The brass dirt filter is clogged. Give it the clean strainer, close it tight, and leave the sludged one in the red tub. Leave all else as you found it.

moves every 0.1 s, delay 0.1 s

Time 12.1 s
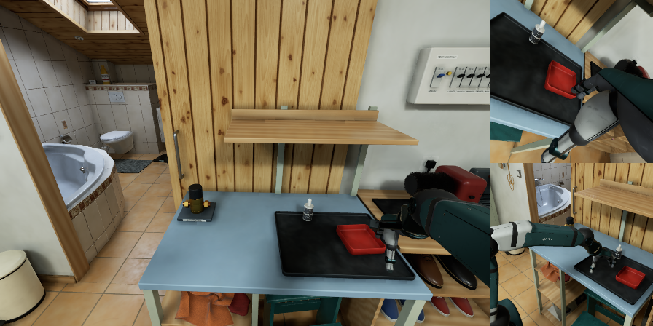C524 R591610359501600500534500594096t515488623i521606624m504606625e554540250 E520524

hold
B500500502
B500500507
B500500515
B500500524
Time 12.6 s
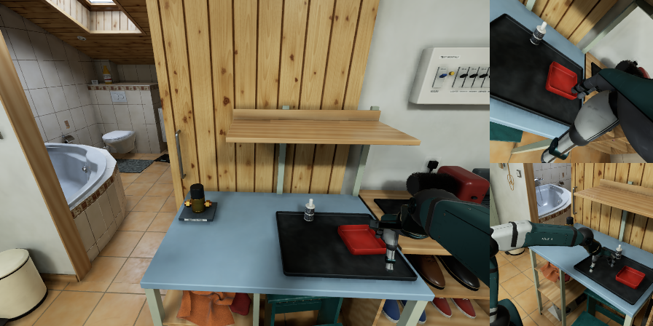C524 R591610359501600500534500594096t515488623i521606624m504606625e554540250 E520524

B500500532
R499500500 B500500539
B500500545
B500500552
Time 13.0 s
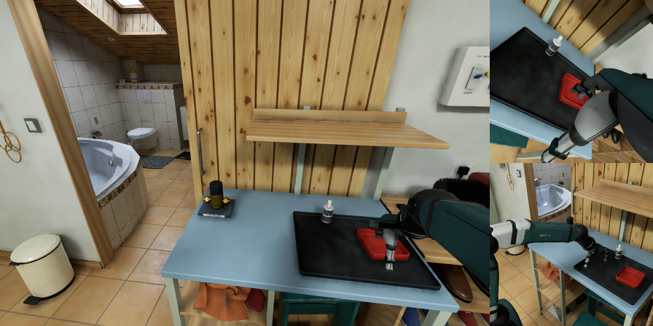C524 R590610359501600500534500594096t515488623i521606624m504606625e554540250 E520524

B500500558
B500500565
R499500500 B500500570
B500500574
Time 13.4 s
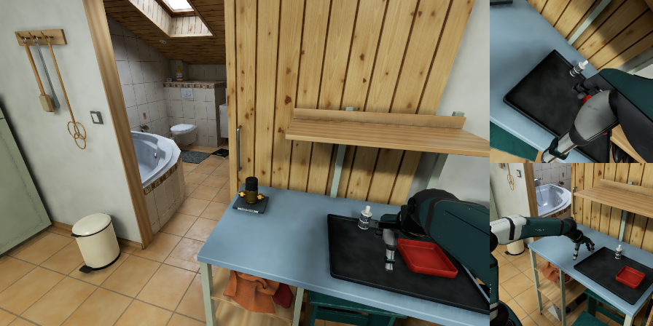C524 R591610359501600500534500594096t515488623i521606624m504606625e554540249 E520524

B500500578
B500500582
B500500584
B500500586
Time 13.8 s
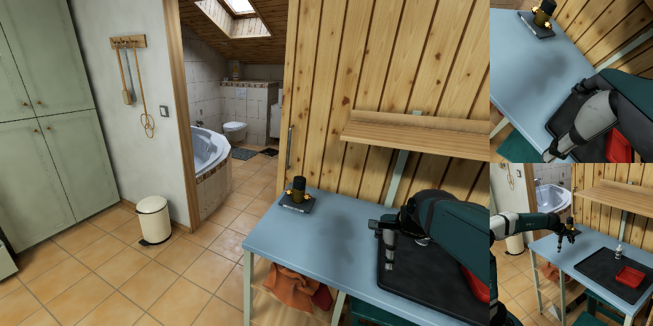C524 R590610359501600500534500594096t515488623i521606624m504606625e554540250 E520524

B500500587
B500500589
B500500589
B500500588
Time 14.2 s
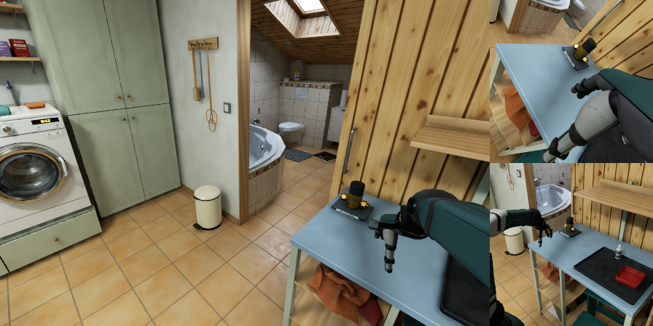C524 R590610359501600500534500594096t515488623i521606624m504606625e554540250 E520524

B500500586
B500500583
B500500580
B500500577
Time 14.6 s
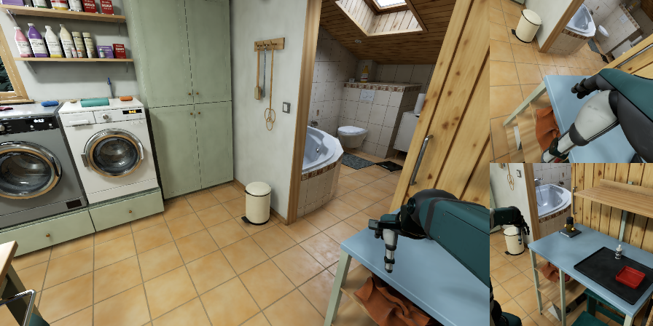C524 R590610359501600500534500594096t515488623i521606624m504606625e554540249 E520524

B500500573
B500500567
B500500562
B500500556
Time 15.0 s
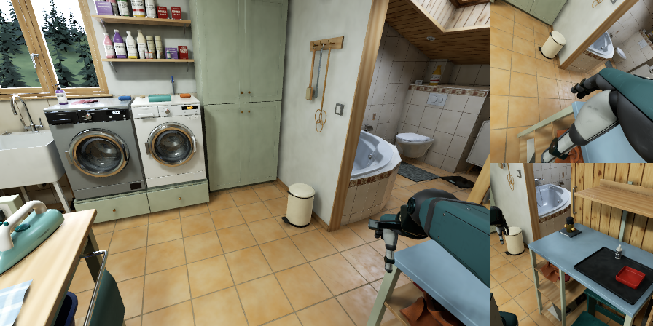C524 R590610359501600500534500594096t515488623i521606624m504606625e554540250 E520524

B500500550
B500500543
R501500500 B500500535
B500500528
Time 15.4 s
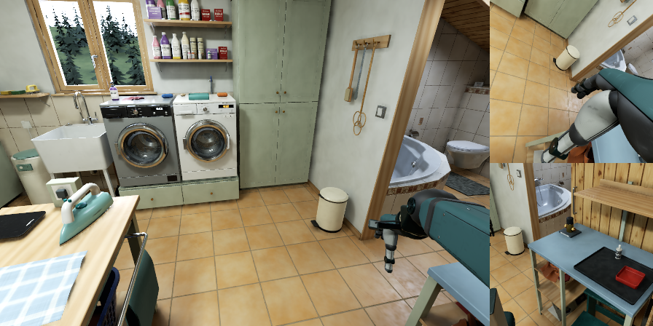C524 R590610359501600500534500594096t515488623i521606624m504606625e554540250 E520524

B500500520
B500500513
R501500500 B501500504
B505500493
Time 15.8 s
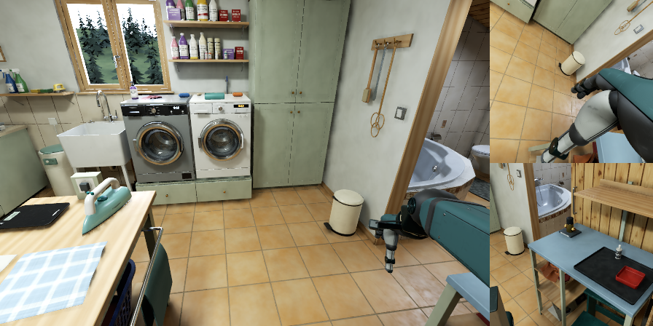C524 R591610359501600500534500594096t515488623i521606624m504606625e554540250 E520524

B513500478
B522499464
R501501501 B531499451
B538498441
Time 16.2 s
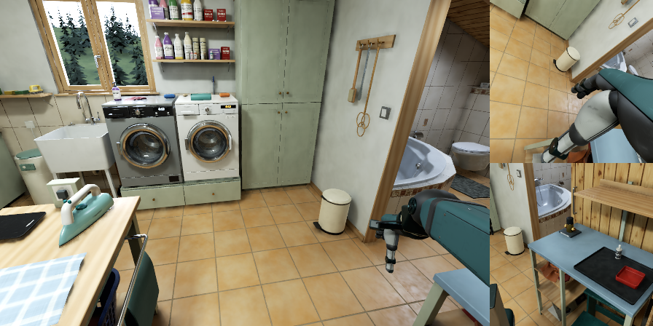C524 R591610359501600500534500594096t515488623i521606624m504606625e554540250 E520524

R501500500 B544497432
B548497425
B550496423
R501500500 B550496422
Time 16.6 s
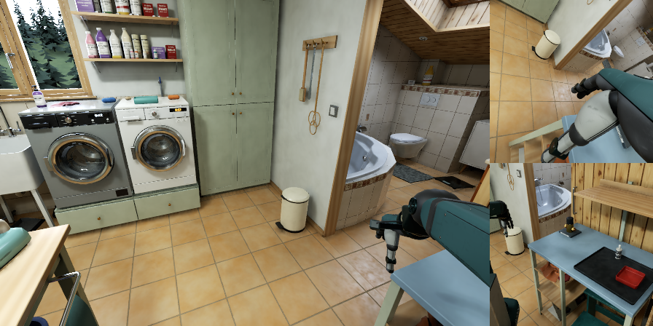C524 R591610359501600500534500594096t515488623i521606624m504606625e554540250 E520524

B549496425
B546497430
B541497437
B534498447
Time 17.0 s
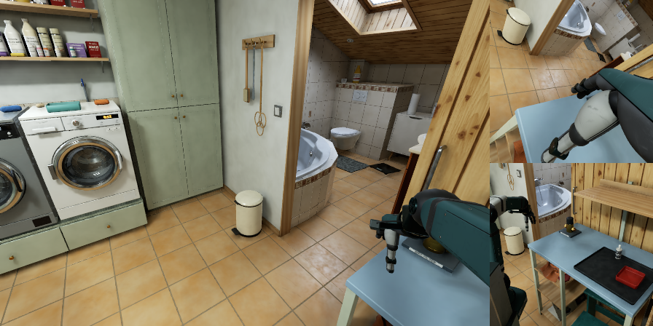C524 R591610359501600499534500594096t515488623i521606624m504606625e554540249 E520524

B527499459
R499499499 B519499472
R499499499 B510499485
R499499499
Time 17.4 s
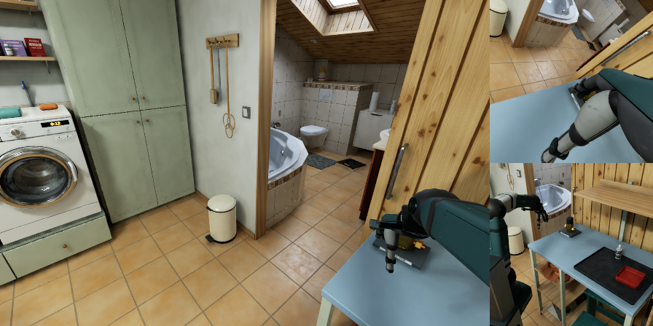C524 R591610359501600499534500594096t515488623i521606624m504606625e554540249 E520524

hold
hold
hold
B500500500 E496501
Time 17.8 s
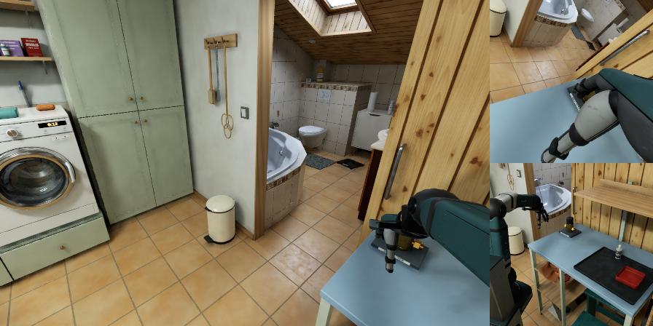C524 R591610359501600500534500594096t515488623i521606624m504606625e554540250 E520524

E480504
E451510
E417517
E385523
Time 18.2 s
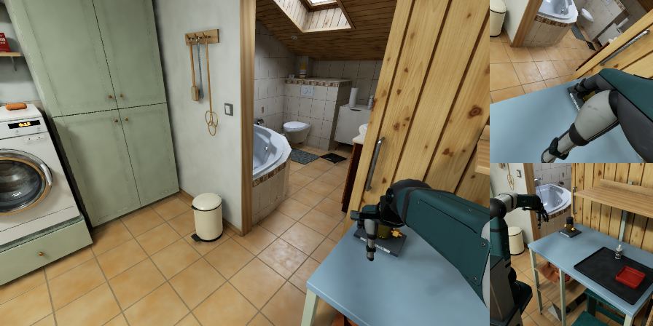C525 R576609368501600500524500597096t515488623i521606624m504606625e551540255 E514525

E362528
E351530
E354530
E370526
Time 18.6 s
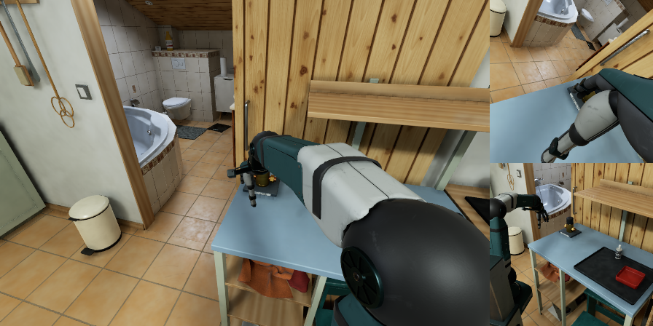C532 R476606387501600500461500592096t515488623i521606624m504606625e523537281 E477533

E397521
E432514
hold
hold
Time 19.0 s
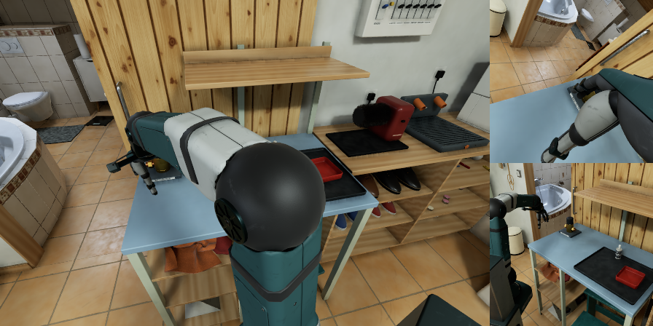C537 R422605369501600501431500573096t515488623i521606624m504606625e503535287 E456537

hold
hold
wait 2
R493496511500502501500t500502501i500498501m500498500
R486492523499504502500t500512501i500488501m500488500
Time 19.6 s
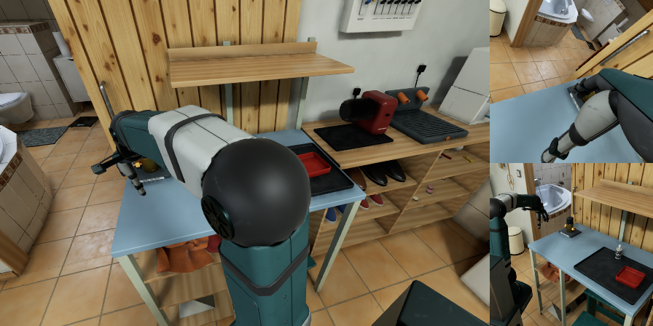C537 R419604368501600501430500572096t515488623i521606624m504606625e502535287 E455537

R480491536498506502500t500511501
R478490543498507503500t500512500i500488500m500488500
R478490548498508504500t500504500i500499500m500499500
R480491551498509504500t500515501i500492501m500495500
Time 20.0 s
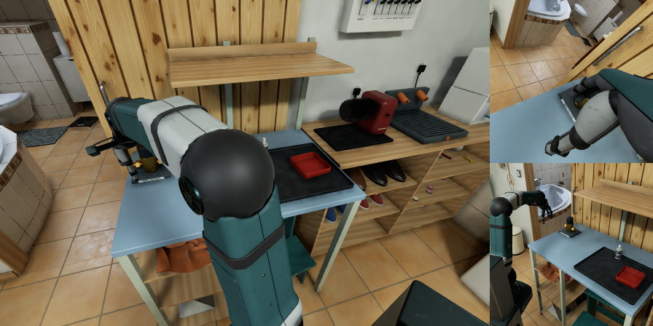C537 R411600383497600498437500578076t515501624i521592625m504593625e490539301 E455537

R483493552498510504500t500506500i500497500m500498500
R486495553498510505500t500513500i500491500m500494500
R489497554499511505500t500495499i500502499m500499500
R492498554498511505500
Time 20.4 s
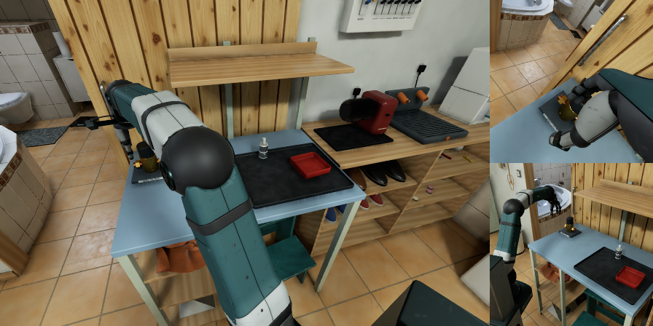C537 R404598402492600495447500585063t515511625i521587626m504590625e482546313 E455537

R495500553498511505500
R497501550499510504500t500496500
R499502540499508504500
R500502527500506503500
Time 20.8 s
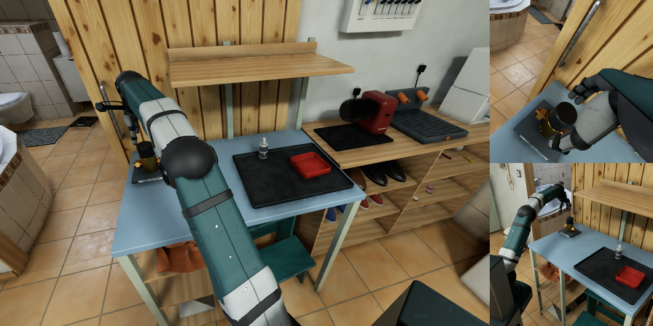C537 R401597425485599493462501592071t515504624i521590625m504590625e472565333 E455537

R501500514
hold
R500500501500500500500
hold
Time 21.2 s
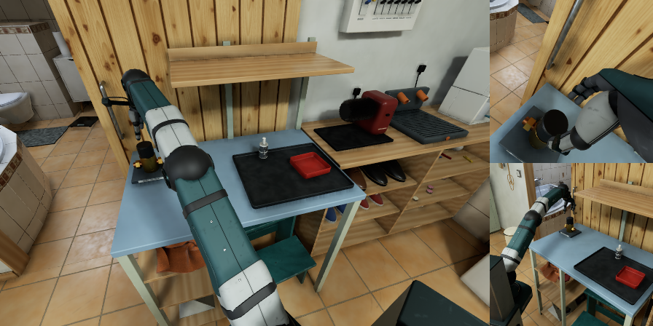C537 R401598431483598494466500594071t515504624i521590625m504590625e471569336 E455537

hold
R500509503499505504500
R500519507498510507500
R500526509498511509500
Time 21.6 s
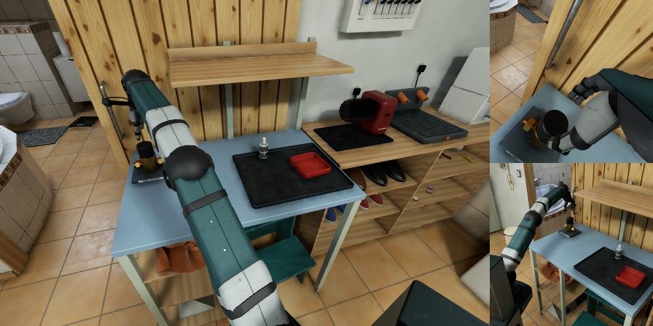C537 R401599431481598494468500595071t515504624i521590625m504590625e471568336 E455537

R500529509498510508500
R500528505499507505500
R500526503
R500522501500501501500
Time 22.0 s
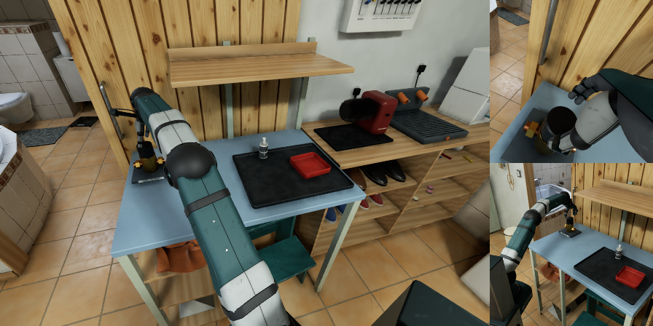C537 R400610434470595494481500598071t515504624i521590625m504590625e473566335 E455537

R501518500
R501511500
hold
hold
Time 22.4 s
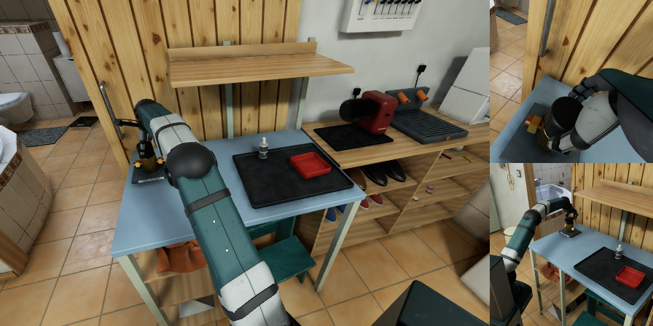C537 R400618434469595494482500598071t515504624i521590625m504590625e473566335 E455537

Rt500506500i500493500m500494500
Rt500512500i500487500m500488500
Rt500512500i500487500m500488500
Rt500511500i500488500m500488500
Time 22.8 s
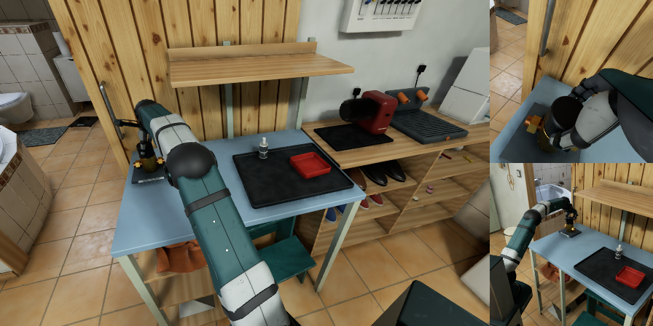C537 R400618435469595494482500598056t515511624i521581625m504582625e473566335 E455537

Rt500501500i500499500m500500499
Rt500507499i500496499m500499499
Rt501513499i499493499m500498499
Rt501515498i499491499m500496499
Rt501515498i499489499m500494499
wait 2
R499499500501495496500
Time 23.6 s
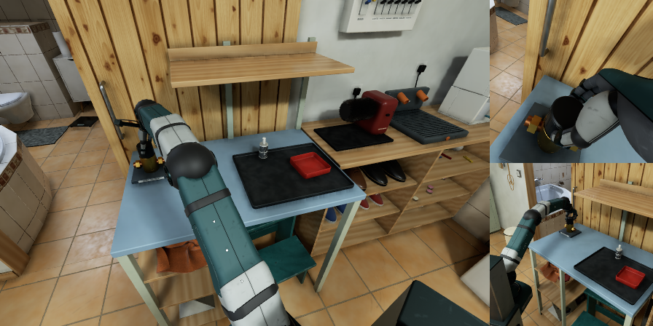C537 R400618434469595494482500598052t515513624i521579625m504580625e473566335 E455537

R499499500502490492500
R498499500503487490500
R498499499503486490500
R497499499503486490500t495515498i501489499
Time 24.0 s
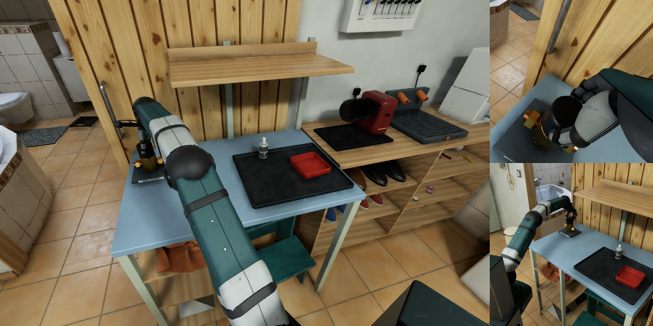C537 R400618435480598494469500595051t520513624i520579625m504578625e472569337 E455537

R497500498504486490500
R497500498504486491500t491515498
R497500498504486491500
R497500498505486491500t490515498
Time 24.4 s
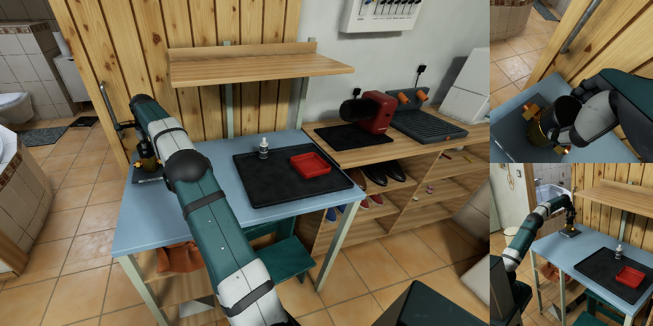C537 R400618435494600497452500588051t521513624i521579625m504578625e470573339 E455537

R497500497505486492500
R498500497506486492500t490515498
R498501498506486492500
R499501498507486492500
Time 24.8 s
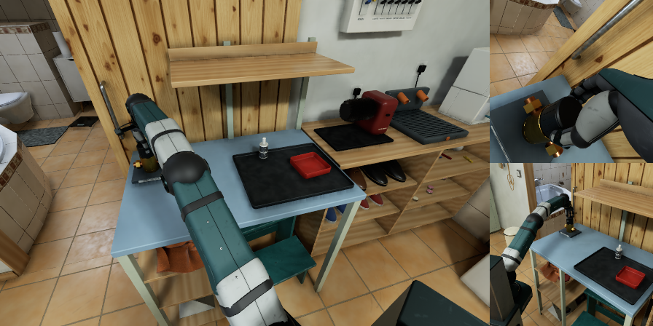C537 R399618434507600507434499575051t514513624i522578625m504579625e468574339 E455537

R500501499506487493500t497512498i500493499m501496499
R501501499504492495500t501504500i500498500m500499500
Rt502499500i500502500m500501500
Rt502497500i500504500m499503500
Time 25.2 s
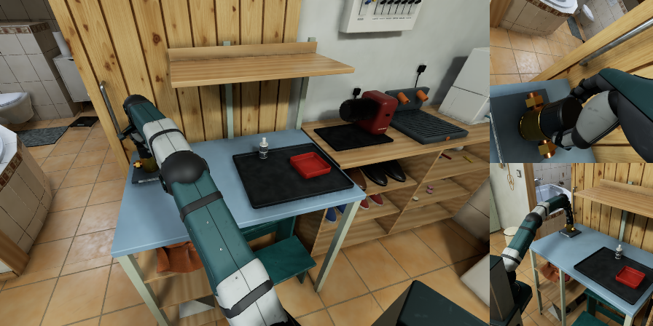C537 R399618434512598514425500566053t514512624i522579625m504580626e468573338 E455537

R501500501500500500500t501495500i500505500m500505500
Rt500491500i499511500m500510500
R500500500t500494500i499508500m500508500
Rm500504500
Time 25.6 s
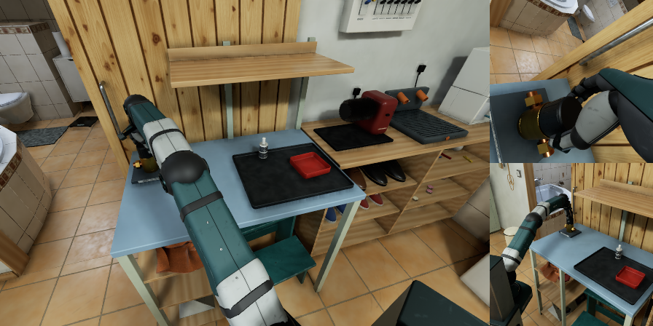C537 R400618434512598514425500566070t515504624i522589626m504589626e468573338 E455537

R500500500499501500500
R501499500498505503500
R502499500496509505500
R503497498495511506500
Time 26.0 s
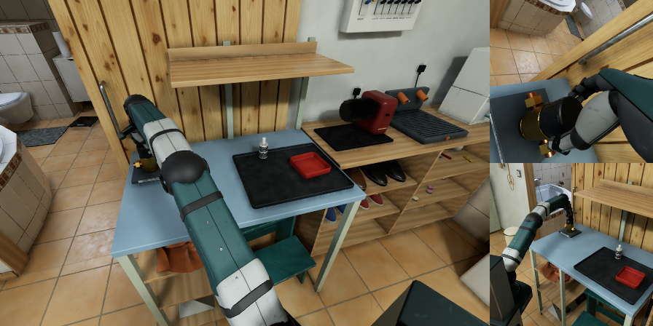C537 R400618434510599511428499569071t515504624i521590625m504590626e468573338 E455537

R503497497494512506500
R504495495494512506500
R504495493495511506500
R497496488497505504500
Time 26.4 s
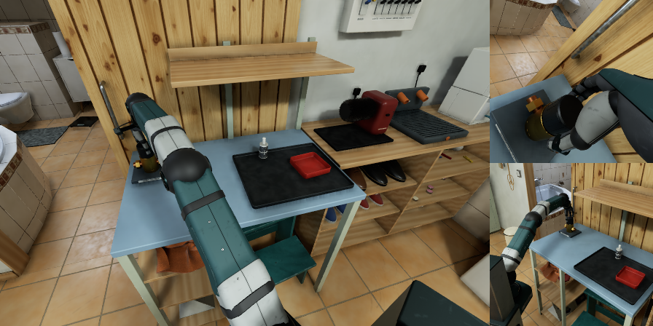C537 R401616432502600502440500580072t515504624i521590625m504590626e469571337 E455537

R490498482499499501500i500498500
R490498476500497500500
R495499473500497500500m501492499
R504499474m500489499
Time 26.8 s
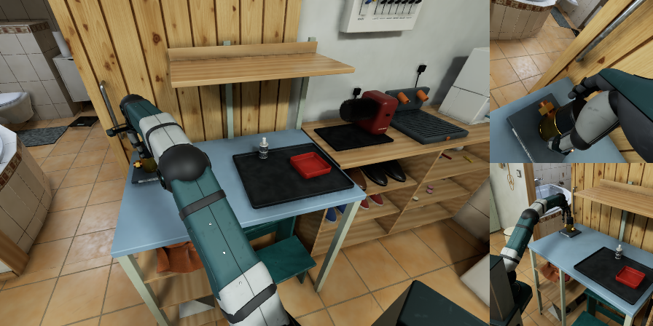C537 R398616425500600500441500581076t515504624i521589625m505598626e471566333 E455537

R513499478m499487499
R520499484m498488499
R525499491500502500500
R528499500499504500500
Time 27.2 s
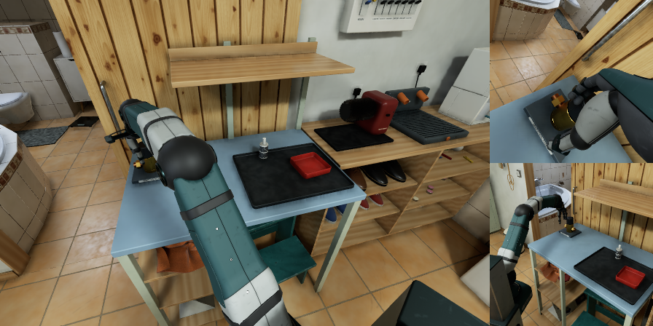C537 R403615416500600501440499580069t515503624i521589625m506584624e476555324 E455537

R529501508499505500500m497500501
R525503516499505499500m497502501
R520503521499504499500m497504501
R512502525499504499500i500501500m498505501
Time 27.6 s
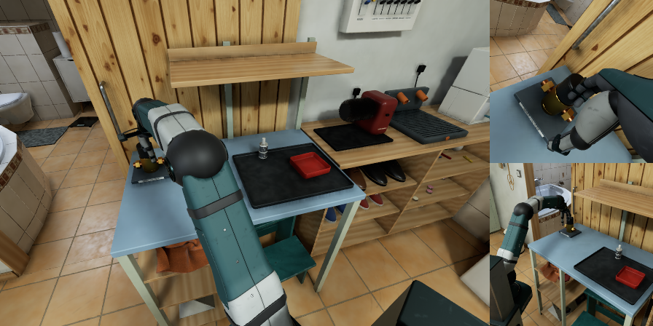C537 R412615419499600501445499583067t515504624i522587625m503584625e480553323 E455537

R506502527m501505501
R497502527i500508500
R488502523i501510500m502502500
R480502517i502511499
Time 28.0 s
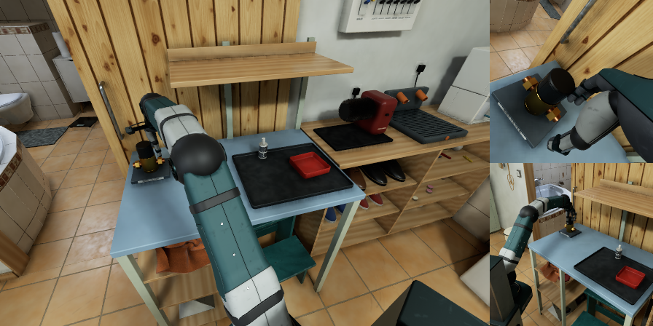C537 R413615430500600500448500585069t515504624i519586626m504589626e477561332 E455537

R475501509500497500500i502509499
R471501499501496500500i503505499
R471500492501495500500i503501500
R476500486500495500500i503497501
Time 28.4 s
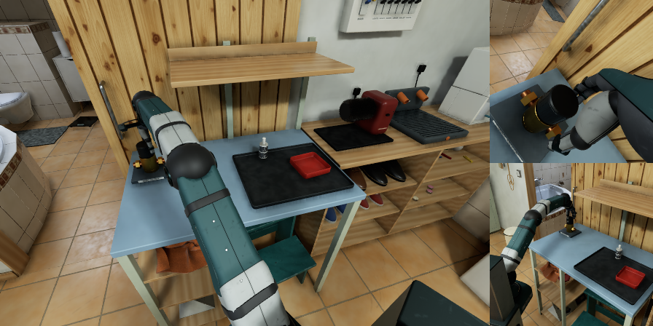C537 R403615432500600500445500584076t515504624i521597624m504591626e471568336 E455537

R480500480500495500500i502495501
R487499475500496500500i499495501m501495500
R494500473500496500500m501491500
R504500474i498497500m500488500
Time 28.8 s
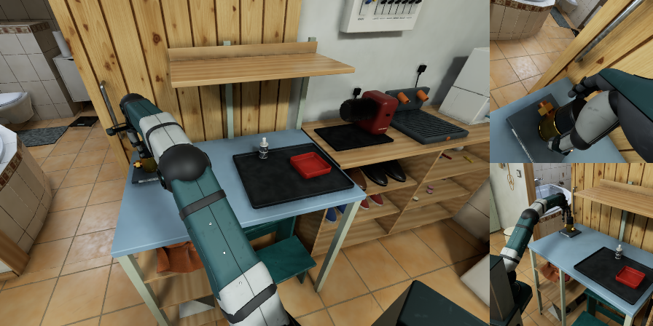C537 R398615423500600500441499580076t515503624i522591626m505598625e471564331 E455537

R512500477m499487499
R520499484499501500500i500499500m498487499
R525499492499502500500
R528500501500504500500m498496500
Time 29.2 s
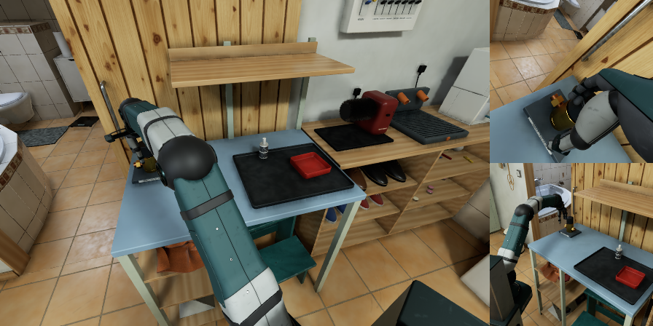C537 R403615416500600501441499580068t515503624i521589626m506584624e476555324 E455537

R529502508499504500500m497501501
R524503515499505499500m497504501
R519504520498504499500m497505501
R512503524499504499500m498506501
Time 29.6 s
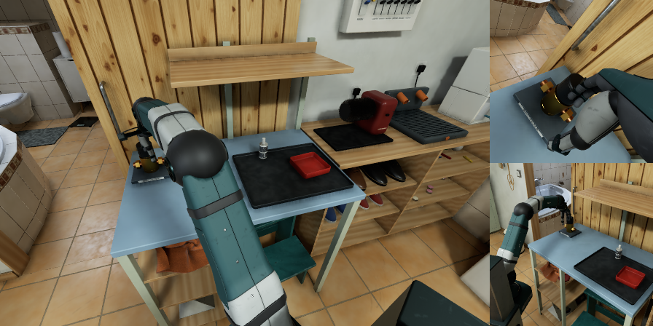C537 R412614420499600501445499584067t515504624i521587626m504584625e480553323 E455537

R506502527i500505499m500504500
R497502527i500508499m501503500
R488502523i501511499
R480502516i502511499m501501500
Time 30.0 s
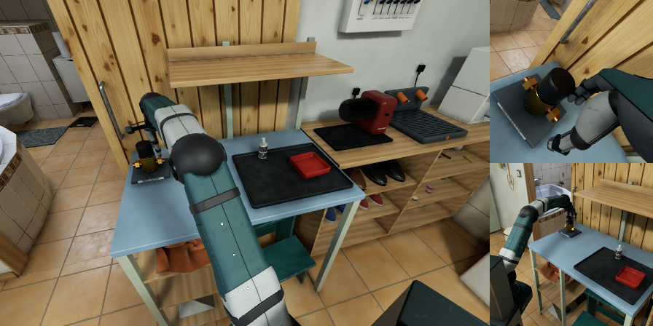C537 R413615429500600500448500585068t515504624i519584625m503589625e478558330 E455537

R474501509500497500500i502509499
R471500500500496500500i503505500
R473500494501495500500i503500501
R482500494i503497501
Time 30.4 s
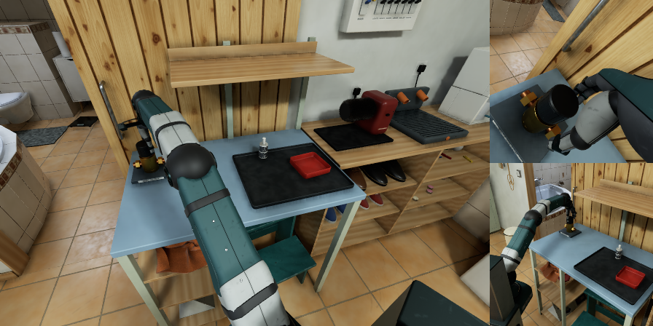C537 R403615432500600500445500583075t515504624i521597625m503591625e471568336 E455537

R492500497i501495501
Ri500495500m501498500
Ri499496500m501497500
R498500497i499496500
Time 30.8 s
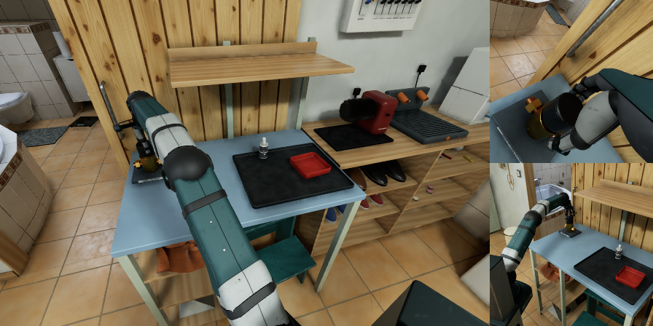C537 R402615432500600501444499583074t515504624i522593625m503592625e471569336 E455537

R493499491500498500500i498495501m501497500
R488499484500497500500m501496500
R489499479500497500500i499495501
R494499476499497500500m501491500
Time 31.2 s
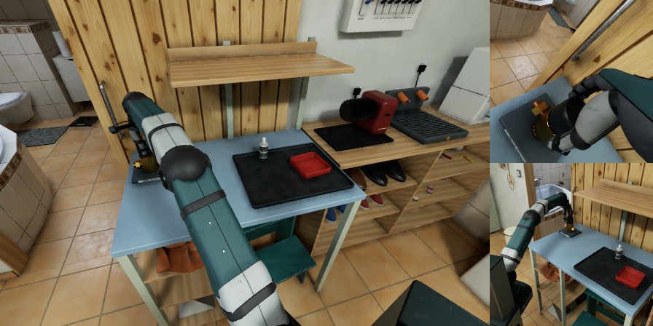C537 R398615427499600501442499581074t515504624i521588626m504596625e470566333 E455537

R501499476i500500499m501489499
R506498479500499500500i501502499m500487499
R505494486500499500500m499488499
R500488494m498491499
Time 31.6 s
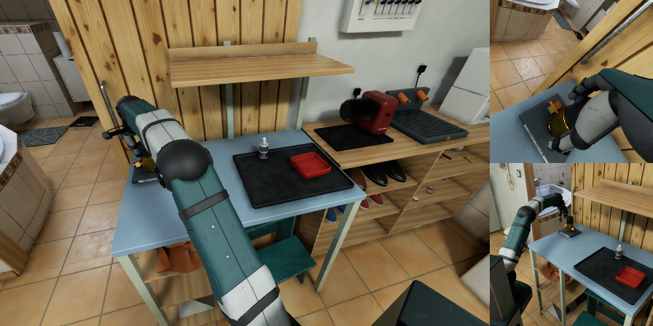C537 R398614419499600501439499580070t515504624i521589625m506586625e473559327 E455537

R498484504499501500500m498496500
R500484514499503501500m499503500
R504490528498507502500m499506501
R505497537498509503500m500506501
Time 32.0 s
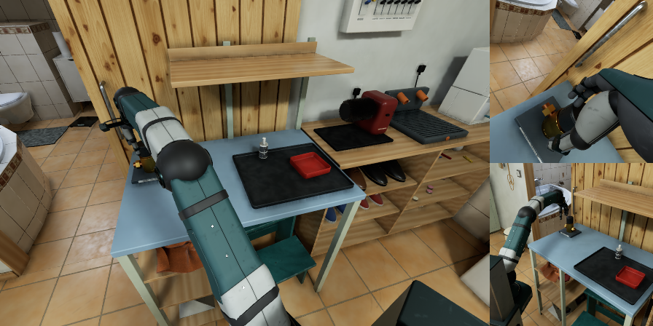C537 R398608424498600499443500582069t515504624i521590625m504586625e471564332 E455537

R505509534498509503500
R505517524499506502500m500502500
R503520513500503501500
R501519505
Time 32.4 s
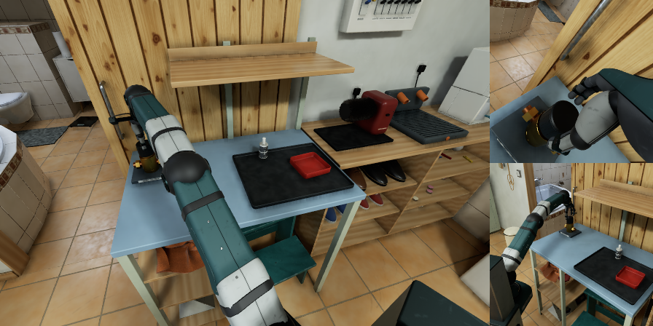C537 R400613434495600497451500587071t515504624i521590625m504590625e469575340 E455537

R500513500
hold
hold
Rt500506500i500493500m500494500
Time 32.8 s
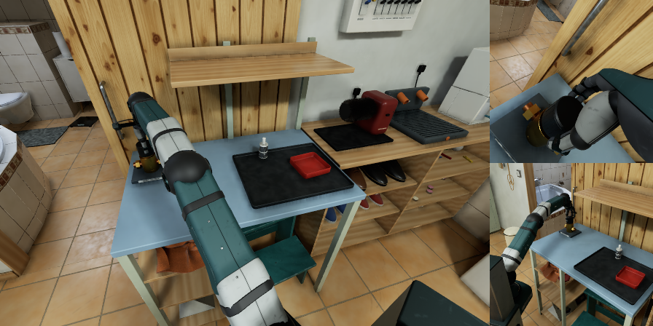C537 R400616434495600497451500587071t515504624i521590625m504590625e469574339 E455537

Rt500512500i500487500m500488500
Rt500512500i500487500m500488500
Rt500511500i500487500m500488500
Rt500501500i500499500m500501500
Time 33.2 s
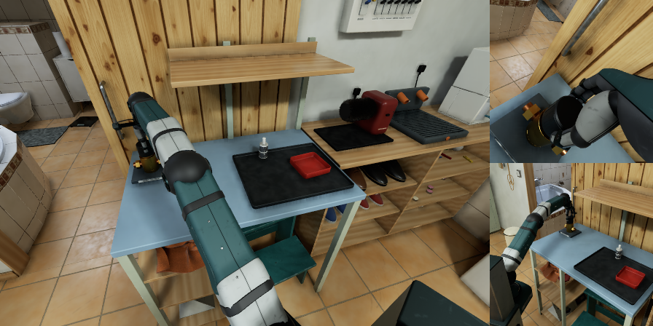C537 R400616434495600497451500587052t515512625i522579626m504579626e469574339 E455537

Rt501506499i499496499m500500499
Rt501513499i499493499m500498499
Rt501514498i499490499m500496499
Rt501515498i500489499m500494499
Ri500488499
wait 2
R500500500502495497500
R499500499504490494500
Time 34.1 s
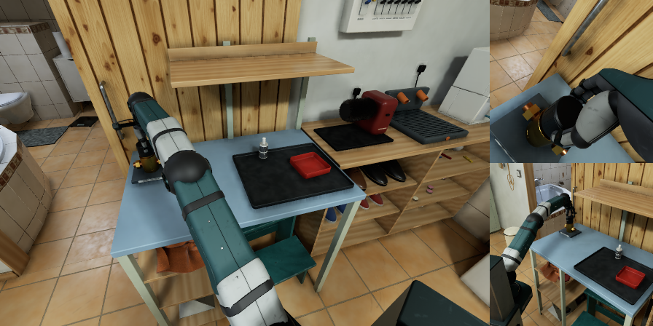C537 R400617434495600497451500587051t515513624i522579625m504579625e469574339 E455537

R499500499505487492500
R499500499506486492500
R499500499506486492500
R499500498506486493500
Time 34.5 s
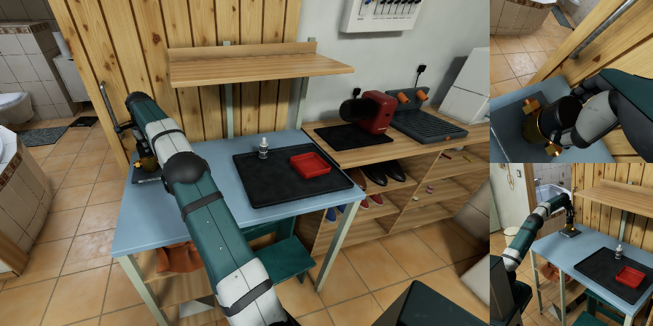C537 R400617434505600504437500578051t516513624i522579625m504579625e468575339 E455537

R499501498507487493500
R500501498508487493500
R500501498508487493500
R500502498508487493500t499515498
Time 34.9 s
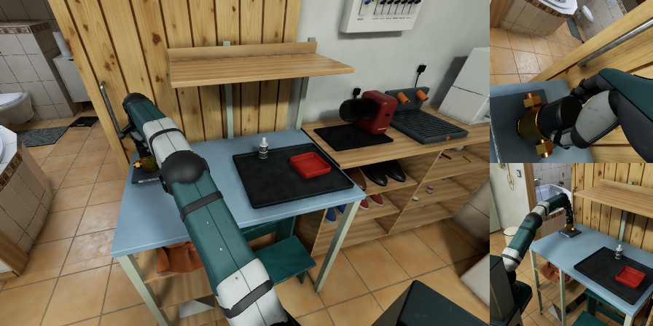C537 R399616434513597518422499562051t516513624i522579625m504579625e468571337 E455537

R500502498509487493500
R501502498510487494500
R501502499510487494500
R501503499511488494500
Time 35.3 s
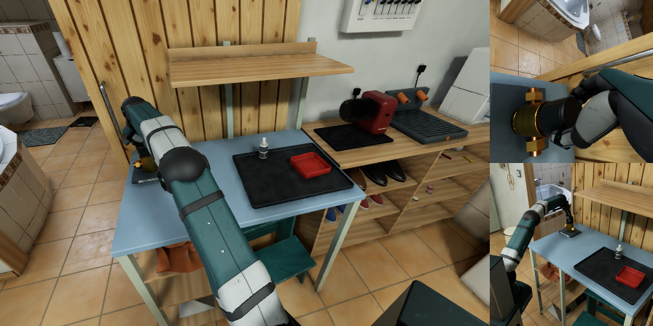C537 R399616434517593534412499547051t515513624i522579625m504579625e470567334 E455537

R502503499512488495500
R502503498513488495500
R502503498514488495500
R502503499514489495500
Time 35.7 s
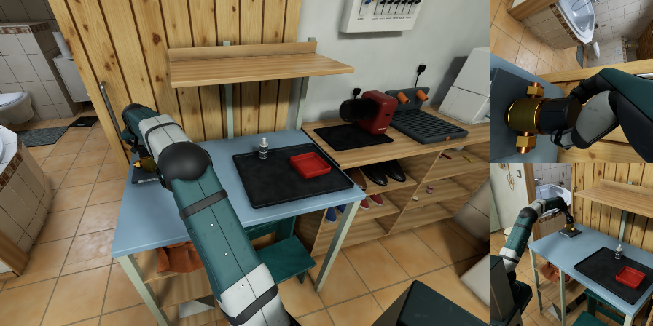C537 R399617433516585550405499533051t515513624i522579625m504579625e472562330 E455537

R502504499515490496500
R502504499515491496500
R502501499511494497500
R501499501
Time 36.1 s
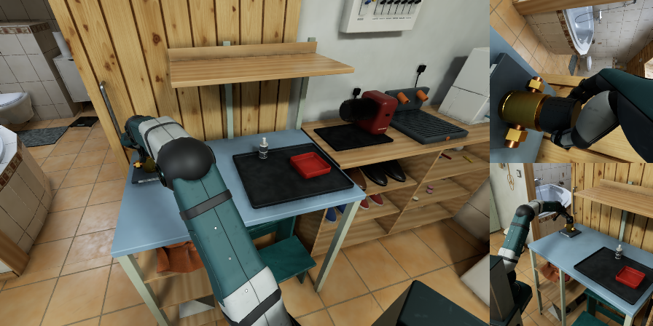C537 R399617433512572568402499518052t515513624i522579625m504579626e474557326 E455537

R501497502
R502495502
R502495502
hold
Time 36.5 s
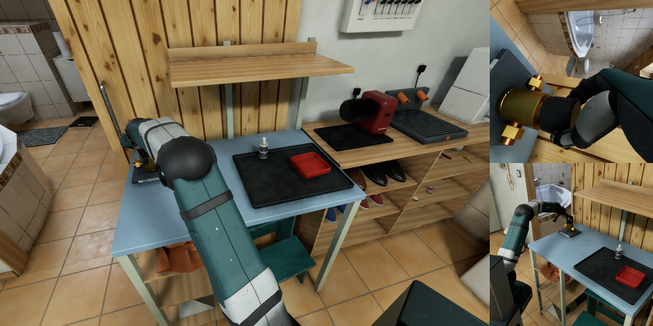C537 R400616433511569571401500516052t516513624i522579625m504579626e475556325 E455537

hold
hold
R501485502497502501500
R501471501495504502500
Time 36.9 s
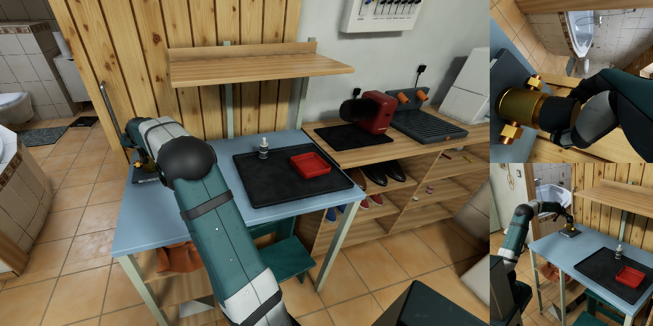C537 R400615433512569571401500516052t516513624i522579625m504579626e475556325 E455537

R503463493493504503500
R505467480493503503500
R508478465
R512491454498498501500
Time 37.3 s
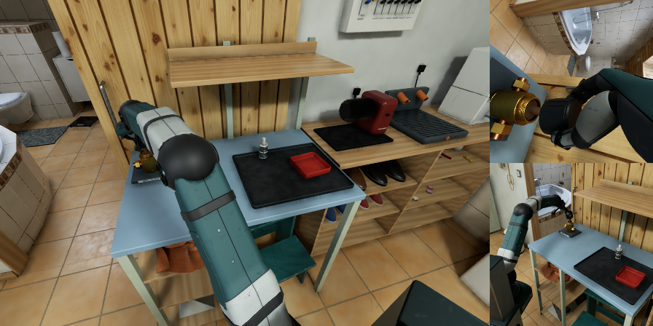C537 R401604429513575565402499520052t514513624i522579626m504579625e477553322 E455537

R514499448500497500500
R516500447500496500500
R517500447499496499500
R518502449499496499500
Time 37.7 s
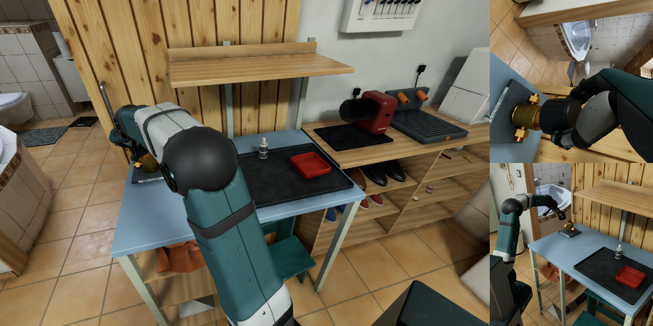C537 R406601409509576565401498517052t514513624i522579626m504579625e486542307 E455537

R517512453499497500500
R515524459499497500500
R510538473
R505548487
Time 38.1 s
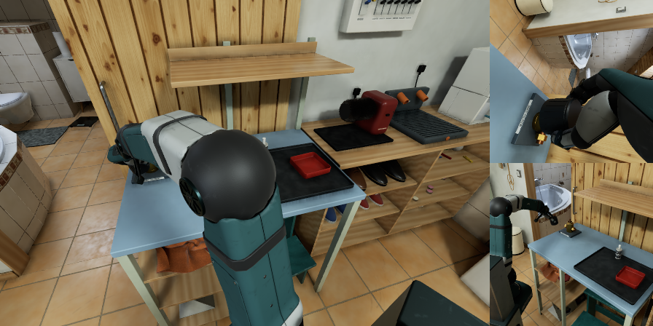C537 R413606390506576565401498512052t514513624i522579626m504579625e496537294 E455537

R501555497
R500554499
R500549499
R500542499
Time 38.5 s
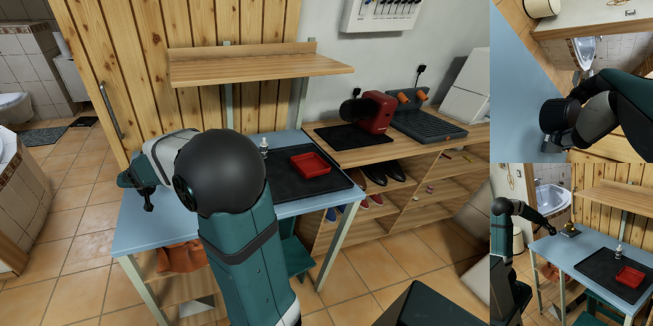C537 R414630386506576564401498511052t514513624i522579626m504579625e490539300 E455537

R500531500
R500520500t501511499i499492499m501496499
R500509500t500504500i500497500m500499500
Rt500499500i500501500m500501500
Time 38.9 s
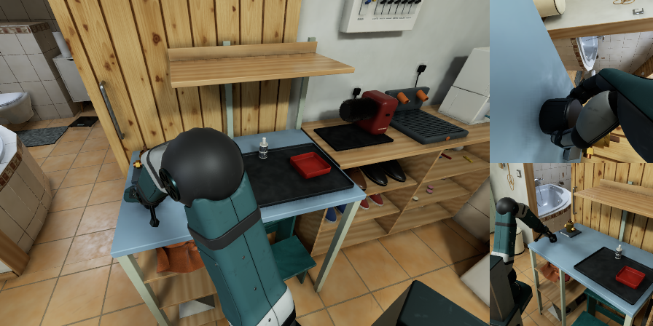C537 R414641386506576565401498511052t514512624i522579625m504579625e486541304 E455537

Rt500497500i500503500m500503500
Rt501495500i500505500m500505500
Rt501491500i500511500m500510500
Rt501494500i500508500m500508500
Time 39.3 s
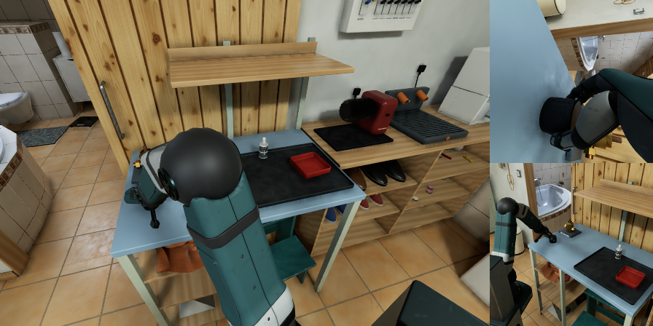C537 R414642386506576564401498511060t514508624i522583626m504583625e486541304 E455537

hold
hold
Ri499500500
Rt500501500
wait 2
R500486500502498499500
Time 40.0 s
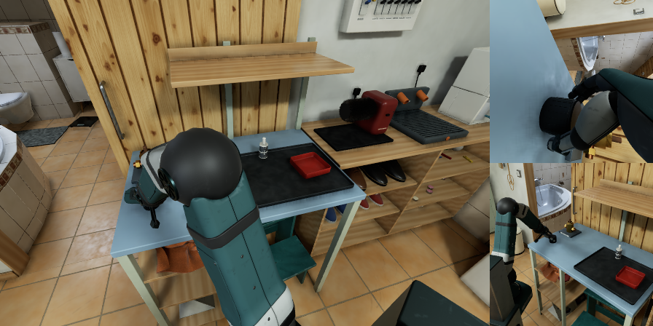C537 R414641386506576564401498511071t515504624i521590626m504590625e486541304 E455537

R500471499504497499500t500507500i500495500m500494500
R500455499504497499500t500513500i500489500m500488500
R500448500t500513500i500489500m500488500
R499444503t500512500i500489500m500488500
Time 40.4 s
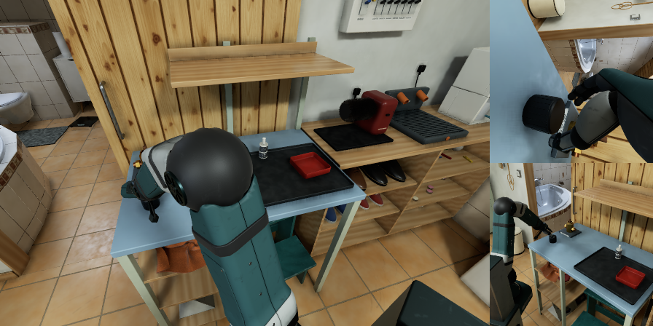C537 R414628386505573568400499507055t515512624i521582626m504582625e492538297 E455537

R498446507t500510500i500488500m500488500
R492456522500501500500t500509500i500489500m500495500
R486470538500503500500t500502500i500494500m500494500
R482487549500504500500t500502500i500497500
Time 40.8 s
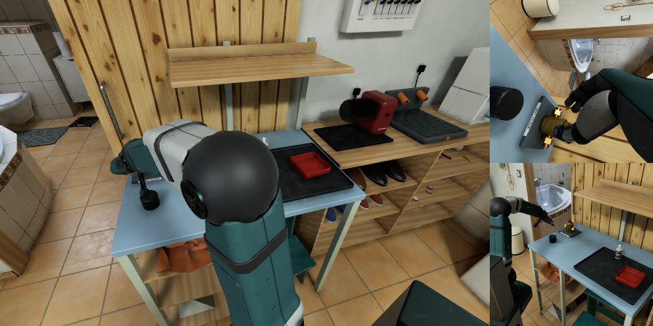C537 R412608392506573568400500509031t515524624i521569626m504570625e493538297 E455537

R482497553500504500500t500500499i500498500m500499500
R484501554501504500500t500506499i500495499m500498499
R485503555501504500500t500501500i500498500
R486503554501504500500t501505499i500496499m500497499
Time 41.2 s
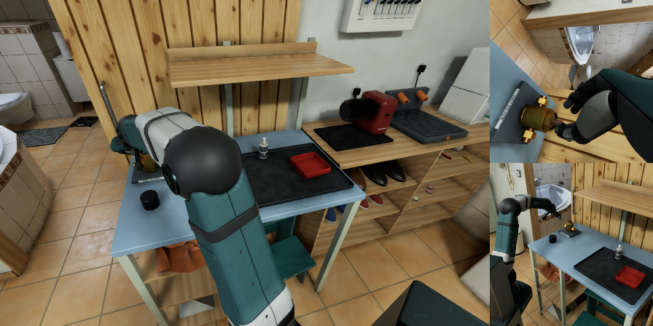C537 R406606411510573567401500514027t515526624i521566625m504568625e485543309 E455537

R488503551501503501500t500500501i500502500m500500501
R491505538501502501500
R494507523
R497505510501500500500t500499500
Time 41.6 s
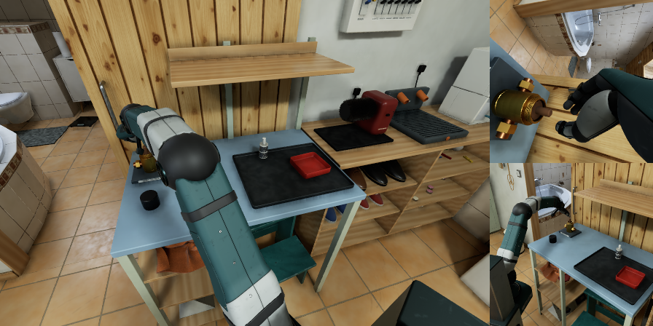C537 R401607430513574566402500519024t515528624i521565625m504567626e476554323 E455537

hold
R500500501
hold
R500502500
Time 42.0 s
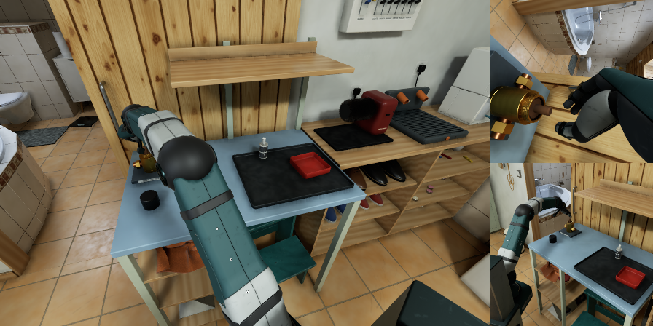C537 R400609433513573567402500519025t515527624i521566625m504567626e475557325 E455537

R500512500
R499522500
R499526500
R500521500
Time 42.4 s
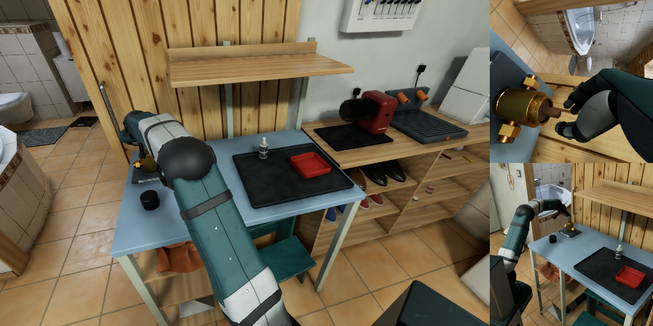C537 R400615433513573567402500519025t515527624i521566625m504567626e474557326 E455537

R500512500
hold
hold
Rt500505500i500496500m500494499
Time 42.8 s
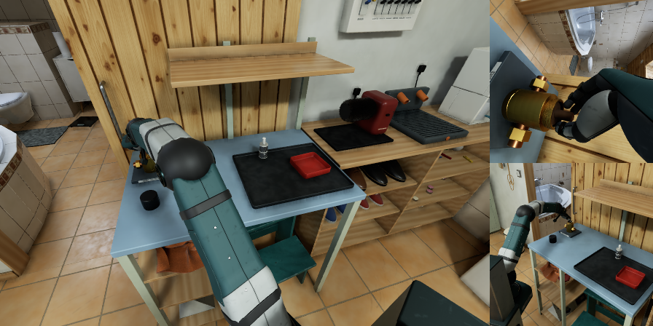C537 R400619433513573567402500519025t515527624i521566625m504567626e474558327 E455537

R500500500
Ri500496500m500494500
Rt500504500i500495500m500495500
Rt500504500m500495500
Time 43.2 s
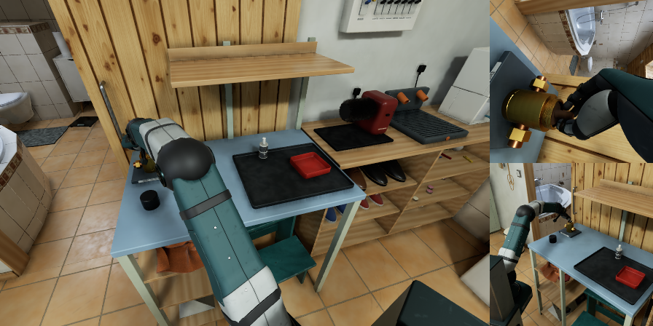C537 R400619433513573567402500519014t515532624i521562625m504560625e473558327 E455537

Rt500504500i500495500m500495500
Rt500499500i501500500m500495500
Rt500502499i500498499m500499499
Rt500507498i500496499
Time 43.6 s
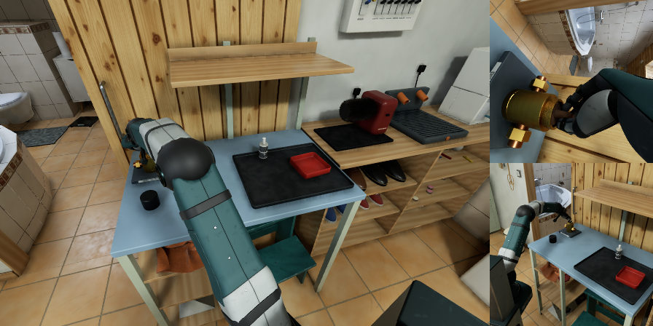C537 R400619433513573567402500519011t515532625i521559625m504556626e473558327 E455537

Rt501512497i499494498m501499499
Rm501498499
Ri500493498m501496499
Rm500496498
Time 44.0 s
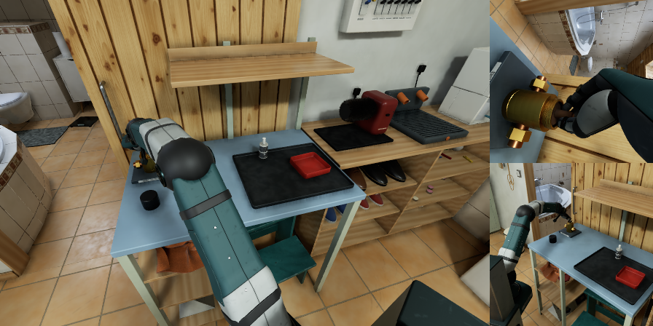C537 R400619433513573567402500519009t515534624i521559625m504557625e473558327 E455537

hold
Rt501510497
R501498500
R501487500
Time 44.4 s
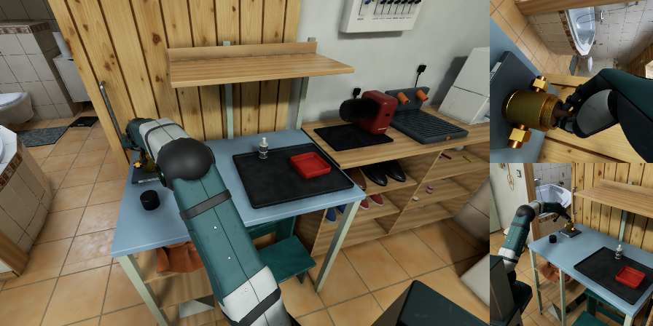C537 R400619433513573567402500519009t515534624i522559626m504557625e473558327 E455537

R500474500
R500464500
R500462500
R501460500
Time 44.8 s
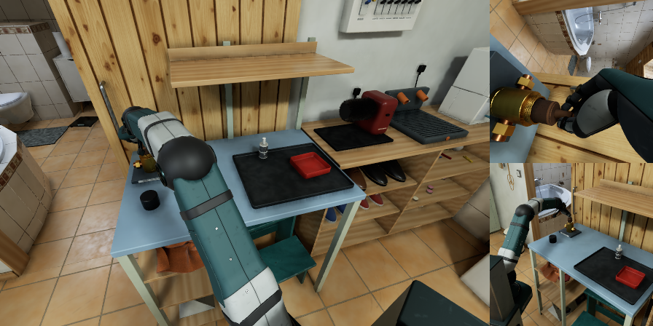C537 R400608433513573567402500519009t515534624i522559626m504557625e474557326 E455537

R505461500
R517467498501502501500
R532475497500504501500
R545485494500506500500
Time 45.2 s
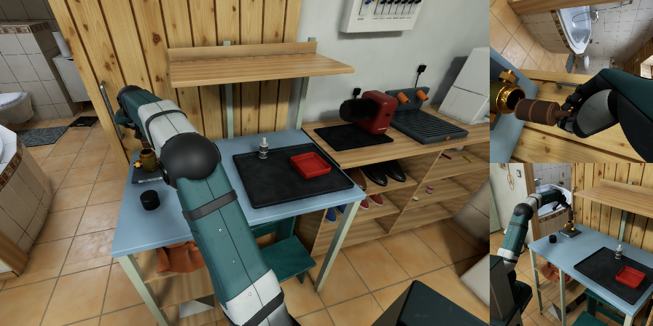C537 R406592433514573567402499521009t515534624i522559626m504556625e479552322 E455537

R551495492500506500500
R555500491500507500500
R555500489500507499500
R555501487499507499500
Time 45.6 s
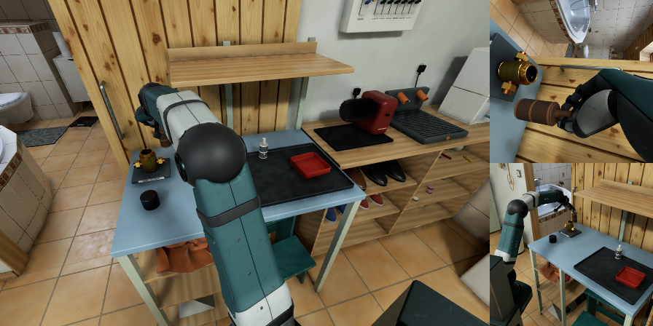C537 R428591428520572566405499530009t515534624i522559626m504556625e490543312 E455537

R555501487499507499500
R555501488499508500500
R556501490500509500500
R556501494500509500500
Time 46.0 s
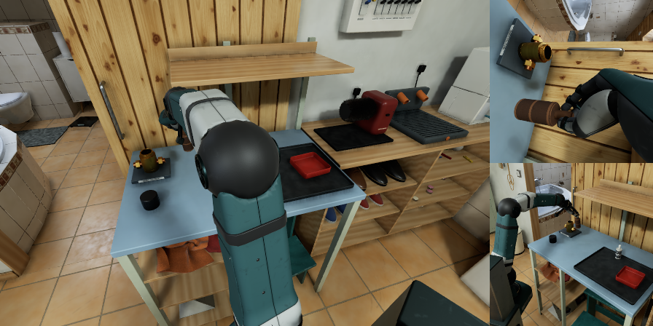C537 R450592423527573563408499540009t515534624i522559626m504556625e499538301 E455537

R557500497499510499500
R557501502499510499500
R557501506499511499500
R556500511500511500500
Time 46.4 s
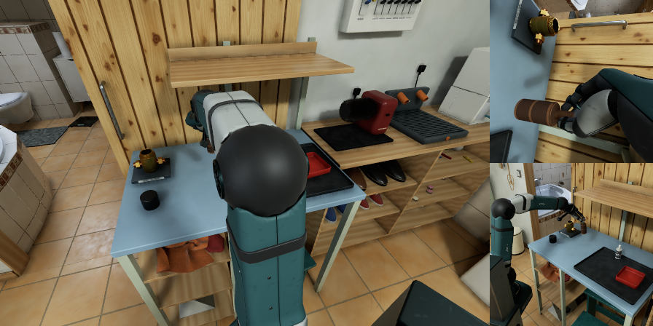C537 R473592423536573558415500552009t515534624i522559626m504556625e504536296 E455537

R556500514500511500500
R556501517500511499500
R556501519500511499500
R555501520500511500500
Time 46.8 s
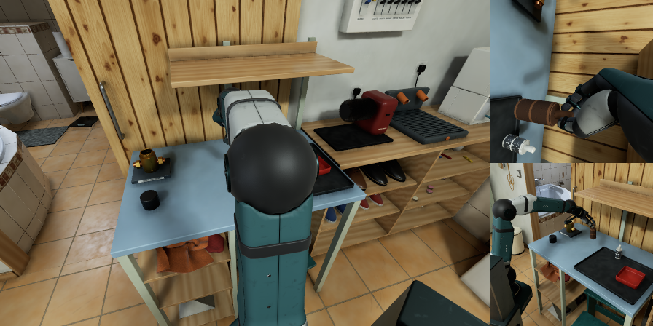C537 R495593429544573552424500565009t515534624i522559626m504556625e507537298 E455537

R555500519500511500500
R556500516500510499500t502510497i499492497m500497499
R557501514500510499500
R557500512500510500500
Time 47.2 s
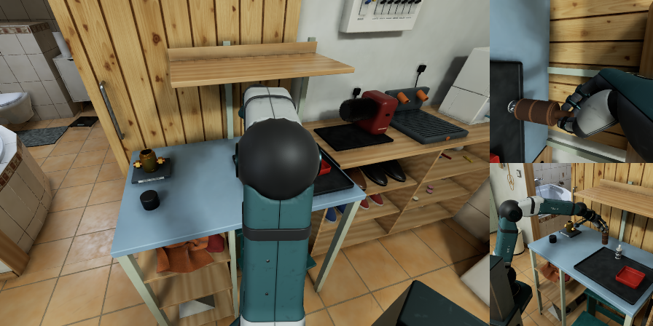C537 R514593434551573546433500574008t515534624i522558625m504556625e509538303 E455537

R557500510500510500500
R557501508501510500500
R557501506501510499500
R557501503500510499500
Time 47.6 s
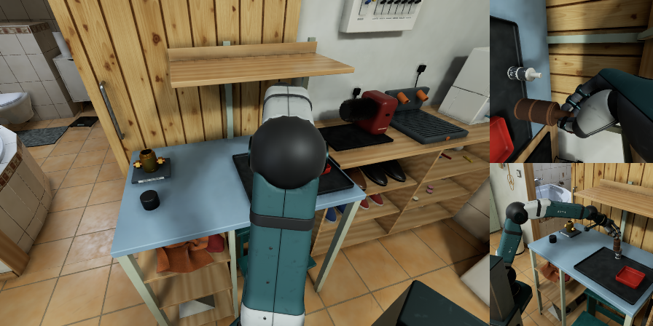C537 R540593439557573537446500584008t516534624i522558625m504556625e514540310 E455537

R557502501500510500500
R556508499500509500500
R551517498500508499500
R539530497500506499500
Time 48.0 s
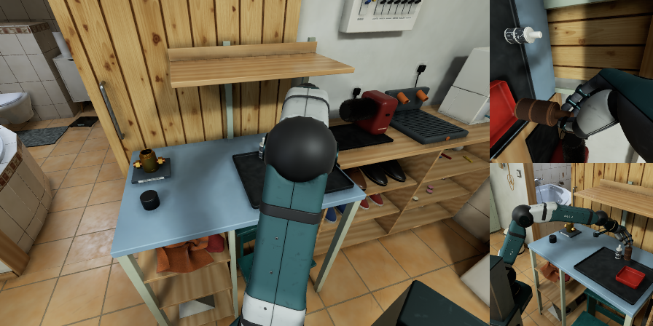C537 R562597438561573529457500590008t516534624i522558625m504556625e519543314 E455537

R525539497500504500500
R513536498
R505527499
R501513499501500499500
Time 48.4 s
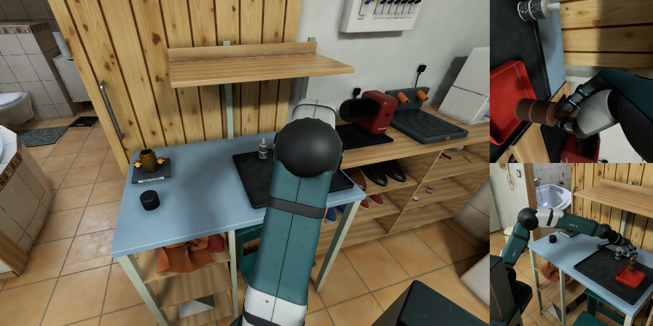C537 R569611438563573527461500592008t516534624i522558625m504556625e522545318 E455537

R500505499
R500500500500500500500
hold
hold
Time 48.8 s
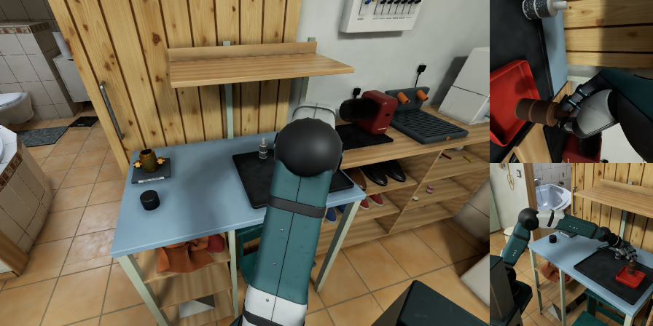C537 R569612438563573527461500592008t516534624i522558625m504556625e522545318 E455537

R501507508501502503500
R502514516501503505500
R502523515501503504500
R501525507
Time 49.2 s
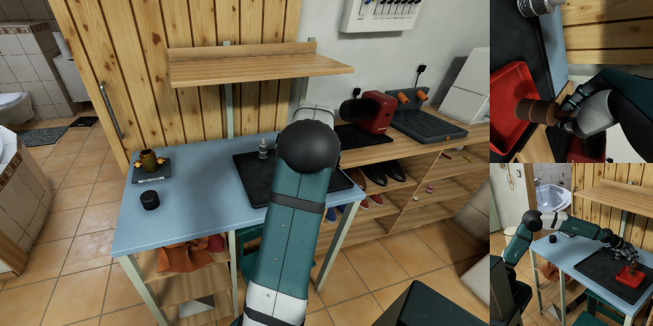C537 R569616441560575526463498593008t516534624i522558625m504556625e523547321 E455537

R500522501
R500516500500500500500t501508498i499494498m500498499
Rt500503500i500498500m500499500
R499502500t500499500i500501500m500501500
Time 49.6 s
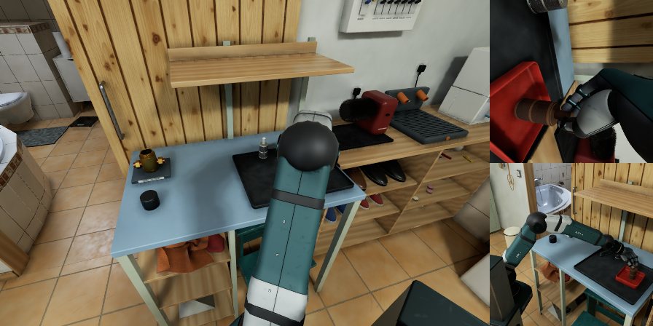C537 R570624442560576526464497593009t516534624i521558625m504556625e525550325 E455537

Rt500497500i500503500m500503500
Rt500495500i500505500m500505500
Rt500492500i500508500m500511500
Rt500495500i500506500m500508500
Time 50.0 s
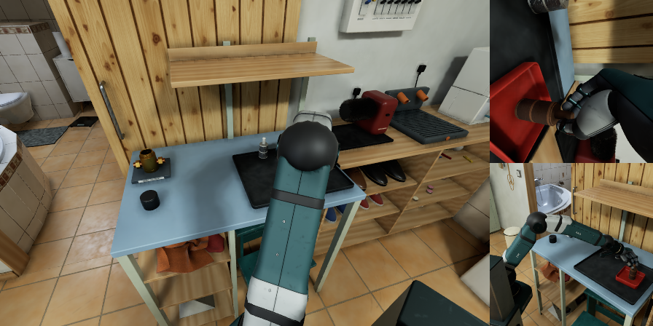C537 R569624442560576526464497593017t515530625i521563626m504560625e525550326 E455537

Rt500498500i500503500
hold
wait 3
R500486499500499499500
R499473500499498497500
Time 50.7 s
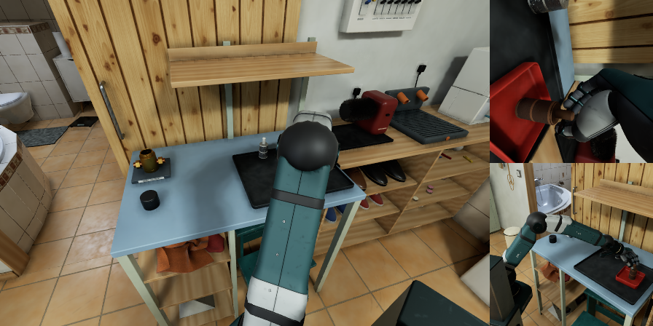C537 R569624442560576526464497593026t515527625i522567626m504567625e525550326 E455537

R490464504499495496500
R479466510499494496500
R466478515500492498500
R456492519500492499500
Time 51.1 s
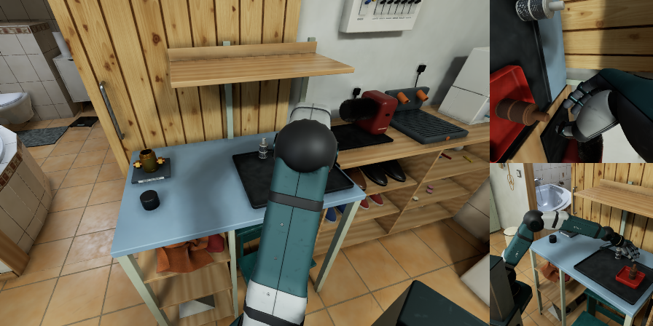C537 R564610445562573530457500590026t515527625i522567626m504567625e521547323 E455537

R450499520500491500500
R448500519500491500500
R447500516500491500500
R446500515500491500500
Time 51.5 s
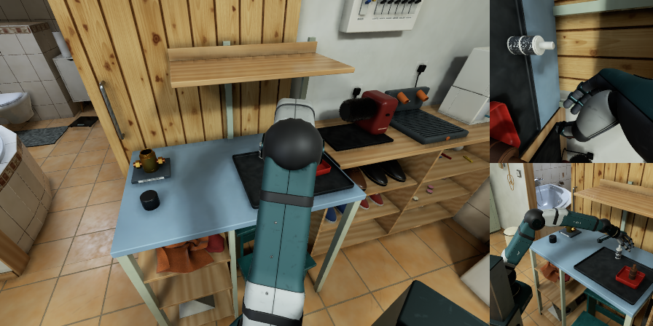C537 R546610452558573536447500585026t515527625i522567626m504567625e518549326 E455537

R447501513500491500500
R451504511500492500500
R464508506500495501500
R478512502501497501500
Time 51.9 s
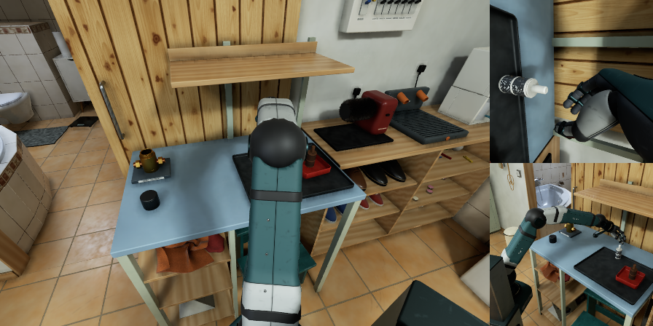C537 R524611458553573543437501577026t515527625i522567626m504567625e511550329 E455537

R490510499
R495504499500499500500
R498501500
hold
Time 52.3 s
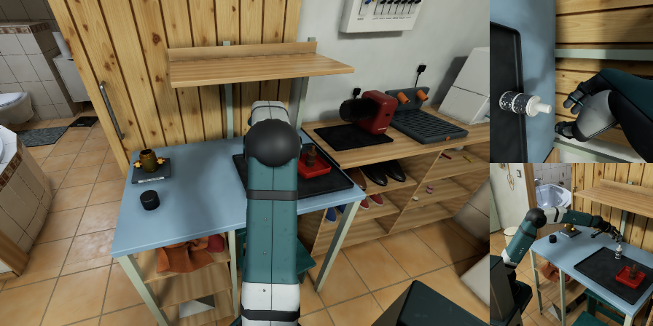C537 R520614458552573545435500576026t515527625i522567626m504567625e511550329 E455537

R500502501
R500508504
R499516507
R499522506
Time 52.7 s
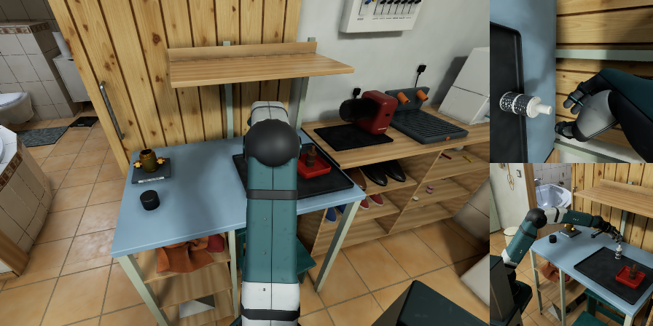C537 R520615459552573544435500576026t515527625i522567626m504567625e511551330 E455537

R499521503
R500518501
R500514501
R500509500
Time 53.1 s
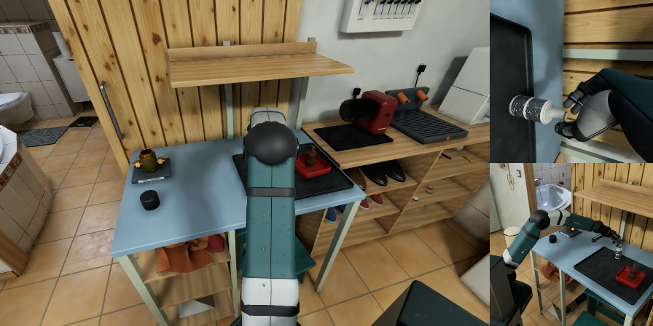C537 R520624461552573544435500576026t515527625i522567626m504567625e511554334 E455537

hold
hold
Rt500507500i500494500m500495500
hold
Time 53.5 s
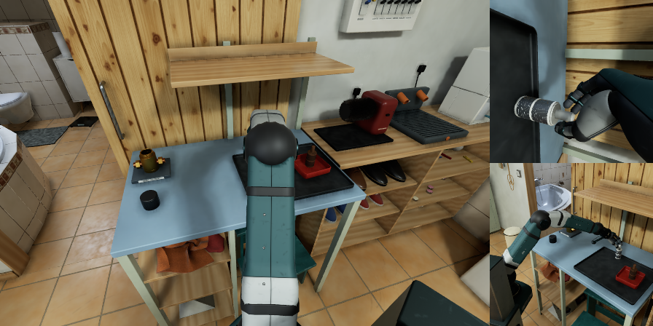C537 R520626461552573544435500576026t515527625i522567626m504567625e511554334 E455537

Rt500507500i500493500m500495500
Rt500506500i500493500m500495500
Rt500505500i500493500m500495500
Rt500500499i499498499m500495500
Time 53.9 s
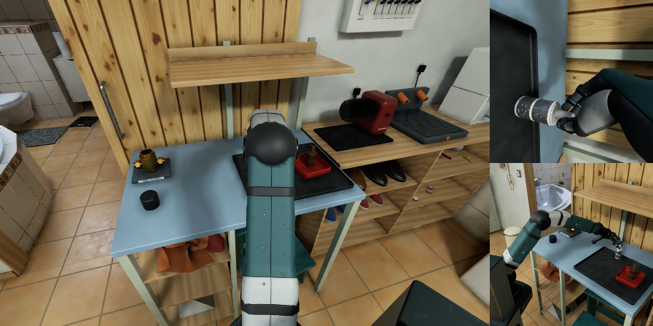C537 R519626461552573544435500576012t515534625i522560626m504560625e511554334 E455537

hold
Rt501508498i499494498m501499499
Rt501513497i500492498
hold
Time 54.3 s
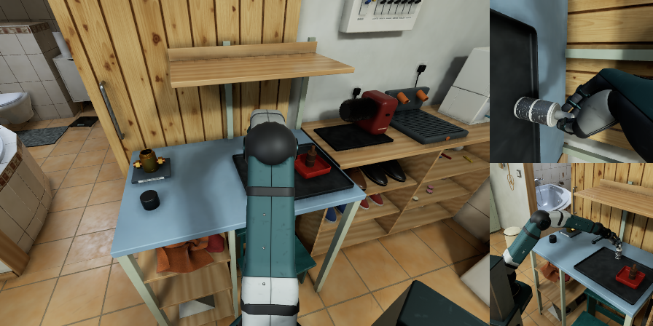C537 R519626461552573544435500576010t515534625i521558626m504559625e511554334 E455537

Rm500498499
Rm500497498
R500500500i499492497
hold
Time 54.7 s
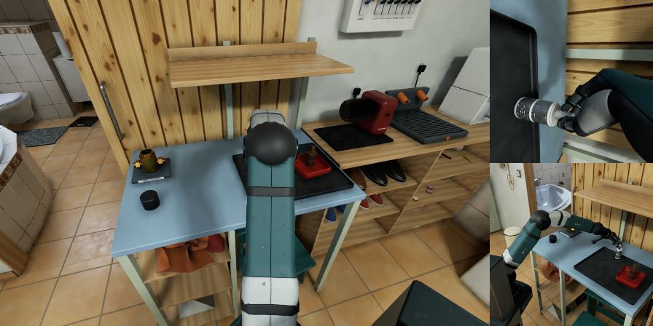C537 R519626461552573544435500576009t515535625i522558626m504559625e511554334 E455537

Rm500497499
R500498500t501511497i499492498
R500486500
R500472498t501512497
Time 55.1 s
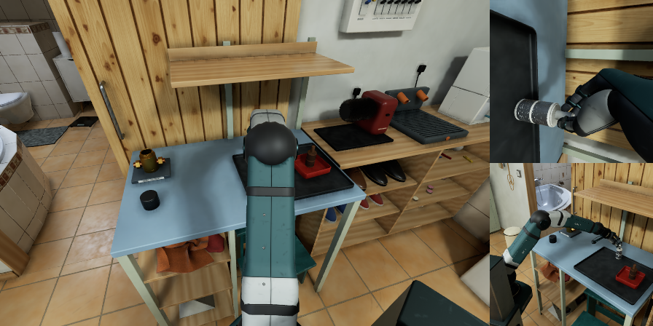C537 R519625461552573544435500576009t515535625i521558626m504559625e511554334 E455537

R500460489i499491497
R499454479
R498454470t502512496m500496498
R496456466t502513496i500490497
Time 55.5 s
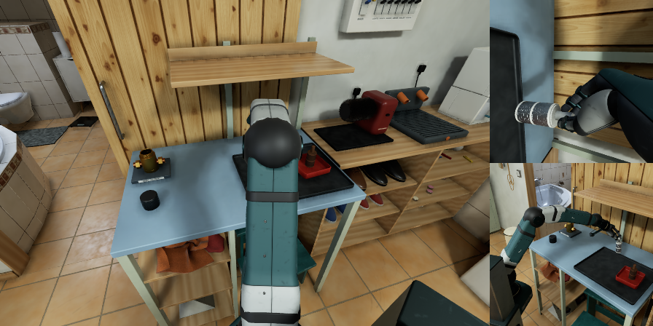C537 R519606453552573545435499576009t514535625i521558626m504559625e510547323 E455537

R489461466500498500500
R478465468499496500500
R464476474499494500500
R453488480499492500500
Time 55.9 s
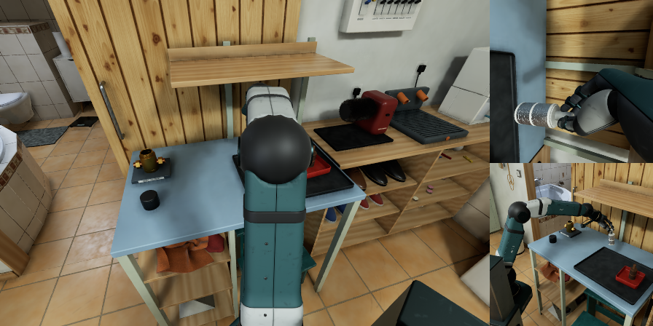C537 R510592440549573547431500572008t515535625i522557627m504559625e508540309 E455537

R448497484500490500500
R446499485500490500500
R445500483500490500500
R445500482499490500500
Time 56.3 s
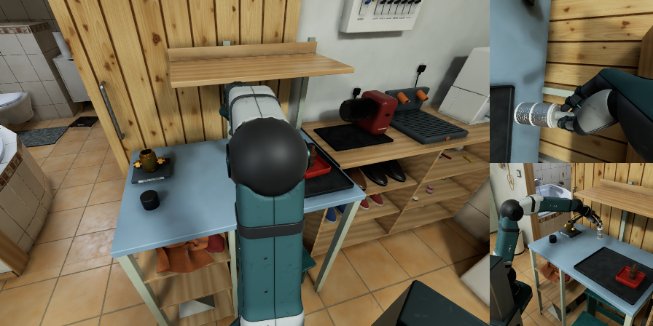C537 R489591434543573554422500562008t515535625i522557627m504559625e505538304 E455537

R445500481499489500500
R445500481500489500500
R445500483500489501500
R444500486500490501500
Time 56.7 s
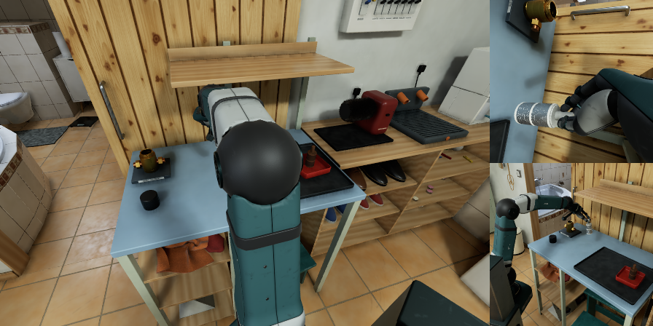C537 R467591427534573560413500550008t515535625i522557627m504559625e502537301 E455537

R443500490500490501500
R442500494500490500500
R442500498500490500500
R442500502500491500500
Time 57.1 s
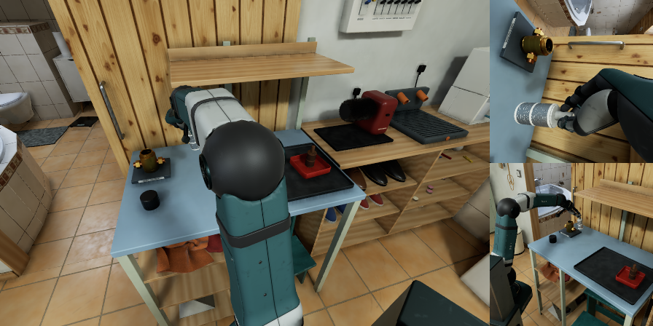C537 R444591425525573564407500537008t515535625i522557627m504559625e497539304 E455537

R443500506500492500500
R443500509500493501500
R444500512500493501500t503513496
R445501513500493500500
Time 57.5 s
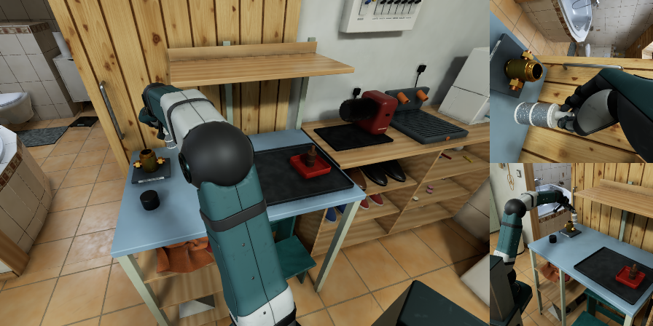C537 R424591428519573565404500528008t515535625i522557627m504559625e490543312 E455537

R447502513501494500500
R452504511501495501500
R466510506501496501500
R481515502
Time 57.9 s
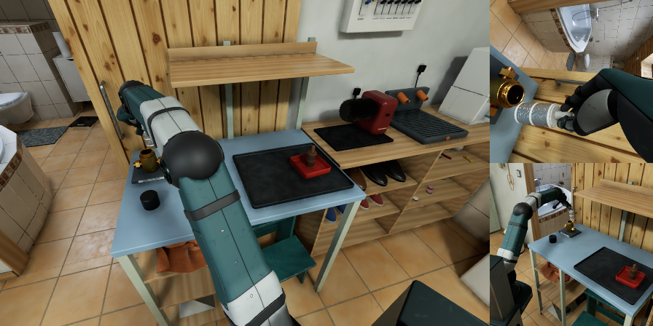C537 R402593433514573567402500520008t515535625i522557627m504559625e476555324 E455537

R493511501
hold
hold
hold
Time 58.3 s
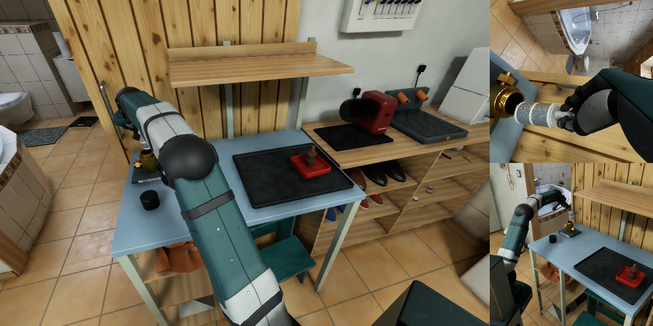C537 R400596433513573567402500519008t515535625i522557627m504559625e475556325 E455537

R500501500498503503500
R500501500495505506500
R499502500494507507500
R499502500495506507500
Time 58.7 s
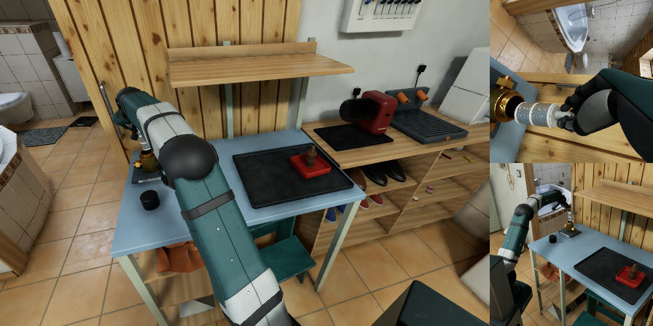C537 R400597433512576564403496524008t515535625i522557627m504559625e475556325 E455537

R500501500497504504500
hold
hold
hold
R500505500
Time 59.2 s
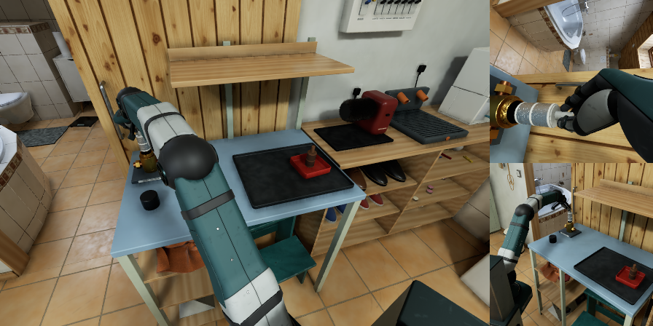C537 R400597433511579560405492529008t515535625i522557627m504559625e475556325 E455537

R500511500
R500515500
R500518500
R500524500
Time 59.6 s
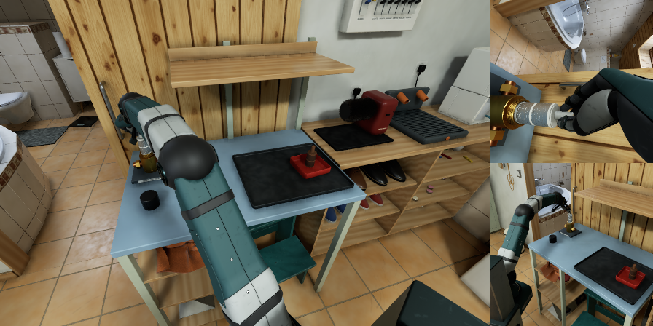C537 R400602433511579560405492529008t515535625i522557627m504559625e475556325 E455537

R499530500
R500532500
R500529500
R500521500
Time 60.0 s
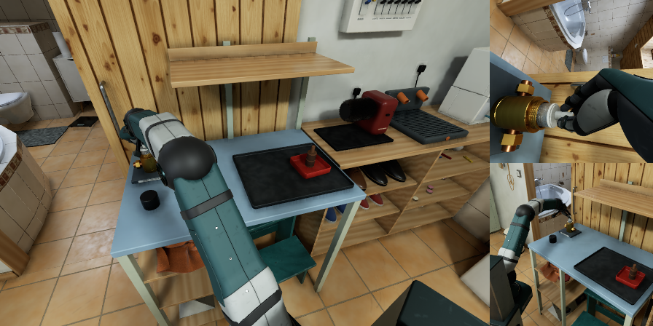C537 R400615433511579560405492529008t515535625i522557627m504559625e474558327 E455537

R500514500
R500506499t503513496i498490496m500497499
hold
hold
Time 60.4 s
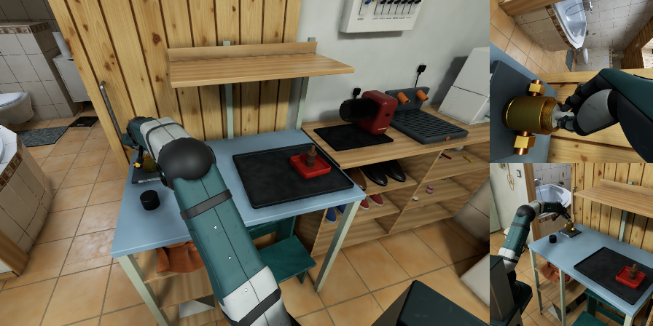C537 R400619433511579560405492529008t515535625i522557626m504559625e474558327 E455537

R500500500
Rt503510497i500492497m500498499
Rt501503499i500497499m500499500
Rt500499500i500501500m500501500
Rt500497500i499503500m500503500
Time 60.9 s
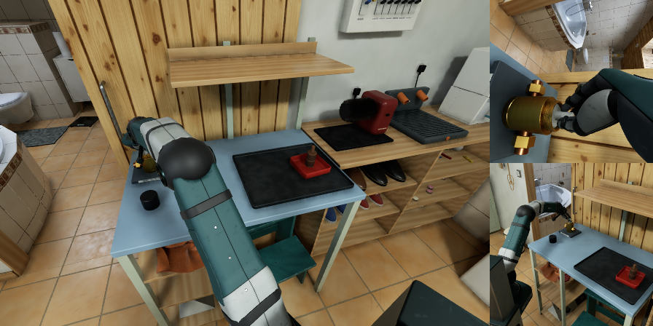C537 R400619433511579560405492529010t515534625i522558626m504559625e474558327 E455537

Rt500495500i499505500m500505500
Rt500491499i500511499m500510500
Rt500494499i500508499m500506500
Ri500504500m500502500
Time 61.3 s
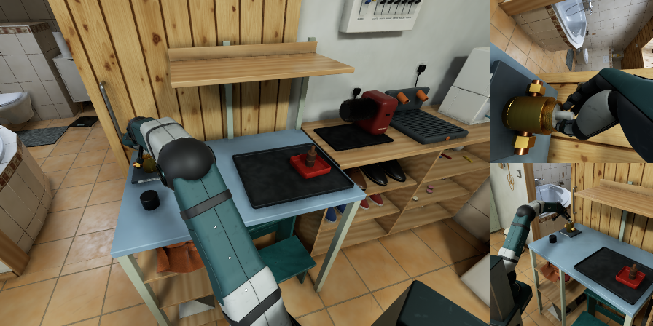C537 R400619433511579560405492529026t515526624i521567626m504568625e474558327 E455537

Rt501500500
Rt500501500i500499500
R500498500t500495500i500505499m501506500
R500487500502497497500t500483500i500517499m501516500
R500475497505494494500t500478500i500522500m500522500
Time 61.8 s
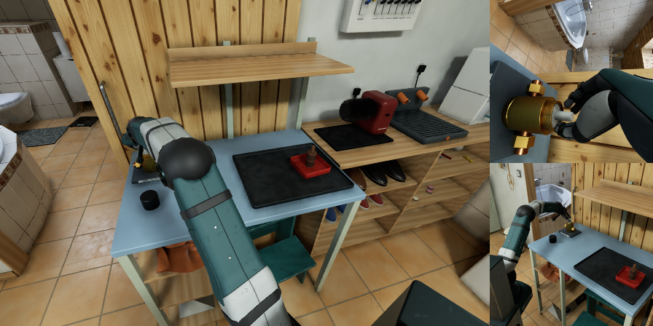C537 R400618433511579560404492528031t515524624i521570625m504570625e474558327 E455537

R503471486506492493500
R506474474505492494500
R509484461503494496500
R512493453501495498500
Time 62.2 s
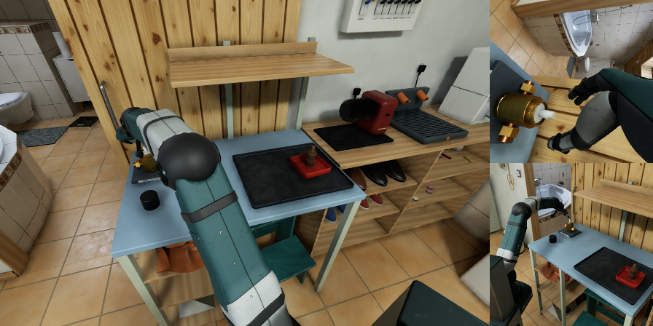C537 R401607426511573568402499517070t515504624i521590626m504589625e477553321 E455537

R515499449500496499500
R516500448499497500500
R517501448499497500500
R517503450499497500500
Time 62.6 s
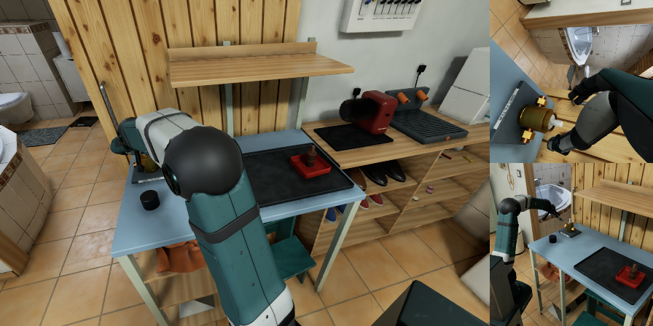C537 R407606405508572569401499512071t515504624i521590626m504590625e486542306 E455537

R517513454499497500500
R515525462499497499500
R510538476
R504543489
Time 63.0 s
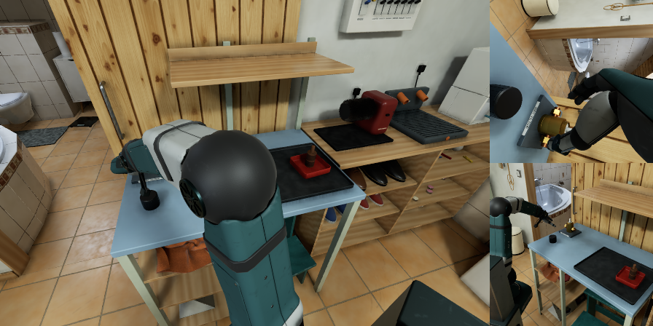C537 R414615387505572569400500507071t515504624i521590626m504590625e495537294 E455537

R501538496499500500500
R500527499
R500513499
hold
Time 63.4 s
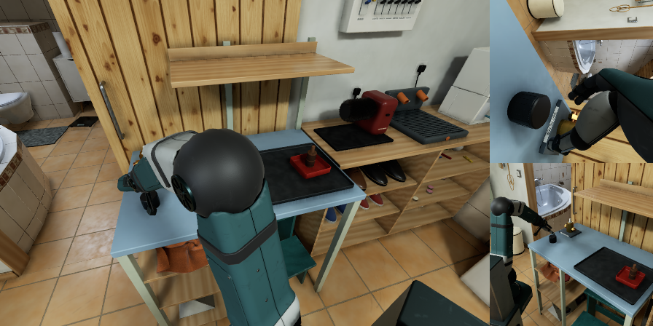C537 R414627386505573569400500507071t515504624i521590626m504590625e492538297 E455537

R500500500
hold
R500502501
R501511501
R501520502
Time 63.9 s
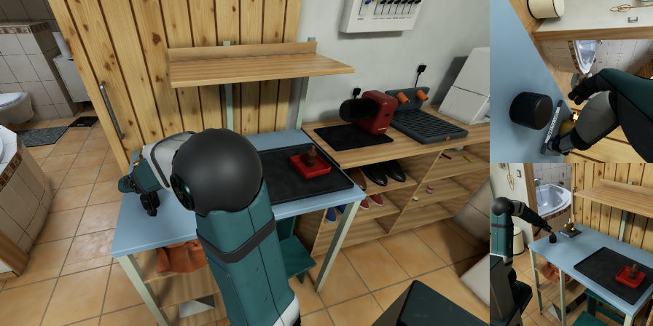C537 R414628386505573568400500507071t515504624i521590626m504590625e492538298 E455537

R501526502500501500500
R501526501
R501522500
R500517500500500500500
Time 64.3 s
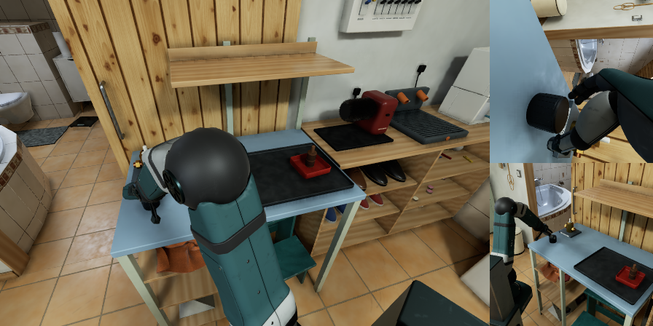C537 R415638387505573568400500508071t515504624i521590626m504590625e487541303 E455537

R500511500
hold
hold
Rt500507500i500495500m500494500
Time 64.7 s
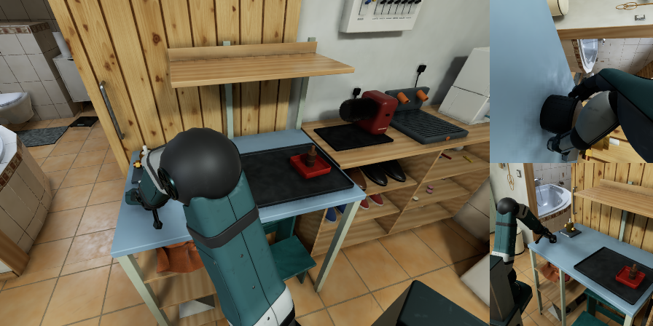C537 R415642387505573568400500508071t515504624i521590626m504590625e486541304 E455537

Rt500513500i500489500m500488500
Rt500513500i500489500m500488500
Rt500511500i500489500m500488500
Rt500501500i500499500m500500499
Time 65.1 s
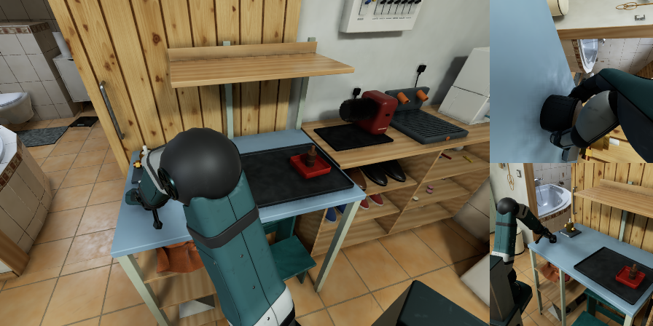C537 R415642387505573568400500508053t515513624i521581626m504580626e486541304 E455537

Rt500507499i500497499m500500499
Rt501514499i500494499m501499499
Rt501515498i500492499m501496499
Rt501515498i500490499m500493499
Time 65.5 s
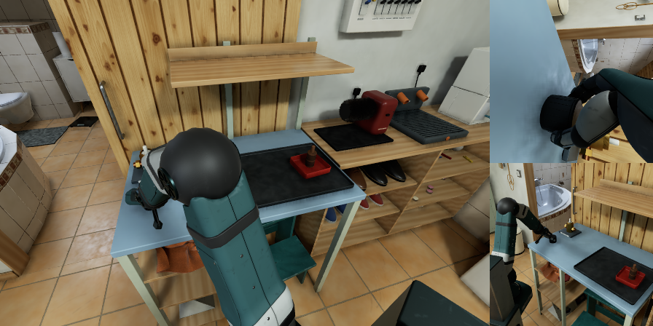C537 R415642387505573568400500508052t515514624i521581625m504580625e486541304 E455537

Ri499489499
hold
hold
R500487500
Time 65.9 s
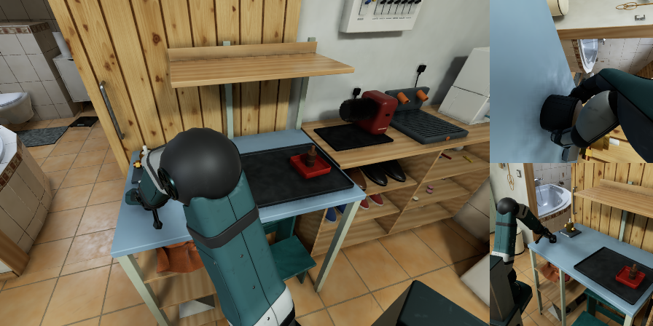C537 R415642387505573568400500508051t515514624i521580625m504579625e486541304 E455537

R500473500
R500459499
R500452500
R500447501
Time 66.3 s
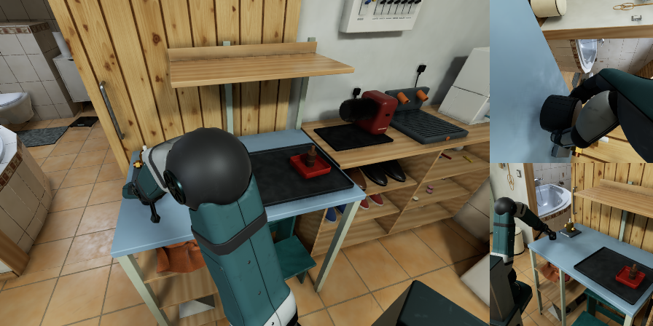C537 R415630387505573568400500508051t515514624i521580625m504579625e492538298 E455537

R500448502
R497451509500501500500
R493456519
R488471532500502500500
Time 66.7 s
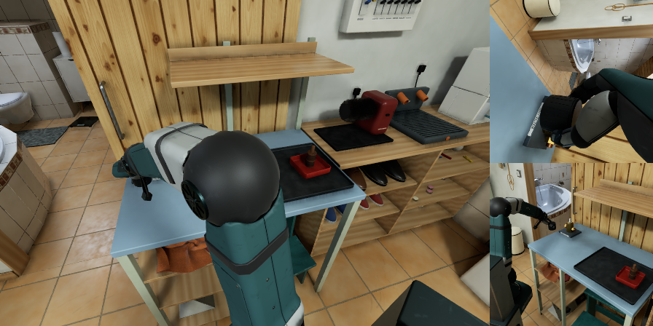C537 R414611388505573568400500508051t515514624i521580625m504579625e496537293 E455537

R484486543500503500500
R482496549500504500500
R483499551500504500500
R484499551501503501500
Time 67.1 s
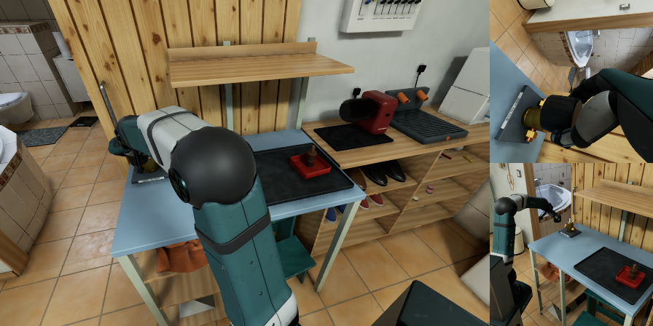C537 R407603406509573567401500513051t515514624i521580625m504579625e486542307 E455537

R485500551501503501500
R487501549501503501500
R489503544501503500500
R492508531
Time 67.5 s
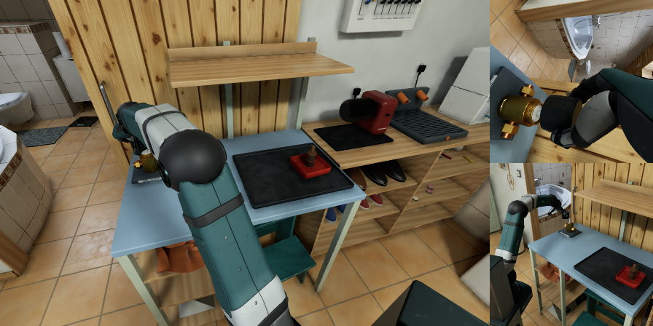C537 R402603424512574567401500517051t515514624i521580625m504579625e479550318 E455537

R496513517
R498510506
R500504502
hold
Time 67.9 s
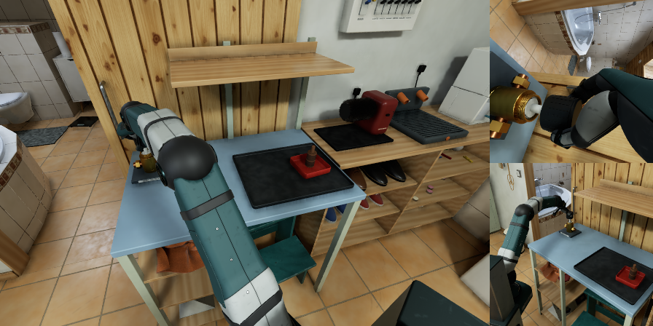C537 R400607433513573567402501519051t515514624i521580625m504579625e475556325 E455537

hold
R500510500
R500519500
R500522500
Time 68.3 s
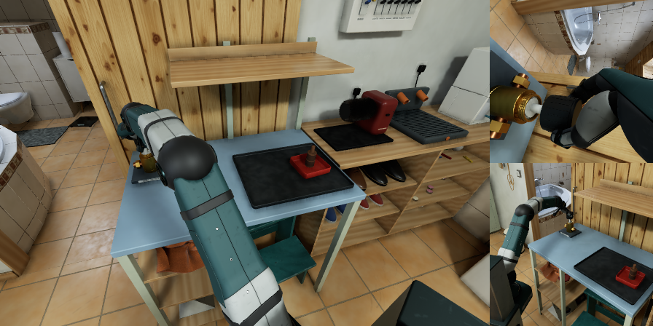C537 R400608434513573567402500519051t515514624i521580625m504579625e475557325 E455537

R500518500
R500514500
R500511500
R500506500t500515498i500490499m501495499
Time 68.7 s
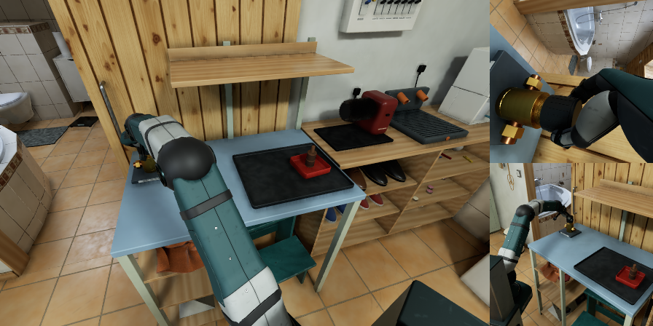C537 R400617434513573567402500519051t515514624i521580625m504579625e474558326 E455537

hold
R500500499
hold
R500500499499501501500
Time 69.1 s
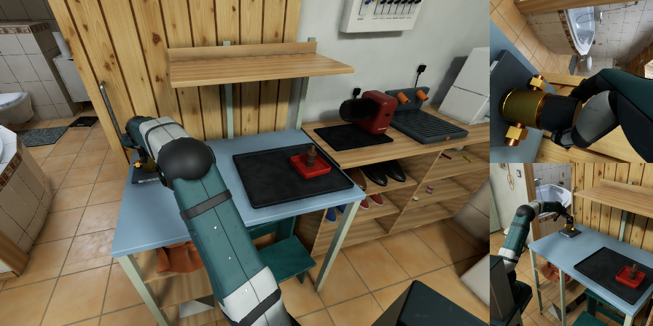C537 R400617434513573567402500519051t515514624i521580625m504579625e474558327 E455537

R500499500494504502500
R499499501489507502500
R499498502487509503500
R500498502487509503500
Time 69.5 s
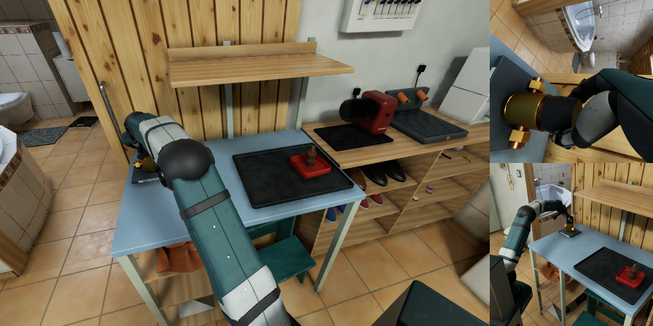C537 R400617434515581557404500527051t514513624i521580625m504579625e472561329 E455537

R500498502488510504500
R500499502489510504500t502512499i500493500m500496500
R500499501493506503500t501504500i500498500m500499500
Rt500499500i500501500m500501500
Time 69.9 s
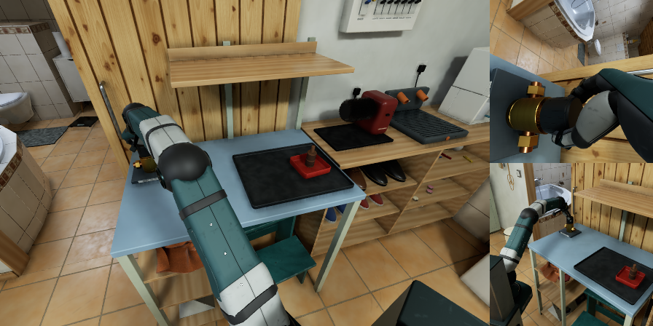C537 R400617434517589542408500539052t513513624i521580626m504579625e471565332 E455537

Rt500497500i500503500m500503500
R500500500500500500500t500495500i500505500m500505500
Rt501491500i500510500m500510500
Rt502493500i500507500m500508500
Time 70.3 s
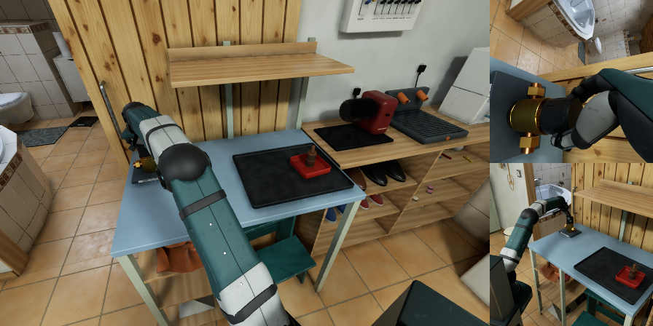C537 R400617434517589542408500539063t513508624i521586626m504585625e470565332 E455537

R501499500t502496500
R501499500499501501500
R500499501496505503500
R500499501493509506500
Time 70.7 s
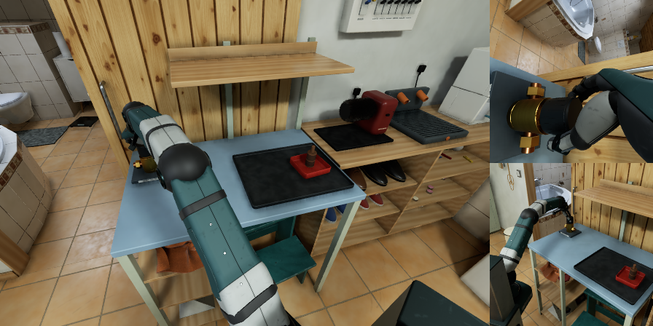C537 R400617434517590540409499541072t515504624i521590626m504590625e470565333 E455537

R501499501491512507500
R501498501491513507500
R501498501491513507500
R501498500491513507500
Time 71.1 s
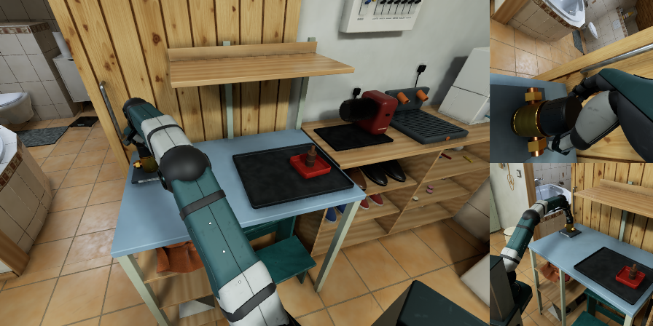C537 R400617434514595527417497555072t515504624i521590626m504590625e470567334 E455537

R502497499492513507500
R503497499492513507500
R503497499492513507500
R503497499492513506500
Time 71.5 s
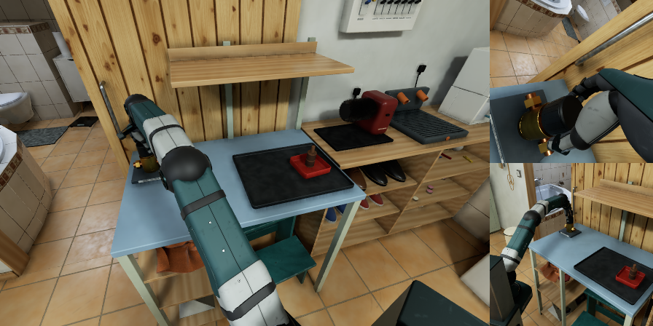C537 R400616433507599511431497572072t515504624i521590626m504590625e470569336 E455537

R503496498492513506500
R505497498492513506500
R513498501495510504500i500499500
R522499504498506502500m500498500
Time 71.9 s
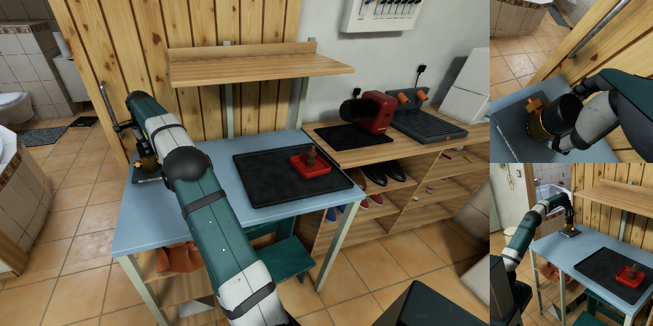C537 R402615432500600501443500582074t515504624i521592625m504592625e471569336 E455537

R527499501500504500500m500497500
R526499495i499492500
R522499486500501500500i500489501
R516499480i501489501
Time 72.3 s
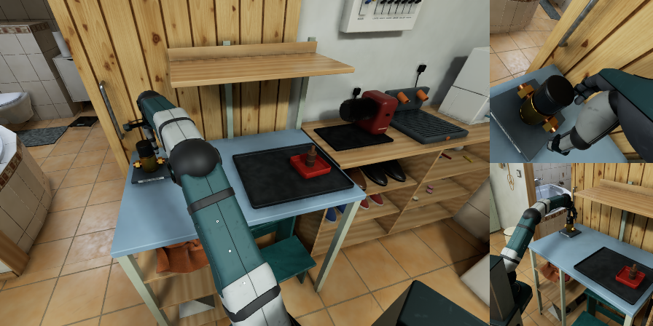C537 R412615431500600500448500586074t515503624i520594625m504589625e477561332 E455537

R507499475i502490501
R499500474500497499500i502493500
R491500475500495499500m500501500
R484501477500495499500i502500500
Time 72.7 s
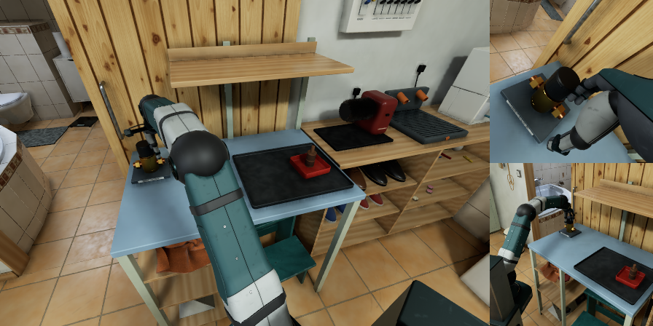C537 R414615423499600500447500585068t515503624i521583625m504589625e480555326 E455537

R479501483500495500500i500505500
R473502488500495500500i500506500
R469503496500495499500i499505500
R470505504499496499500m502508501
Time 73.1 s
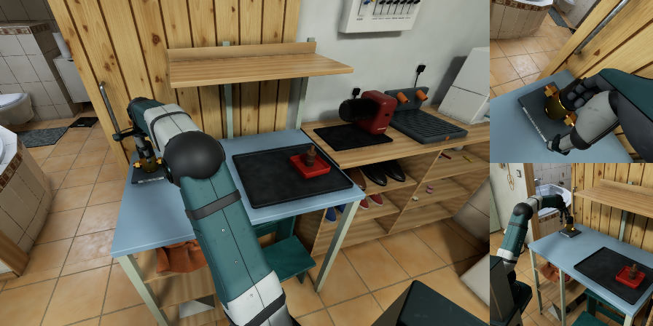C537 R406614417499600501442498582067t515504624i522588625m503582624e478553323 E455537

R475506513m501513501
R482506519m500516502
R491506525499501499500m499517502
R501504528499502499500m499512501
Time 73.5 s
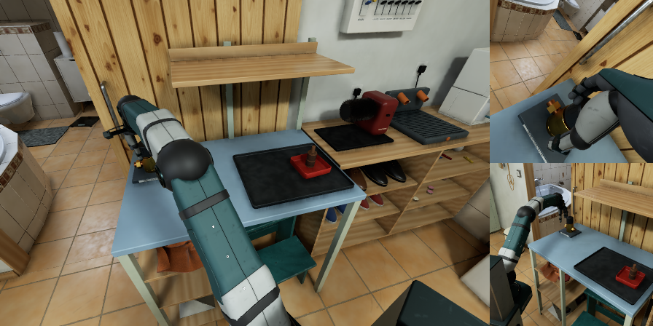C537 R398614422500600501440499580071t515504624i521589625m507590625e472560329 E455537

R511503526499504500500m498505500
R517501523500504500500m498500500
R520500516500504500500m497497500
R525500511500504500500m498494500
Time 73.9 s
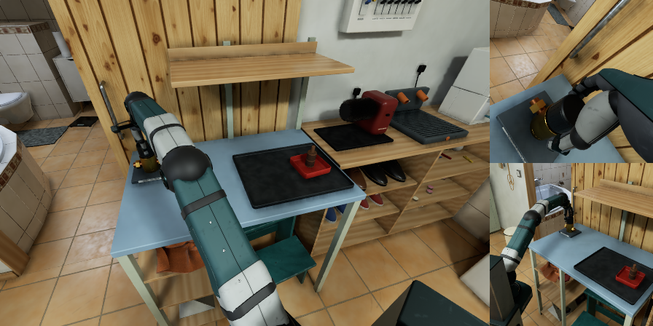C537 R401615431500600500444500583077t515503624i522593625m505598626e470568336 E455537

R528500503500504500500i499494501m499493500
R527500495500503500500i499491501
R523500486i500489501
R516500480i500488501
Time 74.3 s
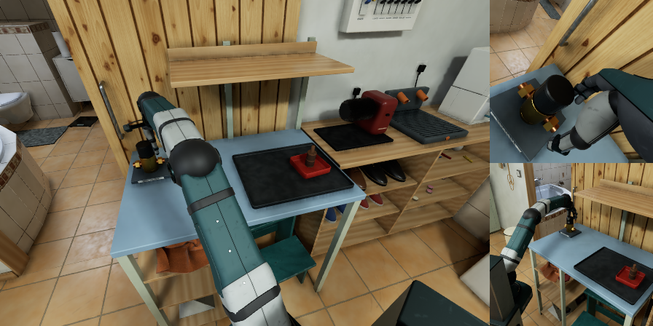C537 R412616431500600500448500586074t515503624i520594625m504591626e477561332 E455537

R508500475i501490501
R499500473500497500500
R490500474500496499500i502497500
R484500478500495499500i502501500
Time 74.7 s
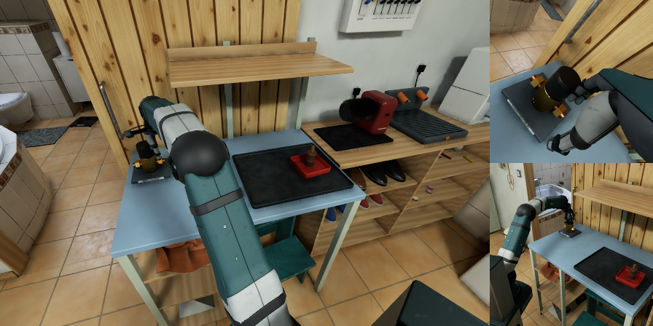C537 R413615421499600500446500584069t515503624i521584626m504590626e480553325 E455537

R479501484500495499500i501505500
R473502489500495500500i500505500
R469503496500495499500i500504500m502506500
R470505504499496499500m502512500
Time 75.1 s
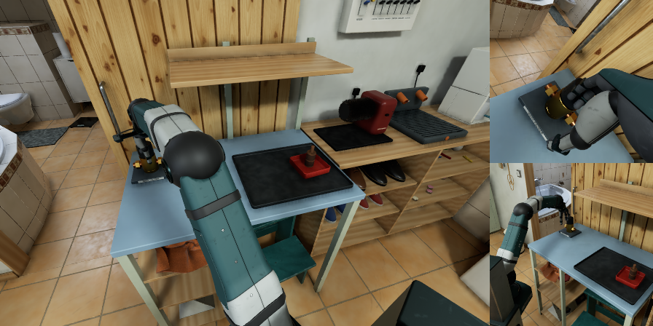C537 R406614417499600501442499582065t515504624i521588626m503579625e478553324 E455537

R474506512m502515500
R481507519m501518501
R490507525499501500500m500519501
R501504527499503500500m499512500
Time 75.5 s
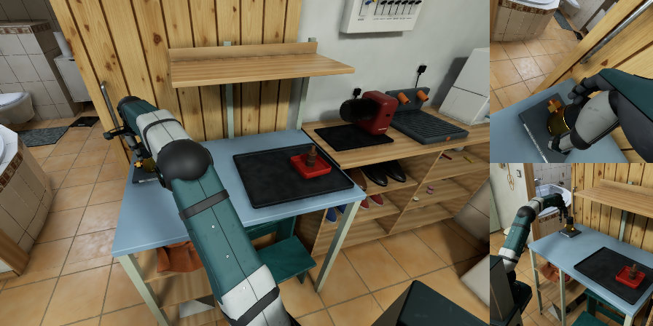C537 R398615422500600501440499580072t515504624i521589626m507591625e472560329 E455537

R510501526500504500500
R514500522500504500500m498500500
R510500513m497496501
Ri498499500m498492501
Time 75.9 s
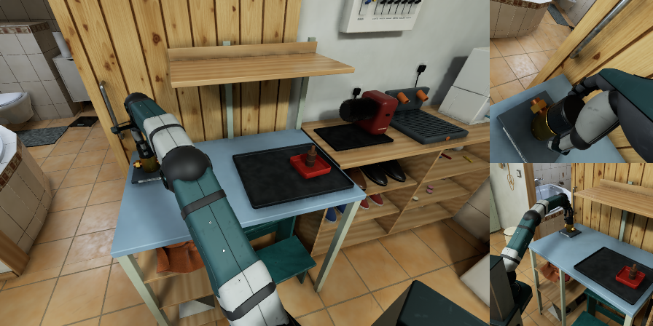C537 R401616431500600500444500583077t515503624i523592625m505598625e470569336 E455537

Ri498497500m499492500
hold
Rm500496500
Ri498496500m500496500
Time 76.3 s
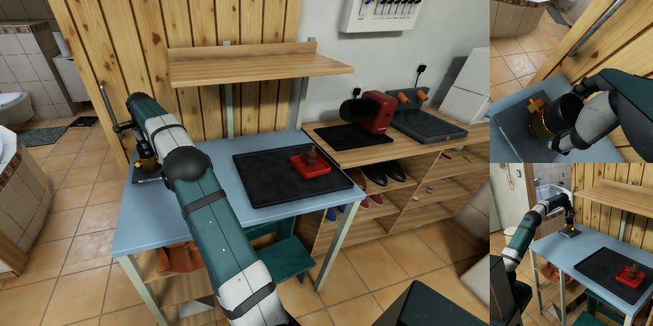C537 R401616431500600500444500583074t515503624i522592625m504593625e470569336 E455537

Rm500495500
R505500501i498495500
R514499503500502500500i499495500m501494500
R522499504500503500500
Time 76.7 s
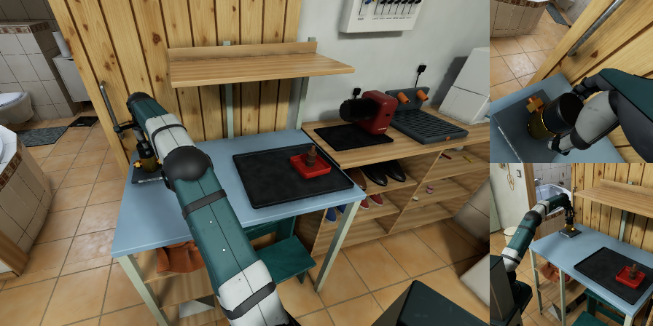C537 R402616432500600500444500583074t515503624i521592625m504592625e471569336 E455537

R525499500500503500500i499492500m501495500
R524499494500503500500i500489501m500499500
R521499487i501488501m500502500
R515499481i501489501
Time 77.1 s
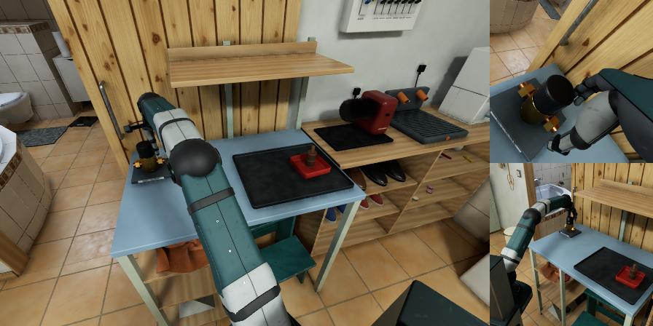C537 R412616431500600500448500586071t515503624i519591625m504587625e477561332 E455537

R508499477m500502500
R501500475500498500500i502495500
R494500476500496499500i502498500
R488500477500496499500i502501500
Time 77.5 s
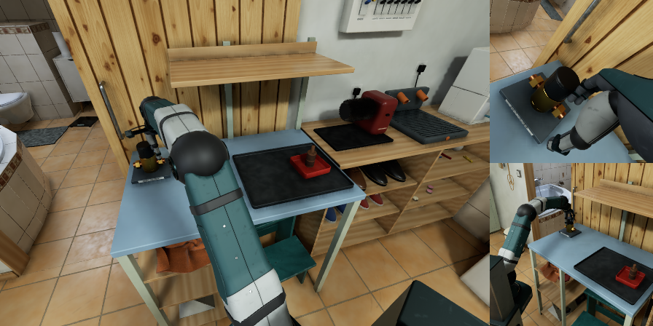C537 R414616422500600501446499584068t515503624i521582625m504589625e480554325 E455537

R483500482500496500500i501506500
R478501486500496500500i500507500m501502500
R472503492499495499500
R471504499499496499500m502509500
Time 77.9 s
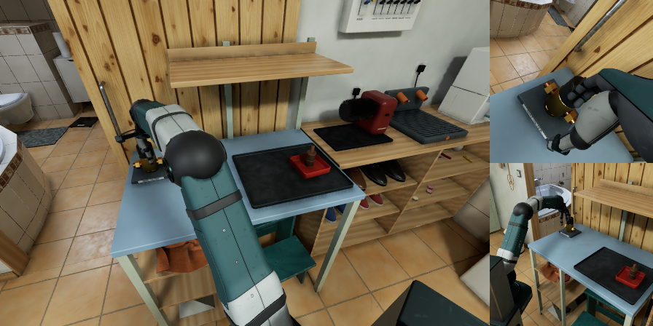C537 R407615417499600501442499582066t515504624i521589625m503580625e478553324 E455537

R473505507499497499500m502513501
R477504509m501516501
R482500506499498499500m501520502
R489493502500498499500m499522501
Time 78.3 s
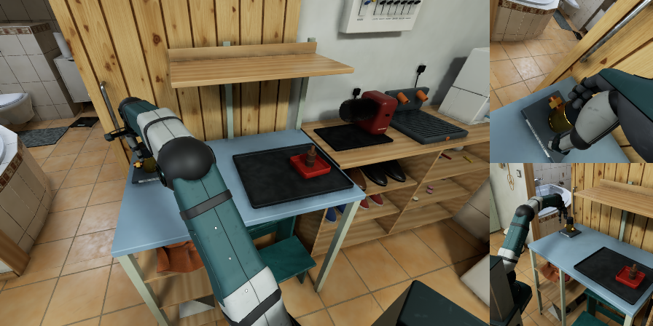C537 R399615419500600501439499579070t515504624i521589625m506587625e473559327 E455537

R495485502502495498500m499514500
R498484504505492496500m499501500
R499491509507489495500m499493500
R501497512508488494500m499491500
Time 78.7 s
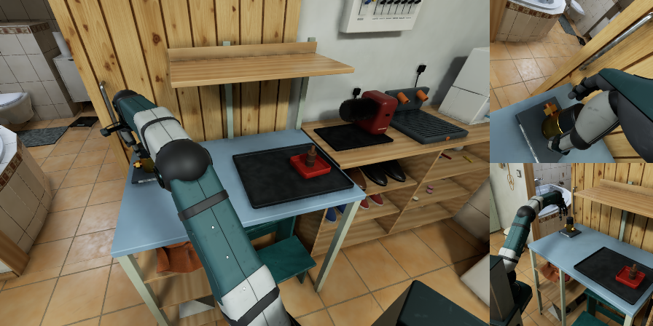C537 R398610421504600507431498573075t515504624i521589625m505596625e472561328 E455537

R501500513509487493500m499493500
R501501512510487493500m500497500
R502501512510487493500
R502500512510487493500
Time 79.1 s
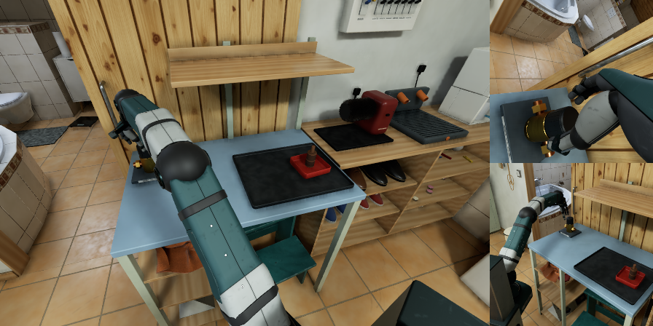C537 R398609427512597522419496558072t515503624i521589625m504590625e471563330 E455537

R502500513510487492500
R502503512510488492500
R503509511509489493500
R503516509507491495500
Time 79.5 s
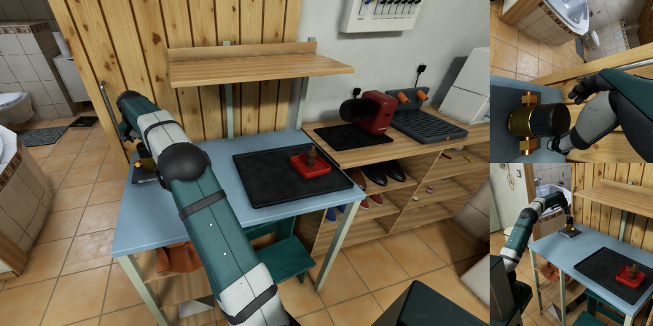C537 R399611432517591538410499543072t515503624i521589625m504590625e471564332 E455537

R501522506504495497500
R501522502
R500513500
hold
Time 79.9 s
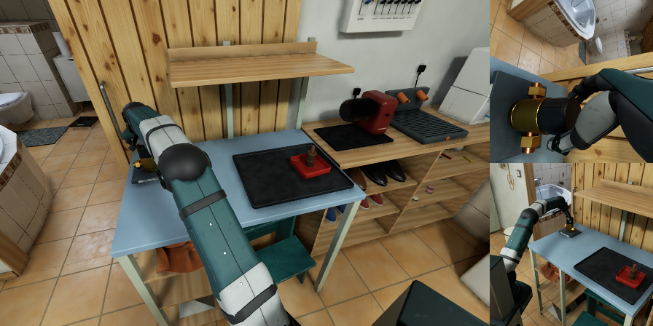C537 R400618434518589542408500539072t515503624i521589625m504590625e471565332 E455537

hold
Rt500502500i500497500m500498500
Rt500512500i500487500m500488500
Rm500488500
Rt500511500i500488500m500488500
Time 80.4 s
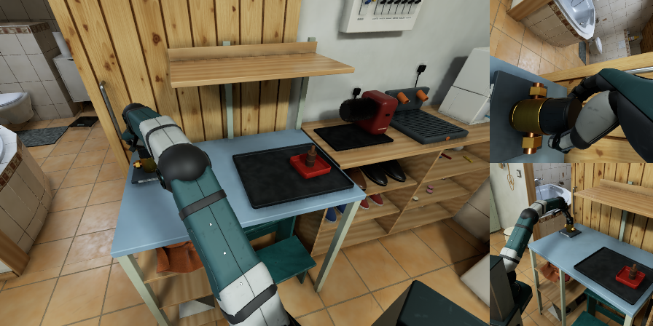C537 R400618434518589542408500539059t515509625i521582625m504584625e470565332 E455537

Rt500499500i500499500m500492500
R501500500t500505500i500496500m500500499
Rt501512499i500493499m500499499
Rt501517498i499490499m500497499
Rt501515498
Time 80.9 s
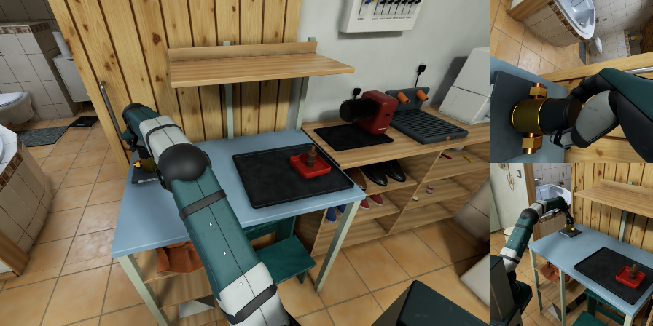C537 R400618434518589542408500539052t515513624i521580626m504580625e470565332 E455537

R500500501497503502500t501516498i499487498m500493499
R500499502493508504500
R501499503491511505500
R501499503490512505500t504516498
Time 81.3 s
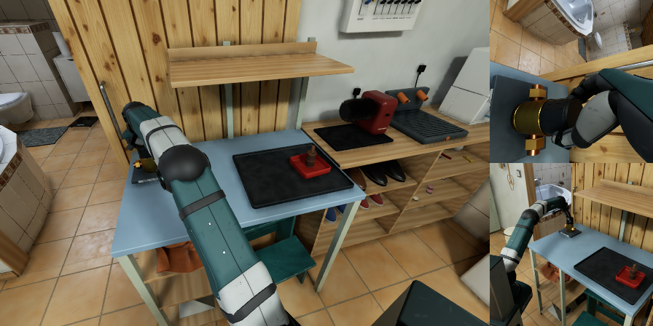C537 R399618434517592535411500545052t513513624i521579625m504579625e470566333 E455537

R502499503491512505500
R502499503491513506500
R502499503492513506500
R503499503492513506500t506517498i499489499
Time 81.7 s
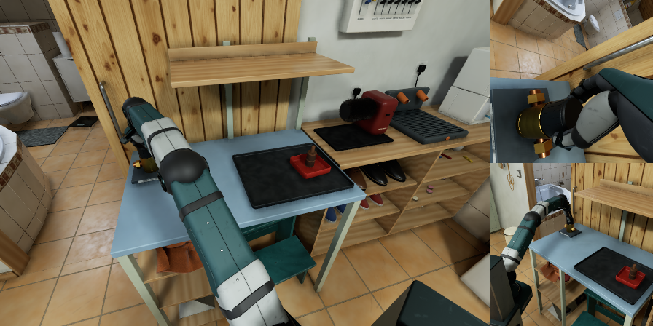C537 R399618434514597520420500560052t512512624i521578625m504579625e468571337 E455537

R503499503493513507500
R503499503493513507500
R504499503493513507500t508518498i499490498
R504499503494514507500
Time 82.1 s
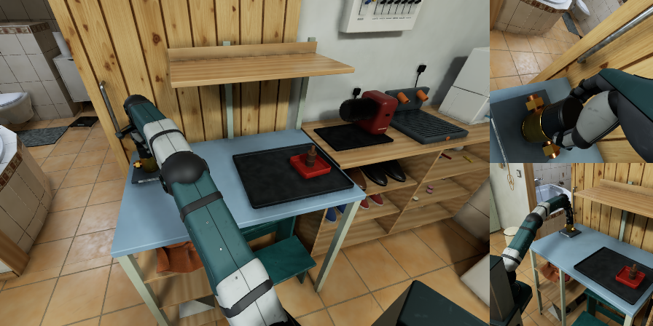C537 R399618434507600506433500574051t512513624i522578626m504579625e468574339 E455537

R504499503494514508500
R504499503494514508500t509517498
R505499503495513508500
R505499502495513508500t511517498i497491499
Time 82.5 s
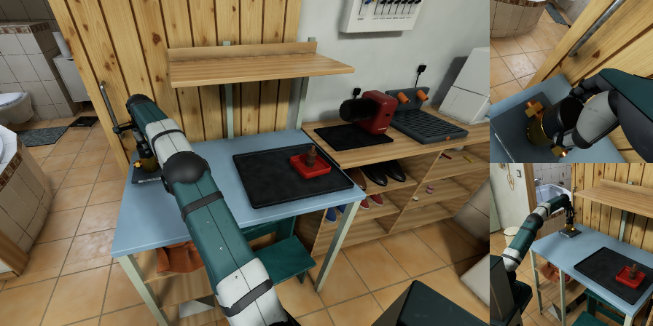C537 R399618434497600498448500585051t511513624i523577625m504580625e469574339 E455537

R505499502497510506500
Rt512517498
Rt506515498m500492499
hold
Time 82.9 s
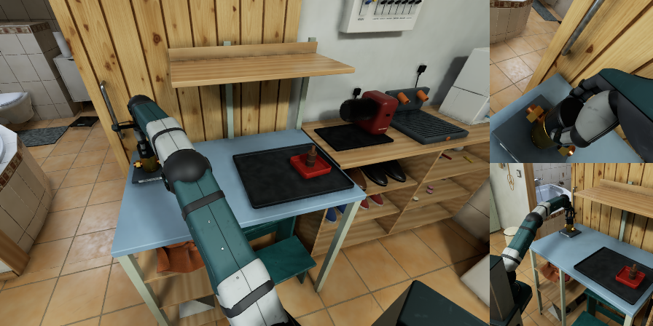C537 R399618434491600496455499589049t517515624i522577626m504581625e470572338 E455537

hold
R506500503498505503500
R506500503497509506500
R507500503497512508500t503514498
R508500504497512508500
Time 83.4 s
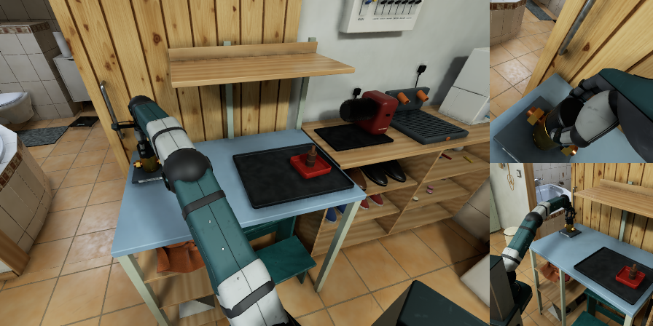C537 R399618434484599495463499593049t516515624i522577626m504581625e471571337 E455537

R508500504497509506500
R508500504498506503500
hold
hold
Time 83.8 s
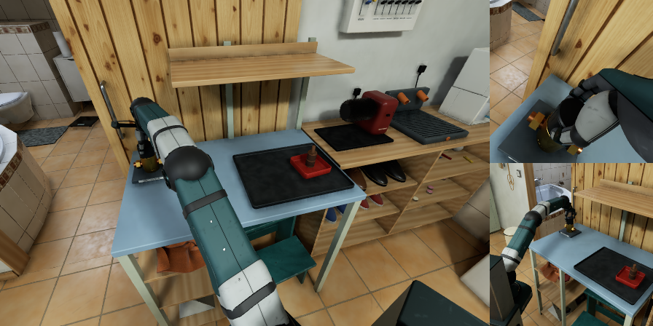C537 R399618434479598494470500595049t518515624i522576626m505581626e471569337 E455537

R501499500500500500500
hold
hold
hold
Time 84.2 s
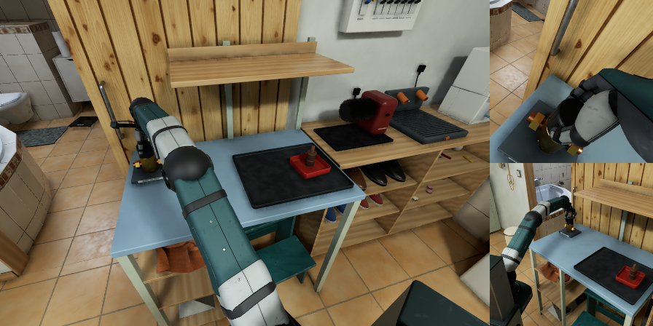C537 R398618434479597494470499595048t518516624i521577626m504580626e471569337 E455537

R503500500t500513498i499491498
R501499500500500500500
hold
R501499500
hold
R500500500t500513498
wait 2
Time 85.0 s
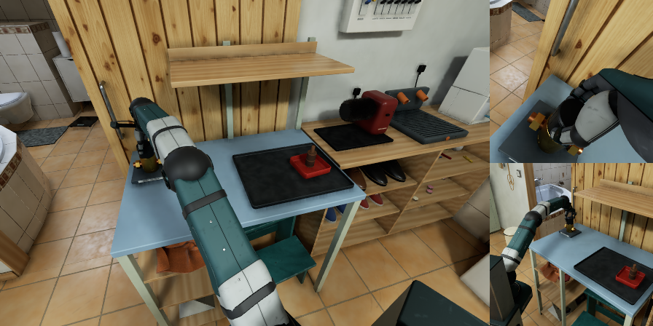C537 R398618434479597494470499595048t517515624i521576625m504580626e471570337 E455537

hold
R502499500t499509499i500494499m501494499
R505499501500501500500t500503500i500498500m500498500
R508500502t500499500i500501500m500501500
R508500502t500497500i499503500m500503500
R507500502t498495500i499506500m500505500
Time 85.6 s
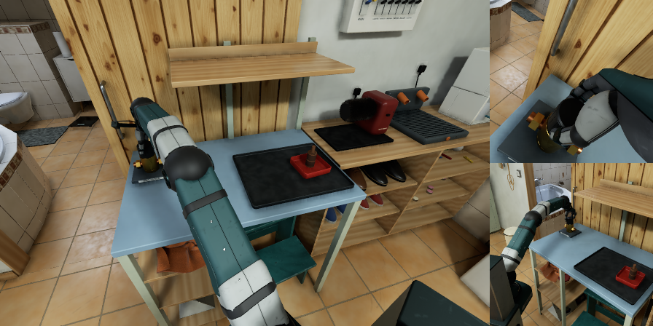C537 R399618434479597494470499596051t519514624i521578625m504581626e471569337 E455537

R504499502t496489500i499512500m500511500
Rt496489500i500512500m500507500
R500500500t498494500i500507500
R499498499t499494500i500506500m500505500
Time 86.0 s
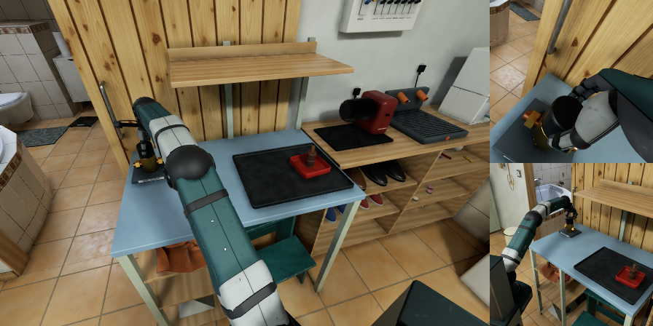C537 R400618435479598494471499596071t516504625i521590626m504590626e472569337 E455537

R499487499t500490500i500509500m500511500
R500474499
R504462495501498498500
R507459489502494496500
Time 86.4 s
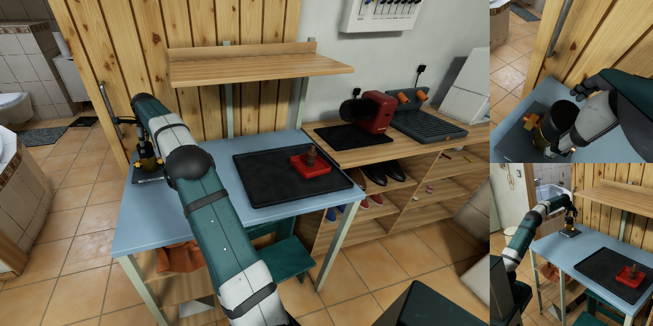C537 R400613434479598494471499596092t515494625i521600626m504600626e472569337 E455537

R512464481503490493500
R515472475503488491500
R517476472504487490500
R516478473504487491500
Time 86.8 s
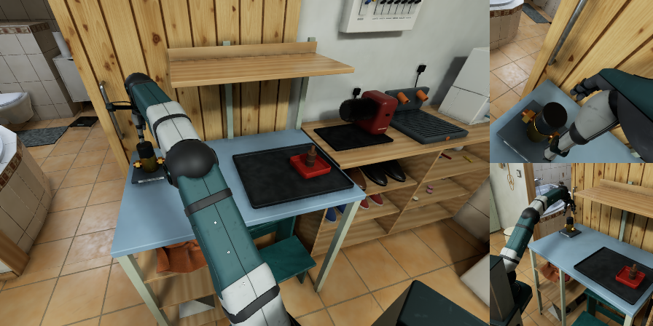C537 R406597426490599496457499590094t515492624i521601626m504601626e476559329 E455537

R513483479503489492500
R509488485502492494500
R505494492501496497500
hold
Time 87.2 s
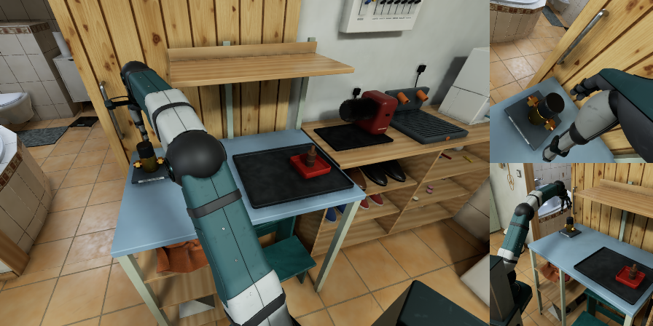C537 R411591419499600500445499584094t515492624i521601626m504601626e479553324 E455537

hold
hold
hold
hold
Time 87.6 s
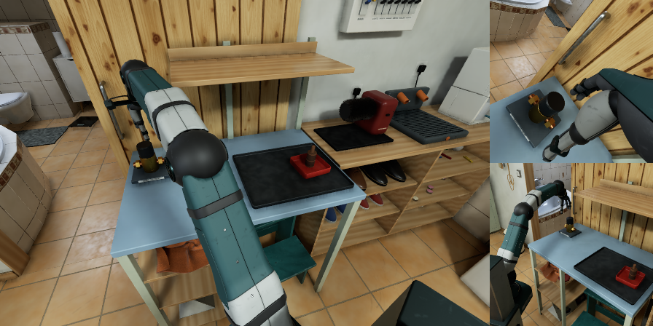C537 R411591418500600500444500583094t515492624i521601626m504601626e480553323 E455537

hold
hold
hold
hold
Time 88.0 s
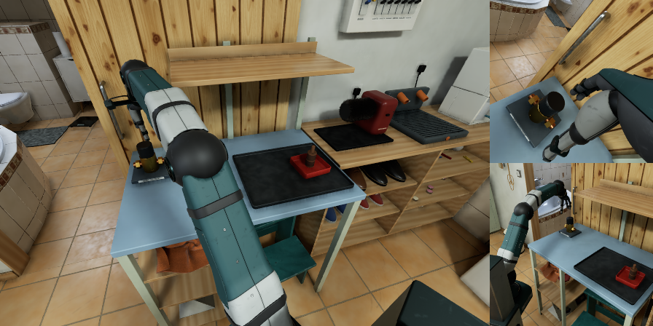C537 R411591418500600500444500583094t515492624i521601626m504601626e480553323 E455537

hold
hold
hold
hold
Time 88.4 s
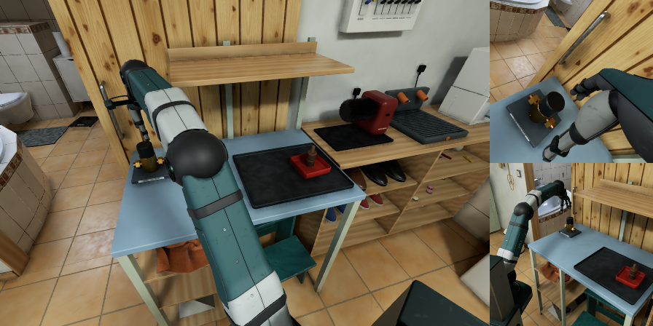C537 R411591418500600500444500583094t515492624i521601626m504601626e480553323 E455537

done
